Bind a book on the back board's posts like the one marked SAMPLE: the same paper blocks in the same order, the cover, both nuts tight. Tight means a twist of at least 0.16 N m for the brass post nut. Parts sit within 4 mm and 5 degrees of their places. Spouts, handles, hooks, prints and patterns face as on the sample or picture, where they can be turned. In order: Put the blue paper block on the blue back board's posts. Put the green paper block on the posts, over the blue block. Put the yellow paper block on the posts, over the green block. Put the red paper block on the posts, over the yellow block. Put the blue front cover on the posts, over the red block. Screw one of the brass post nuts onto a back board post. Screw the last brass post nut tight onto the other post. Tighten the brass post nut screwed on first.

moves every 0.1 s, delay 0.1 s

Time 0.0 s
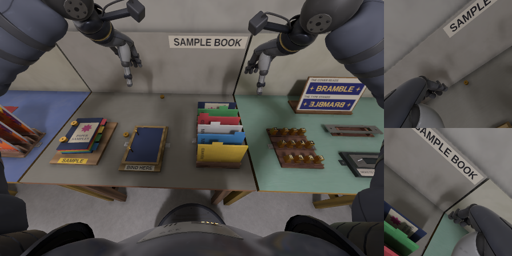C553 R553563345500600500496500600096t515488623i521606624m504606625r487607622l472604602e621550291 L454559349500600500504500400096t515512623i521394624m504394625r487393622l472396602e389544290

hold
B496500504
B484500514
B469499528
R498497495 L498497494 B455498541
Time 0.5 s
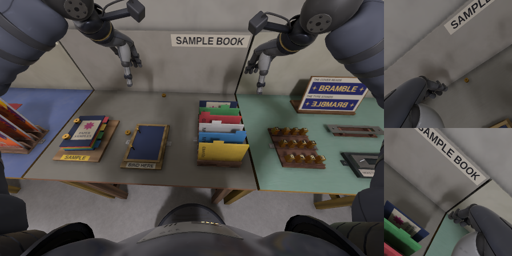C553 R553563345500600499496501600096t515488623i521606624m504606625r487607622l472604602e621550290 L454559348500600499504499400096t515512623i521394624m504394625r487393622l472396602e390543291

B446498549
B441497551
B442497550
L501501501 B449498545
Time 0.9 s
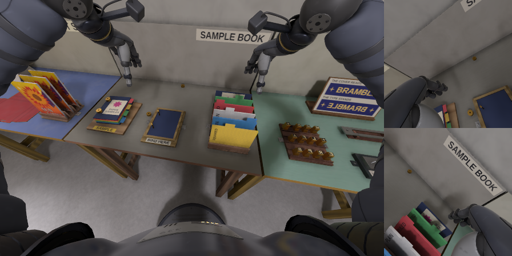C553 R553562345500600500496500600096t515488623i521606624m504606625r487607622l472604602e623550292 L454559349500600500504500400096t515512623i521394624m504394625r487393622l472396602e391544296

B459499534
L501501503 B473499523
B488500511
R502502504 L503502505
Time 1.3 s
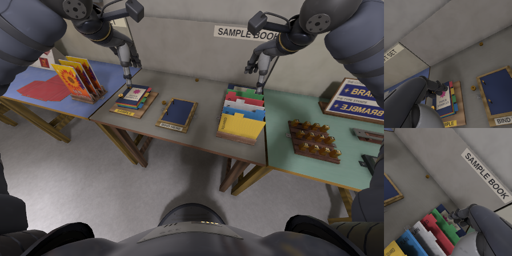C552 R553562346500600501496499600096t515488623i521606624m504606625r487607622l472604602e621550293 L454558349500600501504501400096t515512623i521394624m504394625r487393622l472396602e390544293

hold
hold
hold
hold
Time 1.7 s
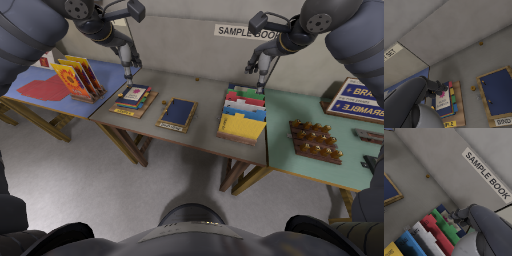C553 R553563345500600500496500600096t515488623i521606624m504606625r487607622l472604602e621550291 L455559349500600500504500400096t515512623i521394624m504394625r487393622l472396602e389544290

hold
hold
hold
hold
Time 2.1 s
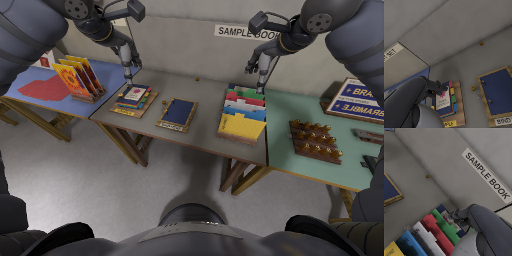C553 R553563345500600500496500600096t515488623i521606624m504606625r487607622l472604602e621550291 L455559349500600500504500400096t515512623i521394624m504394625r487393622l472396602e389544290

hold
R498504501501502503500t500508501i500492501m500492500r500492500l500494503 L496498503
R497508503501504507500t500512501i500488501m500488500r500488500l500491505 L492495507500499500500
R496514504501506511500t500512501i500487501m500488500r500488500 L487491512
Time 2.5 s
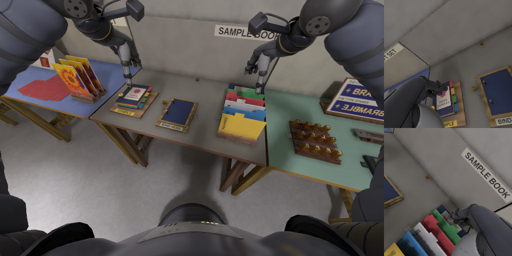C553 R553564346497600501498499600094t515492624i521601625m504602625r488602622l472601604e621551291 L453558350500600500504500400096t515512623i521394624m504394625r487393622l472396602e389544291

R495517504502508514500t500512500i500489500m500488500r500488500l501494503 L483490514500499500500
R494519504503509515500t500512500i500489500m500488500r500488500l501492503 L485491512500499500500
R493519505503509516500t500512500i500489500m500488500r500488500l501490502 L490493508
R493520505503508516500t500512500i500489500m500488500r500488500l500489501 L495496504501499500500
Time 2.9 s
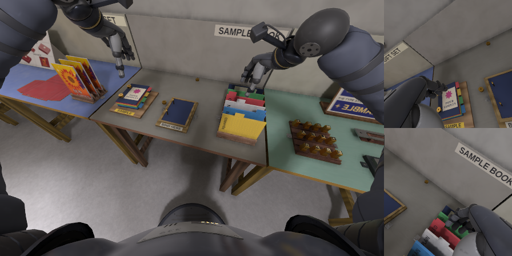C553 R550571348477597505510497599063t515508624i521585626m504586625r488586622l473591609e624556287 L447555355500600500505500400096t515512623i521394624m504394625r487393622l472396602e389543290

R493520505503508516500t500511500i500488500m500488500r500488500l500488500
R494520505503509516500t500510500i500488500m500488500r500488500l500489500
R493520505503509516500t500509500i500487500m500488500r500488500l500488500
R493520505502509515500t500509500i500494500m500495500r500495500l500489500
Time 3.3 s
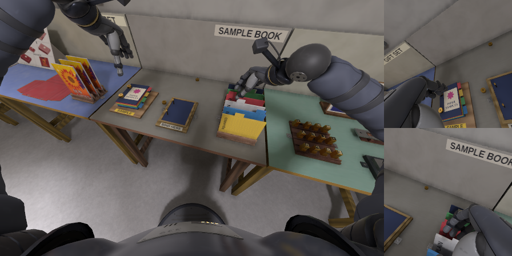C553 R546579350456589513524497597036t515521624i521571626m504571625r488571622l473576609e628563282 L447554355500600500506500400096t515512623i521394624m504394625r487393622l472396602e389543290

R493519504502509515500t500508500i500495500m500495500r500495500l500495500
R495516503502507512500t500504500m500497500l500496500
R496511502502505509500t500502499i500497499m500498499
R498505501t501509497i500494498m500496499
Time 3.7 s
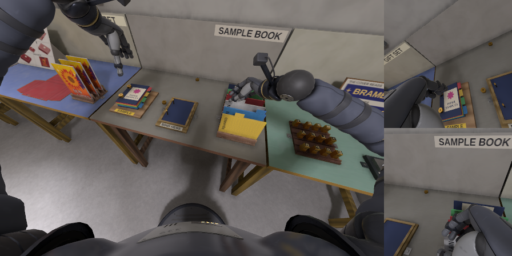C553 R543586352442578521534500594021t515529625i521564626m504565625r488565622l473567609e629569278 L447554355500600500506500400096t515512623i521394624m504394625r487393622l472396602e389543290

Rt500501500i500500499m500499500
R500500500i500502501
Ri500503501
R500501500
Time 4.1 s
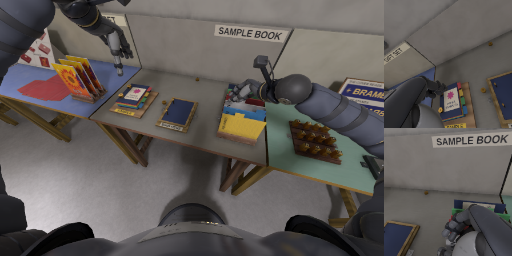C553 R542587352440577522536501593018t515531624i521563625m504563625r488565622l473566609e629570277 L447554355500600500506500400096t515512623i521394624m504394625r487393622l472396602e389543290

R501507500499499501500
R502514501497498501500
R503519500497498501500e503500494
R503522499497498501500
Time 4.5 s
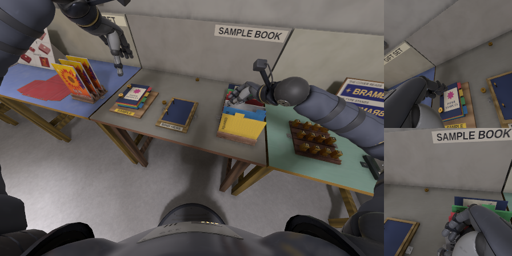C553 R543591353439577519534503594019t515530624i521564625m504563625r488565622l473566609e630571276 L447554355500600500506500400096t515512623i521394624m504394625r487393622l472396602e389543290

R502522499
R500520498
R499518498
R500515498
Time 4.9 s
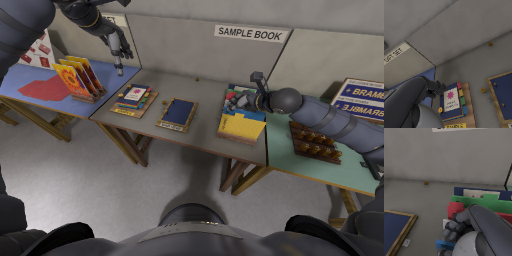C553 R543600352438577517533506594019t515530624i521564625m504563625r488565622l473566609e631573274 L447554355500600500506500400096t515512623i521394624m504394625r487393622l472396602e389543290

R500508499
hold
hold
Rt500505500i500495500m500495500r500495500l500495500
hold
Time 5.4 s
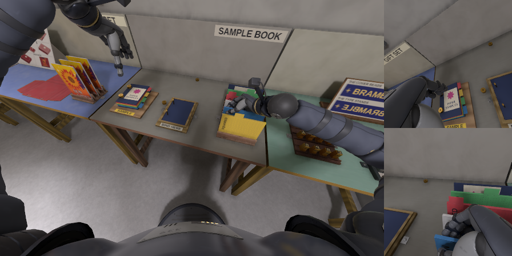C553 R543603352438577517533505594019t515530624i521564625m504563625r488565622l473566609e631574273 L447554355500600500506500400096t515512623i521394624m504394625r487393622l472396602e389543290

Rt500505500i500495500m500495500r500494500l500495500
Rt500504500i500495500m500495500r500494500l500495500
Rt500504500i500495500m500495500r500494500l500495500
Rt500504500i500495500m500495500r500494500l500495500
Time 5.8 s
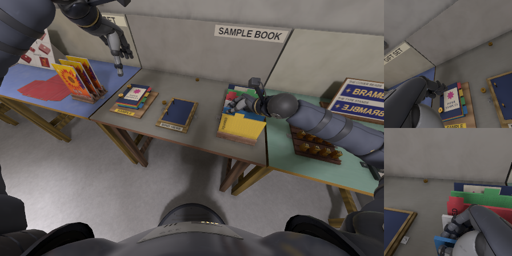C553 R543603352438577517533505594007t515535624i521558625m504558625r488558622l472560609e631574273 L447554355500600500506500400096t515512623i521394624m504394625r487393622l472396602e389543290

Rt500500499i500494500m500499500r500499499l500495500
Rt501510496i500495498m500498498r500498499l500495500
Rt503527488i499487494m500494496r501496498
Rt506541477i498481489m501489494r501495498l501498499
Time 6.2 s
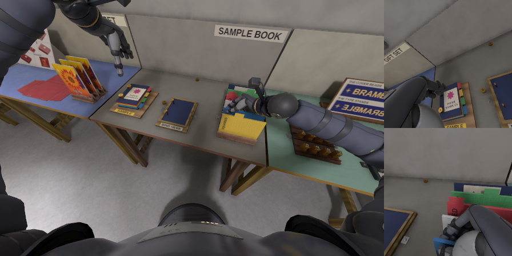C553 R543603352438577517533505594004t515535624i521553626m504555625r487555622l472554609e631574273 L447554355500600500506500400096t515512623i521394624m504394625r487393622l472396602e389543290

Rt506543475i498478488m501489494r501495498l501497499
Rt505541476i498476487
Rm500488494l501498499
Rr500495498
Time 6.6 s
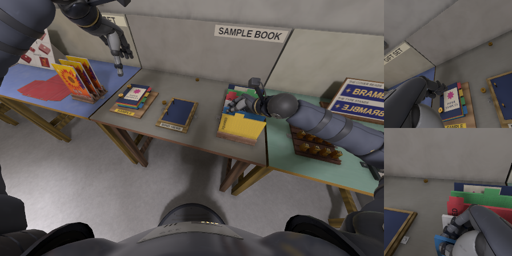C553 R543603351438577517533505594000t516539623i521555626m505554625r488553621l472552609e631574273 L447554355500600500506500400096t515512623i521394624m504394625r487393622l472396602e389543290

Rt505539476
hold
R501497500501499500500r501495498l499500500
R501491501503496499500
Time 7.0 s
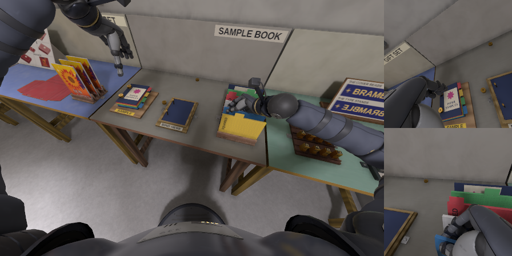C553 R543603351438577517532505594000t516540623i520556626m503554625r487552621l473552608e631574273 L447554355500600500506500400096t515512623i521394624m504394625r487393622l472396602e389543290

R500482502505494499500t505538477i499474486
R499473503507492498500
R495464505506492498500t504538477l501499500
R491455508
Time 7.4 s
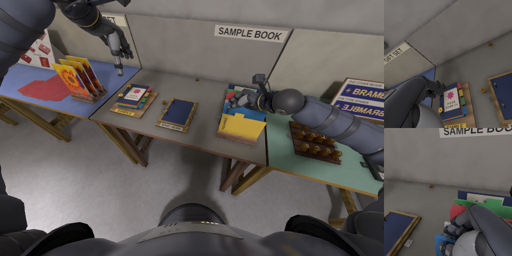C553 R543596352438576517525498597000t516540623i521556626m503554625r487552621l472552609e632572272 L447554355500600500506500400096t515512623i521394624m504394625r487393622l472396602e389543289

R487449510501499500500e489487525
R485447510e485485529
R485447510e484484529
R486447510e482482529
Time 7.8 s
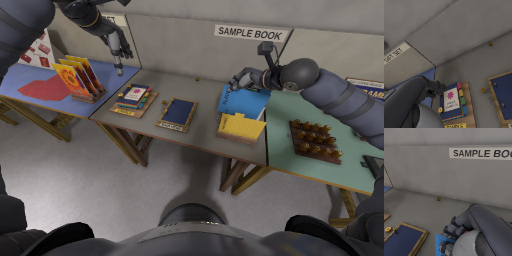C553 R538576356438576517521495598000t516540623i521556626m503554625r488552621l473551609e628566281 L447554355500600500506500400096t515512623i521394624m504394625r487393622l472396602e389543289

R485455511498502503500e480484528
R482467512495507507500e479487526
R481480513494510510500
R483490512493512512500
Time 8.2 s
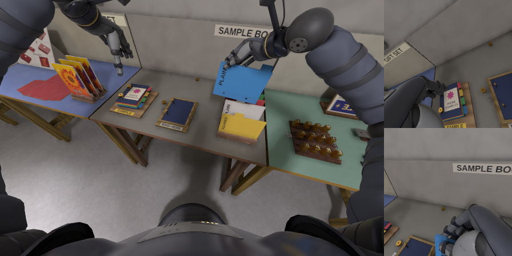C553 R531557361435574517525500597000t516540623i521556626m503554625r488552621l473551609e619560293 L447554355500600500506500400096t515512623i521394624m504394625r487393622l472396602e389543290

R484496511492512512500t503538478i498473486r501495498l500499500
R485498510492512512500
R485500510492512512500
R485502510492513512500
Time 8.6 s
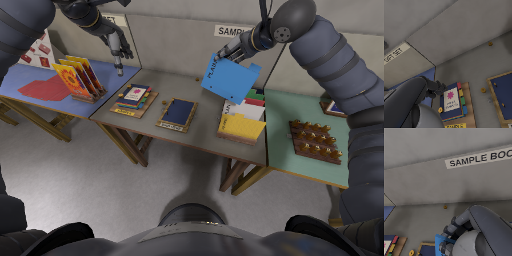C553 R524554366426564521540516590000t516540623i521556626m503554625r488552621l472551609e612560300 L447554355500600500506500400096t515512623i521394624m504394625r487393622l472396602e389543289

R485504510493513512500
R486506509493512512500
R487507509492512513500
R488508509492512513500
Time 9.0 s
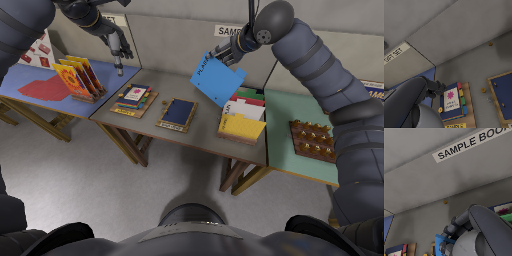C553 R517555370420553529551534579000t516540623i521556626m503554625r488552621l472551609e605562305 L447554355500600500506500400096t515512623i521394624m504394625r487393622l472396602e389543289

R488511508492512512500
R489514508492512512500t502537478l500499500
R490516508492512512500
R490520507492512512500e490513503
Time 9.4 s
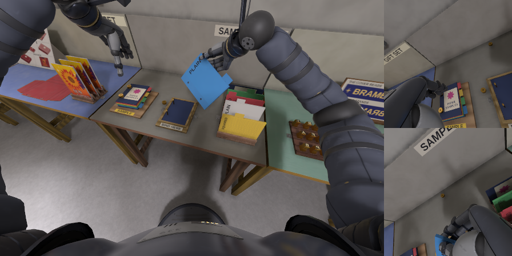C553 R512559375417541538556553564000t516540623i521556626m503554625r488552621l472551609e599567308 L447554355500600500506500400096t515512623i521394624m504394625r487393622l472396602e389543290

R492523507492512512500e492515501
R493527507492512513500e492518500
R494529507492512513500
R494531506492512512500
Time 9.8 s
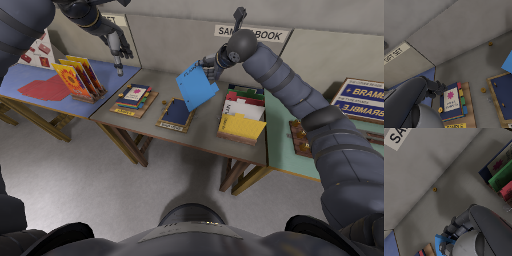C553 R509569378418531548554569547000t516540623i521556626m503554625r488552621l472551609e595573308 L447554355500600500506500400096t515512623i521394624m504394625r487393622l472396602e389543290

R494531506492512512500e484531496
R494531506492512513500e477541493
R494532506492512513500e473544490
R494532506492512512500e471542488
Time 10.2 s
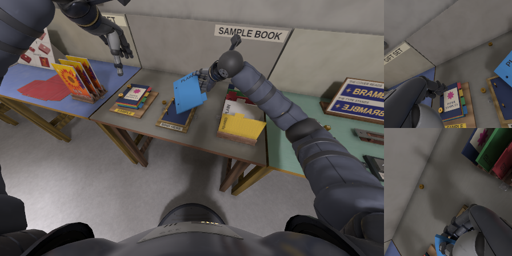C553 R506582382423523559547583529000t516540623i521556626m503554625r488552621l472551609e588587306 L447554355500600500506500400096t515512623i521394624m504394625r487393622l472396602e389543290

R494531506492512512500t501537479i498473485l499499500e470538487
R493531506492512513500e466537484
R493530506492512513500e461536481
R494530506492512512500e458533479
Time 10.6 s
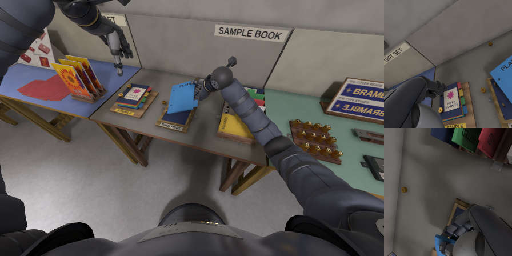C553 R504595385430517570534593511000t516540623i521555626m503554625r488552621l471551609e576603300 L447554355500600500506500400096t515512623i521394624m504394625r487393622l472396602e389543290

R495526505493511510500i498474486l500500499e462525481
R496519503495508508500e472516486
R498511502497505505500e483509491
R499504501l501498499
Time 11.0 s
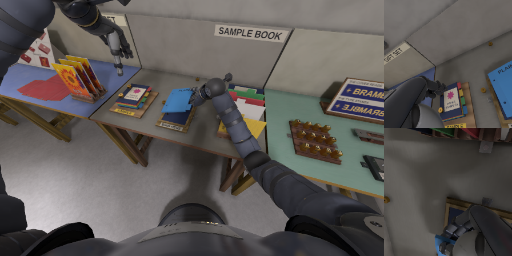C553 R502606387439515578520598497000t515539623i521555625m503554625r488552621l472551609e561614293 L447554355500600500506500400096t515512623i521394624m504394625r487393622l472396602e389543289

hold
hold
hold
hold
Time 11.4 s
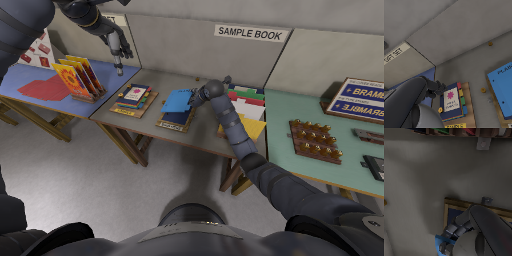C553 R502607388440515579519598496000t515539623i521555625m503554625r488552621l472551608e558615292 L447554355500600500506500400096t515512623i521394624m504394625r487393622l472396602e389543290

hold
R500499499
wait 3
R500503500500501500500
R500507500500502500500e494505494
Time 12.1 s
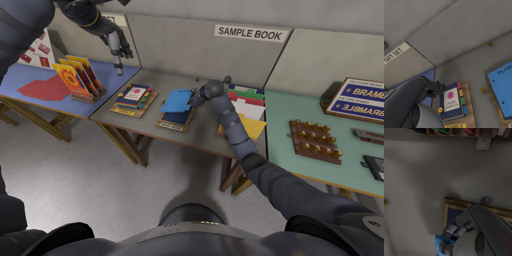C553 R502607388440515579519598496000t515539623i521555625m503554625r488552621l472551608e558615292 L447554355500600500506500400096t515512623i521394624m504394625r487393622l472396602e389543290

R499509499501503500500e491507491
R499509499501503500500e491506492
R500508500
R500506500
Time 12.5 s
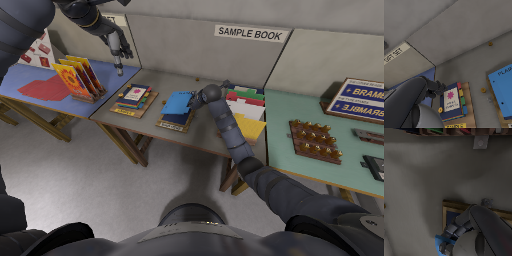C553 R501611388444514581519598496000t515539623i521555625m503554625r488552621l472551608e556617289 L447554355500600500506500400096t515512623i521394624m504394625r487393622l472396602e389543290

R500505500t501537480l500498500
R500505499
R500505499
R500505500499500499500t501537479l500500499
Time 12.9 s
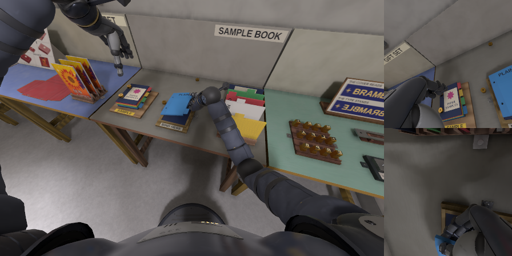C553 R501613387444514581519598496000t515539624i521555625m503553625r488552621l472550609e555618288 L447554355500600500506500400096t515512623i521394624m504394625r487393622l472396602e389543289

R500505500499500498500
R500504500499500498500
Rl501498500
hold
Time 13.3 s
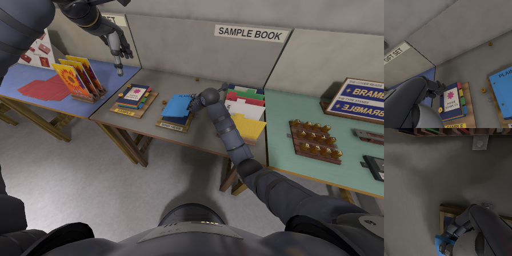C553 R501616388444516581522597495000t515539624i521555625m503553625r488552621l472551608e555618288 L447554355500600500506500400096t515512623i521394624m504394625r487393622l472396602e389543289

R500500500500500500500
hold
R500500500500500499500t499529486i499479490m502491496r500496498l500499500
R500501499498500495500t499510497i500493498m501497499r500499499l500501500
R500502499496500490500t500499500i500501500m500501500r500501500
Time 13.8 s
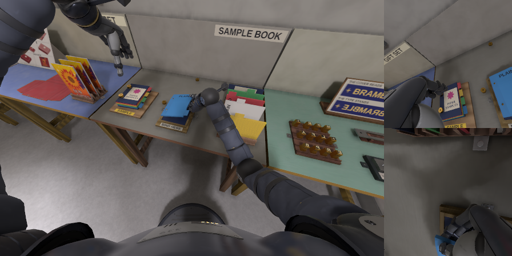C553 R501616388444517581524597495001t515539624i520555625m503554625r487552621l472550609e555618288 L447554355500600500506500400096t515512623i521394624m504394625r487393622l472396602e389543289

R500504500495501486500t500498500i501502500m499502500r500502500l499502500
R500505500494501483500t500498499i500504499m499503499r500503500l499502500
R499505500493500482500t500497499i500504499m499504499r500504500l501503500e496483518
R500504500493500481500t500493500i500507500m500508500r500510500l501513500e499480520
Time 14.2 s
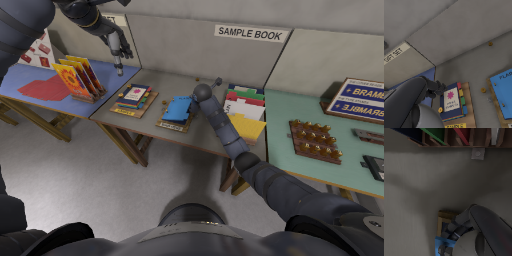C553 R501619387451535580544589488007t515535624i521558625m503556625r487555621l470554609e553614292 L447554355500600500506500400096t515512623i521394624m504394625r487393622l472396602e389543290

R502504500494501481500t500494501i500505501m501506501l503512499e498479519
R503502499494500482500m501504501l501511499e497479517
R505500498494500484500t500499500l501504500
R508500497495500486500m501500500r500503501e500486511
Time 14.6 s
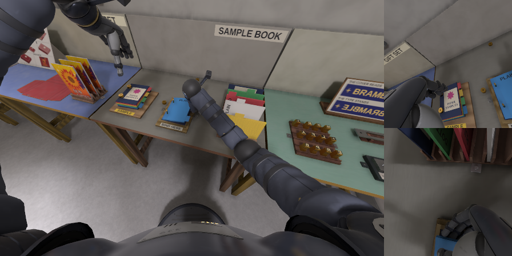C553 R503620387463554576566573481020t515529625i521564626m503564626r488562621l473566609e552606300 L447554355500600500506500400096t515512623i521394624m504394625r487393622l472396602e389543290

R509500497497500489500r500503501e504490508
R511499497498500492500l500499500
R512494498499497493500
R512487499500493493500r500499500
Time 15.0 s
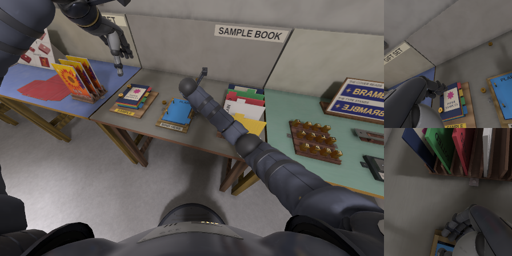C553 R507620386472562573576561478019t515530624i521564626m504564626r488565622l473567609e553601303 L447554355500600500506500400096t515512623i521394624m504394625r487393622l472396602e389543289

R512478500502488493500
R513472501503484493500
R513469502504482493500
R513468502504482493500e528488506
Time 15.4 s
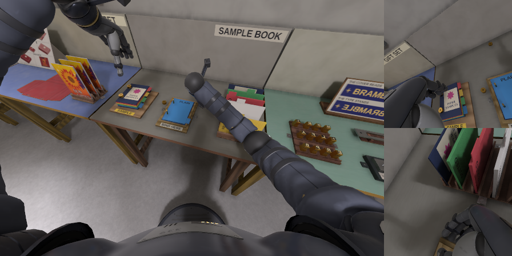C553 R512611386465563569585553496019t515530624i521564626m504564626r488564622l473566609e560599305 L447554355500600500506500400096t515512623i521394624m504394625r487393622l472396602e389543290

R513469502504482493500
R514469502504482493500
R515472502504482493500
R516475501504482492500
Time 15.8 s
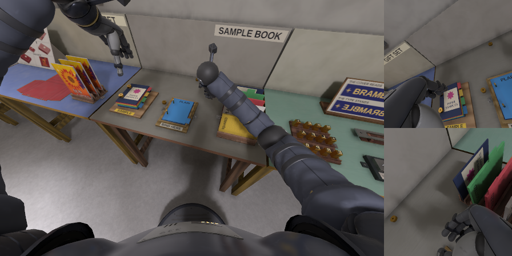C553 R517597387454563562588543522019t515530624i521564626m504564625r488564622l473566609e571594307 L447554355500600500506500400096t515512623i521394624m504394625r487393622l472396602e389543290

R517478501504482492500
R519480501504483493500
R521483500504483493500e532490494
R522486500504482493500e533491491
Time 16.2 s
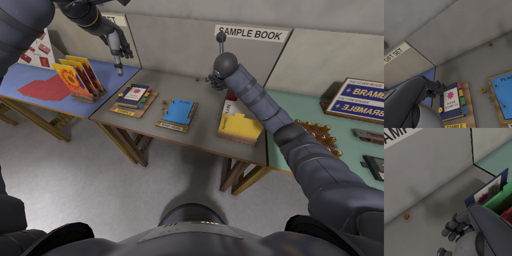C553 R525589387446565553583531546019t515530624i521564626m504564625r488564622l473566609e583590307 L447554355500600500506500400096t515512623i521394624m504394625r487393622l472396602e389543290

R524489500504482493500e533492489
R525492499504482493500
R526495499504482493500
R527497499504482493500
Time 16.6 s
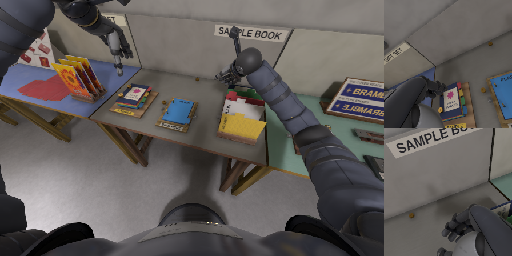C553 R535584386441569542570519568019t515530624i521564626m504564625r488564622l473566609e596587302 L447554355500600500506500400096t515512623i521394624m504394625r487393622l472396602e389543290

R529500498504482493500
R531503498504482493500
R531505498504483493500
R530505498504484493500
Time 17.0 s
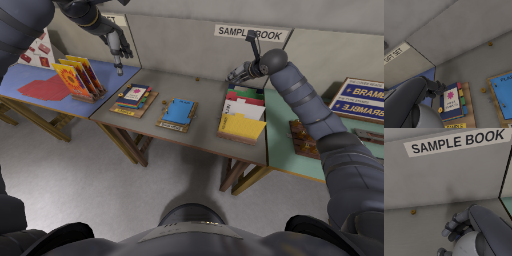C553 R547585385439573530551508585019t515530624i521564626m504564625r488564622l473566609e609585295 L447554355500600500506500400096t515512623i521394624m504394625r487393622l472396602e389543290

R523504498503487494500
R516502499502490496500
R508501499
R502501499500499499500
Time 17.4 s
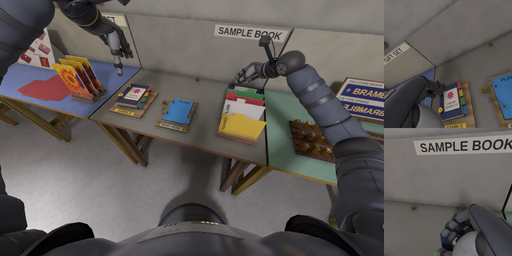C553 R556586384439576522536502593019t515530624i521564626m504564625r488564622l473566609e616583289 L447554355500600500506500400096t515512623i521394624m504394625r487393622l472396602e389543290

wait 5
R500500500
hold
hold
R501507500
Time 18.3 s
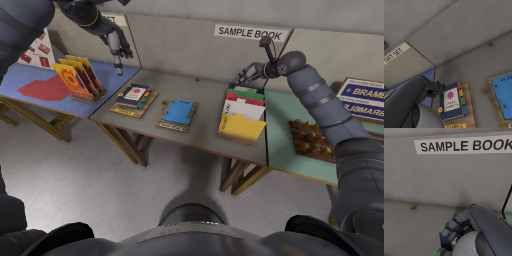C553 R556587384440577522536502593019t515530624i521564626m504564625r488564622l473566609e617583288 L447554355500600500506500400096t515512623i521394624m504394625r487393622l472396602e389543290

R501515501
R501520500e502505494
R500522500e503505493
R500521499
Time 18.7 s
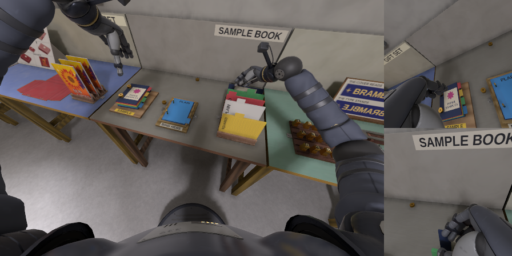C553 R556592384440577522536502593019t515530624i521564626m504564625r488564622l473566609e617585287 L447554355500600500506500400096t515512623i521394624m504394625r487393622l472396602e389543290

R499520498
R499517498
R499514498
hold
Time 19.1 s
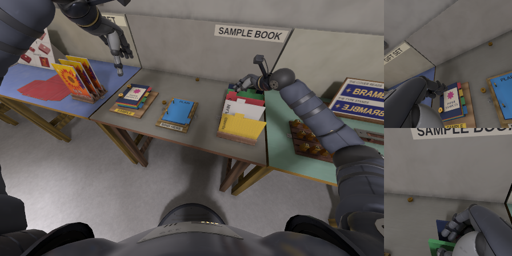C553 R556601384440577522536502593019t515530624i521564626m504564625r488564622l473566609e617588284 L447554355500600500506500400096t515512623i521394624m504394625r487393622l472396602e389543290

R500502500
R500500500
hold
Rt500503501i500494500m500495500r500495500l500496500
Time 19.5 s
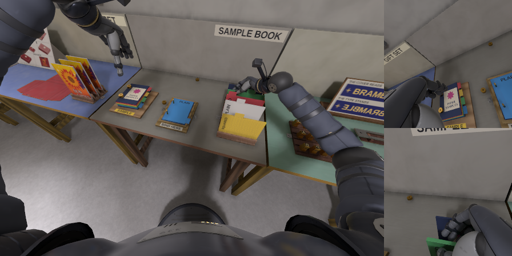C553 R556603384440577522536502593019t515530624i521564626m504564625r488564622l473566609e617588284 L447554355500600500506500400096t515512623i521394624m504394625r487393622l472396602e389543290

Rt500504501i500493500r500494500l500495500
Rt500504500i500493499m500494500r500494500
Rt500506500i500493500m500494500r500494500l500495500
Rt500506500i500494500m500494500r500494500l500495500
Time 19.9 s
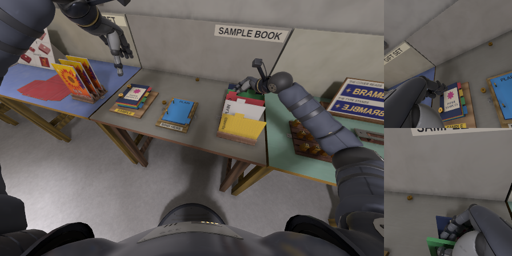C553 R556603384440577522536502593011t515533625i521558626m504559626r488559622l473562609e617588284 L447554355500600500506500400096t515512623i521394624m504394625r487393622l472396602e389543290

Rt500506500i500494500m500494500r500494500l500495500
Rt501509497i500494498m500498499r500493499l500492500
Rt503526488i499486493m500494496r501496498
Rt506541476i498479488m501491493r501493497l500495500
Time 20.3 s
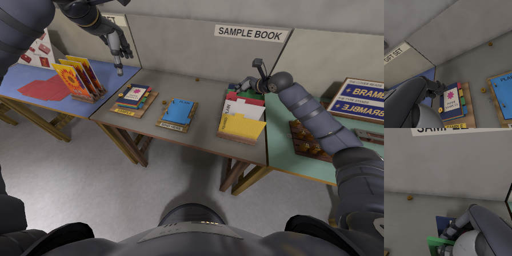C553 R556603384440577522536502593004t515535626i521553626m504554626r487553623l473555609e617588284 L447554355500600500506500400096t515512623i521394624m504394625r487393622l472396602e389543290

R500500499t506544473i498476487m501490494l501498499
R500499499t506543474i497474487m501489494l501497499
Rt505541475
R500498500500499500500i498472485r501494497
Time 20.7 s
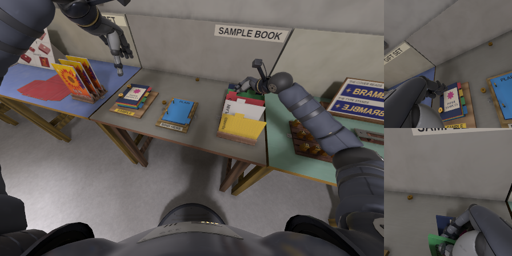C553 R556603383440577522536502593000t516539624i521554626m505553625r487552622l473552609e618588284 L447554355500600500506500400096t515512623i521394624m504394625r487393622l472396602e389543290

R500494501501497500500
R500487502503494500500
R500477503504491499500
R499468504504489499500
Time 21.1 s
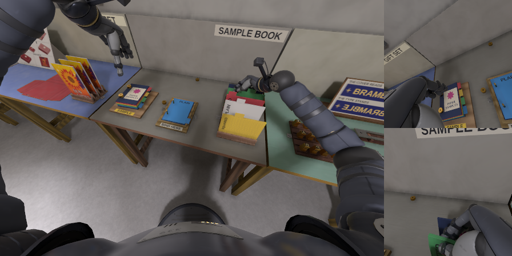C553 R556600384439577520531500595000t516538624i521554626m505553625r487551622l473551609e618588284 L447554355500600500506500400096t515512623i521394624m504394625r487393622l472396602e389543289

R494459506503493499500
R488452509501497500500
R485447510
R486447510
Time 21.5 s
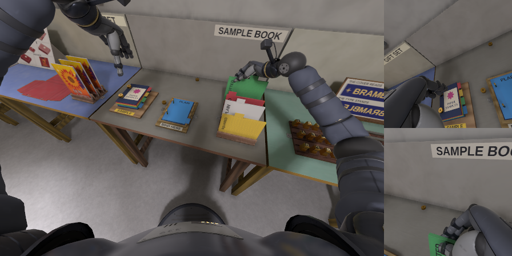C553 R553584386437576517521495598000t517538624i521554626m505553625r487550621l473550609e615582290 L447554355500600500506500400096t515512623i521394624m504394625r487393622l472396602e388543290

R486447509
R485449509500501500500e483471523
R482460507498505504500
R478473504495509509500t503541476m500490495
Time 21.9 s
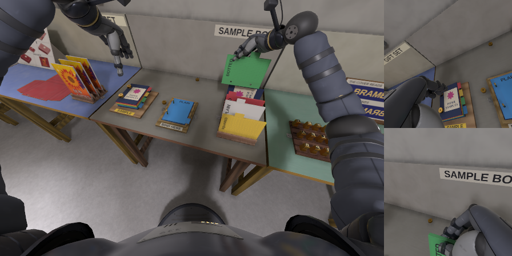C553 R547562391437576517521496598000t517538624i521554626m505553625r487550621l473550609e608571300 L447554355500600500506500400096t515512623i521394624m504394625r487393622l472396602e389543289

R477486502493511511500
R479493501492512512500
R480498499492513513500
R480499498493513513500
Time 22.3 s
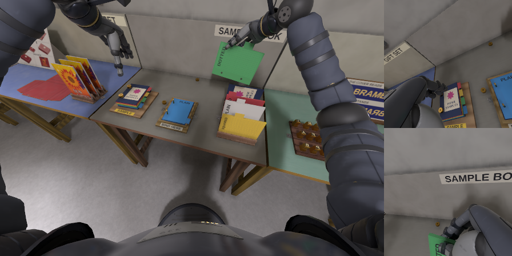C553 R538554392429568520535509593000t516538624i521554626m505553625r487550621l473550609e602568306 L447554355500600500506500400096t515512623i521394624m504394625r487393622l472396602e389543289

R480500499493512512500
R481502499492512512500
R481504498492512512500
R482506498492512512500
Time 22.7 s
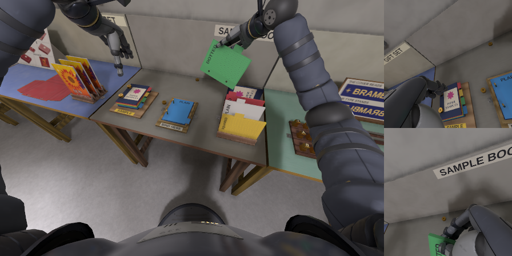C553 R529554392422557527548527584000t516538624i521554626m505553625r487550621l473550609e596570308 L447554355500600500506500400096t515512623i521394624m504394625r487393622l472396602e389543290

R483508498492512512500
R483510497492512512500
R484512497492512513500
R484515497492512513500
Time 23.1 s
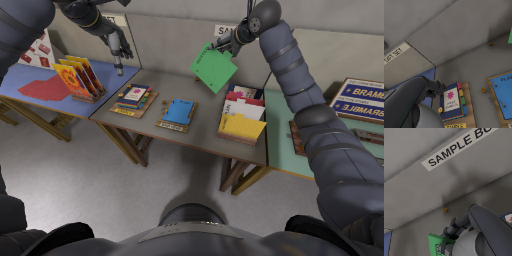C553 R521557391418546535555545570000t516538624i521554626m505553625r487550621l473550609e590574310 L447554355500600500506500400096t515512623i521394624m504394625r487393622l472396602e389543289

R486518497492513512500e491512500
R486521496492512512500
R488525495492512512500t502541476
R489528495492512512500
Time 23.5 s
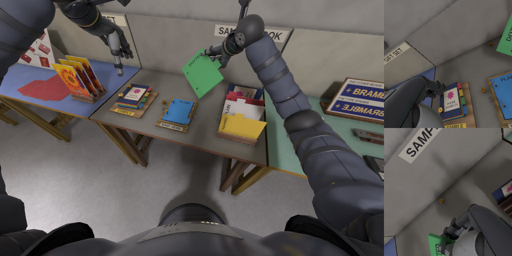C553 R515564390418535546557563553000t516538624i521554626m505553625r487550621l473550609e586580310 L447554355500600500506500400096t515512623i521394624m504394625r487393622l472396602e389543290

R490530495492512512500
R489531495492512513500
R489532495492513513500
R489531495492513513500e483528489
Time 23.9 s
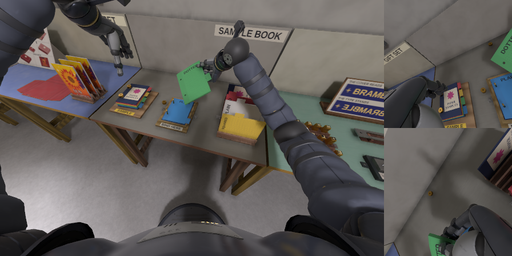C553 R511576389422527556552578535000t516538624i521554626m505553625r487551621l473550609e582590307 L447554355500600500506500400096t515512623i521394624m504394625r487393622l472396602e389543289

R489531495493512512500e475533486
R489531495493512512500e469536483
R489532495492512512500e472531482
R489531495492512513500e479523484
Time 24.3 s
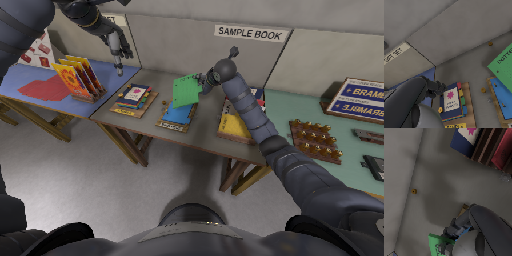C553 R506589387429520568541589518000t516538624i521554626m505553625r487551621l473550609e572603301 L447554355500600500506500400096t515512623i521394624m504394625r487393622l472396602e389543290

R490530495492512513500e481520484
R490529495493512512500e472522481
R491522497494509509500e469519481
R494515497496506506500e475513485
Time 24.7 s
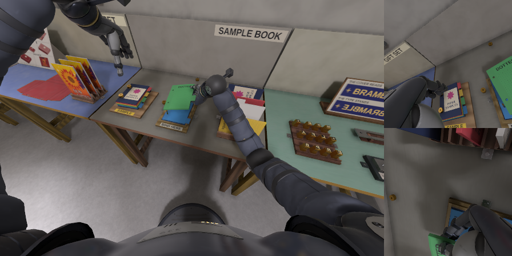C553 R502603385439516577526597501000t516538624i521554626m505553625r487551621l473550609e562613294 L447554355500600500506500400096t515512623i521394624m504394625r487393622l472396602e389543290

R498507498498503503500e487507492
R500503499
Rt501540476i498471484r502494497l500498499
R500499500
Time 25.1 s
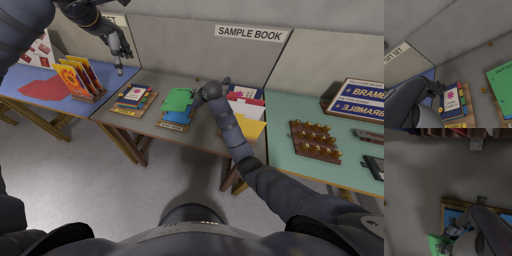C553 R501607385442516580521598496000t516538624i521554626m505553625r487551621l473550609e555617290 L447554355500600500506500400096t515512623i521394624m504394625r487393622l472396602e389543290

hold
Rr500496498
R500501500499501499500
R499505500499503496500e493500500
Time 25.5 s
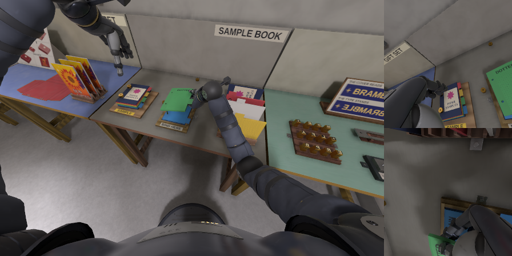C553 R501607385442516580521598496000t516538624i521554626m505553625r488551621l473550609e555617290 L447554355500600500506500400096t515512623i521394624m504394625r487393622l472396602e389543290

R498507499499503494500e489500499
R497508498498503493500r501495498l501499500e488500499
R498507499498503495500e491499499
R499506500
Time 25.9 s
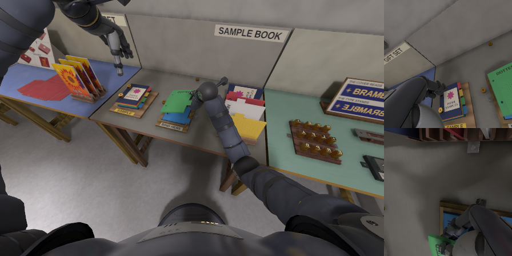C553 R500610385447522582528596493000t516538624i521554626m505553625r487551621l473550609e552617289 L447554355500600500506500400096t515512623i521394624m504394625r487393622l472396602e389543290

R500506500
R500506499500500500500
R500505499500500499500
R501505500500500498500
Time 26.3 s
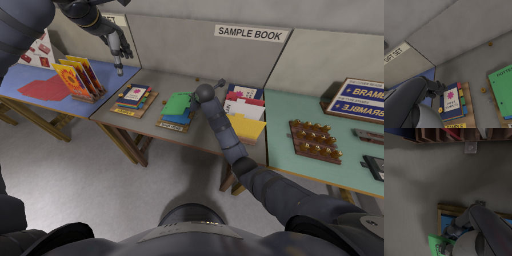C553 R500613385449523583530595492000t516538624i521554626m505553625r487551622l473551609e550617289 L447554355500600500506500400096t515512623i521394624m504394625r487393622l472396602e389543290

R501505500499500498500
R500505500499500498500
R500503499
R500502499
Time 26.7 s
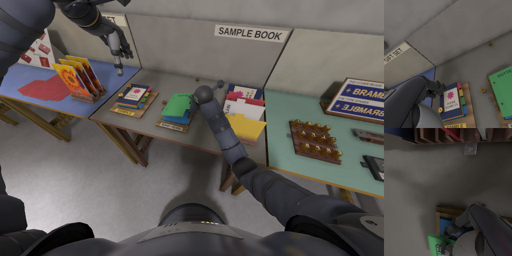C553 R500615385449525582533594491000t516538624i521554626m505553625r487551622l473551609e550617288 L447554355500600500506500400096t515512623i521394624m504394625r487393622l472396602e389543289

Rt501540477m499491495r501494497
R500500500
hold
R500500500499500498500t500522491i499485493m501495498r501497499
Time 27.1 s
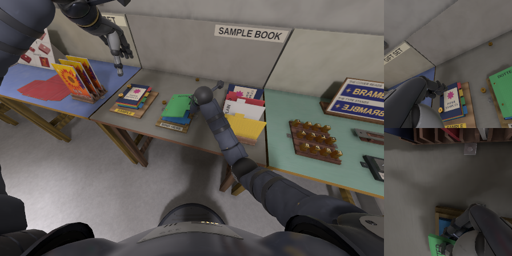C553 R500616385450526582533594491000t515538624i521554626m503553625r487551621l473551609e550617288 L447554355500600500506500400096t515512623i521394624m504394625r487393622l472396602e389543290

R500502500497500493500t501500500i501500500m501500500r500500501l501500500
R499503500496500488500t500499500i500502500m501502500r500502500l500502500e499490512
R499505500495500485500t500498500i500503500m500503500r500503500l500503500
R501505499494500483500t500498499i499503500m500504500r500504499l500504500e499484516
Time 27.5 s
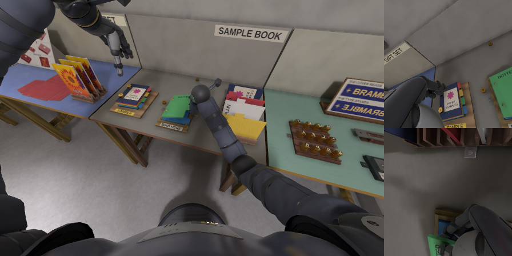C553 R500617385452533582542590489004t516536625i521555626m504554625r487552622l473551609e550615291 L447554355500600500506500400096t515512623i521394624m504394625r487393622l472396602e389543290

R501503499494500482500t500494499i500509499m501508500r500511500l500513501e499481518
R503501499494501482500t499494500i500509499r500509500l500510500e499480518
R505501499494501483500t499496500i500508498m500506500r500508500l500506499e500481516
R507499498495500486500i500502499l500505499e503485513
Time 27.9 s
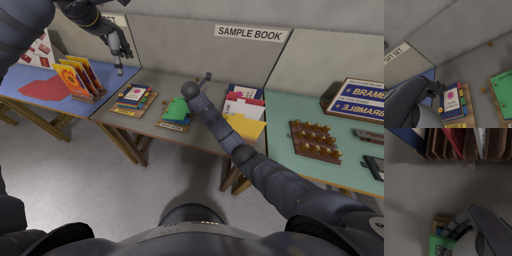C553 R501619384463550578564575482017t516531624i521564626m505561625r487561622l473562610e549608298 L447554355500600500506500400096t515512623i521394624m504394625r487393622l472396602e389543290

R509499497497500490500i500499500l499504500e506490509
R511499497498499493500t500500501i500497501l499503500
R511497496498498494500
R510492493499495493500
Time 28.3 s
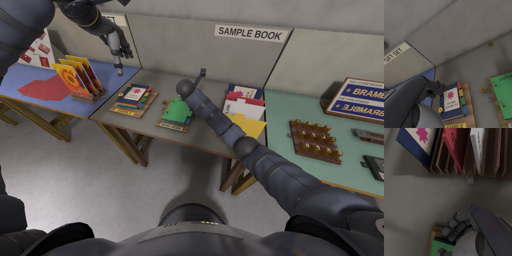C553 R505619383472559576575562478020t515530624i521565625m504564625r487564622l472567609e551603302 L447554355500600500506500400096t515512623i521394624m504394625r487393622l472396602e389543290

R508482490502490493500
R507475488503486493500
R508472487503483493500e525496503
R508471488503483493500e529490506
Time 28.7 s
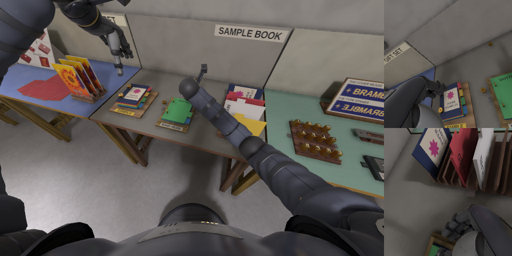C553 R509613379469561573583555490019t515530625i521564626m504564625r487564622l472567609e557603302 L447554355500600500506500400096t515512623i521394624m504394625r487393622l472396602e389543290

R507471488503483493500e529488506
R507472487503483493500e526489504
R508473487503483493500e525490503
R509475487504483493500
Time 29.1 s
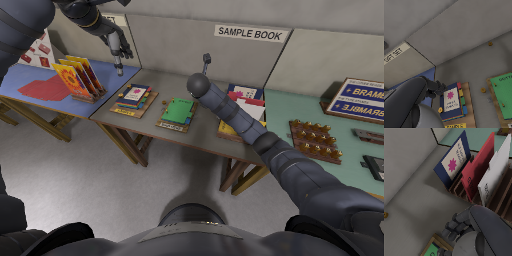C553 R511601374457562566588545514019t515530625i521564626m504564625r487564622l472567609e569599305 L447554355500600500506500400096t515512623i521394624m504394625r487393622l472396602e389543289

R510478487504483493500
R511480486503483493500
R512483485503483493500
R514485484503483493500
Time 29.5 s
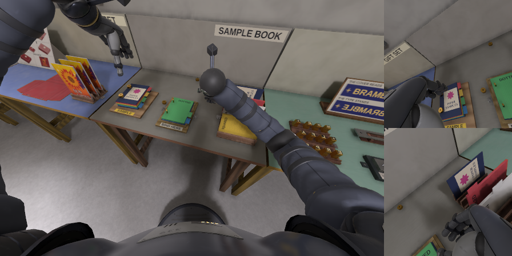C553 R515591368448563558586535538019t515530625i521564625m504564625r487564622l472567609e580595305 L447554355500600500506500400096t515512623i521394624m504394625r487393622l472396602e389543290

R515488484503483493500
R516490484503483493500e534492489
R517493483504483493500
R519495482504483493500
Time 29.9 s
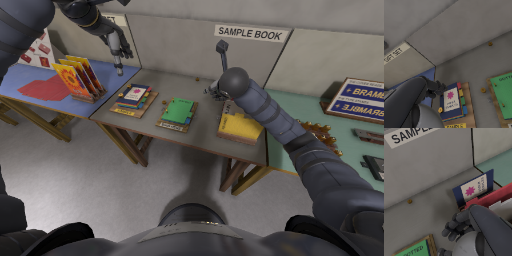C553 R521586360442567547576524560019t515530625i521564625m504564625r487564622l472567609e593593301 L447554355500600500506500400096t515512623i521394624m504394625r487393622l472396602e389543290

R519498482503483493500
R520500482503482493500
R521503481503482493500
R522504480503483493500e535496467
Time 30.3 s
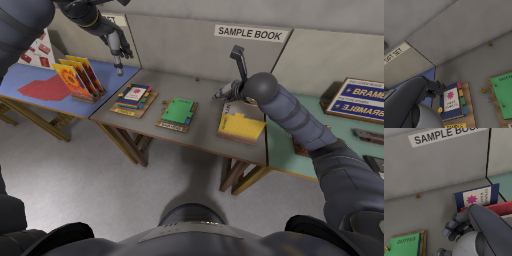C553 R529585352439571535560513579019t515530625i521564625m504564625r487564622l472567609e608590292 L447554355500600500506500400096t515512623i521394624m504394625r487393622l472396602e389543290

R522504480503484493500
R519504483503486494500
R514503488502489496500
R508502493501493497500
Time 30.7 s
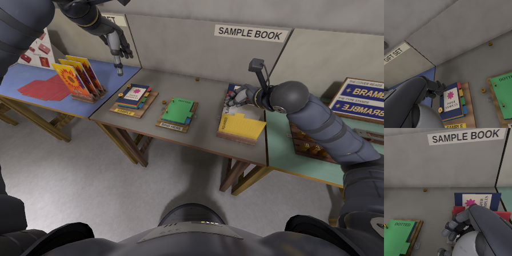C553 R538586344439576524541503591019t515530625i521564625m504564625r487564622l472567609e622587278 L447554355500600500506500400096t515512623i521394624m504394625r487393622l472396602e389543290

hold
hold
hold
hold
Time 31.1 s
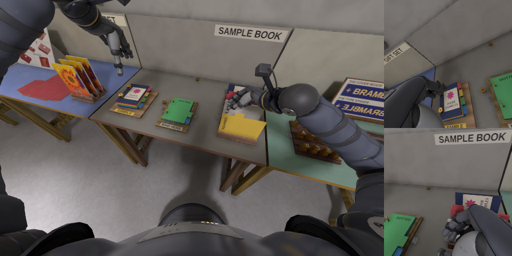C553 R540587342440577521535501594019t515530625i521564625m504564625r487564622l472567609e626585275 L447554355500600500506500400096t515512623i521394624m504394625r487393622l472396602e389543290

R500507500
R500514499
R499520499
R499521499
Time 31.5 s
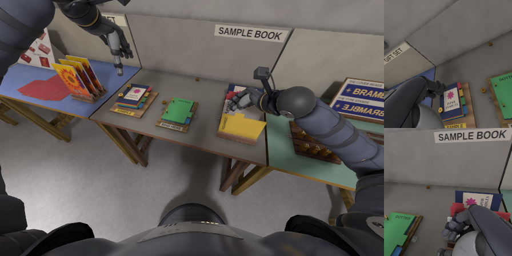C553 R540590342440577521535502594019t515530625i521564625m504564625r487564622l472567609e626586273 L447554355500600500506500400096t515512623i521394624m504394625r487393622l472396602e389543290

R499521498
R500520498
R499517498
R499514498
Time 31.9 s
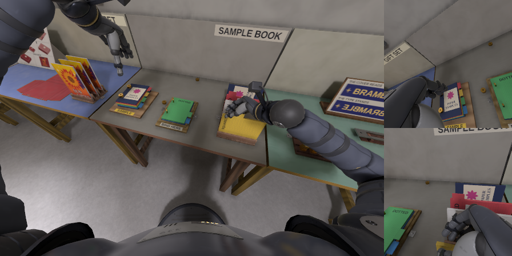C553 R540599341440577521535502594019t515530625i521564625m504564625r487564622l472567609e626589269 L447554355500600500506500400096t515512623i521394624m504394625r487393622l472396602e389543290

R500508499
hold
hold
hold
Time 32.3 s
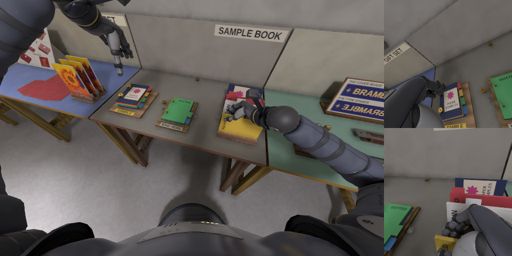C553 R540603341440577521535502594019t515530625i521564625m504564625r487564622l472567609e626591268 L447554355500600500506500400096t515512623i521394624m504394625r487393622l472396602e389543290

Rt500506500i500495500m500495500r500495500l500495500
hold
Rt500506500i500494500m500495500r500495500l500495500
Rt500506500i500494500m500495500r500495500l500495500
Rt500506500i500494500m500495500r500495500l500495500
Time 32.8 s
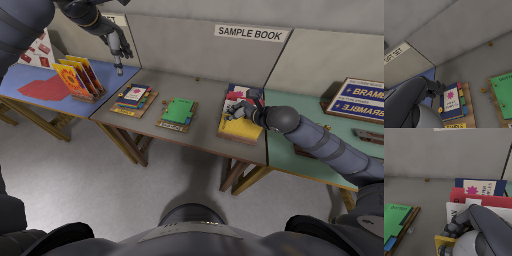C553 R540603341440577521535502594008t515536625i521558626m504559625r487559622l472561609e626591268 L447554355500600500506500400096t515512623i521394624m504394625r487393622l472396602e389543290

Rt500506500i500494500m500495500r500495500l500495500
Rt501510497i500494498m500498499r500493500l500493500
Rt503527488i499486494m500494497r501497499
Rt506542475i498478488m501490494r501494497l501498500
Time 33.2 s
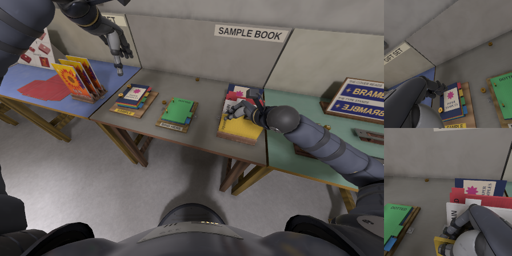C553 R540602341440577521535502594003t515537626i521555626m504555625r487554623l472555609e626591268 L447554355500600500506500400096t515512623i521394624m504394625r487393622l472396602e389543290

R500500501t507545471i498475487m501489494r501493497l502498499
Rt506544472i498473486m501488494r501494497l502497499
Rt505543473l501497499
Rr501494497l500498499
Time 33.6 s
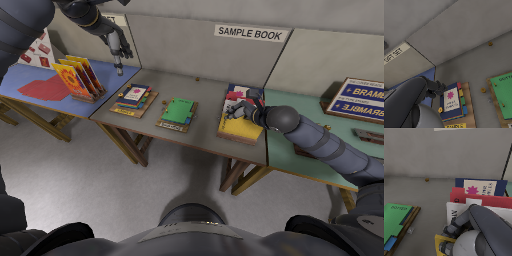C553 R540603341440577521535502594000t516540624i521556626m504555625r487553622l473553609e626591268 L447554355500600500506500400096t515512623i521394624m504394625r487393622l472396602e389543290

Rr501495498
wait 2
R500497501501499500500
R501491502502496500500
R501483503503493499500
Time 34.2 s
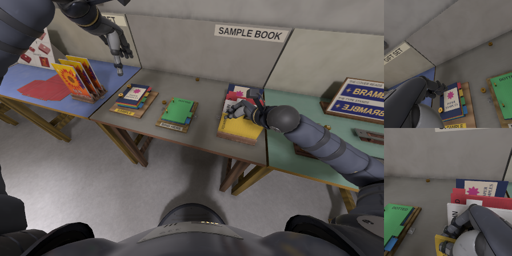C553 R540602341439577521533501594000t516540624i520556626m504555625r488554622l472553609e627590267 L447554355500600500506500400096t515512623i521394624m504394625r487393622l472396602e389543290

R500474503504490499500
R496465505503490499500
R491455508502495500500t505542474i498471485e493487525
R487450509
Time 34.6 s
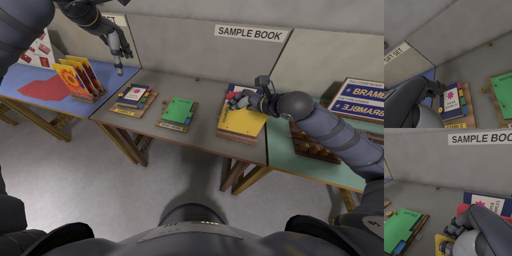C553 R539590343438576517521496598000t516540624i520556626m504554625r488553621l472552608e628586270 L447554355500600500506500400096t515512623i521394624m504394625r487393622l472396602e389543290

R486448510
R486448510
R486448510
R485454511499502502500
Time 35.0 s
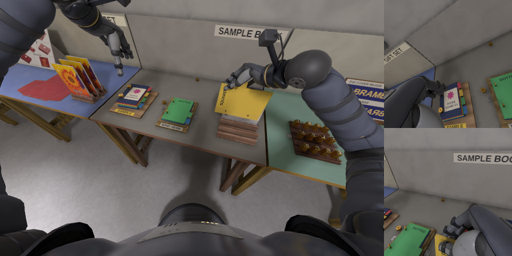C553 R533568348437576517521496598000t517540624i522556626m504554625r488553621l472552608e620580285 L447554355500600500506500400096t515512623i521394624m504394625r487393622l472396602e389543289

R483465514496506506500
R482478516494510509500
R483489515494513511500
R485496514493513512500
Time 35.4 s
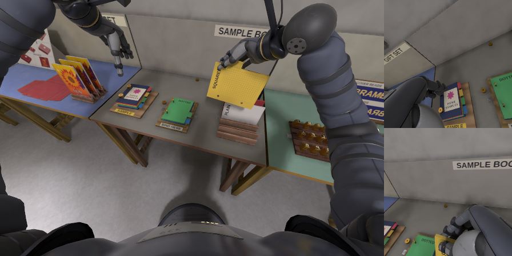C553 R526555354432571519531504595000t517540624i522556626m504554625r488553621l472552608e609574299 L447554355500600500506500400096t515512623i521394624m504394625r487393622l472396602e389543289

R486498514493513512500
R486499514493513512500t503542474l501500500
R485501513493513512500
R486503513493513512500e483502509
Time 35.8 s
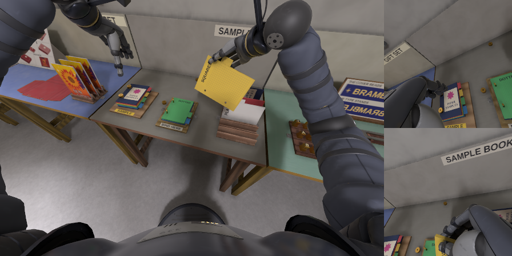C553 R519554360425560526546521586000t516540624i522556626m504554625r488553622l473553609e600575305 L447554355500600500506500400096t515512623i521394624m504394625r487393622l472396602e389543290

R487504513493513511500
R488506513493513511500
R488509512493513512500
R489511511493513512500
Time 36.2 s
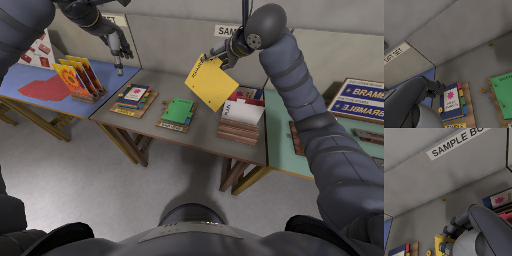C553 R513556366421550535557538573000t516540624i522556626m504554625r488553622l473553609e593576308 L447554355500600500506500400096t515512623i521394624m504394625r487393622l472396602e389543290

R490513511493513512500
R491516511493513512500
R492519511493513512500
R492523511493513511500
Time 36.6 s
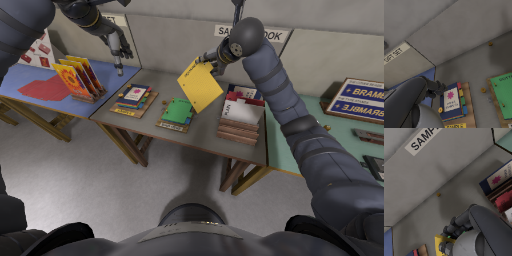C553 R509561371421540546561556557000t516540624i522556626m504554625r488553622l473553609e585582310 L447554355500600500506500400096t515512623i521394624m504394625r487393622l472396602e389543290

R493527510493513511500
R495530510493513512500l499500500
R496531509493513512500e491520493
R496531510492513512500
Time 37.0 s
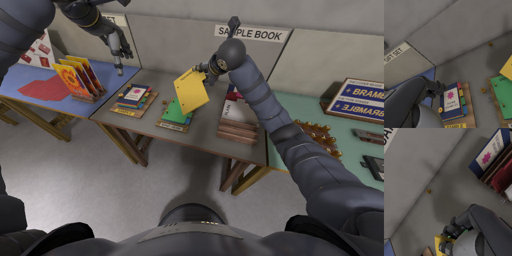C553 R506573376424532557559571539000t516540624i522556626m504555625r488553622l473553609e580590308 L447554355500600500506500400096t515512623i521394624m504394625r487393622l472396602e389543289

R494531510493512512500e481525490
R495531510493513512500e476528488
R495531509493513512500
R495531509493513512500
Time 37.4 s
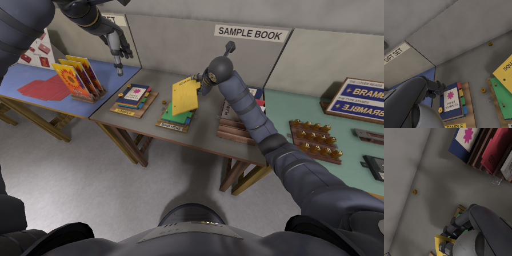C553 R504586381431526567551584520000t516540624i522556626m504555625r488553622l472553609e572600303 L447554355500600500506500400096t515512623i521394624m504394625r487393622l472396602e389543290

R495531510492513512500
R494530510493513512500e479516488
R494529509493512512500t502542475l501499500e469520484
R495526507494511510500e466519483
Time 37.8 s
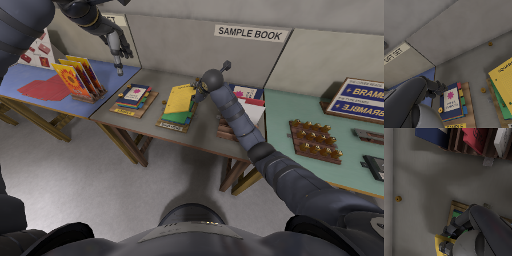C553 R502599386440522577537593502000t516540624i522556626m504555625r488553622l472553609e564608299 L447554355500600500506500400096t515512623i521394624m504394625r487393622l472396602e389543289

R497519506495508507500e473513487
R499510504497505504500e484506493
R500504501
hold
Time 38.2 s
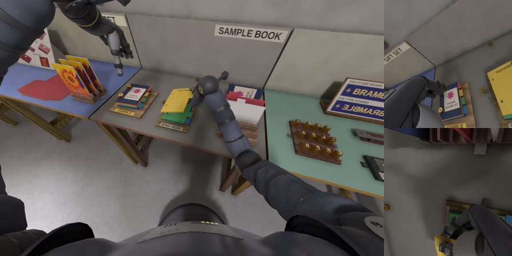C553 R501606388446522582528596493000t516540624i522556626m504555625r488553622l473553609e553613294 L447554355500600500506500400096t515512623i521394624m504394625r487393622l472396602e389543289

hold
R500499499500500501500
hold
R500500500
R500501500
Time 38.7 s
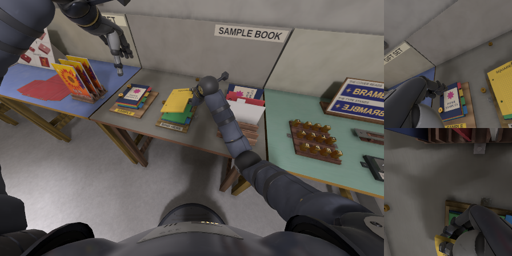C553 R502606388446522582528596493000t516540624i522555626m504555625r488553622l473553609e553613293 L447554355500600500506500400096t515512623i521394624m504394625r487393622l472396602e389543290

R499504500499500501500
R499507499498500501500
R499508499497500501500
R499507499
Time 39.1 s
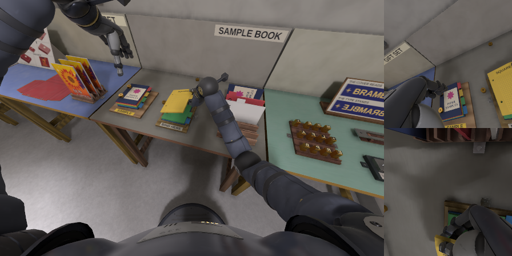C553 R501608388446522581527596492000t516540624i522555626m504555625r488553622l473553609e553614293 L447554355500600500506500400096t515512623i521394624m504394625r487393622l472396602e389543290

R499506499
R500506499
R500506500
R501506500
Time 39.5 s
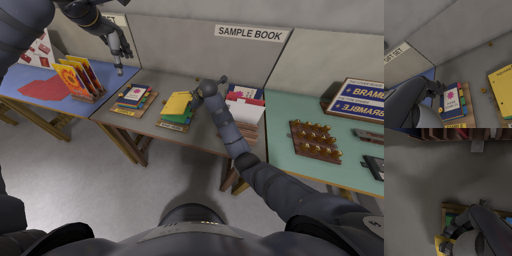C553 R501611388446523581527596490000t516540624i522555626m504555625r488553622l473553609e553615292 L447554355500600500506500400096t515512623i521394624m504394625r487393622l472396602e389543290

R500505500499500499500
R500505500499500498500
R500504500499500498500
R500503499t503542475i497471484r500494497l499499500
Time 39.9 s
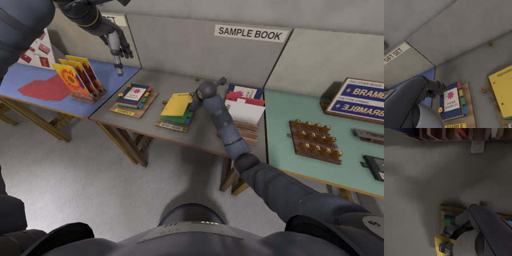C553 R501614388447525581529595490000t516540624i522555626m504555625r488553622l473553609e552615291 L447554355500600500506500400096t515512623i521394624m504394625r487393622l472396602e389543290

R500501499500500499500
hold
Rl500498499
hold
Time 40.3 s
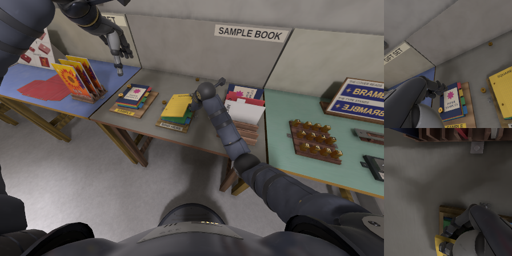C553 R501615388447526581530595489000t516540624i521555626m504554625r487553621l472553609e552615291 L447554355500600500506500400096t515512623i521394624m504394625r487393622l472396602e389543290

R500500500499500498500t500523490i499485493m501494497r501497499l500499500
R500501500498500493500t500501500i500499500m500500501r500500501l500501500
R500502500497499488500t500499500i500502500m500502500r500502500l500502500e501488512
R500504500496499484500t500498499i499503500m500503500r500503500l499502500
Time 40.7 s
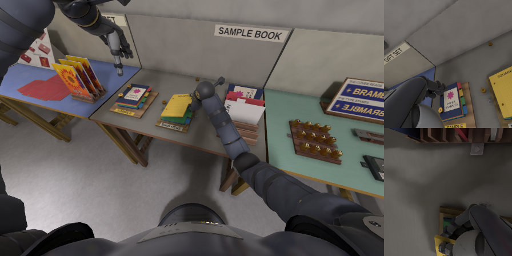C553 R501615388448529580535593488002t516538625i522556626m504555625r487554622l472553609e552614292 L447554355500600500506500400096t515512623i521394624m504394625r487393622l472396602e389543290

R501503500495500482500t500498499i500504499m500504499r500505500l500503500e499482517
R501502499495500481500t500492499i500507499m500507500r500507500l500511500e498480518
R503501499495500481500i500508499m500507500r500508500l502510500e499479518
R504500499494500482500m500504500l501508500e499479516
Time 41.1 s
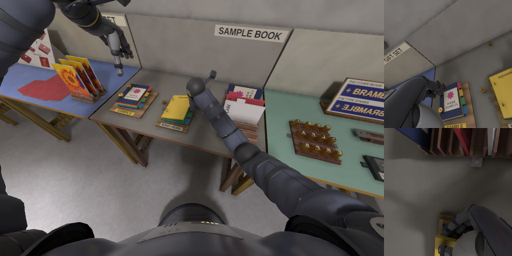C553 R501617388458546578557580483011t516535624i521561626m504560625r487559622l471558609e552607299 L447554355500600500506500400096t515512623i521394624m504394625r487393622l472396602e389543289

R507500498495500486500t499498500l501503500e500484512
R509499497497500491500t499500500i500499500e503492506
R511500496498500495500i500497500
R511499497499500496500
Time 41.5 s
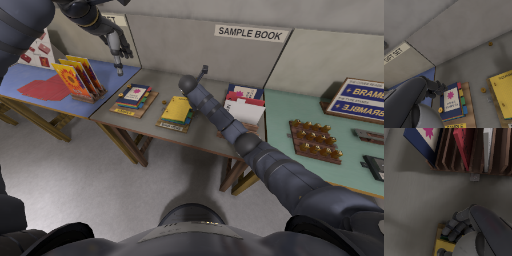C553 R505618387469559574572565479021t515529624i521567625m504564625r487565622l473566609e552601304 L447554355500600500506500400096t515512623i521394624m504394625r487393622l472396602e389543290

R511500497499500497500
R511500497499500497500
R511496496499498496500
R511491496500495495500
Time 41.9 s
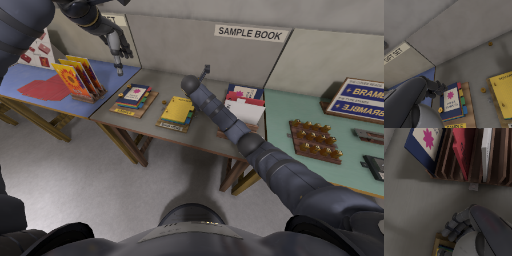C553 R509618385472562574576561478020t515529624i521564625m504564625r487565622l472566609e555601304 L447554355500600500506500400096t515512623i521394624m504394625r487393622l472396602e389543290

R511484497502490494500
R511477498503486493500
R510472499504483493500
R510470499504482493500e526489505
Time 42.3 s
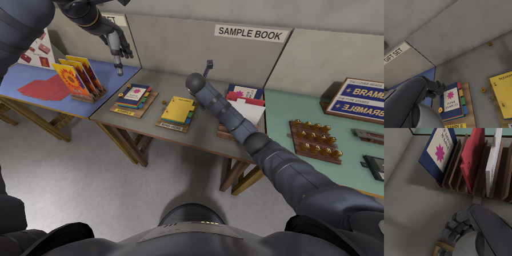C553 R514611384468563571583555490020t515529624i521564625m504564625r487565622l472566609e561600305 L447554355500600500506500400096t515512623i521394624m504394625r487393622l472396602e389543290

R510471498504482493500e527487505
R511473498504482493500
R511475498504482492500
R512477498504483492500
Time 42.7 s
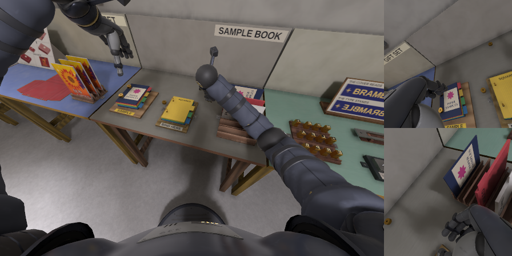C553 R518599383456563564588546516020t515529624i521564625m504564625r487565622l472566609e572596306 L447554355500600500506500400096t515512623i521394624m504394625r487393622l472396602e389543290

R513479497503483493500
R515482497503482493500
R516484497504482493500
R517486497504482493500
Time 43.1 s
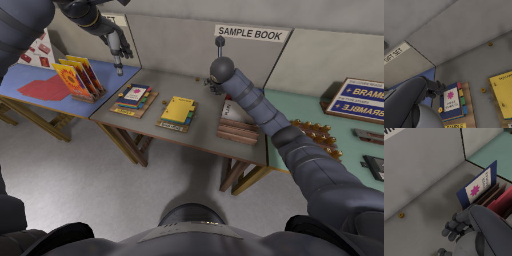C553 R523591382448565555585534540020t515529624i521564625m504564625r487565622l472566609e583592306 L447554355500600500506500400096t515512623i521394624m504394625r487393622l472396602e389543290

R518489496504482493500e531491490
R519491496504483493500e532491488
R520494496504483493500
R520496496504482493500
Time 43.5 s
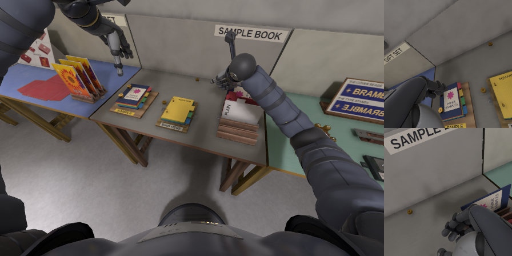C553 R530586380442568545574523563020t515529624i521564625m504564625r487565622l472566609e596589302 L447554355500600500506500400096t515512623i521394624m504394625r487393622l472396602e389543290

R521498495504482493500
R522500494504482493500
R524502494504483493500
R524503495504483493500
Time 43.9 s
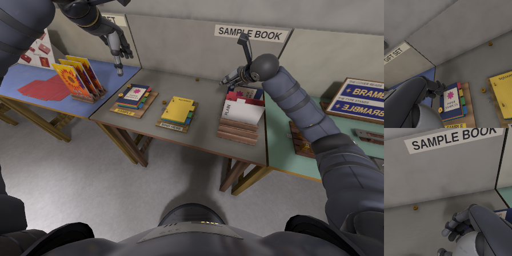C553 R539585378439572533557511581020t515529624i521564625m504564625r487565622l472566609e608587294 L447554355500600500506500400096t515512623i521394624m504394625r487393622l472396602e389543290

R521504495503484493500
R516503496502488495500
R510502498501493497500
R504501499501497499500
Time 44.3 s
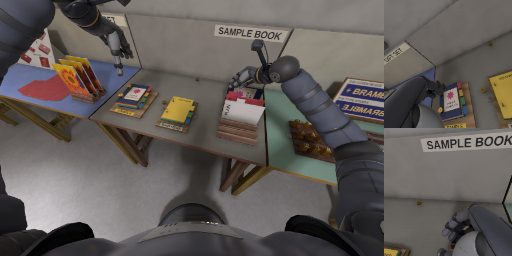C553 R548587375440576523538503592020t515529624i521564625m504564625r487565622l472566609e617584287 L447554355500600500506500400096t515512623i521394624m504394625r487393622l472396602e388543290

hold
hold
hold
R500506501499499500500
R501513501498498501500
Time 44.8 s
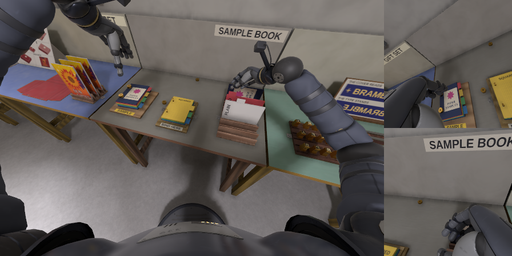C553 R549587375440577522536502593020t515529624i521564625m504564625r487565622l472566609e618584286 L447554355500600500506500400096t515512623i521394624m504394625r487393622l472396602e389543290

R501520501497498501500
R501522500497498501500
R499522499
R499520498
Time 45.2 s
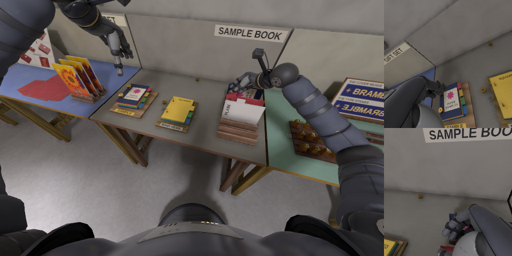C553 R549594375438577517533505594020t515529624i521564625m504564625r487565622l472566609e618586284 L447554355500600500506500400096t515512623i521394624m504394625r487393622l472396602e389543290

R499517498e503502495
R500514498e503501496
Re501502497
R500503499
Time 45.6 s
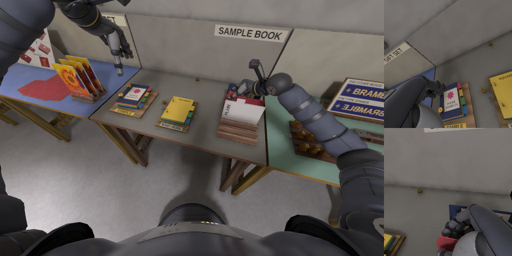C553 R549601374438577517532506594020t515529624i521564625m504564625r487565622l472566609e619588282 L447554355500600500506500400096t515512623i521394624m504394625r487393622l472396602e389543290

hold
hold
Rt500503500i500497500m500496500r500495500l500496500
Rt500504500i500496500r500494500l500495500
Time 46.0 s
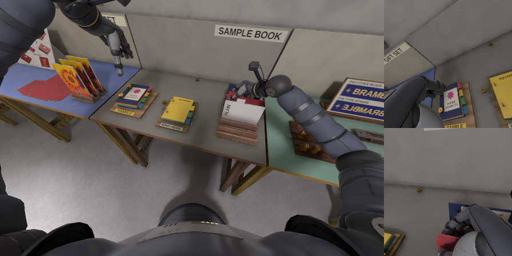C553 R549602374438577517532506594020t515529624i521564625m504564625r487564622l472566609e619589282 L447554355500600500506500400096t515512623i521394624m504394625r487393622l472396602e389543290

Rm500495500r500494500l500495500
Rt500503500i500496500m500495500r500494500l500495500
Rt500503500i500496500m500495500r500494500l500495500
Rt500503500i500496500m500495500r500494500l500495500
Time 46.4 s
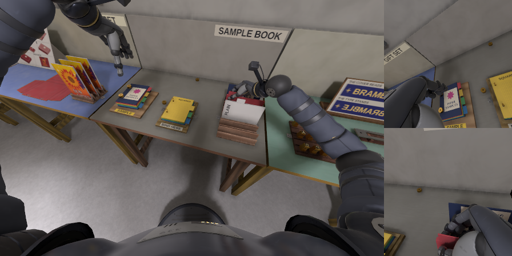C553 R549602374438577517532506594010t515534624i521559625m504557625r487557622l472560609e619589282 L447554355500600500506500400096t515512623i521394624m504394625r487393622l472396602e389543290

Rt500503500i500496500m500495500r500495499l500495500
Rt500499500i500496500m500495500r500499499l500496500
Ri500496500m500500499
Rt500501500m500499499r501499500l500498500
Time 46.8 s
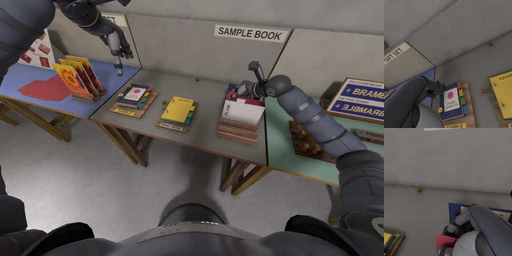C553 R549602374438577517532506594005t515533625i521554625m504553626r487553622l472554609e619589282 L447554355500600500506500400096t515512623i521394624m504394625r487393622l472396602e389543290

Rt502519494i499493497m500496498r501498499l500497500
Rt504535485i499485493m501490496r501496498
Rt506544474i498479488m501487493r501494497
Rt506542476m501487493l502497499
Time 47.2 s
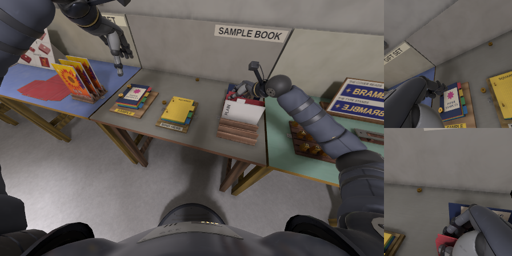C553 R549602374438577517532506594001t516536624i523553625m504552625r488552621l472552610e619589282 L447554355500600500506500400096t515512623i521394624m504394625r487393622l472396602e389543290

Ri496477488m501486493
Ri497476487l502497499
Rm502486492l501498499
hold
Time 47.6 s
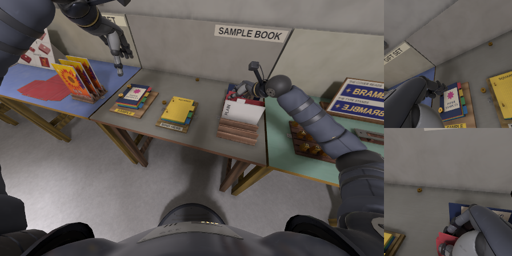C553 R549602374438577516532506595000t516538624i521554625m502552625r488551621l473550609e619589282 L447554355500600500506500400096t515512623i521394624m504394625r487393622l472396602e389543290

R500498500500500500500
R500493500502498499500
R500487501504495499500
R499478502506492499500
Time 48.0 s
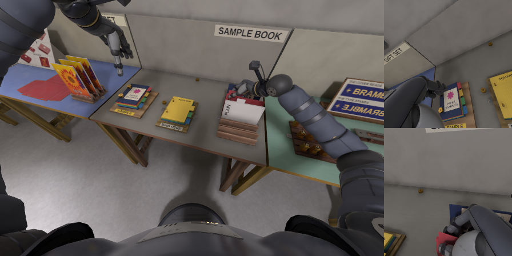C553 R549601374438577517530504595000t517538624i521554625m505552625r488551621l473549609e619588282 L447554355500600500506500400096t515512623i521394624m504394625r487393622l472396602e389543289

R498469504507492498500t504540476r500497499l500499500
R494459506505495498500
R489452509
R486448510500499500500
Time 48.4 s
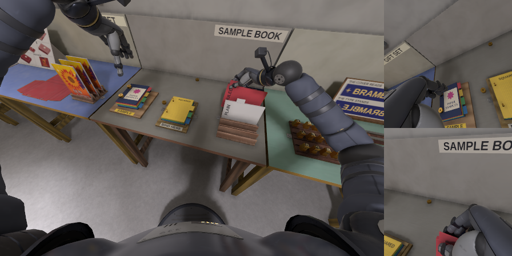C553 R547586377438576517521496598000t517538624i521554625m505552625r488550621l472549609e619585285 L447554355500600500506500400096t515512623i521394624m504394625r487393622l472396602e388543290

R485448510
R486448510
R486450510500501501500t503540476i498475486m500485491r501497499e482474525
R483459509498505504500e482476522
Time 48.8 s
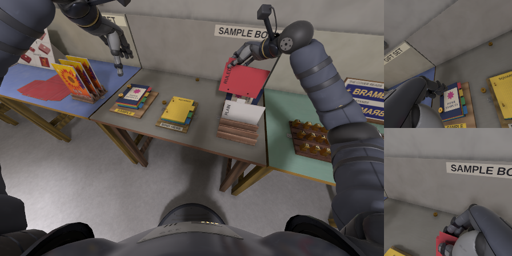C553 R541565381437576516521496598000t517538624i521554625m505552625r488550621l472549609e611576296 L447554355500600500506500400096t515512623i521394624m504394625r487393622l472396602e389543289

R481472507495509508500
R480484506494512510500
R482493505493513511500
R483498504493514512500
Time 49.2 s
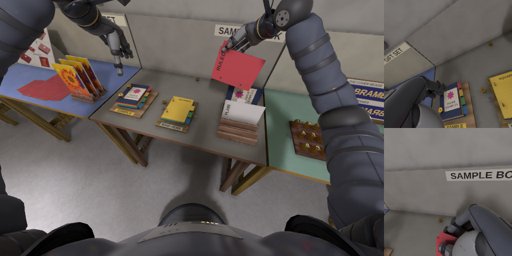C553 R533554384431570520533506594000t516538624i521554625m503552625r488550621l472549609e604569304 L447554355500600500506500400096t515512623i521394624m504394625r487393622l472396602e389543290

R483499503493514512500t503540477l501499500
R483501502493513511500
R483503502492513511500
R484504502492513511500
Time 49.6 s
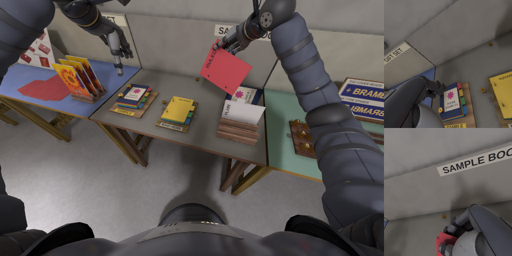C553 R525553386425560528549523584000t516538624i521554625m503552625r488550621l473548609e597570308 L447554355500600500506500400096t515512623i521394624m504394625r487393622l472396602e389543290

R484505503493513512500
R485508502493513512500
R486510501493513512500
R487511501493513511500t502540477m502484490
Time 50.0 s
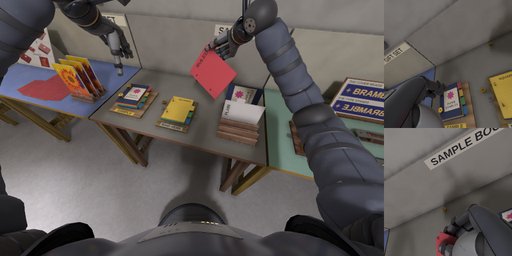C553 R518556387421550536558541570000t516538624i521554625m503552625r488550621l473548609e590572311 L447554355500600500506500400096t515512623i521394624m504394625r487393622l472396602e389543290

R487513501493513511500
R488517501492513511500
R489520500492513512500
R491524500493513512500e491516497
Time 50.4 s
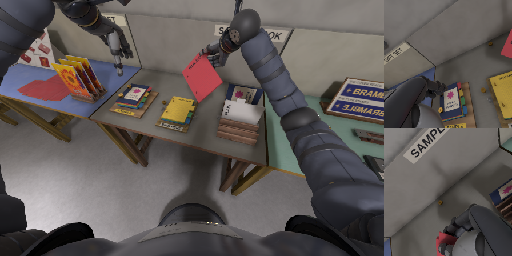C553 R513562388422541547562558553000t516538624i521554625m504552625r488550621l473549609e584577312 L447554355500600500506500400096t515512623i521394624m504394625r487393622l472396602e389543290

R492527500493513511500
R492530500493512511500
R491531499493512512500
R492531499493513512500
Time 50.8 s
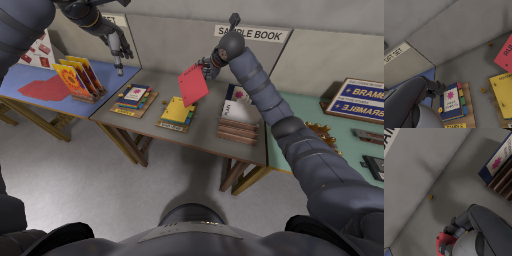C553 R510574388425533557559572535000t516538624i521554625m504552625r488550621l473549609e579585310 L447554355500600500506500400096t515512623i521394624m504394625r487393622l472396602e389543290

R492531499492513512500
R492531499492513512500t501539478r500498499l500499499e478527490
R492531499493513512500
R492531499493513511500
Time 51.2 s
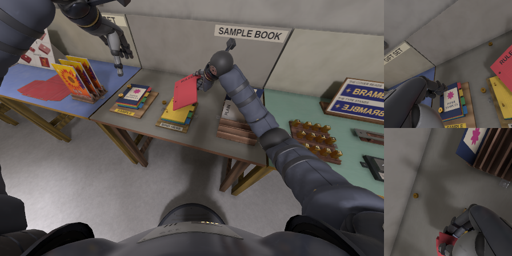C553 R506587389432527568550585516000t516538624i521554625m504552625r488550621l473549609e573596306 L447554355500600500506500400096t515512623i521394624m504394625r487393622l472396602e389543290

R492530500493514511500
R492530500493513512500e474523486
R492528500493512511500e464526481
R493522499494509509500e466521482
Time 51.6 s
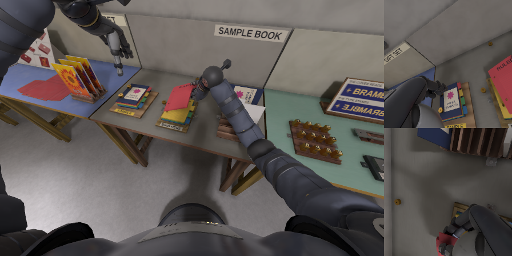C553 R503600389442524578536593498000t516538624i521554625m504552625r488550621l472549609e564605301 L447554355500600500506500400096t515512623i521394624m504394625r487393622l472396602e389543290

R496515499496507506500e475513487
R499508499498504503500e487507493
hold
hold
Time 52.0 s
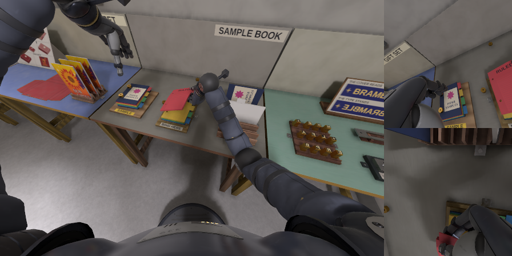C553 R502606389447524581529595491000t516538624i521554625m504552625r488550621l472549609e553612295 L447554355500600500506500400096t515512623i521394624m504394625r487393622l472396602e389543290

hold
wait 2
R500504499501499502500
R500508499501499503500
R500510499501499503500t501539478i498475487m501483489r500498500l502498499
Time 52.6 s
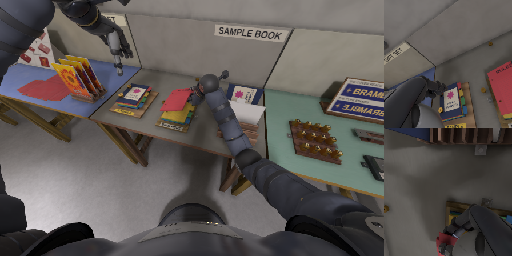C553 R502607389446523581528596492000t516538624i521554625m504552625r488550621l472549609e553612294 L447554355500600500506500400096t515512623i521394624m504394625r487393622l472396602e389543290

R500510499501499503500
R500509499
R500507499
R500505500t500539478i498476487r501496499l500499500
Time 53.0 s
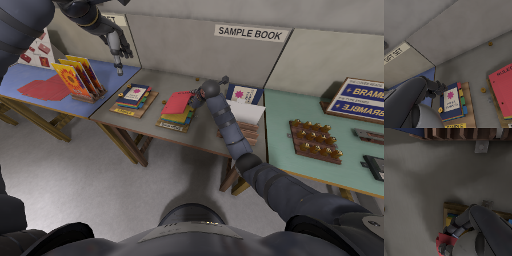C553 R502611389444520581525597493000t516537624i521554625m505552625r487551622l473549609e554615291 L447554355500600500506500400096t515512623i521394624m504394625r487393622l472396602e389543290

R500505500
R500505500500500499500
R500505499
R500505499499500498500
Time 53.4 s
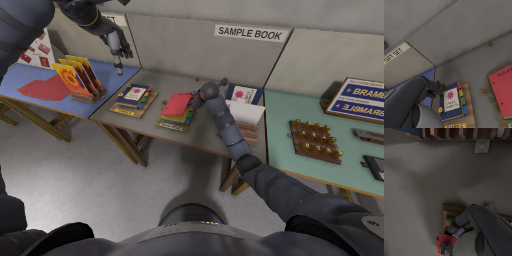C553 R502613389445521581526596493000t515537624i521554625m505552625r488550622l473549609e554616291 L447554355500600500506500400096t515512623i521394624m504394625r487393622l472396602e389543290

R500505500499500498500r500496498l501498499
hold
hold
hold
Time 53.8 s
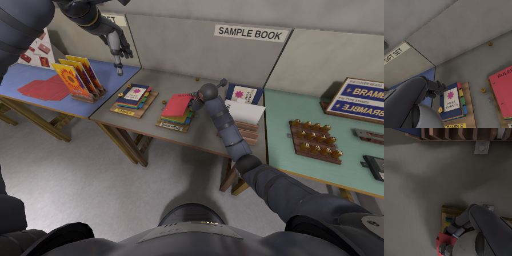C553 R502615389445522580528596493000t515537624i521554625m505551625r487550622l473548609e554616291 L447554355500600500506500400096t515512623i521394624m504394625r487393622l472396602e389543290

R500500500498500495500t499521491i499487494m500491495r501498499l500499500
R500499500497500489500t501500500i500499500m500499500r501500500l500501500
R500498500495500485500t500499500i500502500m500501500r500502500e497485515
R500500499494500483500t500498500i500503500m500503500r500503500l500502500e499480519
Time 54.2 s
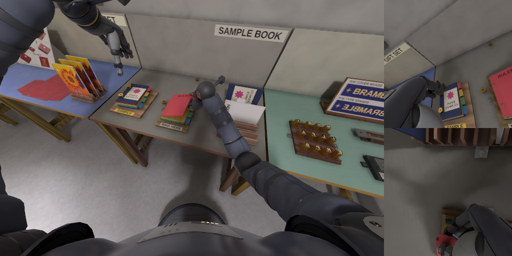C553 R502615389448530580538592490003t516535624i520554625m505552626r488550622l473549609e553614292 L447554355500600500506500400096t515512623i521394624m504394625r487393622l472396602e389543290

R500499500494501482500t500498499i500504499m500504499r500504500l500503500
R501499500494501481500t500494500i500508500m500511500r500511500l500513500e497477519
R502499499494500481500t499494500m500509500r500509499l500515500e499477519
R505499498494500483500t499497500i501506500r500509499
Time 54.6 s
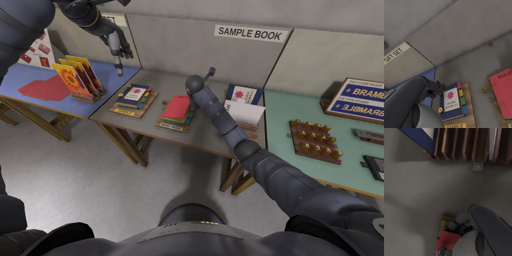C553 R502616388459550577561577482015t516531624i520561625m505560625r487558622l472557609e552606300 L447554355500600500506500400096t515512623i521394624m504394625r487393622l472396602e389543290

R508500497496500487500m499502500l500506500
R509499497497500492500t500501500i501500500e504493504
R511500497498500495500i500499500
R512500497499500497500r500501501
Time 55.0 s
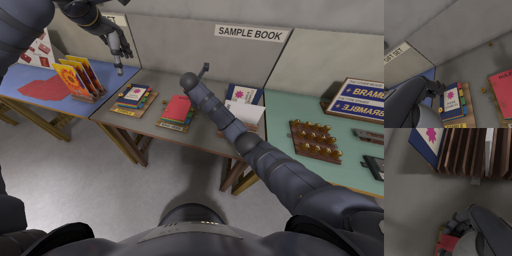C553 R506616387469560574573565478020t515529624i521565625m504564625r488564621l472566609e552600304 L447554355500600500506500400096t515512623i521394624m504394625r487393622l472396602e389543290

R511500496499500497500
R510499497499499496500
R511495498500497495500
R513491500501494495500
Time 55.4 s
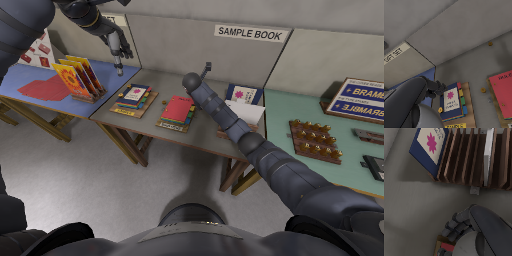C553 R511616386471563573577560479020t515530624i521564625m504564625r487564622l472566609e555600304 L447554355500600500506500400096t515512623i521394624m504394625r487393622l472396602e389543290

R513483503502489494500
R513476505503485494500
R513472506503483493500
R513472507504482493500e525487506
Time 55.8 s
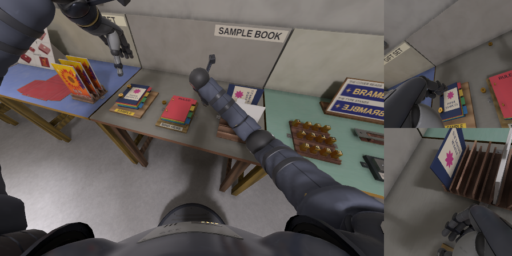C553 R516608387464563569584554495020t515530624i521564625m504564625r488564622l472566609e562599306 L447554355500600500506500400096t515512623i521394624m504394625r487393622l472396602e389543290

R513473507504482493500e526486505
R514475507504482493500
R514476507504482493500
R515478506504482493500
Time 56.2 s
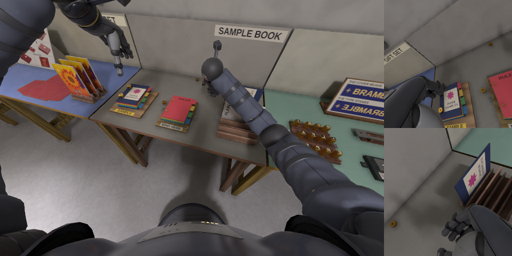C553 R521597390454563562588544521020t515530624i521564625m504564625r488564622l472566609e572593308 L447554355500600500506500400096t515512623i521394624m504394625r487393622l472396602e389543290

R517480506504482493500
R518483506504482493500
R519486506504482493500
R520488506504482493500
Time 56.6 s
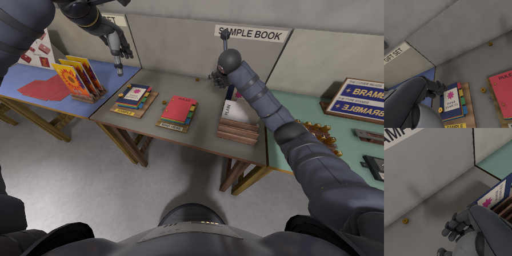C553 R528589392445566552583533546020t515530624i521564625m504564625r488564622l472566609e583589307 L447554355500600500506500400096t515512623i521394624m504394625r487393622l472396602e389543290

R522490506504482493500e528490493
R523492506504482493500
R524496505504482493500
R525498505504482493500
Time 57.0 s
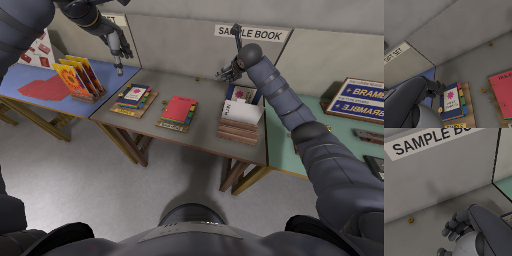C553 R537585395440569540570521568020t515530624i521564625m504564625r488564622l472566609e594585304 L447554355500600500506500400096t515512623i521394624m504394625r487393622l472396602e389543290

R526500505503482493500
R526501505503482493500
R527503504504483493500
R527504504504483494500
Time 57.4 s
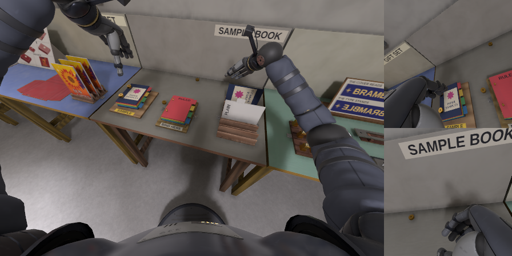C553 R548585396438574528551511585020t515530624i521564625m504564625r488564622l472566609e603583300 L447554355500600500506500400096t515512623i521394624m504394625r487393622l472396602e389543290

R522504503503486495500
R515503502502490496500
R507502501
R502501501501499499500
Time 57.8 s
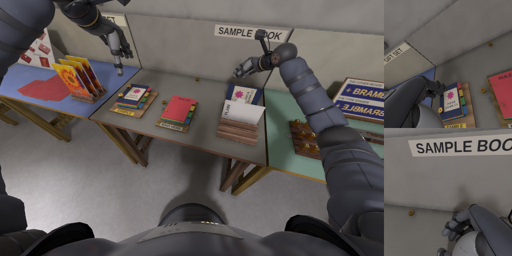C553 R556587397439577519536505593020t515530624i521564625m504564625r488564622l472566609e608582297 L447554355500600500506500400096t515512623i521394624m504394625r487393622l472396602e389543290

R500500500
hold
R500501500
R500507500499500500500
R499513500
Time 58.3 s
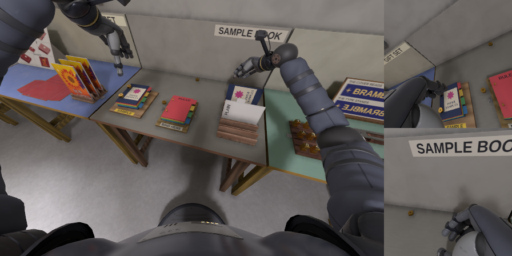C553 R557587397439577520536504593020t515530624i521564625m504564625r488564622l472566609e608582297 L447554355500600500506500400096t515512623i521394624m504394625r487393622l472396602e389543290

R499519499499500501500
R500522498499500501500
R500521498
R499519497e503505495
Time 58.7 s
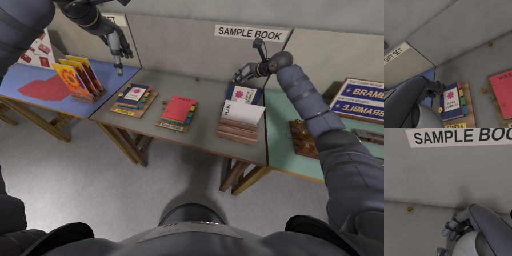C553 R556595397439577519535506593020t515530624i521564625m504564625r488564622l472566609e608585295 L447554355500600500506500400096t515512623i521394624m504394625r487393622l472396602e389543290

R499517497
R500514498
R500508499
hold
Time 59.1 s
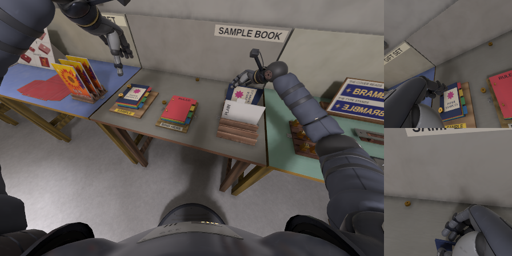C553 R556602396439577519535506593020t515530624i521564625m504564625r488564622l472566609e609587293 L447554355500600500506500400096t515512623i521394624m504394625r487393622l472396602e389543290

hold
Rt500503500i500497500m500496500r500495500l500496500
Rt500504500i500496500m500495500r500494500l500495500
Ri500496500m500495500r500494500l500495500
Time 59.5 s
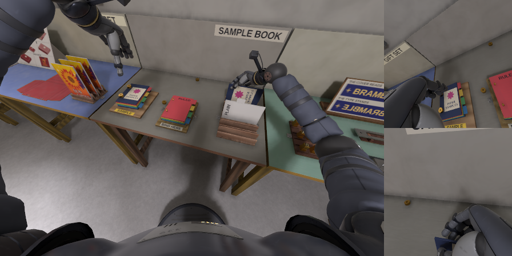C553 R556603396439577519535506593017t515531624i521563625m504562625r487562622l472564609e609588293 L447554355500600500506500400096t515512623i521394624m504394625r487393622l472396602e389543290

Rt500504500i500496500m500495500r500494500l500495500
Rt500503500i500496500m500495500r500494500l500495500
Rt500503500i500496500m500495500r500494499l500495500
Rt500504500i500495500m500494500r500495499l500495500
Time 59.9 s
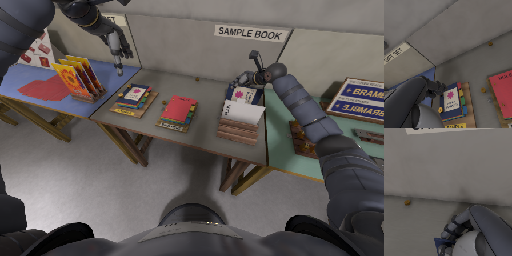C553 R556603396439577519535506593007t515535624i521558625m504556626r487555622l472558609e609588293 L447554355500600500506500400096t515512623i521394624m504394625r487393622l472396602e389543290

Rt499500500i500495500r500499500l500496500
Rt500499500i500495500
Rt501509497i499497498m500497498r500498499l500496500
Rt503527489i499489494m501494496r501496498
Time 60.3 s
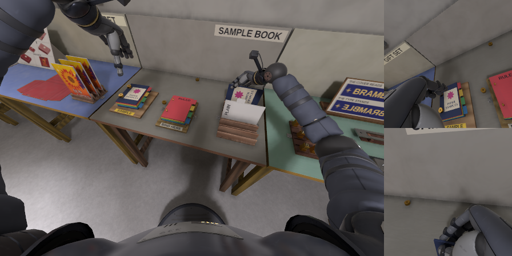C553 R556603396439577519535506593003t515535625i521552625m504552626r487553622l472553609e609588293 L447554355500600500506500400096t515512623i521394624m504394625r487393622l472396602e389543290

Rt505540478i498483490m501490494r501494497l501496499
Rt506542475i499481489m501488493r501494497
R500500501i498481490
Rt506540476l502496499
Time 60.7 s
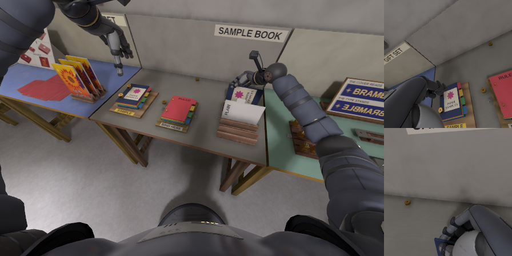C553 R556603396439577518535505594000t515539623i521551624m502551625r487552621l472552609e609588293 L447554355500600500506500400096t515512623i521394624m504394625r487393622l472396602e389543289

hold
Rm504488493
hold
R500499500
R500494501501498500500
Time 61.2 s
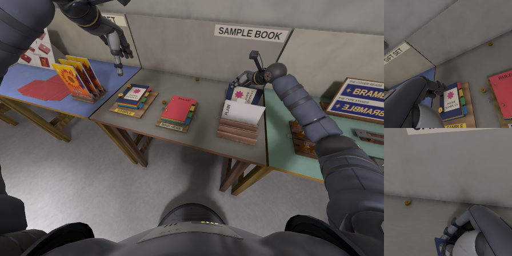C553 R556603396439577518535505594000t515539623i520551624m504552625r487552621l472552610e609588293 L447554355500600500506500400096t515512623i521394624m504394625r487393622l472396602e389543290

R500487502502494500500
R500477503504491500500
R499468505504490499500
R494459508503493499500i499478488
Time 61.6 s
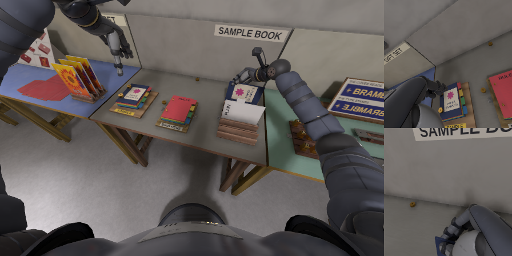C553 R556598397437576516527502596000t516540623i520553624m505551625r487551621l473550609e609586294 L447554355500600500506500400096t515512623i521394624m504394625r487393622l472396602e389543289

R489451511t504538477r501497499l500499500
R486448512
R486447512
R487448512
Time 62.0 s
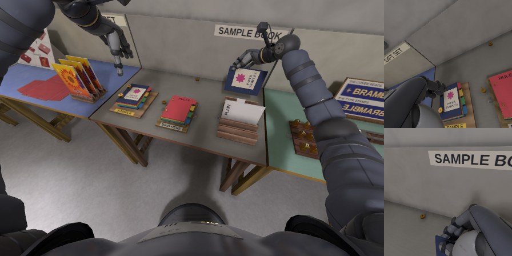C553 R552579401437576514521499598000t517540623i521553625m505551625r488550621l473549609e604577302 L447554355500600500506500400096t515512623i521394624m504394625r487393622l472396602e389543289

R486449511499501501500
R482460507497505504500e482474514
R477473502495510508500e487483509
R476486499494513510500
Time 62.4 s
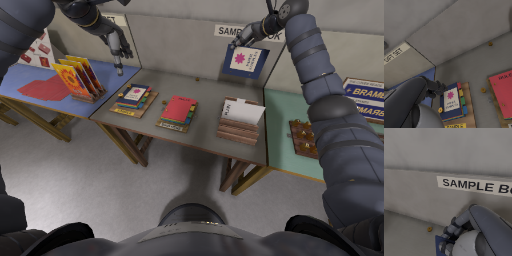C553 R546558406435575514523502597000t517540623i521553625m505551625r488550621l473548609e595564310 L447554355500600500506500400096t515512623i521394624m504394625r487393622l472396602e389543290

R478493496494514511500t503537478l502499499
R478498495493513512500
R478499495493513512500
R478501494493513511500
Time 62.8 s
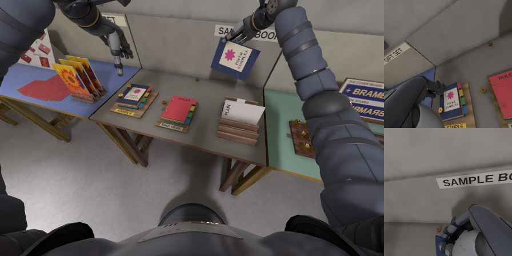C553 R536554405427565521540516590000t516540623i521553625m505551625r488550621l474548608e591564312 L447554355500600500506500400096t515512623i521394624m504394625r487393622l472396602e389543290

R479503493492513511500
R480505493492514511500
R481506494493514512500
R482510494493513512500
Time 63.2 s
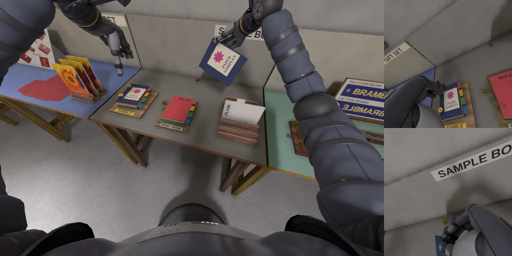C553 R526555402422555529553533578000t516540623i521553625m505551625r488550621l474548608e587567313 L447554355500600500506500400096t515512623i521394624m504394625r487393622l472396602e389543290

R482512493492513511500
R483516492492514511500
R484519492493514511500
R486524492493513512500e495518497
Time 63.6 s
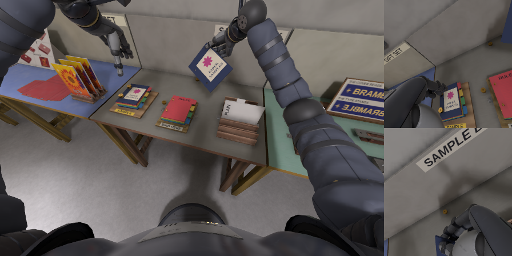C553 R519560400421546540560550562000t516540623i521553625m505551625r488550621l474548608e583572313 L447554355500600500506500400096t515512623i521394624m504394625r487393622l472396602e389543289

R487527491493513512500r500498499
R489530491493513511500
R488532491492513511500
R488534491492513512500
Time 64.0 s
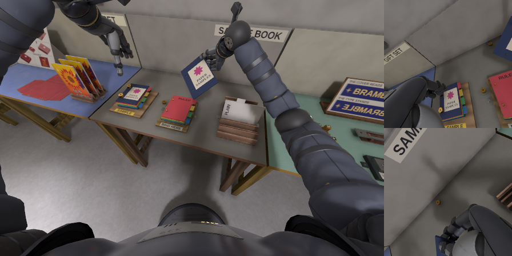C553 R513571397423537551561566544000t516540623i521553625m505551625r488550621l474548608e580581312 L447554355500600500506500400096t515512623i521394624m504394625r487393622l472396602e389543290

R488534490493514512500
R489534490493514511500
R489533490492513511500
R488533491492513512500e479529486
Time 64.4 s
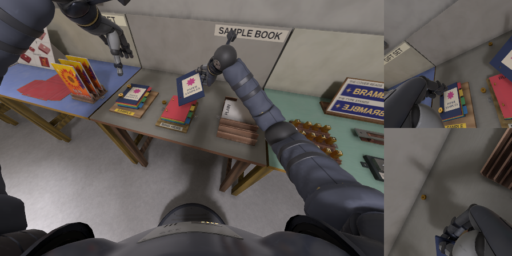C553 R508585393428530563555580525000t516540623i521553625m505551625r488550621l474548608e575592308 L447554355500600500506500400096t515512623i521394624m504394625r487393622l472396602e389543290

R488533491493514512500
R488533491493514511500
R489530492494512510500e481523485
R492524493495509508500e478521485
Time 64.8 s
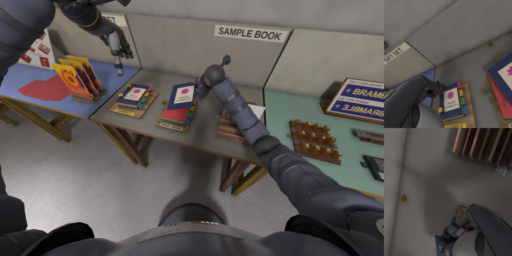C553 R504599390437526573544590505000t516540623i521553625m505551625r488550621l474549608e567603302 L447554355500600500506500400096t515512623i521394624m504394625r487393622l472396602e389543290

R494516495496507506500e479517487
R497507497e487509492
Rt502537478
hold
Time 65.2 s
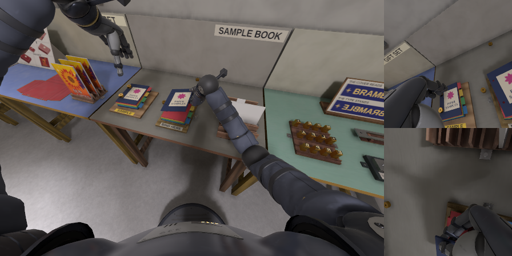C553 R501607388443525578536593496000t516540623i521553625m505551625r488550621l474549608e559610297 L447554355500600500506500400096t515512623i521394624m504394625r487393622l472396602e389543290

hold
R500504500500502499500e495503498
R499508500500504497500e489505495
R498510499500505497500e486506494
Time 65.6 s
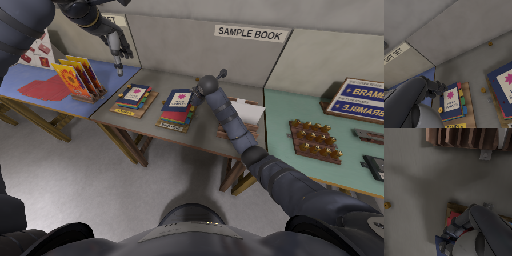C553 R501607388444525579537593496000t516540623i521553625m505551625r488550621l474549608e558611296 L447554355500600500506500400096t515512623i521394624m504394625r487393622l472396602e389543290

R498508499500504497500e487505494
R500508499
R500506500
R501506500
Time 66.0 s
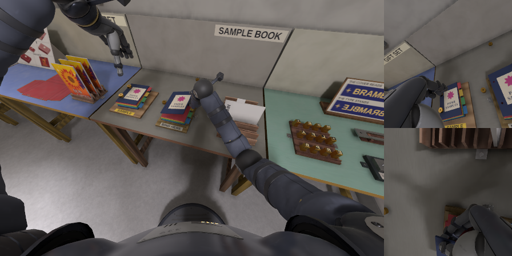C553 R501611388449528582540591494000t516540623i521553625m505551625r488550621l474549608e554613294 L447554355500600500506500400096t515512623i521394624m504394625r487393622l472396602e389543290

R500505500500500499500
R500504500499500496500
R499501500498500494500
R500500500497500493500t502536479r500499500l500499499
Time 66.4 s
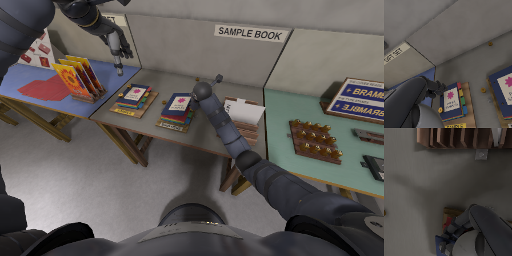C553 R501613388450529581543590494000t516540623i521553625m505551625r488550621l474548608e554613294 L447554355500600500506500400096t515512623i521394624m504394625r487393622l472396602e389543290

R501500500497500493500
R501500500499500495500
hold
R501500499
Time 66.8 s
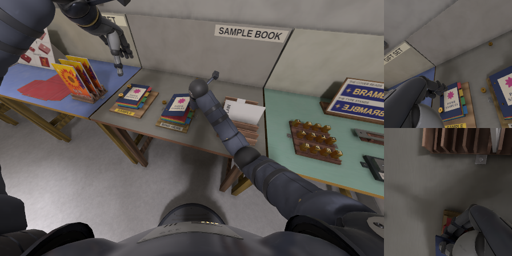C553 R501614388453536581551586491000t516540623i521553625m505551625r488550621l474548608e552611296 L447554355500600500506500400096t515512623i521394624m504394625r487393622l472396602e389543290

hold
R500500500499501499500t500528486i499482491m500491495
R501499499497502496500t500510497i500494498m500497499e499492507
R501498499494502492500t500499500i500501500m500501500r500501500l500501500
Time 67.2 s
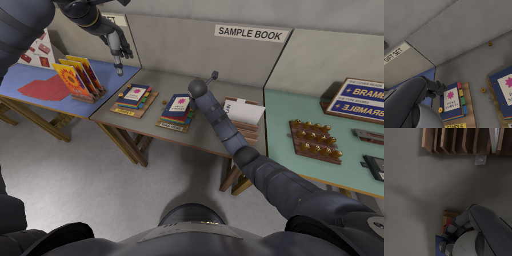C553 R501614388454537581552585490000t516540623i520554625m505551625r488550621l474548608e552610296 L447554355500600500506500400096t515512623i521394624m504394625r487393622l472396602e389543290

R502497499493502488500t500498500i501502500m500502500r500503500l499502500e496480517
R503497499493502484500t500498499i500503499m500503499r500504500l499504500
R506496499494501484500t500497500i500503500m500504500r500505500l500505500e499479516
R507496498495500487500t499488500i500512500m500514500r500514500l499515501e503482513
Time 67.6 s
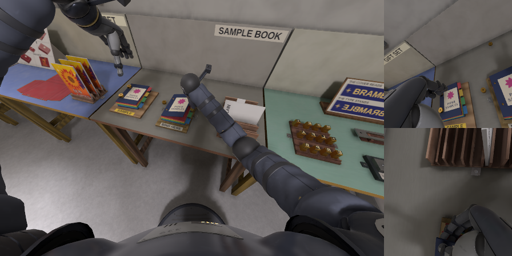C553 R502614388465553578567572481004t516537623i521558625m505554625r488553621l473551608e550603302 L447554355500600500506500400096t515512623i521394624m504394625r487393622l472396602e389543289

R510497497496500490500t499485501i500516500m500518501r500518501l499520502e506488508
R510498496497499492500i500512500m499516500l499515501
R507497494498496493500m499508500r500509500l500511500
R504495492499492492500
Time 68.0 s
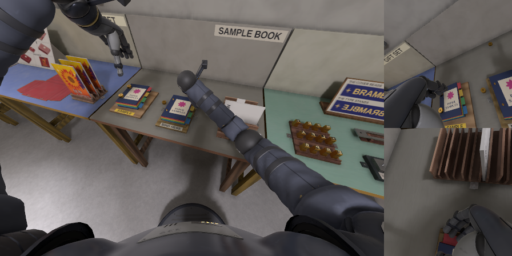C553 R507613386473561575577561478035t515523624i521572625m505572625r488570622l472570609e552598306 L447554355500600500506500400096t515512623i521394624m504394625r487393622l472396602e389543290

R500494490499488491500m500499500
R497493488498485491500m500499500
R495492488498483491500
R494492488499483491500
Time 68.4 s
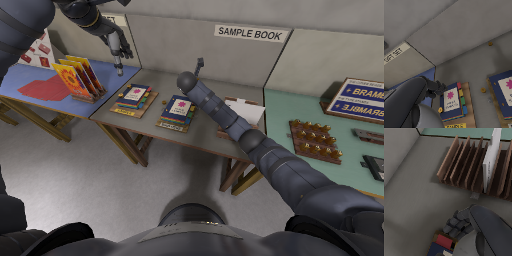C553 R506610381468566568586550493036t515521624i521572625m504572625r488573621l472574609e555598306 L447554355500600500506500400096t515512623i521394624m504394625r487393622l472396602e389543290

R494493488499483491500
R494493487498483491500e512495503
R494494487498483491500e512493504
R494494488499483491500
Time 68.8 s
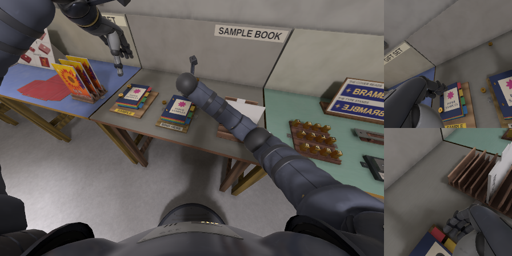C553 R503608376461572557591538515036t515521624i521572625m504572625r488573621l472574609e560597307 L447554355500600500506500400096t515512623i521394624m504394625r487393622l472396602e389543290

R494495488499483491500
R494495488498483491500
R493496488498483491500e513486507
R493496488499483491500e517477510
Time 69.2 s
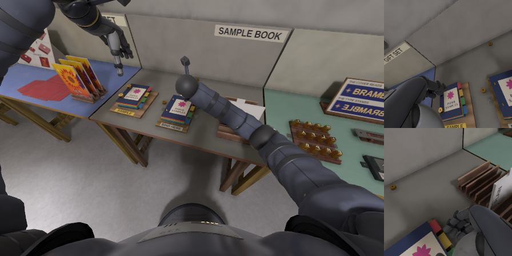C553 R501606370458579546589526537036t515521624i521572625m504572625r488573621l472574609e564595308 L447554355500600500506500400096t515512623i521394624m504394625r487393622l472396602e389543290

R494497488499483491500e516477509
R494498488498483491500e511484506
R494498488498483491500e507490504
R493498488498483491500e505491503
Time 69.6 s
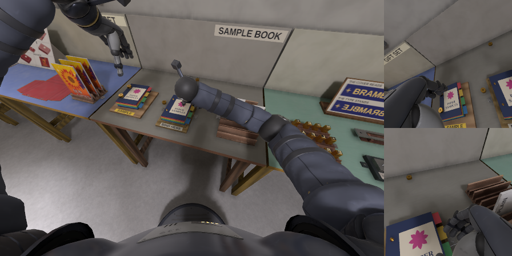C553 R498605365460585534580515558036t515521624i521572625m504572625r488573621l472574609e570586312 L447554355500600500506500400096t515512623i521394624m504394625r487393622l472396602e389543290

R493499488498483491500
R493500488499483491500
R493500488499483491500
R493500487498483491500
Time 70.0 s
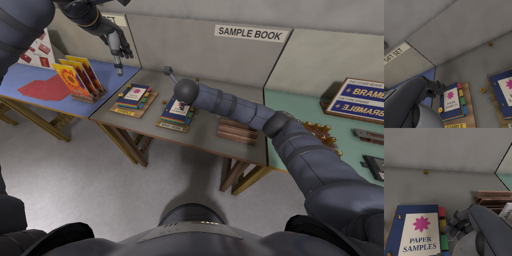C553 R495605359465591523565506576036t515521624i521572625m504572625r488573621l472574609e571583313 L447554355500600500506500400096t515512623i521394624m504394625r487393622l472396602e389543290

R493502487498483491500
R493502488499483491500
R493502488499483491500
R492503487498483491500
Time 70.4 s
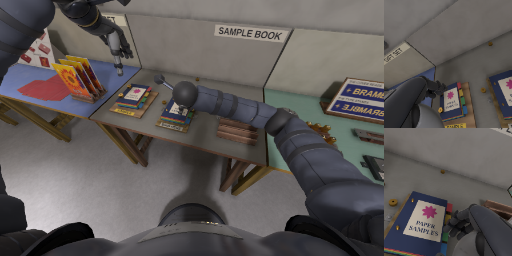C553 R493606353473595513544500590036t515521624i521572625m504572625r488573621l472574609e572580313 L447554355500600500506500400096t515512623i521394624m504394625r487393622l472396602e389543290

R492503487498483491500e500491503
R492503487499483491500
R492503488499483491500
R492505487498483491500
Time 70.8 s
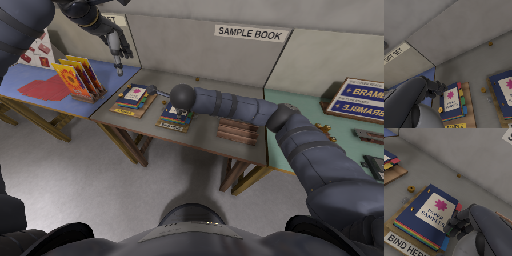C553 R490607347484599506520498598036t515521624i521572625m504572625r488573621l472574609e572577314 L447554355500600500506500400096t515512623i521394624m504394625r487393622l472396602e389543290

R492504487498483491500
R493504487498484492500
R494503489499486493500
R495502492499490495500
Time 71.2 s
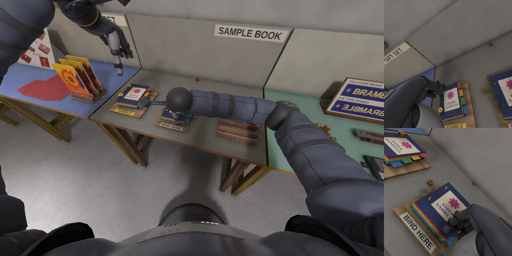C553 R487609342496600501496499600036t515521624i521572625m504572625r488573621l472574609e570575315 L447554355500600500506500400096t515512623i521394624m504394625r487393622l472396602e389543290

R497501496500494497500
R499500499500498499500
hold
hold
Re502490502
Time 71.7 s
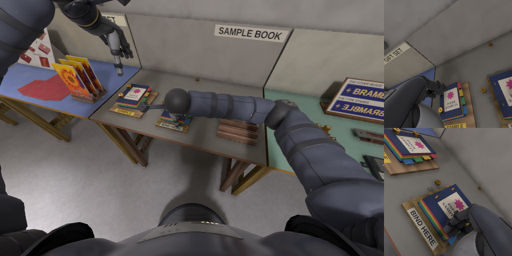C553 R486610340500600500488500599036t515521624i521572625m504572625r488573621l472574609e570574316 L447554355500600500506500400096t515512623i521394624m504394625r487393622l472396602e389543290

Re503474505
Re504464506
Re502461505
Re501462503
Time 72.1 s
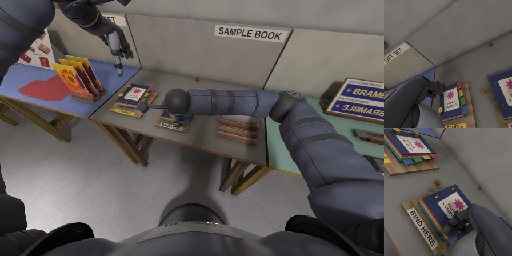C553 R486610340500600500488500599036t515521624i521572625m504572625r488573621l472574609e570565317 L447554355500600500506500400096t515512623i521394624m504394625r487393622l472396602e389543290

Re498462501 Le499498499
Re496462500
Re495469499
hold
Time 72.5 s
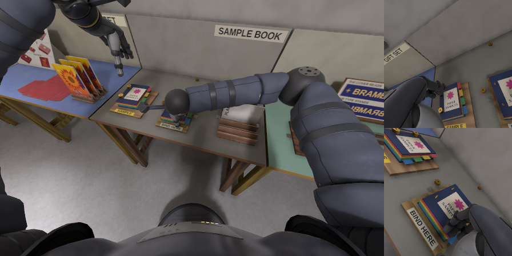C553 R486610340500600500488500599036t515521624i521572625m504572625r488573621l472574609e570549318 L447554355500600500506500400096t515512623i521394624m504394625r487393622l472396602e388542289

hold
hold
hold
B503500501
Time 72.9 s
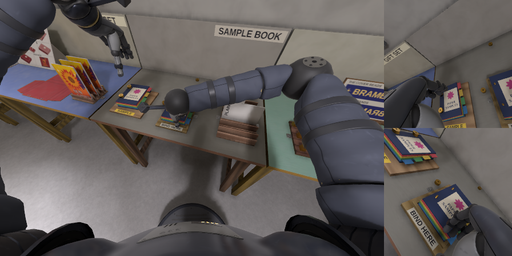C553 R486610340500600500488500599036t515521624i521572625m504572625r488573621l472574609e569546318 L447555355500600500506500400096t515512623i521394624m504394625r487393622l472396602e388543289

B512500505
B526500510
L499502504499500500500 B539500514
B550501517
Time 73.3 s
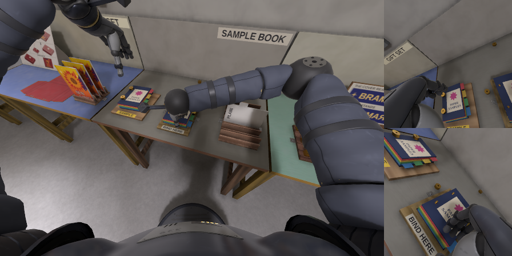C552 R486610341500600501488499599036t515521624i521572625m504572625r488573621l472574609e569546317 L447554356500600501506501400096t515512623i521394624m504394625r487393622l472396602e389543289

B558501521
B563501522
B564501522
L500500500 B562501524
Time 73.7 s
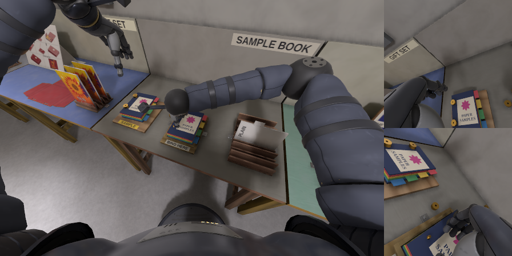C553 R486610340500600500488500599036t515521624i521572625m504572625r488573621l472574609e570546314 L447554355500600500506500400096t515512623i521394624m504394625r487393622l472396602e389543287

B557501522
B549501519
B538501515
B525500510
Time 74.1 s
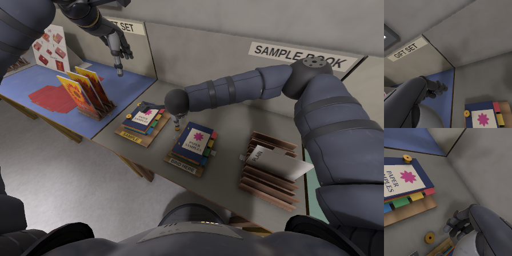C553 R486610340500600500488500599036t515521624i521572625m504572625r488573621l472574609e570546314 L447555355500600500506500400096t515512623i521394624m504394625r487393622l472396602e389542287

B512500503
hold
hold
hold
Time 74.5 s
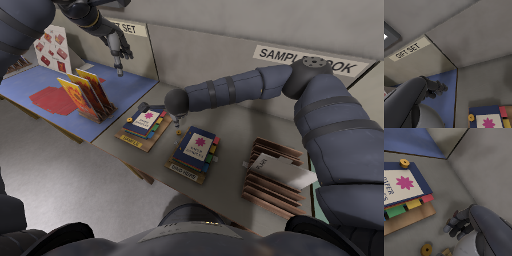C553 R486610340500600500488500599036t515521624i521572625m504572625r488573621l472574609e569546318 L446555355500600500506500400096t515512623i521394624m504394625r487393622l472396602e388542289

hold
hold
hold
L501499499
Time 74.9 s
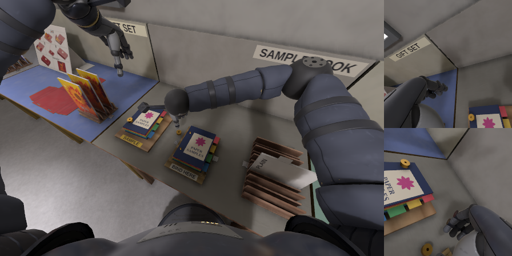C553 R486610340500600500488500599036t515521624i521572625m504572625r488573621l472574609e569546318 L447555355500600500506500400096t515512623i521394624m504394625r487393622l472396602e389542289

hold
hold
hold
R500506500
R500512500
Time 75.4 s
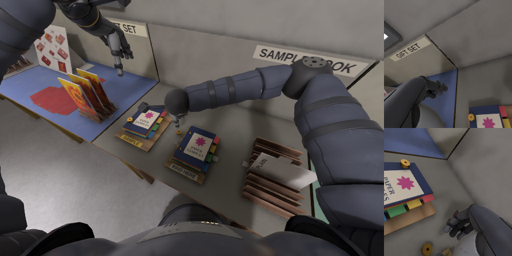C553 R486610340500600500488500599036t515521624i521572625m504572625r488573621l472574609e569546318 L447555355500600500506500400096t515512623i521394624m504394625r487393622l472396602e389542289

R500520500
R500526500
R500528500
R500526500e496513501
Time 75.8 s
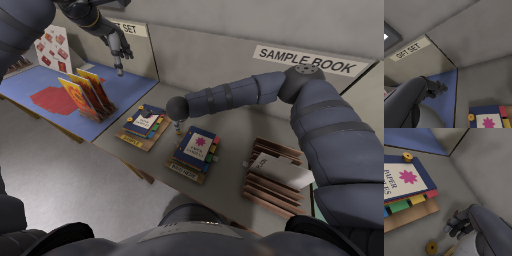C553 R486618341500600500488500599036t515521624i521572625m504572625r488573621l472574609e568551318 L447554355500600500506500400096t515512623i521394624m504394625r487393622l472396602e389542289

R500522500
R500517500
R500513500
R500510500
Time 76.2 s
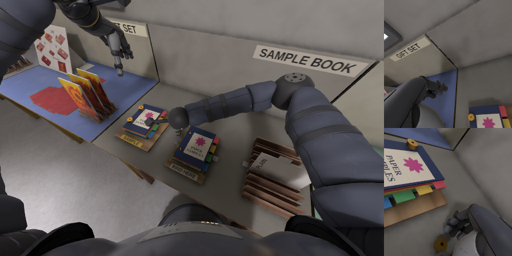C553 R486628341500600500488500599036t515521624i521572625m504572625r488573621l472574609e567556318 L447554355500600500506500400096t515512623i521394624m504394625r487393622l472396602e389542289

R500506500
hold
hold
hold
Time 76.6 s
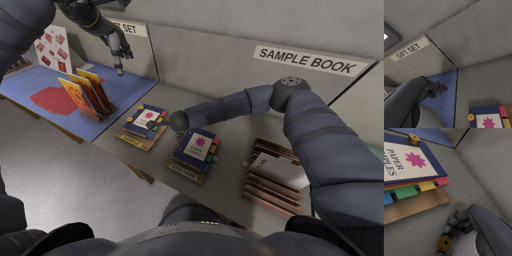C553 R486630341500600500488500599036t515521624i521572625m504572625r488573621l472574609e567558318 L447554355500600500506500400096t515512623i521394624m504394625r487393622l472396602e389542289

R500501500t500505500i500496500m500495500r500496500l500495500
hold
Ri500496500m500495500r500496500l500495500
Rt500504500i500496500m500495500r500496500l500495500
Ri500496500m500496500r500496500
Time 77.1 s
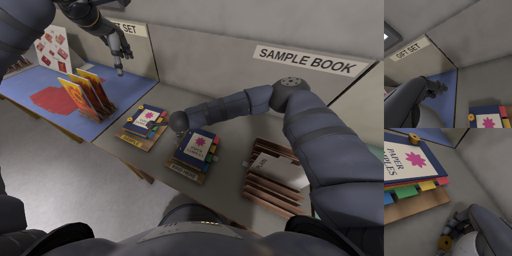C553 R486631341500600500488500599027t515526624i521568625m504567625r488569621l472569609e567558318 L447554355500600500506500400096t515512623i521394624m504394625r487393622l472396602e389542289

Rt500503500i500496500r500496500
Rt500503500i500499500
Rt501514496i500493498m500496498r500495500l500496500
R500494499t502524491i500488496m500493497
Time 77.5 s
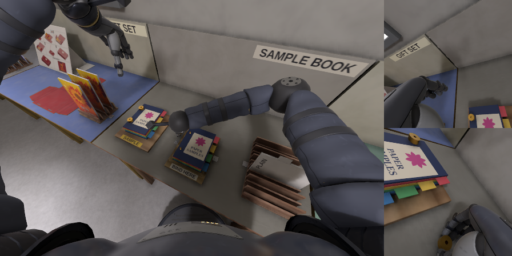C553 R486631341500600500488500599021t515529624i521565625m504564625r488564621l472566609e567558318 L447554355500600500506500400096t515512623i521394624m504394625r487393622l472396602e389542289

R501485498i500487496
R501473495500498500500t502519493m500493498r500497500l501498500e505482500
R502464490500496500500t501516495e507476499 Le499499499
R503460483500495500500t501515495e510475498
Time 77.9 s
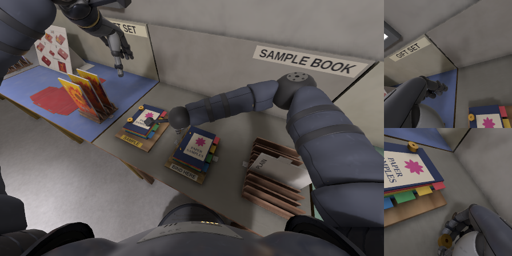C553 R486623339500600500486500599017t516533623i522565625m504563625r488560621l472562609e568555318 L447555355500600500506500400096t515512623i521394624m504394625r487393622l472396602e389543289

R504462476500493500500t501513496i499490497m500495498l500499500e512476497
R505469468500490500500t501511497i499492498e512479496
R506480460500487500500t501509498i499493498m501496499e513487496
R506492458500486499500t501508498m501497499e509493497
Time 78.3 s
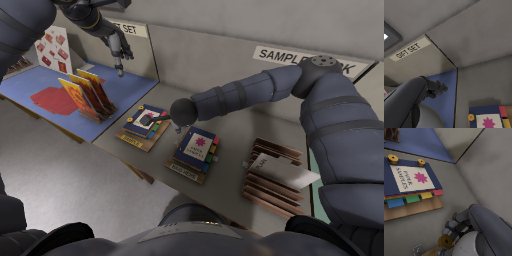C553 R488609328500600501475499597018t515531624i522565625m503562625r488559621l473561609e573544317 L447555355500600500506500400096t515512623i521394624m504394625r487393622l472396602e388542289

R506500462499488499500t501507498e508498499
R505504472499491500500t500506498i499495498m500498499e505502499
R503503482499494500500e502501499
R501501492
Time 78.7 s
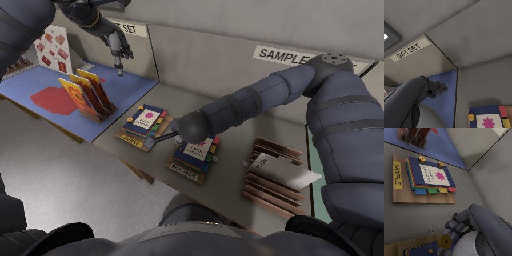C553 R491608314500600500459500591019t515530624i521565625m504562625r488559621l473560609e576543316 L447555355500600500506500400096t515512623i521394624m504394625r487393622l472396602e389542289

R500500497t501510497i500493498m500497499
Rt501513497i500492498
R500500500t501514496i500491498m500496499
R500501500
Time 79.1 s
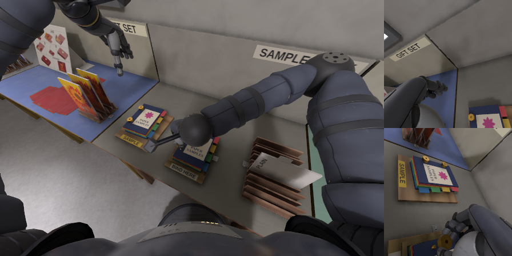C553 R491608312500600500458500591018t515531624i521565625m504562625r488559621l473560609e576543316 L447554355500600500506500400096t515512623i521394624m504394625r487393622l472396602e389542289

R500504500t501512496
R499508499t501511497
R499512499t501509497i499492498
R500514499t501508498
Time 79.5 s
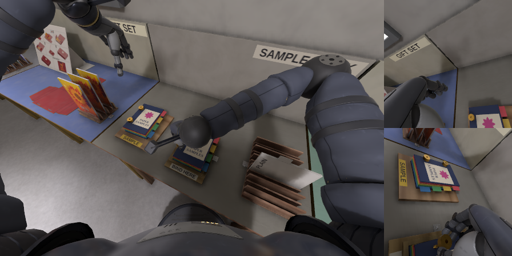C553 R490610312500600500458500591018t515531624i522565625m504562625r488559621l473560609e576544317 L447554355500600500506500400096t515512623i521394624m504394625r487393622l472396602e389542289

R501512499i499493498m501497499
R501508500t501508498
R500505501501501500500t500507498i499494498
R500504502501503500500m500498499
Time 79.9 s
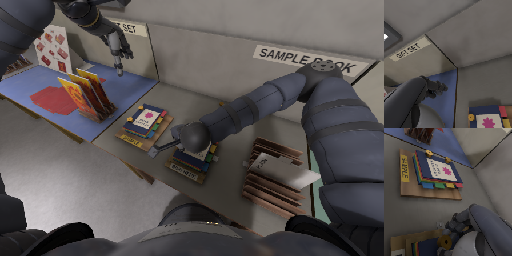C553 R491615312500600500458500591018t516530624i521564625m504562625r488559621l473560609e575547317 L447554355500600500506500400096t515512623i521394624m504394625r487393622l472396602e389542289

R500503501500508500500i500495499
R501502501500514500500
R500502501500517500500t501509498e483503503
R500503500500518500500t501508498i499494498
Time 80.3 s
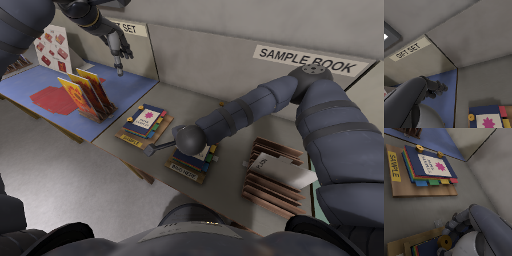C553 R491616313500600500472500596018t515530624i521564625m504562625r488559621l473560609e572550318 L447554355500600500506500400096t515512623i521394624m504394625r487393622l472396602e389542289

R500503499500519500500
R499502499500518500500
R499500500500511500500i500495499
R500500500
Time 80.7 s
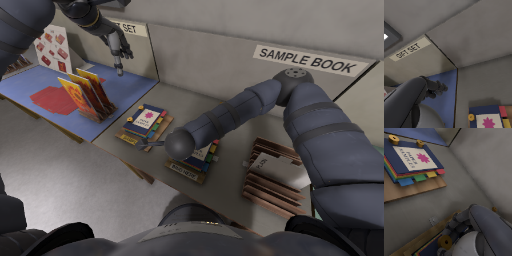C553 R491617312500600500497500600018t515530624i520564625m504562625r488559621l473560609e564552319 L447554355500600500506500400096t515512623i521394624m504394625r487393622l472396602e389542289

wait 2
Rt501507499i500496499
R502500501500499500500t500502500i500499500m500499500
R504500502500498500500t500499500i500501500m500501500r500501500l500501500
R507501504500498500500t500498500i500502500m500503500r500503500l500503500
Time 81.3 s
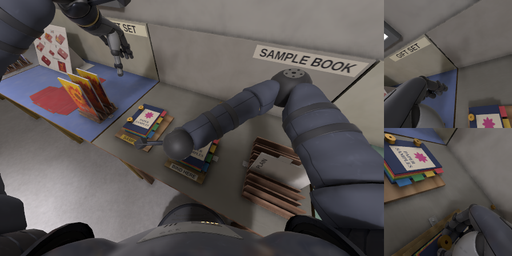C553 R491617312500600500498500600019t515529624i521564625m504562625r488559621l473560609e564553319 L447554355500600500506500400096t515512623i521394624m504394625r487393622l472396602e389542289

R509501510500498500500t500497499i500504500m500504500r500504500l500504500
R505500515t500497499i500505500m500505500r500505500l500505500
R485500510500499500500t500496499i500506500m500508500r500511500l500511500e488496501
R464500499500498500500t502497500r500510500l500511500
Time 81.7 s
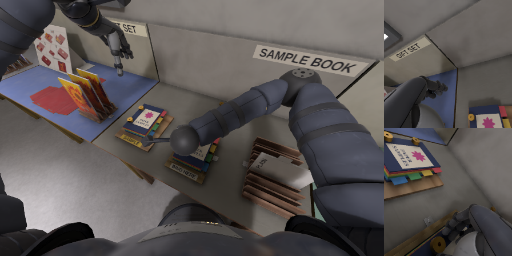C553 R494618316500600500495500600030t513522624i521568625m504566625r488562621l473564609e569552318 L447554355500600500506500400096t515512623i521394624m504394625r487393622l472396602e388542290

R465500478t507501500r500508500l500508500
R481501464501498500500t507506500
R507500473t501503500
R527500492500498501500e523496500
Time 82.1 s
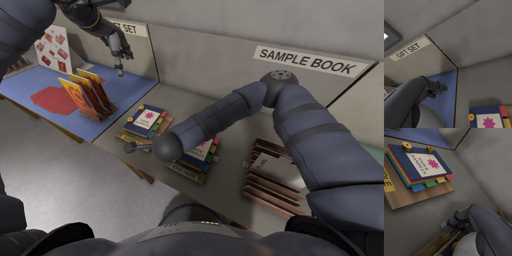C553 R483618309500600500493500600038t516519624i521572625m504572625r487575622l473575609e557554319 L447555355500600500506500400096t515512623i521394624m504394625r487393622l472396602e389542289

R538501500499499500500r500491499e536494499
R538501501499499499500r500490499e539495498
R520501517499499499500m499491498r500497500e529496497
R497501532499499500500i498491499m500497499r500501500e512496498
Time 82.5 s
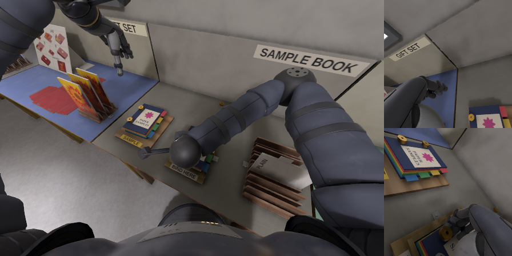C553 R494618308500600501490499599042t515521624i522580626m504574625r488572621l473575609e568552318 L447554355500600500506500400096t515512623i521394624m504394625r487393622l472396602e389542289

R473500525500499500500m500499500e485497502
R460500503500498500500i500499500m500501500
R467499477501498500500i500501500m500501501
R486499462500499500500t504507500
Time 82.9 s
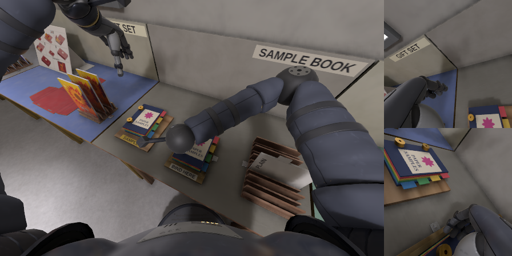C553 R486618316500600500487500599042t512515624i520572625m504572625r488573621l473575609e563551319 L447554355500600500506500400096t515512623i521394624m504394625r487393622l472396602e388542289

R511500473500498500500t501502500i500501500
R528500494e525496500
R538501503500499500500r499490499e537493498
R538502504499499499500r499489499e538495496
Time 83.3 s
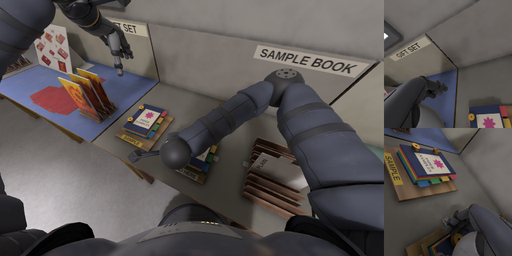C553 R487618307499600501484499599039t516522624i521573625m505578627r488581622l473575609e562552319 L447555355500600500506500400096t515512623i521394624m504394625r487393622l472396602e389542289

R520501518499499499500m499491498r500497500e528496496
R496500532500499500500i499490499m500497499r500501500e510497498
R472500524500499500500i500496500m500499500e481498502
R459500500500498500500i500499500m500501500
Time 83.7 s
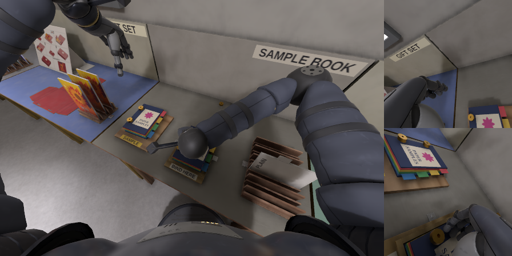C553 R494618315500600500483500598036t516522624i521573625m504572625r488572621l473575609e572550318 L447554355500600500506500400096t515512623i521394624m504394625r487393622l472396602e388542290

R468499475500498500500
R489500462t503507500i500501500
R512500475500498501500t501502500
R528500496500498501500e527494499
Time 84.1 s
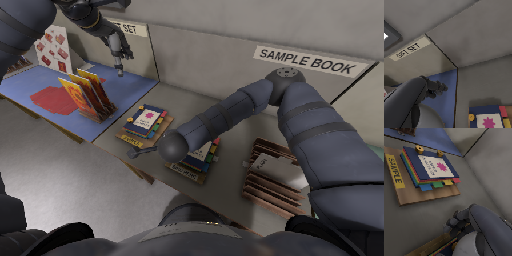C553 R484619308501600500480500598036t515521624i521572625m504573625r488576622l473575609e559552319 L447555355500600500506500400096t515512623i521394624m504394625r487393622l472396602e389542289

R538501504500499500500t500499500r499490499
R537502506500499499500r500490499
R518501519499499499500m500491498r500498500
R494501532499499499500i499490499
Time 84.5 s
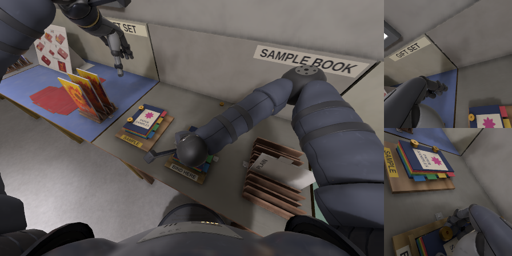C553 R495618308499600501477499597041t515521624i522581626m504575626r487572621l473575609e572550317 L447555355500600500506500400096t515512623i521394624m504394625r487393622l472396602e389542289

R471500522500499500500i500496500m500499500r500502500e479497503
R460501497500498500500i500499500
R470499473i500501500m500501501r500501500
R491499461500499500500t504507500m500501500
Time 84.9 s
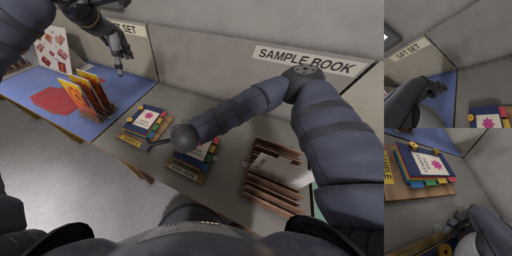C553 R486619315500600500475500597041t512516625i521572625m504572625r488573621l473575609e566550318 L447555355500600500506500400096t515512623i521394624m504394625r487393622l472396602e388542289

R514499476500498500500t501502500
R529501498500498500500e527495498
R537502507500499500500r499490499e539492496
R536501508m499494499r500490499
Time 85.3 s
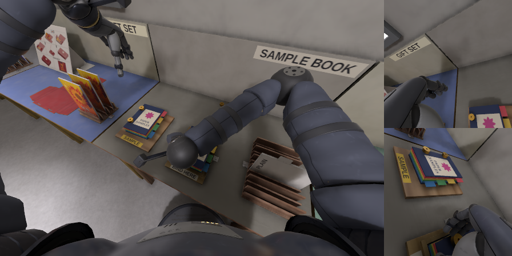C553 R488618307500600501472499596039t516522624i521572625m505578626r488580622l473575609e566550318 L447555355500600500506500400096t515512623i521394624m504394625r487393622l472396602e389542289

R517501521499499499500m499490499r500498500
R493500532i498490499m500497500
R470499520500498500500r500502500e477499503
R460500495i500499500m500501500e460502506
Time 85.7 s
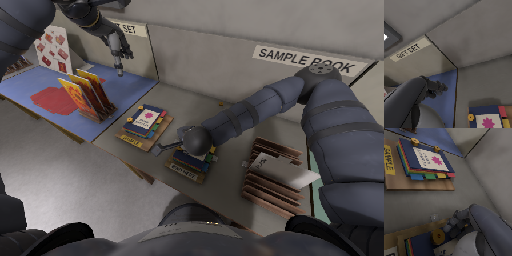C553 R494619316500600500470500595036t516522624i521573625m504571625r487572621l473575609e575549317 L447554355500600500506500400096t515512623i521394624m504394625r487393622l472396602e388542290

R472499471501498500500m500501500e462505504
R493500461t504507499e476504502
R515500476500498501500t501502500i500501500e504500499
R526500499
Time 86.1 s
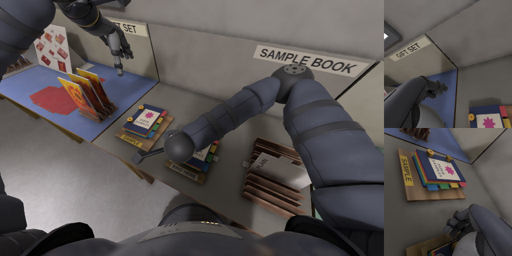C553 R484618307501600500468500595036t515521624i521572625m504572625r487576622l473575609e563550319 L447555355500600500506500400096t515512623i521394624m504394625r487393622l472396602e389542289

R522501505t499499500r500490499
R513502502r500489499
Rm499491498r500496500
Rm499489498r500501500
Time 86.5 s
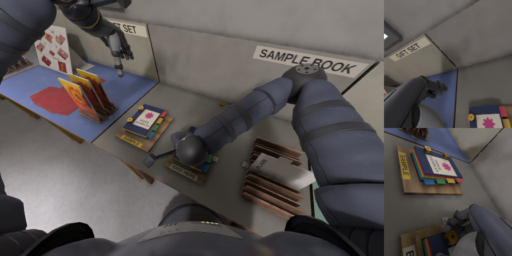C553 R490619307499600500466499594041t515521624i521573625m504581627r488572621l473575609e569550318 L447555355500600500506500400096t515512623i521394624m504394625r487393622l472396602e388542289

R505501498500500499500m500487497r500502500
R517501501500499499500i500498500m500486497
R527501507499498499500m500485496
R514501521499497500500i499493499m500486496
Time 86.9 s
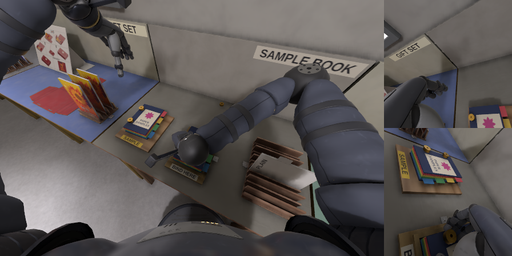C553 R493619308500600501465499594042t515521624i522578626m504578626r487573621l473575609e573549317 L447555355500600500506500400096t515512623i521394624m504394625r487393622l472396602e389542289

R490500530500497500500i499489499m500498500e501496499
R468500517500497500500m500505502e476498505
R460500492500497500500i500501500m500507502e461499507
R475499468500497500500t504504500
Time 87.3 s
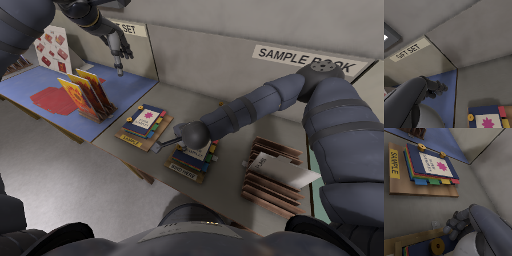C553 R490619317500600500461500592037t511517624i521570625m504567624r487573621l473575609e573548317 L447554355500600500506500400096t515512623i521394624m504394625r487393622l472396602e388542289

R498499460500497500500t505507500
R518500478500497501500t501502500
R529500502500497500500
R535501513500497499500r500490499e542494492
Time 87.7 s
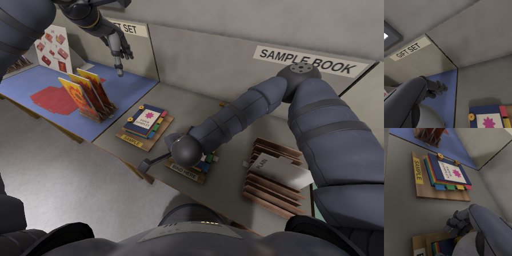C553 R487619305499600500457499590036t516521624i521572625m504572625r488581622l473575609e568549318 L447555355500600500506500400096t515512623i521394624m504394625r487393622l472396602e389542289

R534502515500497499500r500490499e542492490
R513501523499498500500i499496500m500490499r500498500e524493494
R487500529499497500500i498490499m500497500r500501500
R466500514500497500500m501500500
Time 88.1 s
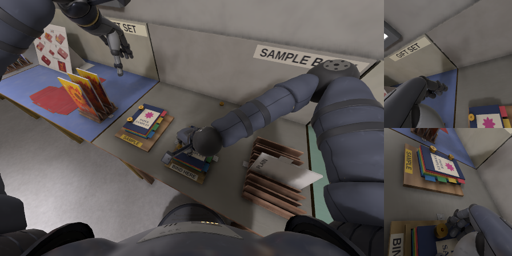C553 R496619312500600500452500588038t515521624i521575625m504572625r488571621l473575609e581546315 L447554355500600500506500400096t515512623i521394624m504394625r487393622l472396602e388542289

R461500487500497500500i500499500m500501500
R479499465500497500500i500501500m500501500e469503505
R503500461501497500500t505507500e490501502
R521500480501497500500t501502500i500501500e514498498
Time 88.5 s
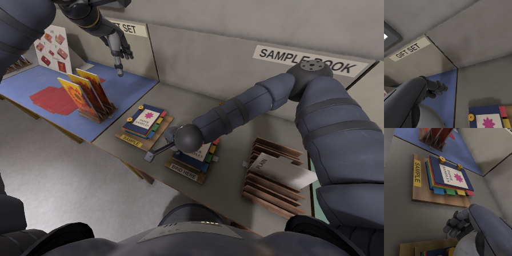C553 R484619309500600499448501585037t514520624i521572625m504572625r488573621l473575609e570547318 L447555355500600500506500400096t515512623i521394624m504394625r487393622l472396602e389542289

R528500505500497500500e532494494
R533501517499497500500t499499500r500490499
R532501520499498500500r500489499
R510501525499498499500m499490498r500497500
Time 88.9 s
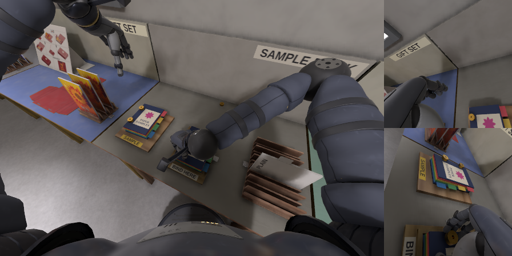C553 R493618308499600501443499582042t515522624i522576626m504580627r488575622l473575609e580546316 L447555355500600500506500400096t515512623i521394624m504394625r487393622l472396602e389542289

R483500527500498499500i499490499m500497499r500501500
R464499509500497500500t500501500i500499500e468499509
R463500483500497500500t501500500i500499500m500501500e460501509
R484500463501497500500t504504500e475502506
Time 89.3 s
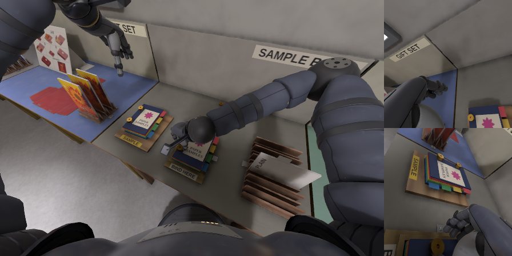C553 R489619316500600500440501580039t511517625i521572625m504571625r488573622l473575609e578545316 L447554355500600500506500400096t515512623i521394624m504394625r487393622l472396602e388542289

R508499460501497501500t504507499e497503501
R523499483500497501500t501502500e521500496
R527501509499497500500e534496492
R531502522499497499500t499499500i500501500r499490499e542493488
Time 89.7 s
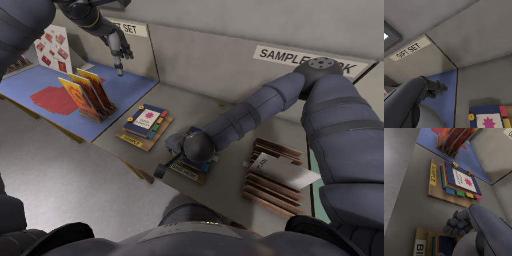C553 R488618304499600501436499577035t516522624i521572625m504572625r489582622l473575609e576545317 L447555355500600500506500400096t515512623i521394624m504394625r487393622l472396602e389542290

R531502522500498499500r499489499
R513501515500498499500i499497500m500490499r500497500
R492500508500498500500i499489499m500497500r500501500
R483500502500497500500i499490499
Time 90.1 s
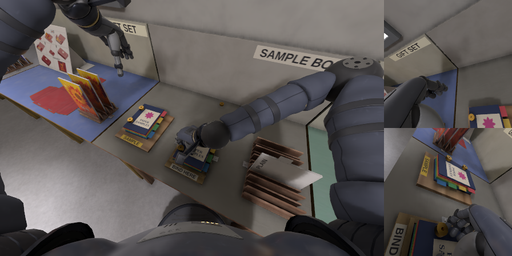C553 R497619312500600500432500574040t515521624i521579626m504572625r487571622l473575609e588544313 L447555355500600500506500400096t515512623i521394624m504394625r487393622l472396602e388542289

R486500499500497500500m500501500
R494500499
Ri500501500
Ri501503500
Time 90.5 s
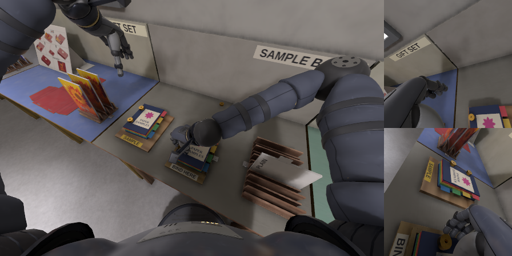C553 R492619312500600500430500571035t515521624i520569625m504572625r488573622l473575609e584544315 L447555355500600500506500400096t515512623i521394624m504394625r487393622l472396602e389542289

hold
Rt500504500i500497500m500496500r500496500l500496500
R500500499500498500500m500495500r500495500l500495500
R501500497500497500500t500504500m500495500r500495500l500495500
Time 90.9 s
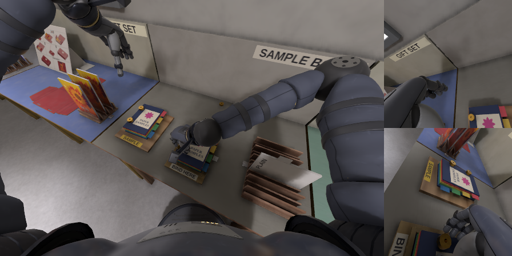C553 R492619312500600500430500571035t515521624i521571625m504572625r488572622l473575609e584544315 L447555355500600500506500400096t515512623i521394624m504394625r487393622l472396602e389542289

R502500498500497500500t500504500i500496500m500495500r500495500l500495500
R501500499500497500500t500504500i500501500m500495500r500495500l500495500
Rm500495500r500495500l500495500
Rt500504500m500500499r500495500l500495500
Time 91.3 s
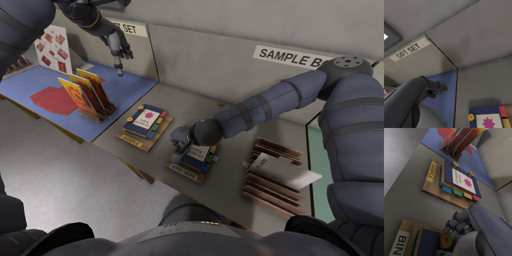C553 R492619312500600500427499568026t515527624i521569625m504566626r488566622l472568609e585544314 L447555355500600500506500400096t515512623i521394624m504394625r487393622l472396602e389542289

Rt500504500m500501499r500495500l500495500
Rt500504500i500501500r500495500l500495500
Rt500504500r500495500l500495500
R500500500500503500500t500504500r500495500l500495500
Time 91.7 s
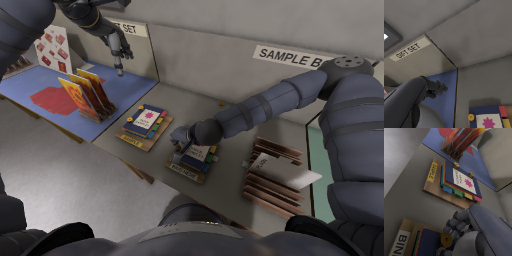C553 R492619312500600500426500568023t515531624i521570625m504567625r488560622l472561609e585544314 L447555355500600500506500400096t515512623i521394624m504394625r487393622l472396602e388542289

R499500500500522500500t500504500r500495500l500495500e481504506
R498501499500542500500t501507498i500497500m500498500r500507500l500504500
R497501499500553500500t503523491i500487497m500494498l500509500e447515512
R496500499500552500500t507537480i500478493m501490496
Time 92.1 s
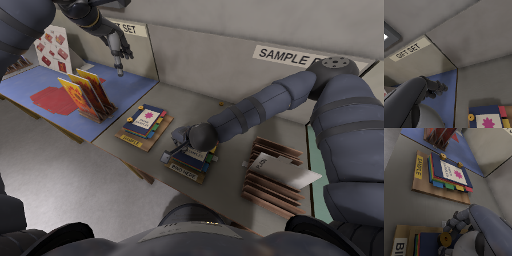C553 R492619312500600500450500587020t513533624i521571625m504566625r487556622l472557609e577546317 L447554355500600500506500400096t515512623i521394624m504394625r487393622l472396602e388542289

R497500500501533500500t508539477i499477491m501489495
Rt510539478i498476492m501488496r500499500l501500500
Rm500487495r500499500l500499500
R500499501500501499500
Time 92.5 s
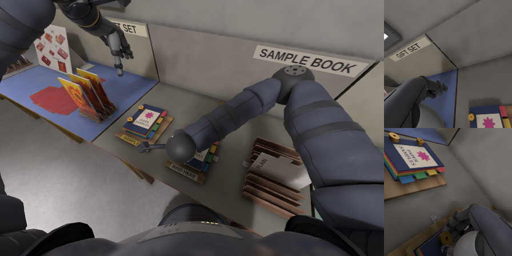C553 R491619311499600500496500600014t511538623i521568625m504565625r487563622l472565609e564551319 L447554355500600500506500400096t515512623i521394624m504394625r487393622l472396602e389542289

Rt511538478i499476491
hold
R499500501500503500500
R499500501500517501500
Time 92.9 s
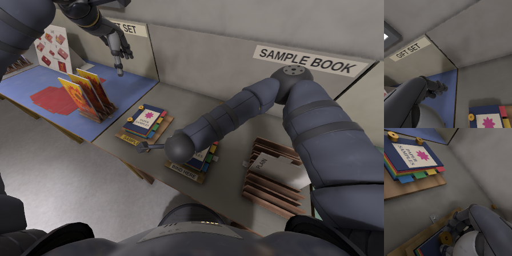C553 R491619311500600500497500600014t513537623i521569625m503563624r487562622l472565609e563550319 L447554355500600500506500400096t515512623i521394624m504394625r487393622l472396602e389542289

R498500502499532501500i499475491m502490496e473509500 Le500500500
R497500502499540500500m501494498e466508500
R497499503500539499500
R498499503500526500500
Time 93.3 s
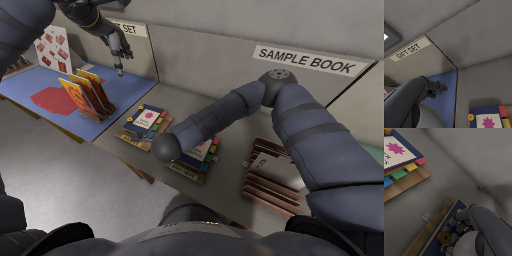C553 R491619311500600500535500594011t512538623i524568625m504560623r487562622l472565609e554554319 L447554355500600500506500400096t515512623i521394624m504394625r487393622l472396602e388542290

Rt514537478i496475491m501494497
hold
hold
R499500502e498493500
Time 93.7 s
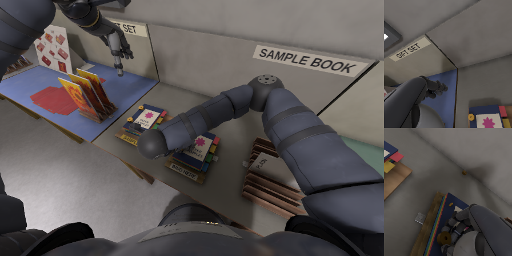C553 R491619311500600500555500584011t511538623i523568625m503560623r487562622l472565609e549556318 L447554355500600500506500400096t515512623i521394624m504394625r487393622l472396602e388542290

Re494480499
Rt514538477i498474490m501495498e492468498
R499500503500500500500e490462496
Re488460493
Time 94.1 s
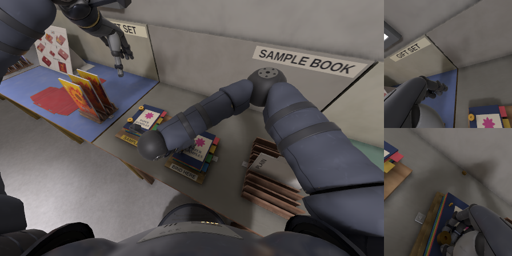C553 R490620311500600500555500584011t512538623i522569625m504560623r487562622l472565609e547550318 L447555355500600500506500400096t515512623i521394624m504394625r487393622l472396602e388542290

Re485459490
Re485460488
R499499503500501500500e482462485
R498499503500514500500t514538477i496473489e480473486
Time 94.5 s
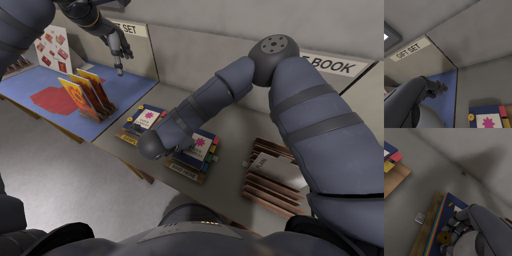C553 R491619311500600500555500584011t513538623i523569625m504560623r487562622l472565609e542533314 L447554355500600500506500400096t515512623i521394624m504394625r487393622l472396602e388542290

R498500504500530501500
R498500505500538501500e487507499
R499499505500539500500i502473491m500497499e485501496
R499499506500528500500e487493493
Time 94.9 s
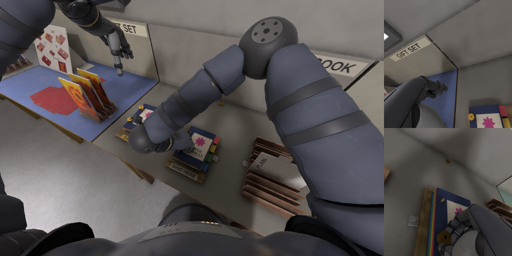C553 R490619311500600500580500560011t518538623i516570625m504558623r487562622l472565609e535528311 L447554355500600500506500400096t515512623i521394624m504394625r487393622l472396602e389542290

R500499506500513500500t508538477m501500500e494493495
Rt508538477i500472489
hold
Rt507532482i499475491
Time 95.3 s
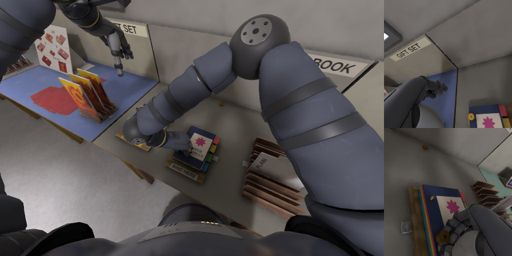C553 R490619311500600500592500539011t518538623i521570625m504558623r487562622l472565609e531527309 L447554355500600500506500400096t515512623i521394624m504394625r487393622l472396602e389542290

R502499505501499500500t503515495i500489498
R502499505501497500500t501500500i501501500m500501500e506503503
R503499505500496500500t500498500i501502500m500502500r500502500l500502500e508506505
R503500505500495501500t501498499i501504500m500504500r500504500l500504500e508506505
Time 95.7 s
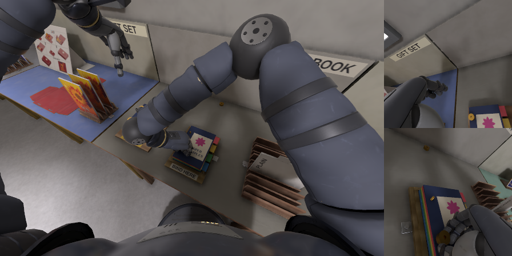C553 R490619311500600500591500541013t517536624i520571625m504558623r487562622l472565609e531527309 L447554355500600500506500400096t515512623i521394624m504394625r487393622l472396602e389542290

R502500505501495501500t501498499i501505500m500506500r500505500l500505500e508506505
R501500505501494500500t500489500i500508500m500514502r500509500l500509500e508507505
R501500502500480499500t499488500i500505500m500513502e516516510
R501500499499462500500t498488500i501500500m500509502e528528515
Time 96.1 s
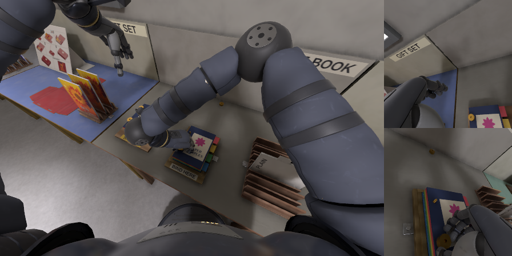C553 R491619312500600500588500548027t517529624i521576625m504565623r487568622l472570609e534530311 L447554355500600500506500400096t515512623i521394624m504394625r487393622l472396602e389542289

R501500499500452501500t498495500i500496500m500503501e540536517
R501500499500450501500t499500500i500494500m500499500e541527512
R501500500501450500500m500499500e541512507
R500500500501450500500
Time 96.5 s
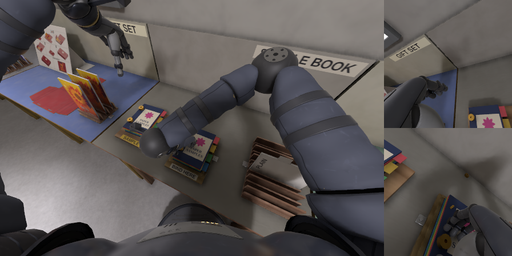C553 R491619312500600499543501590040t515519624i521575625m504573625r487573622l472575609e549541317 L447554355500600500506500400096t515512623i521394624m504394625r487393622l472396602e388542289

R500500499500450500500
R501500499500450500500e546486495
R502500500500450501500
R502500500500451501500e545487489
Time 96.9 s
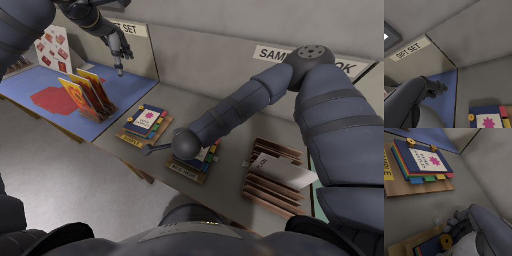C553 R491619312500600500471500596037t515521624i521573625m504573625r487573622l472575609e567539317 L447555355500600500506500400096t515512623i521394624m504394625r487393622l472396602e389542289

R501499501500466500500
R500499501500486500500
hold
hold
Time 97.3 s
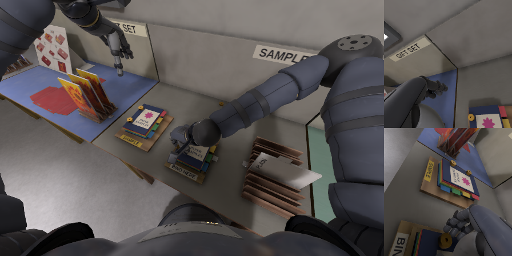C553 R491618312500600501429500571037t515521624i521573625m504573625r487573622l472575609e579534314 L447554355500600500506500400096t515512623i521394624m504394625r487393622l472396602e388542289

hold
hold
R501500500500499500500t500504500i500495500m500495500r500495500l500496500
R501500499500497500500
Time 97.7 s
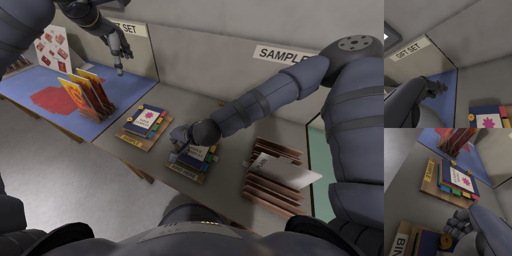C553 R491618312500600500430500571037t515521624i521573625m504573625r487573622l472575609e579534314 L447554355500600500506500400096t515512623i521394624m504394625r487393622l472396602e388542289

R501500499500496500500i500495500r500495500l500496500
R500500500500497500500t500503500i500499500m500495500r500495500l500495500
R500500500500498500500t500503500r500495500l500495500
Rt500503500m500495500r500495500l500495500
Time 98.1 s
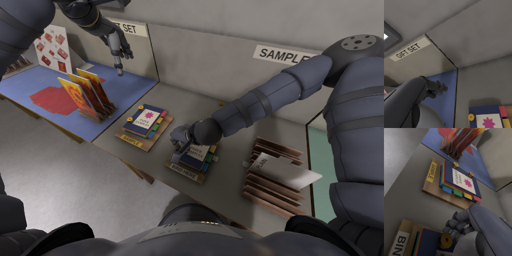C553 R492618312500600500427500568029t515525624i521569626m504567625r487567622l472570609e580534314 L447554355500600500506500400096t515512623i521394624m504394625r487393622l472396602e389542289

Rt500503501m500501500r500494500l500494500
Rt500503501m500501500r500495500l500494500
Rt499504500r500494500l500494500
R500500499500504500500t499506500r500494500l501494500
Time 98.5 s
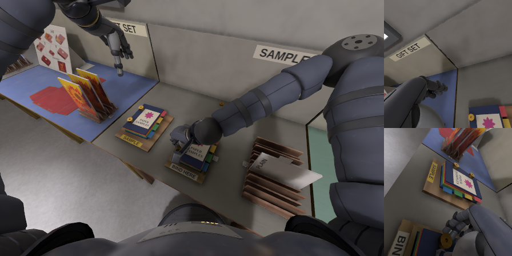C553 R492618312500600501426500567025t516528625i521569626m504567626r487560622l472563610e580534314 L447554355500600500506500400096t515512623i521394624m504394625r487393622l472396602e389542289

R500501499499522500500t500506500r500494500l501494500
R499501499499542500500t500505500r500494500l500494500e465513510
R498501499500553500500t502508498i500494499m500496499r500507500l500505500
R497500499501552500500t504523490i499484496m500492497l500508500e447514508
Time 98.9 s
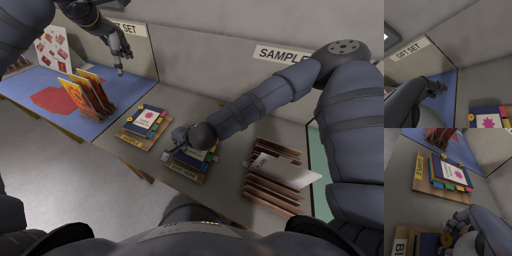C553 R491619312500600499450501586021t514533625i521570626m504567626r487553622l473556610e574537316 L447554355500600500506500400096t515512623i521394624m504394625r487393622l472396602e388542289

R498500500501533500500t507537480i499477492m500488495
R499500500501513499500t509541476i499475490m501487494
Ri499475491m501486495r500500499l500500499
Rt512539477i498474490r500499500
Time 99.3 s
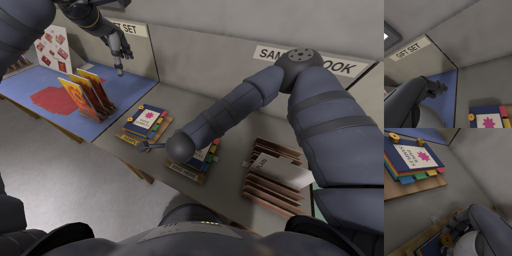C553 R491619311500600500497500600015t511537623i522567625m503565625r487561622l473563610e560541318 L447555355500600500506500400096t515512623i521394624m504394625r487393622l472396602e389542289

R498499501500503500500t512538478m501489496r500499500l500499500
R497500502500517500500t513538478i496473489
R497500502500532501500
R497500502500540500500
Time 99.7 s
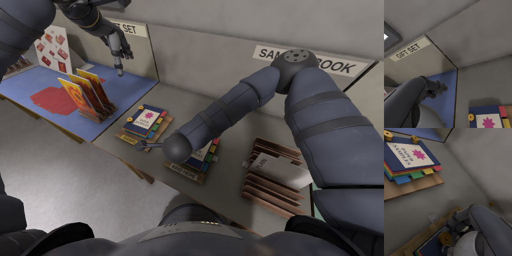C553 R491619311500600500507500600012t509538623i523567625m504562624r487560622l472562609e557543318 L447555355500600500506500400096t515512623i521394624m504394625r487393622l472396602e388542289

R497500502500539500500e476526500
R498500501500525500500t516539477e488524500
R499500501500510500500
hold
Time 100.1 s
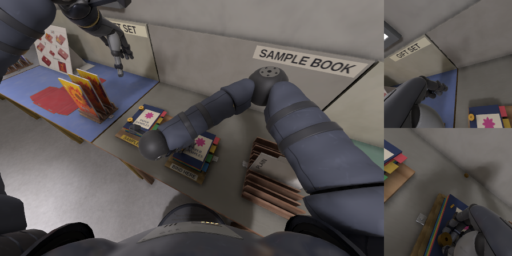C553 R490619312500600501553499585013t509538623i521568625m504563625r487560622l473562609e549552318 L447554355500600500506500400096t515512623i521394624m504394625r487393622l472396602e389542289

Rt517539477
hold
Re496483499
Re492467497
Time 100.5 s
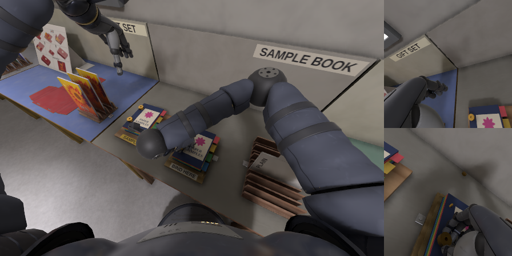C553 R490618312500600501554499584013t510538623i520568625m504562625r487560622l473562609e548552318 L447553355500600500506500400096t515512623i521394624m504394625r487393622l472396602e389542290

Re488460494
Rt516539476m500492496e486460491
Re486460489
Re484461486
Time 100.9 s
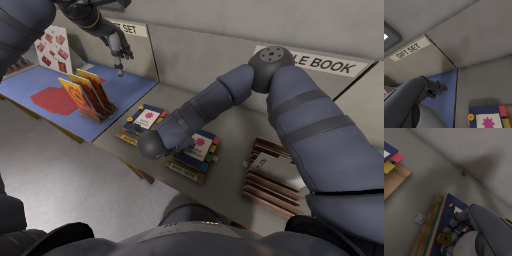C553 R490619312500600501554499584013t512537623i520568625m504562624r487560622l473562609e544538316 L447555355500600500506500400096t515512623i521394624m504394625r487393622l472396602e388542290

R499500503499502501500e484466485
R498500503499514500500
R498500504500530500500
R498500504500539500500
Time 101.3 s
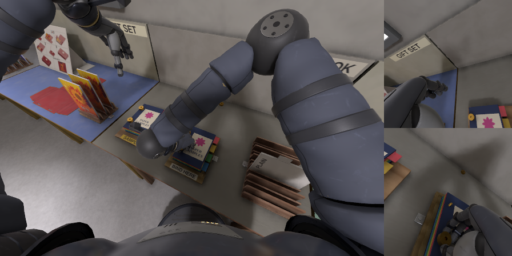C553 R490619312500600500560500580013t512538623i520569625m503561624r487560622l473562609e537526311 L447554355500600500506500400096t515512623i521394624m504394625r487393622l472396602e388542290

R498500504500540500500t515539477i500471489m501494498e486505497
R499500504500528501500e488495494
R500499504500513501500e494494496
Rt516538477i498470488
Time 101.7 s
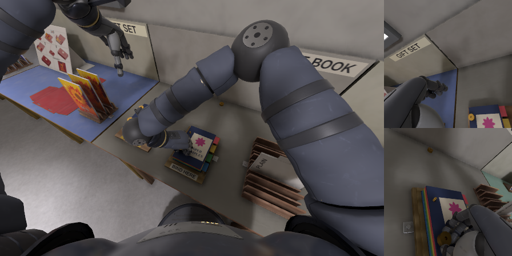C553 R490619312500600500591500542012t512538623i522569626m503561624r487560622l473562609e532528310 L447554355500600500506500400096t515512623i521394624m504394625r487393622l472396602e389542290

hold
Rt515533482i495474490m501496498
R500500506501499500500t506515495i491491498m500499500
R501500506501497500500t499499500i495502500m500502500e505504503
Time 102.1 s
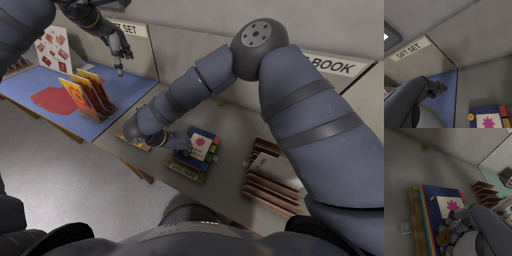C553 R490619311500600500592500539009t513539623i530566625m504559623r487560622l473562609e531528310 L447554355500600500506500400096t515512623i521394624m504394625r487393622l472396602e389542290

R502499505500496501500t500498500i499503500m500503500r500502500l500502500e508506505
R502499504500495501500t501498500i500504500m500504500r500504500l500504500e508507505
R501500503500496500500t501498499i500505500m500504500r500505500l500505500e508507505
R501499502500497500500t503489500i499507500m500509501r500510500l500510500e506507504
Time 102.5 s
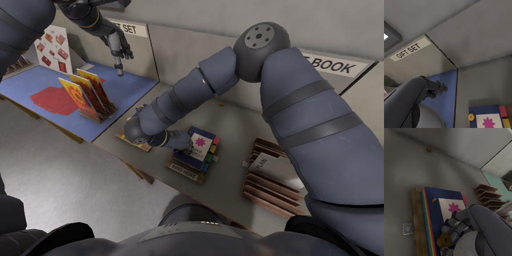C553 R490619312500600500590500544019t510533624i524570626m503563624r487562622l473564609e533530311 L447555355500600500506500400096t515512623i521394624m504394625r487393622l472396602e388542289

R501493502t505488500i498503500m501511501e508506504
R501487502t506488501i497499500m501506501e511507505
R507482509501499500500t502496501i498495500m501501501e520508508
R515480520t500501501e530510510
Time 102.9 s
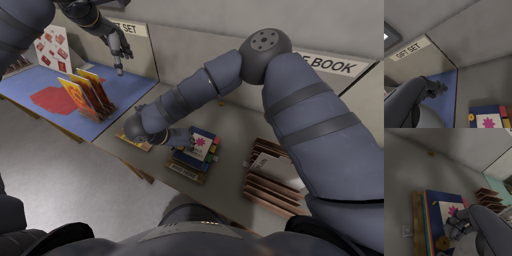C553 R491616313500600500589500546038t515522624i522575626m504573625r487572622l473573609e537532313 L447554355500600500506500400096t515512623i521394624m504394625r487393622l472396602e389542289

R522483531501499499500e536512510
R528488539501498499500m500499500e537509507
R530491543502498499500e537503504
R530491543502498499500e532497501
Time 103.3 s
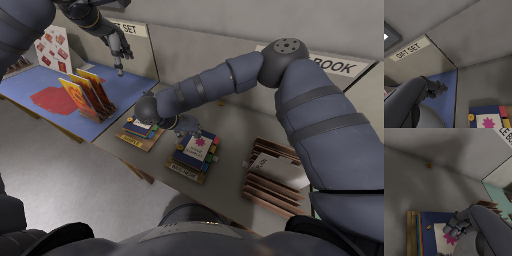C553 R499609325501600501588499548034t515522625i521571626m504572626r487572622l473574609e551536316 L447555355500600500506500400096t515512623i521394624m504394625r487393622l472396602e388542289

R530493542502498499500e528494499
R530495542502498499500e526495498
R530500542502498499500e523498498
R530504543502498499500e520500498
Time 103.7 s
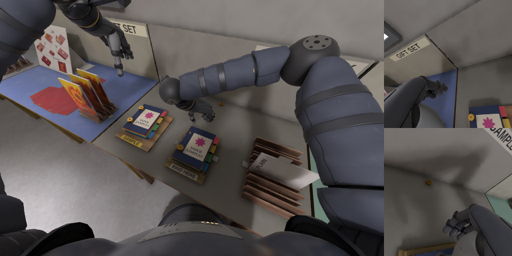C553 R512606344502600504586496551034t515523625i521571626m504571626r487572622l473574609e564535317 L447555355500600500506500400096t515512623i521394624m504394625r487393622l472396602e389542289

R530508543503498499500
R529511542
R529515540502498499500
R529516540502498499500
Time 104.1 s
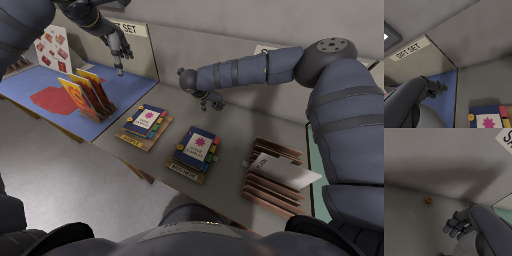C553 R524609362503600506585494553034t515523625i521571626m504571626r487572622l473574609e571537316 L447554355500600500506500400096t515512623i521394624m504394625r487393622l472396602e389542289

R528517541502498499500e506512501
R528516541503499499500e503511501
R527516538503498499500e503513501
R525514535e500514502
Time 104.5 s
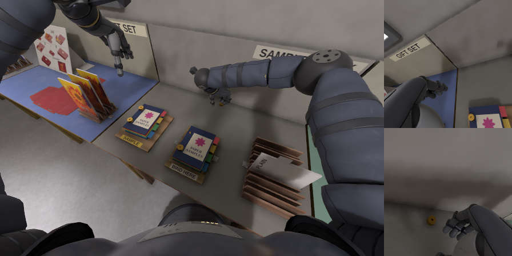C553 R536616380505600509583491555034t515523625i521571626m504571626r487572622l473574609e574542317 L447555355500600500506500400096t515512623i521394624m504394625r487393622l472396602e388542289

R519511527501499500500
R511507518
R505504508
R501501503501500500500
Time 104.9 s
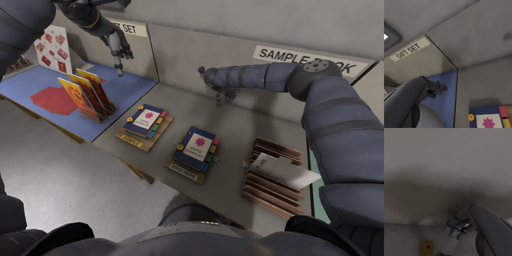C553 R545621391505599510582490556034t515523625i521571626m504571626r487572622l473574609e574547317 L447555355500600500506500400096t515512623i521394624m504394625r487393622l472396602e388542289

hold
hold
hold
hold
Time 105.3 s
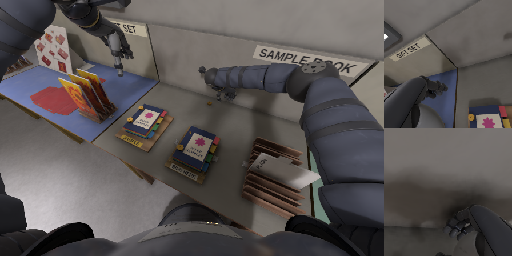C553 R545621392505599511582490556034t515523625i521571626m504571626r487572622l473574609e574548317 L447555355500600500506500400096t515512623i521394624m504394625r487393622l472396602e388542289

hold
R493500500499498500500t500499500i500501500m500501500r500501500l500501500
R485500502498497501500
R473500504497495502500
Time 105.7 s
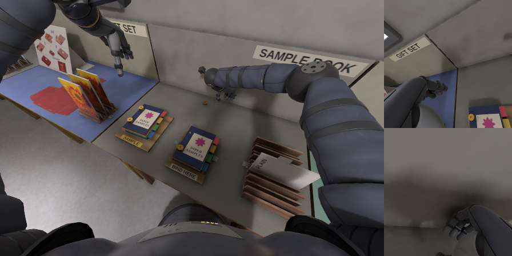C553 R544621392505599510581490557034t515522625i521571626m504571626r487572622l473574609e573548317 L447555355500600500506500400096t515512623i521394624m504394625r487393622l472396602e388542289

R463500505495492502500
R459500506495491502500e469504503
R461500506495492502500
R470500504496494501500
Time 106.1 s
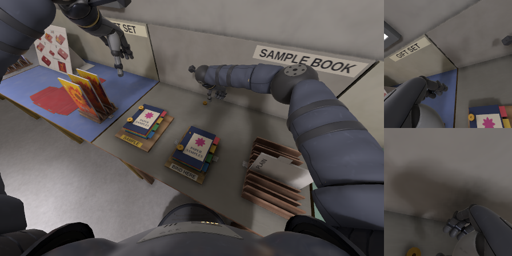C553 R530621394501600504576496565035t515522625i521572626m504572626r487573622l473575609e563550319 L447555355500600500506500400096t515512623i521394624m504394625r487393622l472396602e388542289

R481500503498496501500
R492499502499498501500
hold
hold
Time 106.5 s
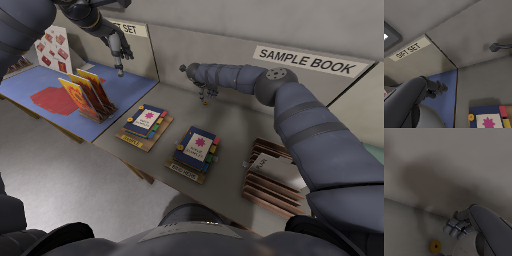C553 R521621395500600500571500570036t515522625i521572626m504572626r487573622l473575609e556552319 L447555355500600500506500400096t515512623i521394624m504394625r487393622l472396602e389542289

hold
R500506500
R500513500
R500517500
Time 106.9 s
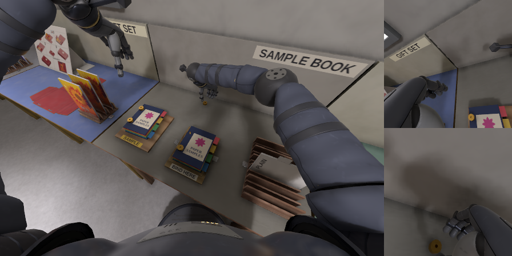C553 R521622396500600500571500570036t515522625i521572626m504572626r487573622l473575609e555553319 L447555355500600500506500400096t515512623i521394624m504394625r487393622l472396602e388542289

R500517501
R500515501
R500512499
R500506499
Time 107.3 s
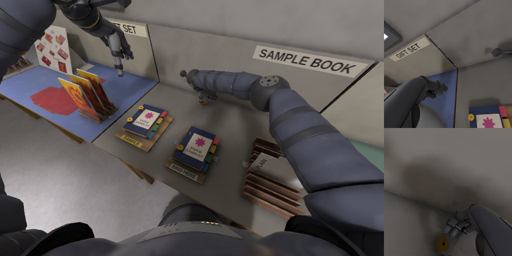C553 R521629396500600500571500570036t515522625i521572626m504572626r487573622l473575609e554558318 L447555355500600500506500400096t515512623i521394624m504394625r487393622l472396602e388542289

hold
hold
hold
R501501500t500506500i500494500m500494500r500494500l500496500
hold
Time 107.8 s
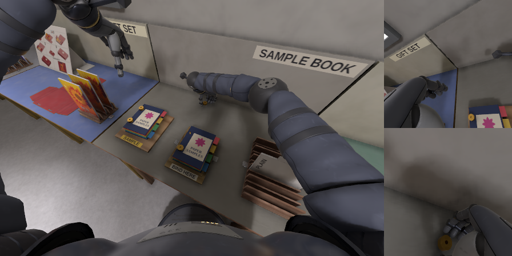C553 R521631396500600500571500570035t515522625i521572626m504572626r487573622l473575609e554559318 L447555355500600500506500400096t515512623i521394624m504394625r487393622l472396602e388542289

Rt500506500i500494500m500494500l500495500
R500500500t500502499i500498499m500499499r500495500l500494500
Rt501510498i499494499m500497499
Rt502518494i499490497m500495498
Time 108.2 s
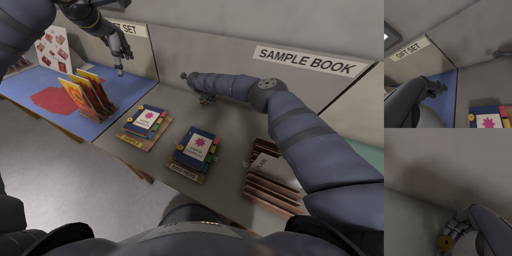C553 R521631396500600500571500570023t515528624i521565625m504566625r487566622l472568609e554559318 L447555355500600500506500400096t515512623i521394624m504394625r487393622l472396602e388542289

Rt502524492i499487496m500493498r500495500l500495500
R500499500t502520493
R500493500500499500500t501518494
R499485497t501516495i500489497
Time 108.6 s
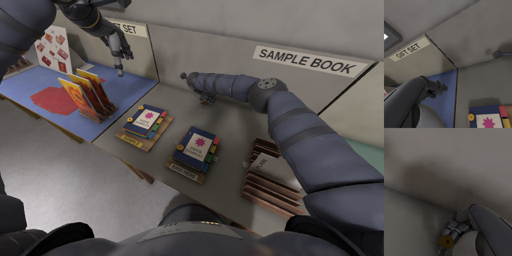C553 R521631396500600500571500570017t516533623i521564625m504565625r487560622l472562609e554559318 L447555355500600500506500400096t515512623i521394624m504394625r487393622l472396602e388542289

R497475489500496500500t501514495i500490497e514477501 Le500501500
R493468480500493500500t501513496i500491497m501495498e522470500
R492464474500491500500t500512496e525467498
R491464471500490500500t500510497i499493498e524468496
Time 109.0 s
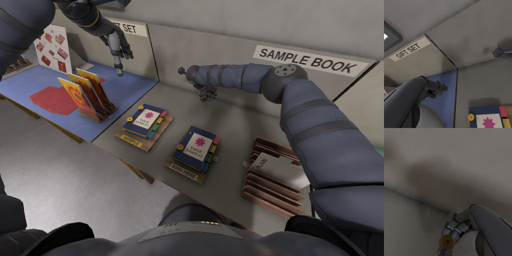C553 R519620390500600500566500575017t515532624i522563625m504565625r487560622l472562609e560550319 L447554355500600500506500400096t515512623i521394624m504394625r487393622l472396602e389542289

R489468466500488500500t500509497e523469494
R486474461499486500500m500496499
R485484456499484500500
R484493453499483500500i500494498
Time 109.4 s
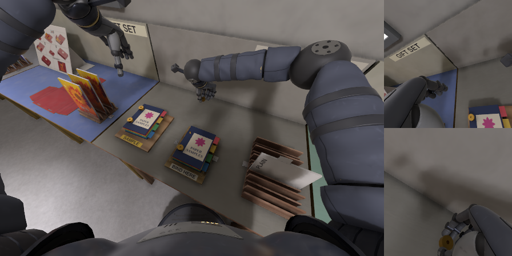C553 R514607375500600501551500586018t515532624i521563625m504565625r487560622l472562609e569537316 L447555355500600500506500400096t515512623i521394624m504394625r487393622l472396602e389542289

R483499450500482500500t501510497e513489495
R482502450500482500500e508491496
R483503450499482500500e505494497
R483504451499482500500t501511497i499493498m500495498r500499500l500499500e503495498
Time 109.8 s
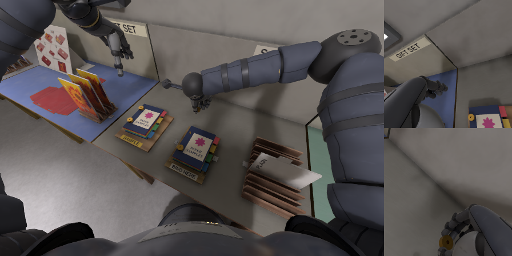C553 R507607354500600501527499596018t515532624i522563625m504565625r487560622l472562609e575532314 L447555355500600500506500400096t515512623i521394624m504394625r487393622l472396602e388542289

R485503455499484500500e501496499
R487503461499486500500e498496499
R490502472499490500500e498498500
R494501483500494500500
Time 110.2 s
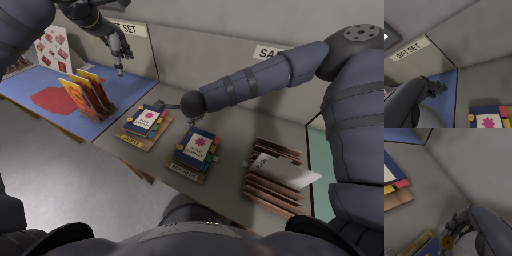C553 R501608336500600501504499600018t515532624i521563625m504565625r487559622l472561609e576530314 L447555355500600500506500400096t515512623i521394624m504394625r487393622l472396602e388542289

R497500492500497500500
hold
hold
R500500500
R500501500
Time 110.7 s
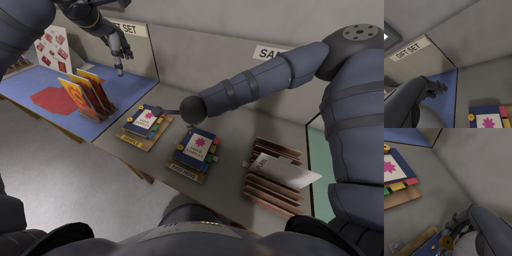C553 R500609333500600501500499600018t515532624i521563625m504565625r487559622l472561609e575530314 L447555355500600500506500400096t515512623i521394624m504394625r487393622l472396602e388542289

R499504499
R498508498
R497512498
R497513499
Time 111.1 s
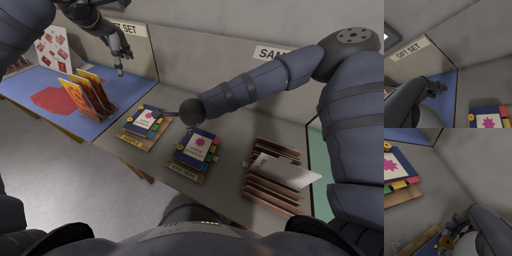C553 R500611332500600500500500600018t515532624i521563625m504565625r487559622l472561609e574532314 L447555355500600500506500400096t515512623i521394624m504394625r487393622l472396602e388542289

R499511500
R501508501
R501505501500501500500
R501504501500503500500
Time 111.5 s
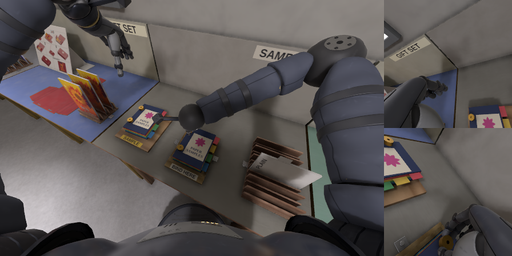C553 R499615332500600500501500600018t515532624i521563625m504565625r487559622l472561609e573535315 L447555355500600500506500400096t515512623i521394624m504394625r487393622l472396602e388542289

R501503501500508500500
R501502501500513500500e488501502
R500502501500517500500
R499503501500519500500
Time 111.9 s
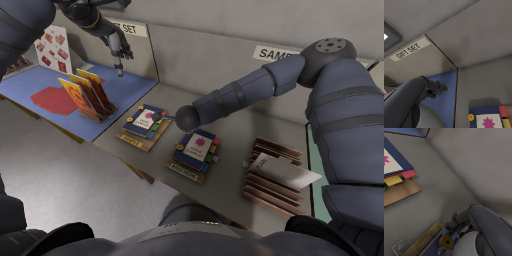C553 R500617333500600500515500599018t515532624i521563625m504565625r487559622l472561609e570536316 L447555355500600500506500400096t515512623i521394624m504394625r487393622l472396602e388542289

R499503500500519500500
R500502500500517500500
R500501500500511500500
hold
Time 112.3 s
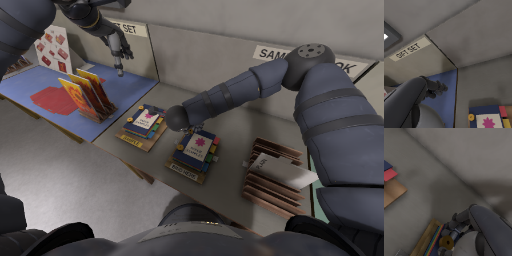C553 R499618333500600500540500592017t515532624i521563625m504565625r487559622l472561609e564539317 L447555355500600500506500400096t515512623i521394624m504394625r487393622l472396602e389542289

hold
R502500499500498500500t502508498i500496499
R505500499500497500500t501503500i500498500m500499500
R508500499500496500500t500499500i500501500m500501500r500501500l500501500
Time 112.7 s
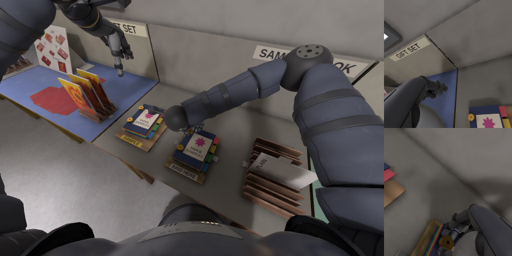C553 R500618333500600500539500592018t515531624i521563625m504565625r487559622l472561609e564539317 L447555355500600500506500400096t515512623i521394624m504394625r487393622l472396602e389542289

R510500500500496500500t498498500i500502500m500503500r500503500l500503500e511495498
R514500506500496500500t498498499i500503499m500504500r500504500l500504500e514494497
R512500512500496500500t498498499i500503499m500505500r500505500l500505500
R490501515500496500500t500495499i500506500m500505500r500511500l500510500
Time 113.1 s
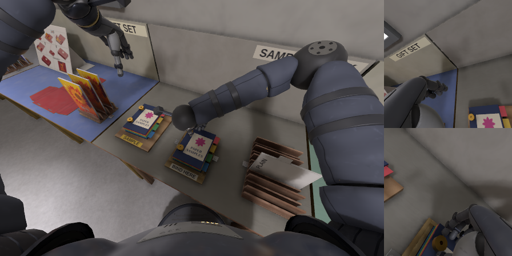C553 R504618334500600500534500594028t514524624i522566625m504568625r487562622l472564609e568538317 L447554355500600500506500400096t515512623i521394624m504394625r487393622l472396602e388542289

R466501512500496500500t501498500i499505501r500511500l500510500
R460500493500496500500t505502500i499504501r500508500
R471500473500496500500t505505500e473500501
R498500472500496500500t502502500i500501500e495495499
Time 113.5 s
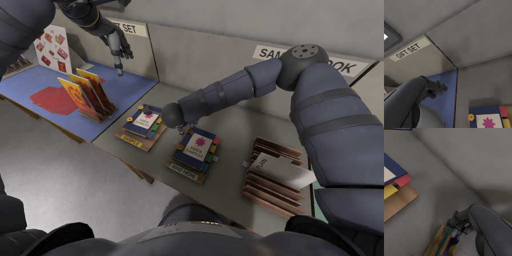C553 R493618334500600500529500596037t514520624i521572625m504572625r487573622l472574609e562539317 L447555355500600500506500400096t515512623i521394624m504394625r487393622l472396602e389542289

R523499483500496500500t500501500r500497499
R536500487500496500500r500490498
R537502489499496500500r500489498
R524502509499497500500m499490498r500497500
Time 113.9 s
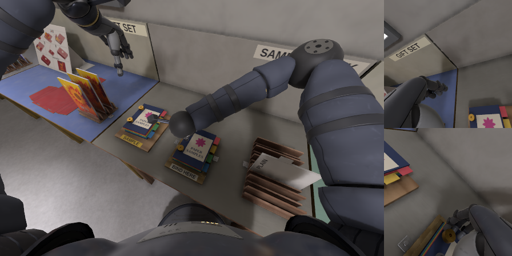C553 R500618328500600501522499598043t515521624i522580626m504577626r488573621l472575609e566537316 L447554355500600500506500400096t515512623i521394624m504394625r487393622l472396602e389542289

R507500531499497500500i499490499m500497500r500500501e515499498
R482499532500496500500m500500501r500502501e489498501
R463500515500496500500i500499500m500501500
R462500487501496500500i500501500m500501500
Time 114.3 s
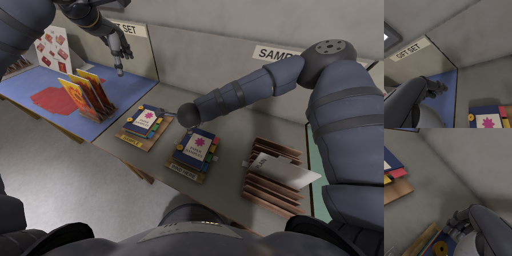C553 R499618337500600499516501599042t511515624i521571625m504572626r488573622l472575609e571537316 L447554355500600500506500400096t515512623i521394624m504394625r487393622l472396602e388542289

R477499467501497500500t504506500
R503500471500496500500t501502500
R525500487500496500500e521493497
R537502493499496500500r499490498
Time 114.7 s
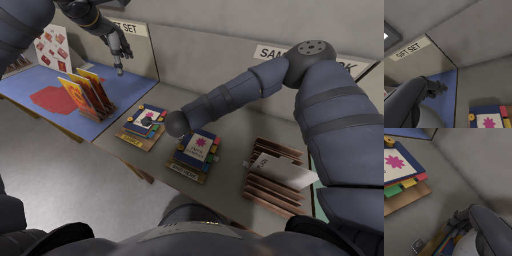C553 R494618328500600501510499599037t515522624i521572625m504574626r488582623l472575609e563537317 L447554355500600500506500400096t515512623i521394624m504394625r487393622l472396602e389542289

R538502494499497500500t500499500m499495499r500489498
R523501513499497500500m499490498r500497499
R504500532499497499500i498490499m500496499r500501500e510500498
R478500528500496499500m500499500e484499503
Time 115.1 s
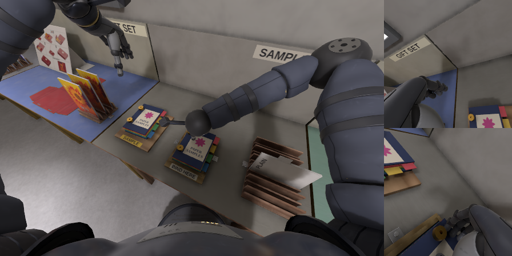C553 R504618332499600500505500600037t515521624i521574625m504572625r488571621l472575609e576536315 L447554355500600500506500400096t515512623i521394624m504394625r487393622l472396602e388542290

R461500508500496500500i500499500m500501500
R464500481501496500500t503505500
R482500465501497500500
R508499473500496501500i500501500e503496498
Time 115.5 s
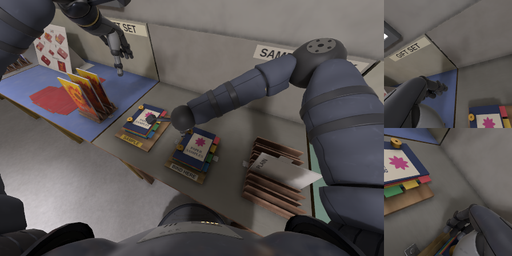C553 R493618331501600500499500600037t515520624i521572625m504572625r487573621l472575609e567536316 L447554355500600500506500400096t515512623i521394624m504394625r487393622l472396602e389542289

R527500491500496501500
R538501498499497500500r499491499
R539502500499497499500r500490499
R521501516499497499500m500491499r500497500
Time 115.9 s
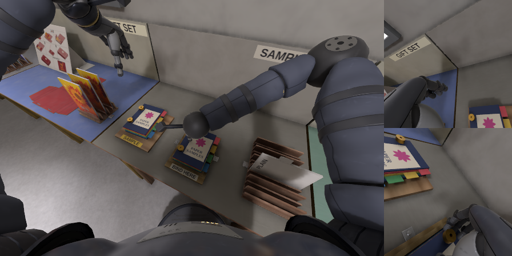C553 R502618328499600501493499600042t515522624i522580626m504577626r487574621l472575609e574535315 L447555355500600500506500400096t515512623i521394624m504394625r487393622l472396602e389542289

R499500532499497500500t500499500i499490499r500500501e504499499
R474500525500496500500i500496500m500499500e480500505
R460500503500496500500i500499500m500501500r500501500e465501507
R467500476501496500500t503505500i500501500
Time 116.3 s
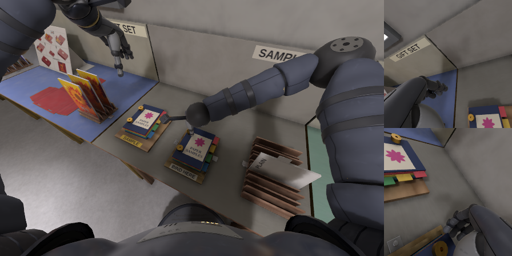C553 R498619336500600499487501599042t511515625i521571625m504572625r487573622l472575609e576535315 L447555355500600500506500400096t515512623i521394624m504394625r487393622l472396602e388542289

R488500462501496500500t503506500
R512499474500496500500t501502500
R529500495499497500500e527495494
R538502504499497500500r499491499e538495491
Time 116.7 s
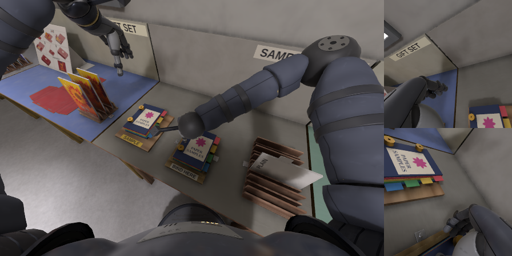C553 R496618327500600501481499598037t515521625i521572625m504574626r488582623l472575609e571535316 L447554355500600500506500400096t515512623i521394624m504394625r487393622l472396602e389542289

R537502506500497500500m499494499r500490499e538497490
R518501519500497500500m499490498r500498500e521499494
R494501531499497500500i499491499m500497499e498502501
R471500521500496499500r500502500e476502507
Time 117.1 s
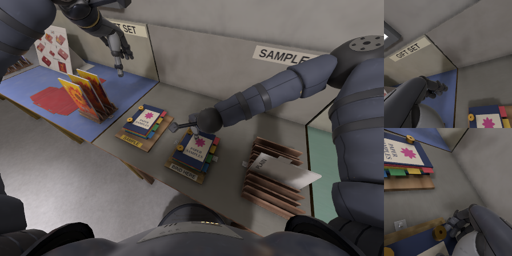C553 R504619334499600500476499597036t515522625i521574625m504572625r487572622l472575609e583534313 L447555355500600500506500400096t515512623i521394624m504394625r487393622l472396602e388542290

R460500497500496499500i500499500m500501500e465501509
R471499472500496500500e475501506
R493499461501497501500t504506499e492499501
R516500476501496501500
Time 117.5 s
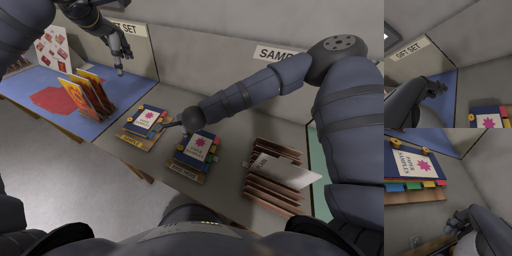C553 R493619329500600500470500595037t515521625i521572625m504572625r487573622l472575609e574535315 L447555355500600500506500400096t515512623i521394624m504394625r487393622l472396602e389542289

R527500498500496500500
R522501506t499499500r499490499
R513502502r500489499
Rm499491498r500493499
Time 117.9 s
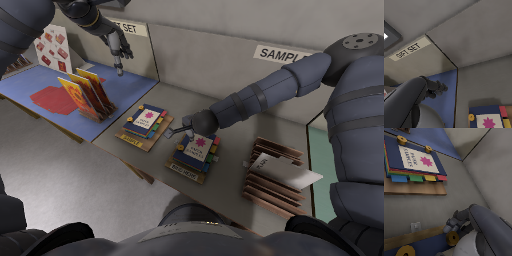C553 R500618327500600501465499594040t515522624i521572625m505581626r487574622l472575609e580534313 L447554355500600500506500400096t515512623i521394624m504394625r487393622l472396602e389542289

Rm499489498r500499500
Rm500487498r500502500
R505501498m500485497
R517501501499499500500m500484497
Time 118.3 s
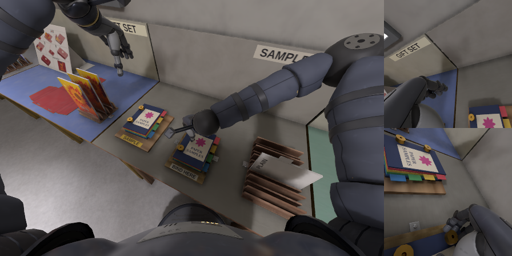C553 R500618328500600501466499594041t515521624i521573625m504580627r487572621l472575609e581534313 L447554355500600500506500400096t515512623i521394624m504394625r487393622l472396602e389542289

R526501506499498500500m500483496e526498491
R514501520499498499500m501484496e512496495
R491501530500497500500i498490499m500498499e489498503
R468500517500497500500m500507502
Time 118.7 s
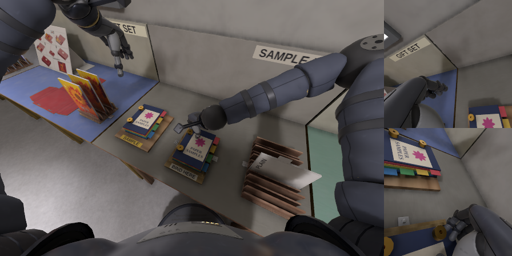C553 R504619334500600500463500593033t515521624i521573625m504563623r487573621l472575609e586533312 L447554355500600500506500400096t515512623i521394624m504394625r487393622l472396602e388542290

R460500492500497500500i500499500m500509502
R475499468500497500500t503504500i500501500
R499499460501497500500t504506500m500503501e496497500
R519500478501497500500t501502500
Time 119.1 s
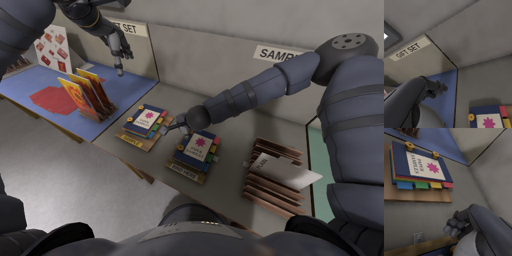C553 R494619328500600500458500591037t514520624i521572625m504572625r487573621l472575609e577534314 L447555355500600500506500400096t515512623i521394624m504394625r487393622l472396602e389542289

R529500503500497500500
R535501514499497500500r499490499
R534502516499498500500r500489499
R513502524499498499500m499490498r500497500e509497496
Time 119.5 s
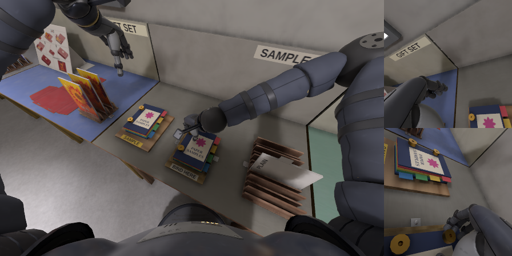C553 R504618329499600501453499588043t515521624i522580626m504578626r487573622l472575609e587532311 L447555355500600500506500400096t515512623i521394624m504394625r487393622l472396602e389542289

R487500529500498499500i499491499m500496499r500501500e485495505 L502499499
R466499513500497500500i500496500m500499500e468500511
R461500487500497500500i500499500m500501500e467503511
R479499466500497500500i500501500e483501505
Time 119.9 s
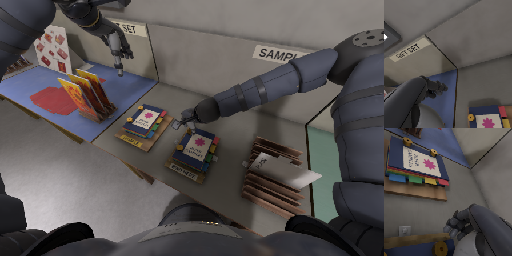C553 R497619335500600499449501586042t510514624i521572625m504571625r487573622l472575609e583532312 L447555355500600500506500400096t515512623i521394624m504394625r487393622l472396602e389542289

R504499460501497500500t504506500i500501500e504501499
R521499480501497501500t501502500e521497493
R528500506500497501500e528497490
R532502518499497500500r500490499
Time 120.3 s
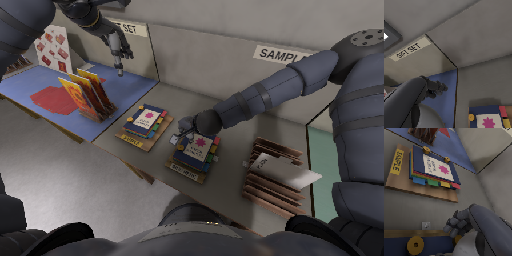C553 R498618325499600501445499583037t515522624i521573625m504574625r488582623l472575609e582532313 L447554355500600500506500400096t515512623i521394624m504394625r487393622l472396602e389542289

R532502520499498499500t500499500r500489499
R510501525499498499500m500490498r500497500
R484500527500498500500i499490499m500496499r500501500
R464500508500497500500m500499500r500502500e466499512
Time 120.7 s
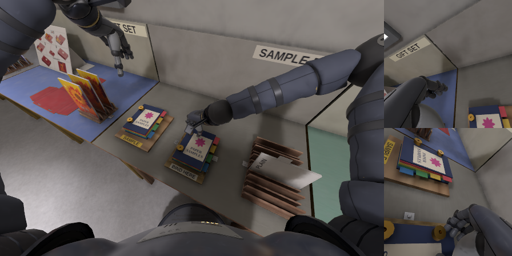C553 R504619335500600500441500581037t515521624i521574625m504572625r487571622l472575609e590531309 L447554355500600500506500400096t515512623i521394624m504394625r487393622l472396602e388542289

R463501483500497500500i500499500m500501500e468499510
R483499464500497500500t503504500
R509499461501497500500t503506500
R524499483501497501500i500501500
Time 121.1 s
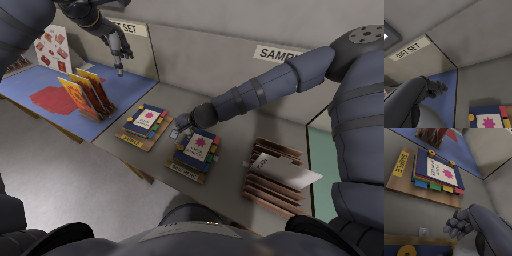C553 R495619327501600500437500578037t515520624i521572625m504572625r487573622l472575609e581530313 L447555355500600500506500400096t515512623i521394624m504394625r487393622l472396602e389542289

R527500509500497500500
R530502522499498499500r499490499e525493488
R531502523499498499500t500499500r500489498e522493488
R513501515500498500500m499490499r500497499e505496496 L502499499
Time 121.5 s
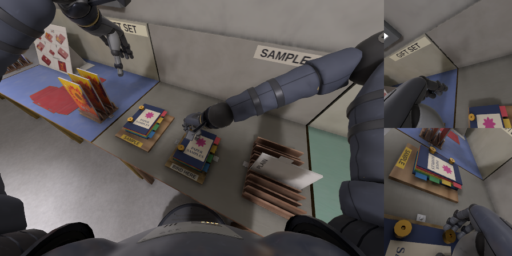C553 R505618329500600500433500574042t515522624i522579626m504578626r487573622l472575609e591530309 L447555355500600500506500400096t515512623i521394624m504394625r487393622l472396602e389542289

R493500508500498500500i498490500r501500500 L503499499
R484500502500497500500i499491499m500499500r500502501
R486500499500497500500i500493499m500501500
R493500499
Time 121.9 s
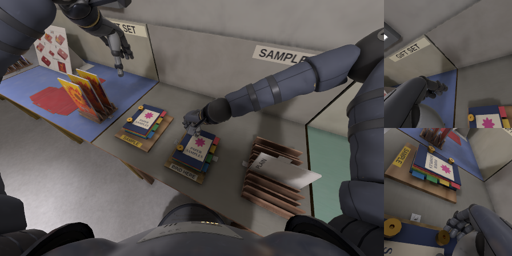C553 R502619333500600500430500572036t515521624i521571625m504571625r488573622l472575609e589529309 L447555355500600500506500400096t515512623i521394624m504394625r487393622l472396602e389542289

Ri500501500
R501500500500500500500i500503501
hold
Rt500504500i500497500m500496500r500495500l500497500
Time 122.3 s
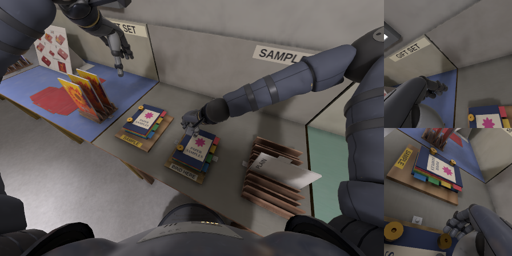C553 R501619332500600500430500571036t515521624i521571625m504572625r487573622l472575609e587529310 L447555355500600500506500400096t515512623i521394624m504394625r487393622l472396602e388542289

R501500499500498500500t500505500i500494500m500495500l500496500
R502500498500497500500t500505500m500495500r500494500l500496500
R502500498500497500500t500505500i500495500m500495500r500494500l500495500
R501500498500497500500t500505500i500499500m500495500r500494500l500495500
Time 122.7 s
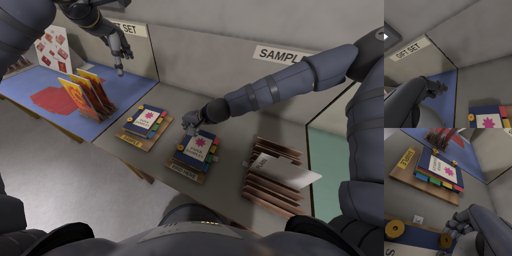C553 R501619332500600500428500569028t515525624i521568626m504567625r487567622l472571609e588529309 L447555355500600500506500400096t515512623i521394624m504394625r487393622l472396602e389542289

Rt500505500i500499499m500498500r500494500l500495500
Rt500505500m500500499r500494500l500494500
Rt500504500r500494500l500494500
Rt500505500i500499500r500494500l500494500
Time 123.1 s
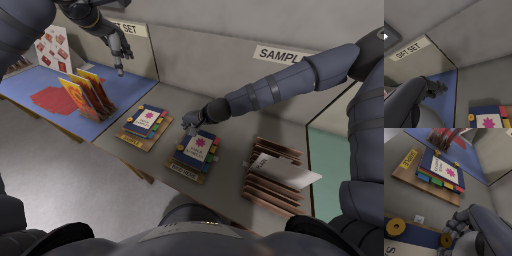C553 R502619332500600500426500567022t515531625i521569625m504567625r487560622l472564610e588528309 L447555355500600500506500400096t515512623i521394624m504394625r487393622l472396602e389542289

Rt500505500i500499500r500494500l500494500
R500500500500503500500t500501499r500502500l500500499
R499501499500522500500t501517494i500490498m501495499r500508500l500505500e493509506
R498501499500542500500t504532485i499481494m501490497
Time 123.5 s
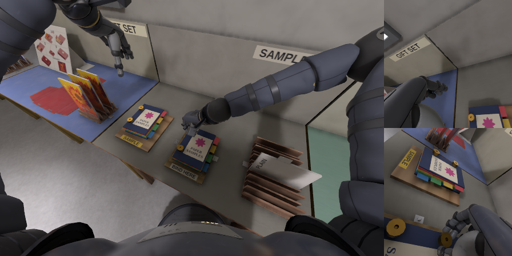C553 R502619332500600500430500571021t515533625i521570626m504567625r487556622l472559609e588528309 L447555355500600500506500400096t515512623i521394624m504394625r487393622l472396602e389542289

R498500500500553500500t506541477i499475491m501487495e466514515
R498500500500551500500m500487495
R499499501501533499500i498475491m501486495r500499500 L499500500
R500499501m501486494
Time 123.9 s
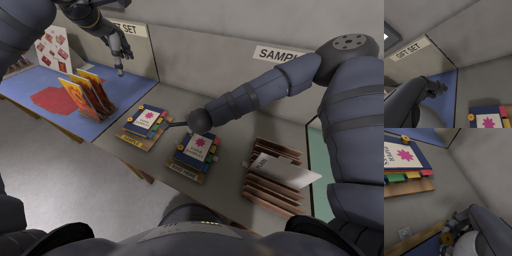C553 R501619331500600500492500600015t513538623i523568625m503567625r487563622l472564610e577534315 L447555355500600500506500400096t515512623i521394624m504394625r487393622l472396602e389542290

R501499502500502500500t508535481i497477492m501486495
R501499501t509536480i497476491
R501499501500503500500t509538478i497475490m501486494e497498500
R500500501500517500500e483499502
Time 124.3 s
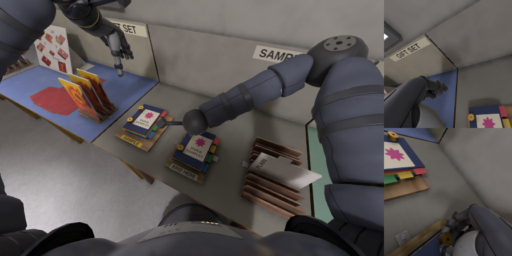C553 R500619331500600500497500600015t514537623i522568625m503566625r487562622l472564610e574535315 L447555355500600500506500400096t515512623i521394624m504394625r487393622l472396602e388542289

R500500501500532500500
R499499501499540500500
R499499501499539499500e469510504
R500499500500525499500t507536480i499476491m502488495
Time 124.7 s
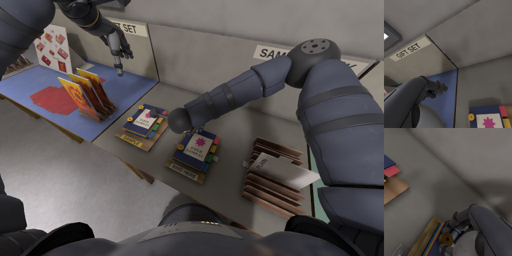C553 R500619332499600500542500591015t515537623i521568625m503566625r487562622l472564610e565537317 L447554355500600500506500400096t515512623i521394624m504394625r487393622l472396602e389542289

Rt506529486i499480493m501490496
Rt507533483i498478492m501489495
Rt507536480i497476491m501487495
Rt505530485i498480493m501490496
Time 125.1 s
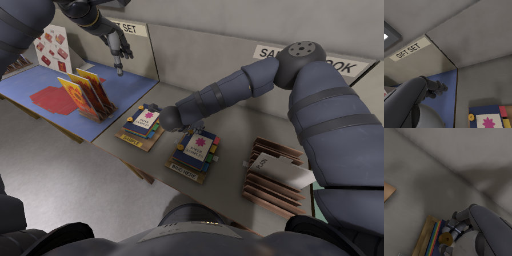C553 R500619332500600500554500584015t515537623i522568625m503565625r487562622l472564610e559538317 L447554355500600500506500400096t515512623i521394624m504394625r487393622l472396602e389542289

R502499500t502511496i500493498m501497499
R502499500500498500500t500499500i501501500m500501500r500501500l500501500
R502499501500497500500t500498500i501502500m500502500r500503500l500503500
R502499501500495500500t499497500i500503500m500504500r500504500l500504500
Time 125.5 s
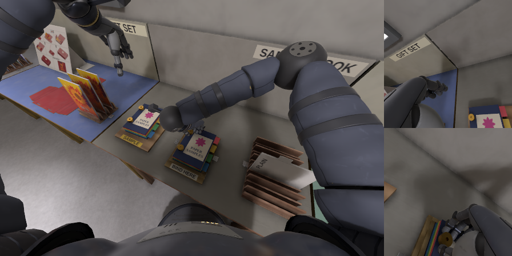C553 R500619332500600500553500585019t516535624i522570625m503566625r487562622l472565610e559538317 L447554355500600500506500400096t515512623i521394624m504394625r487393622l472396602e389542289

R502500501500492500500t499497500i500504500m500505500r500505500l500505500
R501500501500489500500t499488500i499507500m501507500r500509500l500509500
R501500501500486500500t499486500i499503500m501503500
R501500502500483500500t499489500i499499500
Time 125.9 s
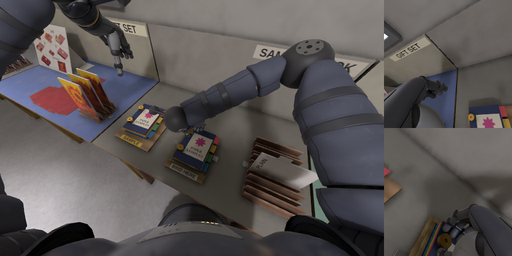C553 R501618332500600500542500591033t515526624i522575625m503573625r487570622l472573610e562537317 L447554355500600500506500400096t515512623i521394624m504394625r487393622l472396602e389542289

R504500502500481500500t500497500e518493497
R506499504500481501500e522492496
R509499509500482501500
R506500514500482500500t500501500
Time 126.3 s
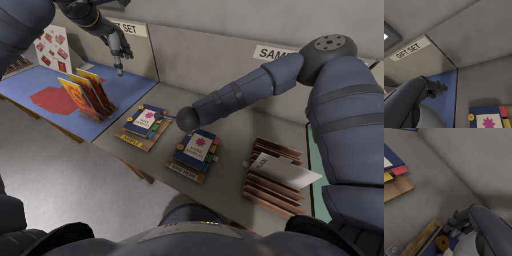C553 R502619334500600500516500599038t515520624i521573625m504573625r487573622l472576610e569535316 L447554355500600500506500400096t515512623i521394624m504394625r487393622l472396602e389542289

R484500509500482500500
R463500498500482500500l500499500e480499503
R466499476500482500500t505505500
R487500461500482500500
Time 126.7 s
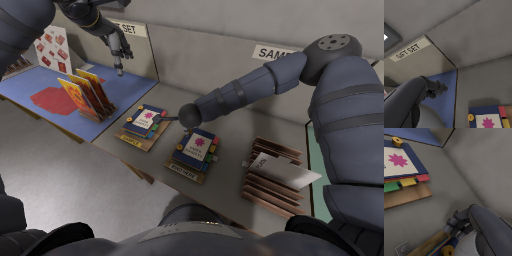C553 R494618335500600500489500599039t514519624i521573625m504573625r487573622l472575610e570534316 L447554355500600500506500400096t515512623i521394624m504394625r487393622l472396602e388542289

R513500472500482501500t501502500
R531500496500482501500e544495490
R540501510500482500500t500499500r499492498e552492484
R540502514500483499500m499499500r500489498
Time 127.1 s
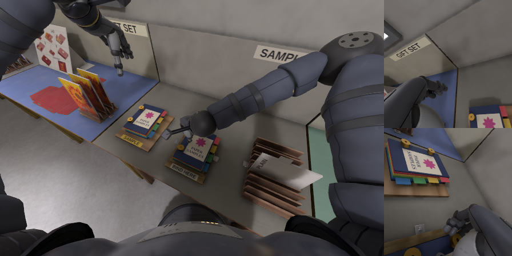C553 R499618327499600500461499592038t515522624i521573625m507576626r487580623l472575610e579533314 L447555355500600500506500400096t515512623i521394624m504394625r487393622l472396602e389542289

R522502515499485499500m497492499 L503500500
R500502513499485499500i497491499m499492499r500499500
R487500506499483500500i498490499m499498500r500502501 L502499500
R486500501500483500500i499493499 L496500499
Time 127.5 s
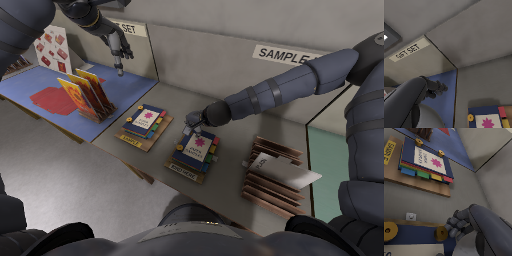C553 R503618332500600500439500579037t515521624i521574626m504572625r487571621l472575610e589531309 L447554355500600500506500400096t515512623i521394624m504394625r487393622l472396602e388542289

R492499500500489500500i499496499m500501500e496494500 L497500499
Ri500501500e497496500
Ri501503501
hold
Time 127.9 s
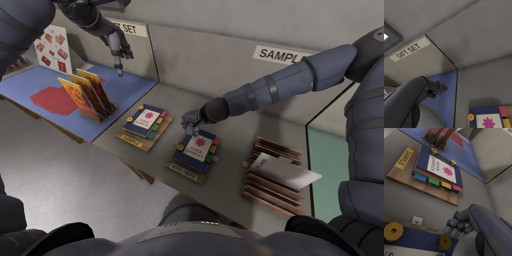C553 R501619333500600500429500571036t515521624i520570625m504572625r487573622l472575610e588529310 L447554355500600500506500400096t515512623i521394624m504394625r487393622l472396602e388542289

Rt500504500i500497500m500496500r500495500l501497500
R500501498500499500500t500505500i500494500m500495500r500494500l501496500
R501501497500497500500m500495500r500494500l500496500
R502501498500497500500t500504500i500495500m500495500r500494500l500496500
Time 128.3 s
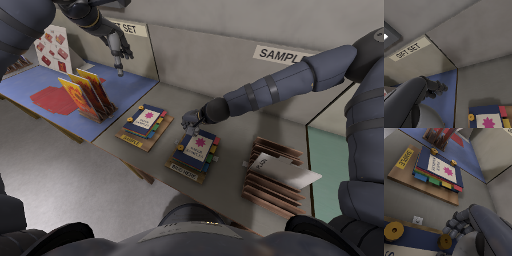C553 R501619332500600500429500570029t515524624i521568626m504568625r487568622l473572610e588529310 L447555355500600500506500400096t515512623i521394624m504394625r487393622l472396602e389542289

R502500499500497500500t500504500i500499500m500495500r500494500l500495500
R501500499500498500500t500504500m500499500r500494500l500495500
Rt500504500i500499499r500494500l500494500
Rt500504500r500494500l500494500
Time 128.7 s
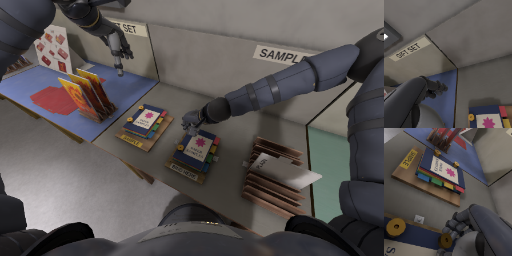C553 R501619332500600500426500567024t515529624i521569626m504566626r487561622l472566610e589529309 L447555355500600500506500400096t515512623i521394624m504394625r487393622l472396602e389542289

Rt500504500r500494500l500494500
Rt500504500i500499500r500494499l500494500
R500500499500503500500t500504500r500494499l500494500
R499500499500522500500t500504500l500494500e493510506
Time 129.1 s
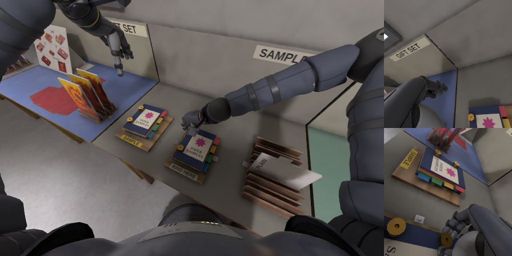C553 R502619332500600500426500568021t515533624i521570626m504567626r487554622l472559610e589529309 L447555355500600500506500400096t515512623i521394624m504394625r487393622l472396602e389542289

R499500499500543500500t500507498i499494499m501496499r500509500l500506499e480514512
R498500499500553500500t503523491i499484496m501492497e465513515
R497500499500551500500t506537480i499476492m501487495
R498500500501533500500t508540476i499475490m500486494l500503500
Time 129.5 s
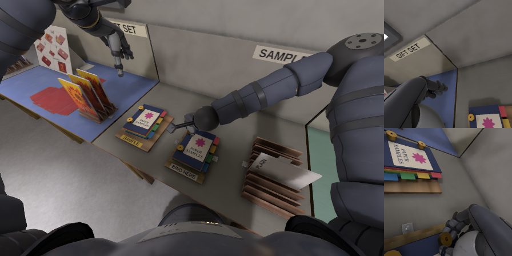C553 R501619331500600499477500597016t512536624i522568626m504566625r487560621l472562609e581533313 L447555355500600500506500400096t515512623i521394624m504394625r487393622l472396602e388542289

R499500500t510540476i498475490m500484494r500499500l500499500
Rt512539477
Ri497473490m501488495
R499499501499504499500t513537478e493496500
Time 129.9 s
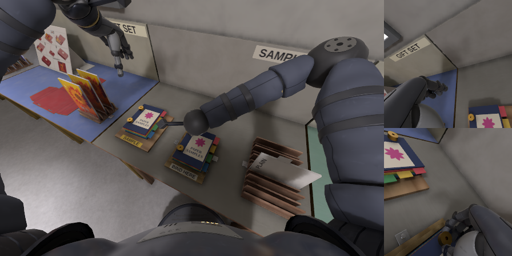C553 R501619331499600501496499600012t510539623i523568625m503562625r487560621l472562609e574536315 L447555355500600500506500400096t515512623i521394624m504394625r487393622l472396602e388542289

R498499502499523500500
R497500502500539500500e465507506
R497500501500531499500t514538477i497472489m502491496
R499499501500513499500
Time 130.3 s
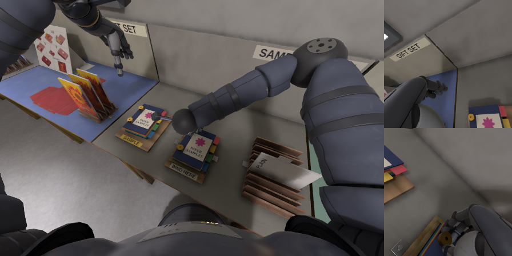C553 R500619331500600500531500595011t509539622i523568625m503562624r487560621l472562609e567536317 L447554355500600500506500400096t515512623i521394624m504394625r487393622l472396602e388542290

hold
Rt517537477m501489495
R499499501500504500500
R498499502500523500500t518537477
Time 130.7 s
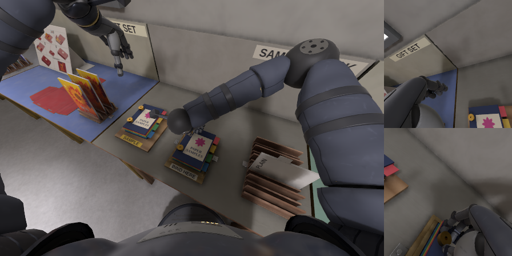C553 R500619331500600500536500593011t510539622i526567625m504562624r487560621l472562609e564537317 L447554355500600500506500400096t515512623i521394624m504394625r487393622l472396602e388542289

R498499503499540501500e475513503
R498499502499531500500t519538477i494472488
R499499502500513500500
hold
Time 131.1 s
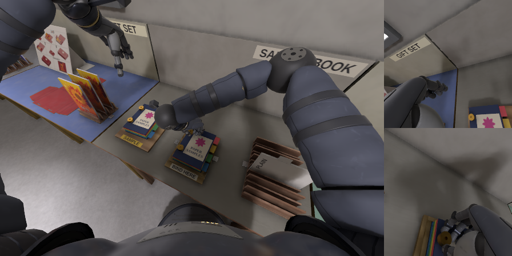C553 R500619331500600500569500573012t510539623i522569626m503562624r487560621l472562609e557541318 L447555355500600500506500400096t515512623i521394624m504394625r487393622l472396602e389542289

Rt517539476i500472490m501492497
R499500503500504500500i502470489m501495498
R499500504500521500500
R498500506500535500500t510539476i497468487m500499500
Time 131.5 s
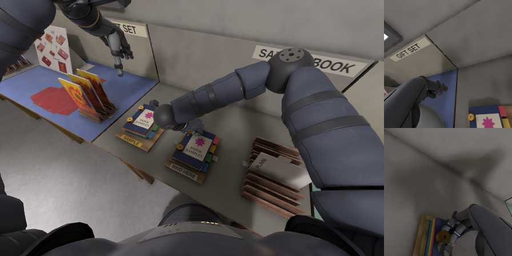C553 R500619331500600500573500569010t518538623i525570626m504556622r487560621l472562609e556541318 L447554355500600500506500400096t515512623i521394624m504394625r487393622l472396602e388542290

R498500506500527500500i493468486
hold
hold
hold
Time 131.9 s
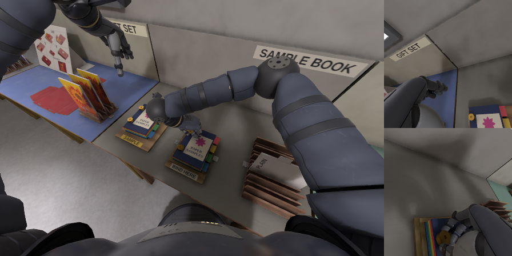C553 R500619331500600500589500545010t515539623i524570626m503557623r487560621l472562609e552545318 L447555355500600500506500400096t515512623i521394624m504394625r487393622l472396602e389542290

R501500504500500500500t512530484i496475491e499494499
R501499505500498500500t504511496i498491498m500499500e501493499
R502499505500496501500t500499500i500501500m500501500r500501500l500501500e504497500
R503499505501496501500t500498500i501502500m500503500r500503500l500502500
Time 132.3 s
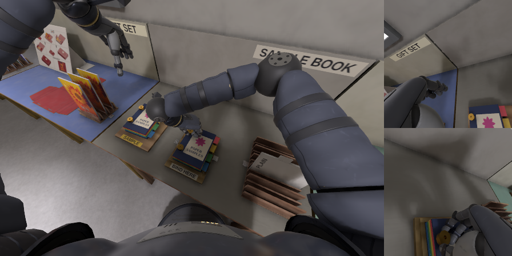C553 R500618332501600499588500547012t514537623i523570626m503557623r487560621l472562609e551543318 L447554355500600500506500400096t515512623i521394624m504394625r487393622l472396602e389542290

R502500504501496500500t501498500i501504500m500504500r500504500l500504500
R501500503500492500500t501499499i501505500m500504500r500505500l500505500
R501500502500477500500t502488500i499508500m500512501r500510500l500511500
R501500501500461500500t503486500i498504500m501514502r500509500
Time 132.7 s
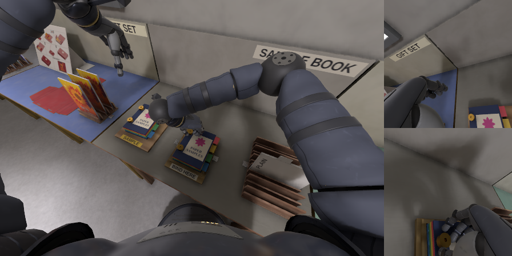C553 R500619332500600500582500557022t513532624i524574626m503562624r487565621l472567609e553543318 L447554355500600500506500400096t515512623i521394624m504394625r487393622l472396602e389542289

R501500500500453500500t502486500i497500499e527482497
R501499499500451500500t500496501i498497500m501503501
R501499499500451500500t499501500i499497500
R501500500500451500500i499497500m500498500e543491493
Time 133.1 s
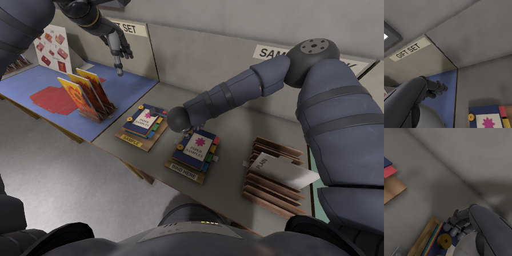C553 R500618332500600500528500596042t515518624i521576625m504574625r487573621l472575609e564537317 L447554355500600500506500400096t515512623i521394624m504394625r487393622l472396602e389542289

R501500500500451501500t500502500i500497500e543490490
R501500500500452501500i500498500
R501500500500452500500e537492487
R501500500500455500500
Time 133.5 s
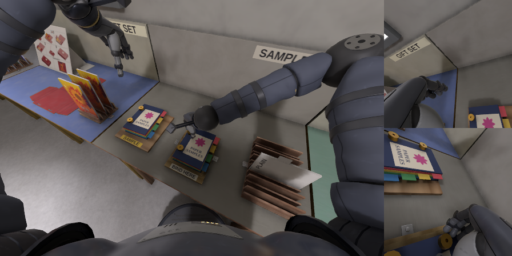C553 R501619332500600500458500591037t515521624i521573625m504573625r487573621l472575609e581534313 L447555355500600500506500400096t515512623i521394624m504394625r487393622l472396602e388542289

R501499501500471501500
hold
hold
hold
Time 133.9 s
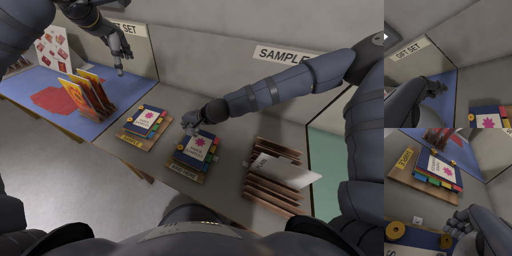C553 R501619332500600501429499571037t515521624i521573625m504573625r487573621l472575609e589531310 L447555355500600500506500400096t515512623i521394624m504394625r487393622l472396602e388542289

R501500500500499500500t500505500i500495500m500495500r500495500l500494500
R501500500500497500500
R501500500500496500500t500505500i500495500m500495500r500495500l500494500
R501500500499497500500t500504500i500497500m500495500r500495500l500495500
Rt500504500i500499500m500495500r500495500l500495500
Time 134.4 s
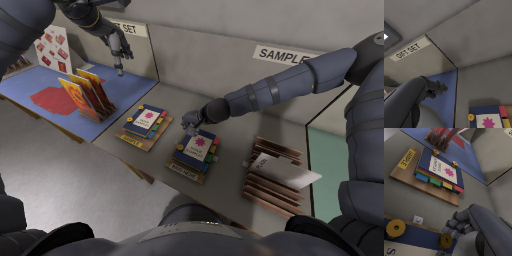C553 R501619332500600501427499568028t515526624i521569626m504568625r487568621l472569609e589530310 L447555355500600500506500400096t515512623i521394624m504394625r487393622l472396602e388542289

Rt500504500m500495500r500495500l500495500
Rt500504500m500500499r500495500l500495500
Rt500504500m500501499r500495500l500495500
Rt500504500r500495500l500495500
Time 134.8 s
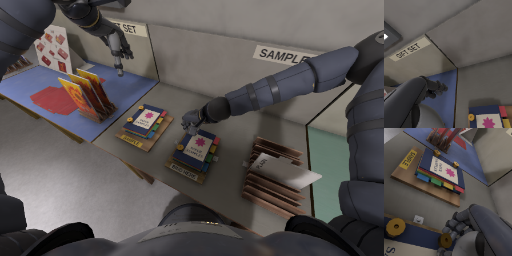C553 R501619332500600500426500567022t515530624i521569626m504565626r487562621l472563609e589530309 L447555355500600500506500400096t515512623i521394624m504394625r487393622l472396602e389542289

R500501499500503500500t500504500r500495500l500495500
R499501498500522499500t500502500r500495500l500495500e492509506
R498500498500542500500t501515495i499489498m500496499r500504500l501505500e479512511
R497500499501553500500t504530486i499480494m501491497
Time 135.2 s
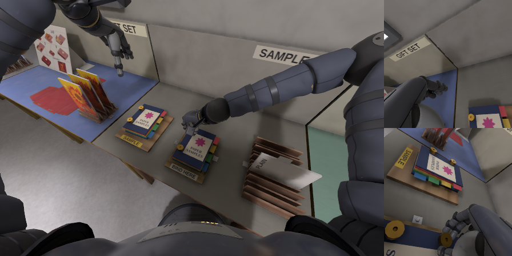C553 R501619332500600499435501576020t515533625i521570626m504567625r487556622l472557609e588531310 L447555355500600500506500400096t515512623i521394624m504394625r487393622l472396602e388542289

R497500500501552500500t507541476i499474490m501486494e458511515
R499500500501534500500t510540477l500502500
Rt510539477i497475490m501484494r500499500l500499500
Rt511538478
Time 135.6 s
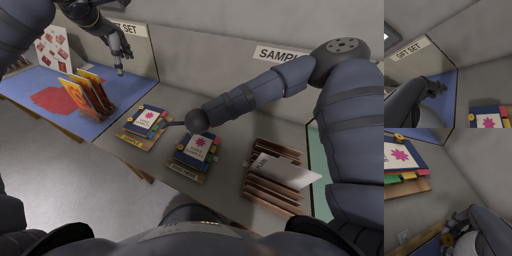C553 R501619331500600500495500600014t511537623i524566625m504567625r487561622l473563609e575536315 L447555355500600500506500400096t515512623i521394624m504394625r487393622l472396602e389542289

Rt512538478
R502499502500504499500
R501499502499520499500
R501500502500535500500e470505505
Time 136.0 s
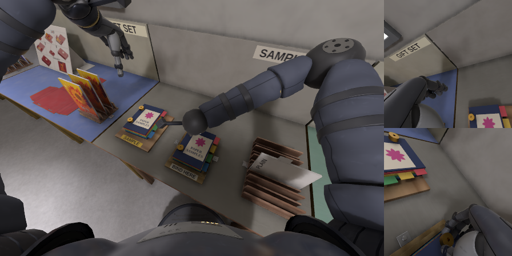C553 R500619331500600500498500600015t511537623i522566625m504567625r487560621l473562609e574536316 L447555355500600500506500400096t515512623i521394624m504394625r487393622l472396602e389542289

R502500501500528500500t514538478m501482493
hold
Rt516539477
hold
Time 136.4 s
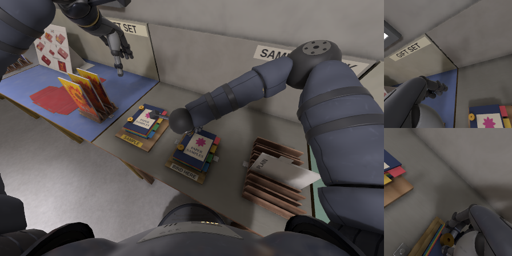C553 R500619332500600500530500595015t510537623i522565625m504568626r487560621l473562609e566537317 L447555355500600500506500400096t515512623i521394624m504394625r487393622l472396602e389542289

R503500500500503500500
R502500501500512499500
R502500501500522499500t516539477
R502500502500527500500
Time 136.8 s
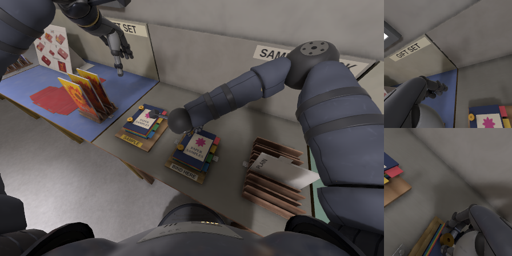C553 R500619332500600500535500593015t511537623i522566625m504568626r487560621l473562609e564538317 L447554355500600500506500400096t515512623i521394624m504394625r487393622l472396602e389542289

R502500501500526500500
R502499501500517500500
hold
hold
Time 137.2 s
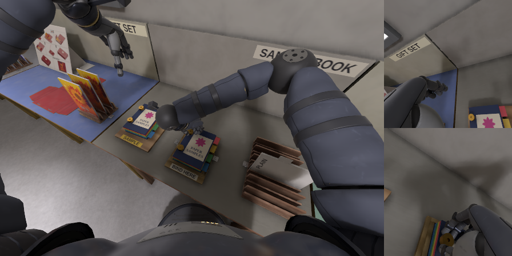C553 R499619332500600500563500578015t515536624i522566625m504567626r487560621l473562609e558542318 L447554355500600500506500400096t515512623i521394624m504394625r487393622l472396602e389542289

R503499500500500500500t510531485i498482494m501487495
R503499500500498500500t504511496i499494498m500495498
R503499501500497500500t500499500i500501500m500501500r500501500l500501500
R503499501500496500500t499498500i500502500m500502500r500503500l500503500
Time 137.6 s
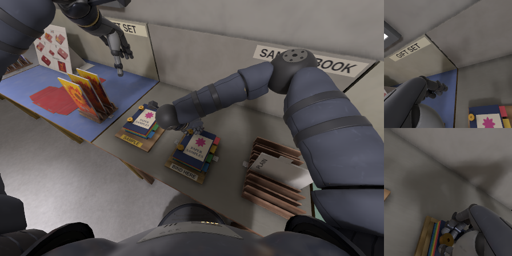C553 R499619332500600500562500579016t515536624i522566625m503567626r487560621l473562609e558542318 L447554355500600500506500400096t515512623i521394624m504394625r487393622l472396602e389542289

R503499501500497500500t500498500i500503500m500504500r500504500l500504500e502494499
R502498501500497500500t500498499i500504500m500505500r500505500l500505500e502494499
R501493501500495500500t500488500i499508500m500507500r500511500l500510500
R500488500500492500500t500487500i499505500m501503500r500509500l500509500
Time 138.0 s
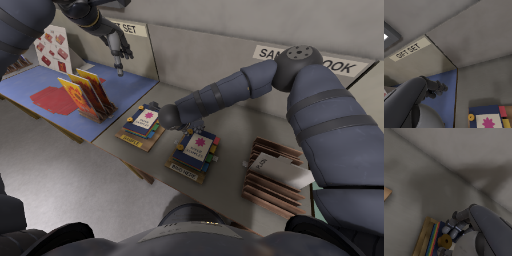C553 R500618333500600500558500582025t515531624i522570625m503571626r487564621l473566609e559540318 L447554355500600500506500400096t515512623i521394624m504394625r487393622l472396602e389542289

R499485498500487500500i499501500m501500500
R498484495500483500500t500497500
R496489490500481500500t500501500
R494495487500480500500
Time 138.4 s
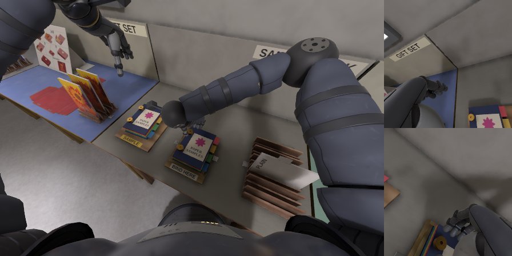C553 R500613332500600500542500591040t515519624i521573625m504573626r487573622l473574609e564536317 L447554355500600500506500400096t515512623i521394624m504394625r487393622l472396602e389542289

R493499485500480500500e507494498
R493500485500481500500e506494498
R494500485500481500500e506495498
R494500485500480500500
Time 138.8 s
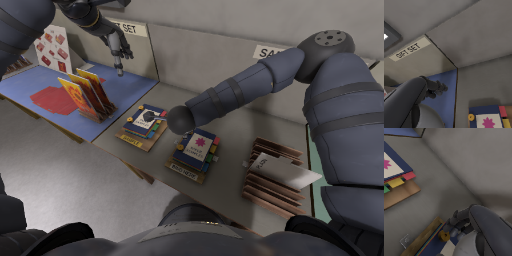C553 R497611326500600500515500599038t515521624i521573625m504573626r487573622l473575609e567533316 L447554355500600500506500400096t515512623i521394624m504394625r487393622l472396602e389542289

R493500485500480500500
R493500485499481501500
R493500485499481501500
R494501485500481500500e506496498
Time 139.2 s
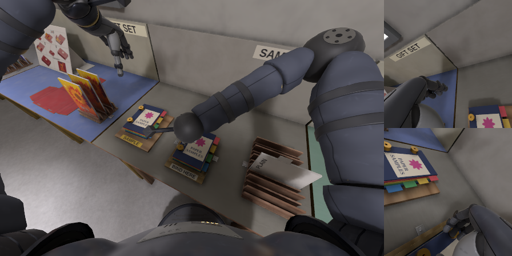C553 R494611319500600500486500599038t515521624i521573625m504573626r487573622l473575609e570532315 L447554355500600500506500400096t515512623i521394624m504394625r487393622l472396602e389542289

R494502485500480500500
R495503487500480500500
R496509492500481500500
R498515496500482500500
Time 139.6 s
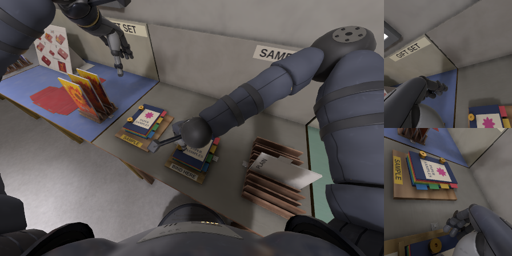C553 R492612313500600500458500591038t515521624i521573625m504573626r487573622l473575609e573532315 L447554355500600500506500400096t515512623i521394624m504394625r487393622l472396602e389542289

R500515498500485500500
R500512499500489501500
R500507500500494501500
hold
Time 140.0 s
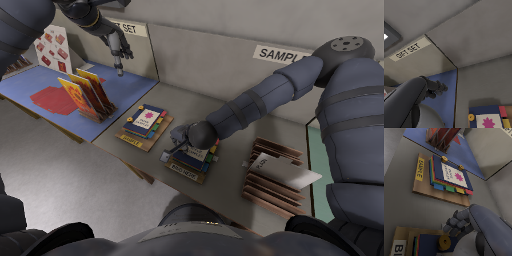C553 R491618312500600501439500579038t515521624i521573625m504573626r487573622l473575609e577536315 L447554355500600500506500400096t515512623i521394624m504394625r487393622l472396602e388542289

hold
hold
R501499498499496500500t500505500i500495500m500495500r500495500l500495500
R502500497499492499500e506493498
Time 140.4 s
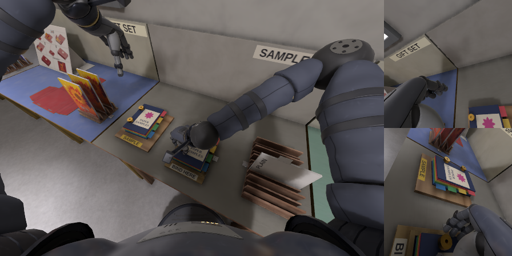C553 R491619312500600500437499577037t515521624i521573625m504573626r487573622l473574609e577536315 L447554355500600500506500400096t515512623i521394624m504394625r487393622l472396602e389542289

R502500498500490499500i500495500m500494500r500495500l500495500
R501500500500490500500t500504500m500494500r500495500l500495500
R500500500500493500500t500504500i500499500m500499500r500495500l500495500
Rt500504500r500495500l500495500
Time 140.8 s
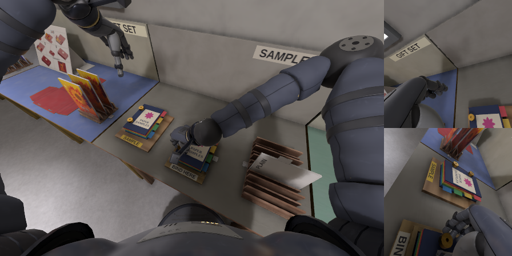C553 R492619312500600500427500568027t515526624i521569626m504567626r487566622l473568609e580535314 L447555355500600500506500400096t515512623i521394624m504394625r487393622l472396602e389542289

Rt500504500r500495500l500495500
Rt500504500r500495500l500496500
Rt500504500r500495500l500496500
R500500499500504501500t500504500r500495500l500496500
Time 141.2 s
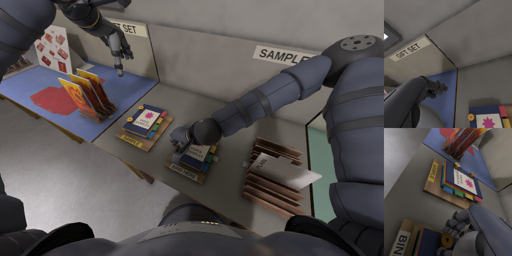C553 R492619312500600500426500567023t515531624i521570626m504568626r487560622l473562609e580534314 L447555355500600500506500400096t515512623i521394624m504394625r487393622l472396602e388542289

R500500499500522500500t500504500r500495500l500496500e484507505
R499500499500542500500t500502500r500495500l500495500e465510510
R497500499500553500500t502515495i499489497m500494498r500506500l500505500
R496500500500555500500t504530486i499480494m500489496e446516508
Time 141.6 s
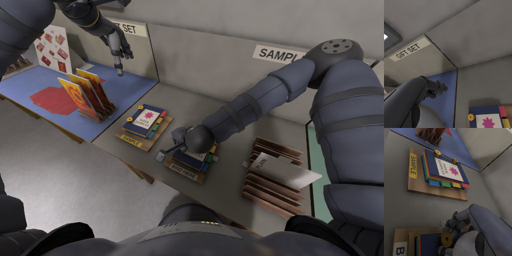C553 R491619311500600499458500591021t514533625i522570626m504568626r487554622l473557609e573537316 L447554355500600500506500400096t515512623i521394624m504394625r487393622l472396602e388542289

R498500501500556499500t507541476i499475491m500485494e446516504
R499500501501552499500
R501499501501533499500t511539477i497477491m501484494r500499500l500499500
R502499501500513499500t513538478r500499500l500499500
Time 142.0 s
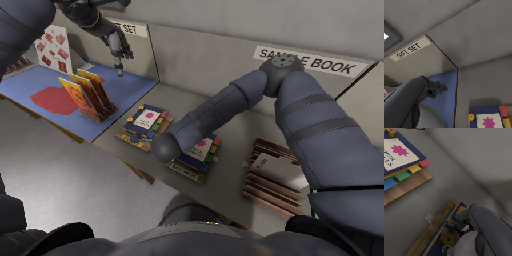C553 R490619311499600500531500595014t509538622i524565625m503568625r487562622l473564609e553544318 L447555355500600500506500400096t515512623i521394624m504394625r487393622l472396602e389542289

Rt515537478m501483493
hold
R503499501500502500500
R502499502500510500500t516538477
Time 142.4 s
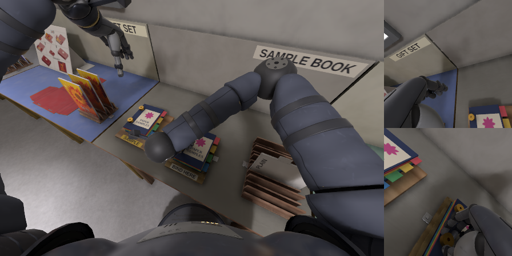C553 R490619311500600500536500593014t509538623i524565625m503568625r487561622l473563609e550546318 L447555355500600500506500400096t515512623i521394624m504394625r487393622l472396602e389542289

R502499502500519500500e495521501
R501499502500524500500e494537500
R501500502499523499500t515539477i496477491m502484494
R502499502500515499500
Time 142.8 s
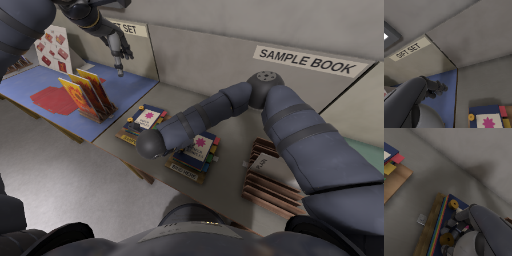C553 R490619311500600500559500581014t511538623i524565625m502567625r487561622l473563609e548554318 L447555355500600500506500400096t515512623i521394624m504394625r487393622l472396602e389542289

Re500506500
Rt516539476i496476490
hold
R502499501500504500500
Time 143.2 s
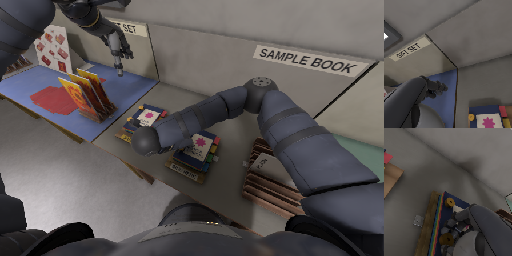C553 R490619312500600500565500576014t511537623i524565625m503567625r487561622l473563609e547558318 L447554355500600500506500400096t515512623i521394624m504394625r487393622l472396602e389542289

R502500502500518500500e492494499
R502500502500531500500e485487498
R501499502500525500500
hold
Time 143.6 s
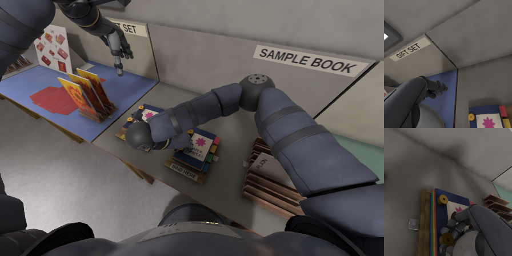C553 R490618312500600501583499555014t514537623i524565625m503567626r487561622l473563609e543555317 L447554355500600500506500400096t515512623i521394624m504394625r487393622l472396602e389542289

hold
hold
R503500501500500500500t512531484i496480492m501488495
R503500501500498500500t505511496i498493498m501496498
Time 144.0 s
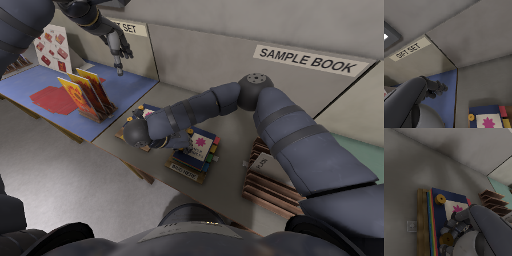C553 R489618312500600500585500552014t513537623i524565625m503567626r487561622l473563609e542555317 L447554355500600500506500400096t515512623i521394624m504394625r487393622l472396602e389542289

R503499501499496500500t500499500i500501500m500501500r500501500l500501500
R504499501499496500500t500498500i500502500m500503500r500503500l500503500
R503499501500497500500t500498500i500503500m500504500r500504500l500504500
R502498501500497500500t500498499i500504500m500505500r500505500l500505500
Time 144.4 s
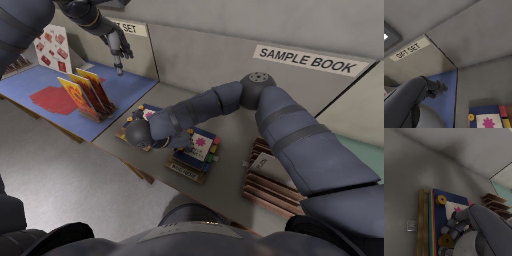C553 R490618312500600500582500557021t514532624i524567625m503569625r487562622l473564609e543554317 L447554355500600500506500400096t515512623i521394624m504394625r487393622l472396602e389542289

R501492501t500486499i499512500m500511500r500511500l500512500
R502485501500499500500t501475499i498518500m500516500r500518500l500516500
R509477498500495500500t502478500i498513500m501511500e510482501
R517472495500490501500t501489501i498504500m501504500r500510500e521467501
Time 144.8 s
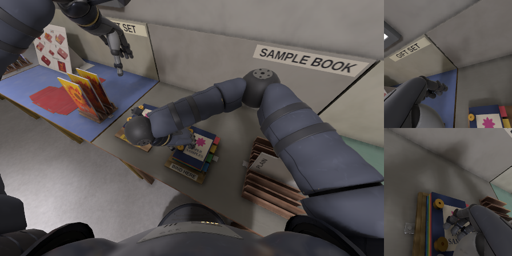C553 R491614313500600500581500559053t514515624i523582626m503582626r487577622l473579609e544552317 L447554355500600500506500400096t515512623i521394624m504394625r487393622l472396602e389542289

R526471494500486501500t501499501m501499500l500504500e529453498
R532473493500483500500l500503500e533448493
R533474492500482499500t500502500e536449489
R533475492500482499500l500501500e539450484
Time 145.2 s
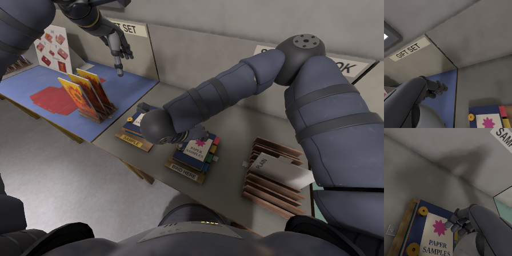C553 R502602310499600500566500575059t515510625i522583626m504583626r487583622l473585609e555535317 L447555355500600500506500400096t515512623i521394624m504394625r487393622l472396602e388542289

R531476492499483500500e540456480
R528478493499484500500e541471482
R521483495500488499500
R514489497500492499500
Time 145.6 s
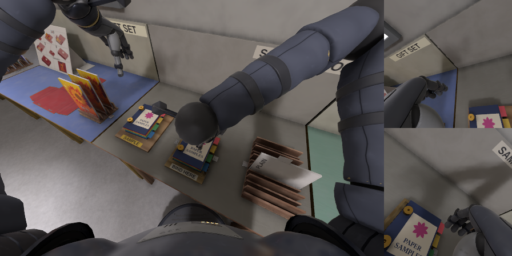C553 R515593307500600500545500589058t515511624i521583626m504583626r487583622l472585609e572518309 L447555355500600500506500400096t515512623i521394624m504394625r487393622l472396602e388542289

R506495498
R501499500500499500500
R500500500
hold
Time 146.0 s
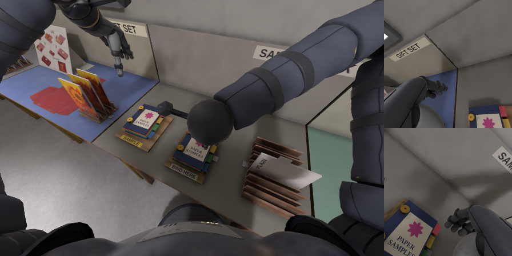C553 R517591306500600500541500591058t515511624i521583626m504583626r487583622l472585609e578516307 L447555355500600500506500400096t515512623i521394624m504394625r487393622l472396602e389542289

hold
hold
hold
hold
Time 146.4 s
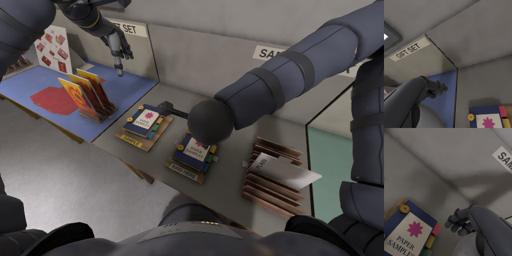C553 R517591306500600500541500591058t515511624i521583626m504583626r487583622l472585609e578516307 L447555355500600500506500400096t515512623i521394624m504394625r487393622l472396602e388542289

hold
hold
hold
hold
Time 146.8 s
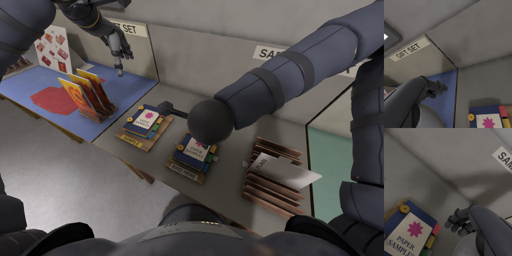C553 R517591306500600500541500591058t515511624i521583626m504583626r487583622l472585609e578516307 L447555355500600500506500400096t515512623i521394624m504394625r487393622l472396602e388542289

done
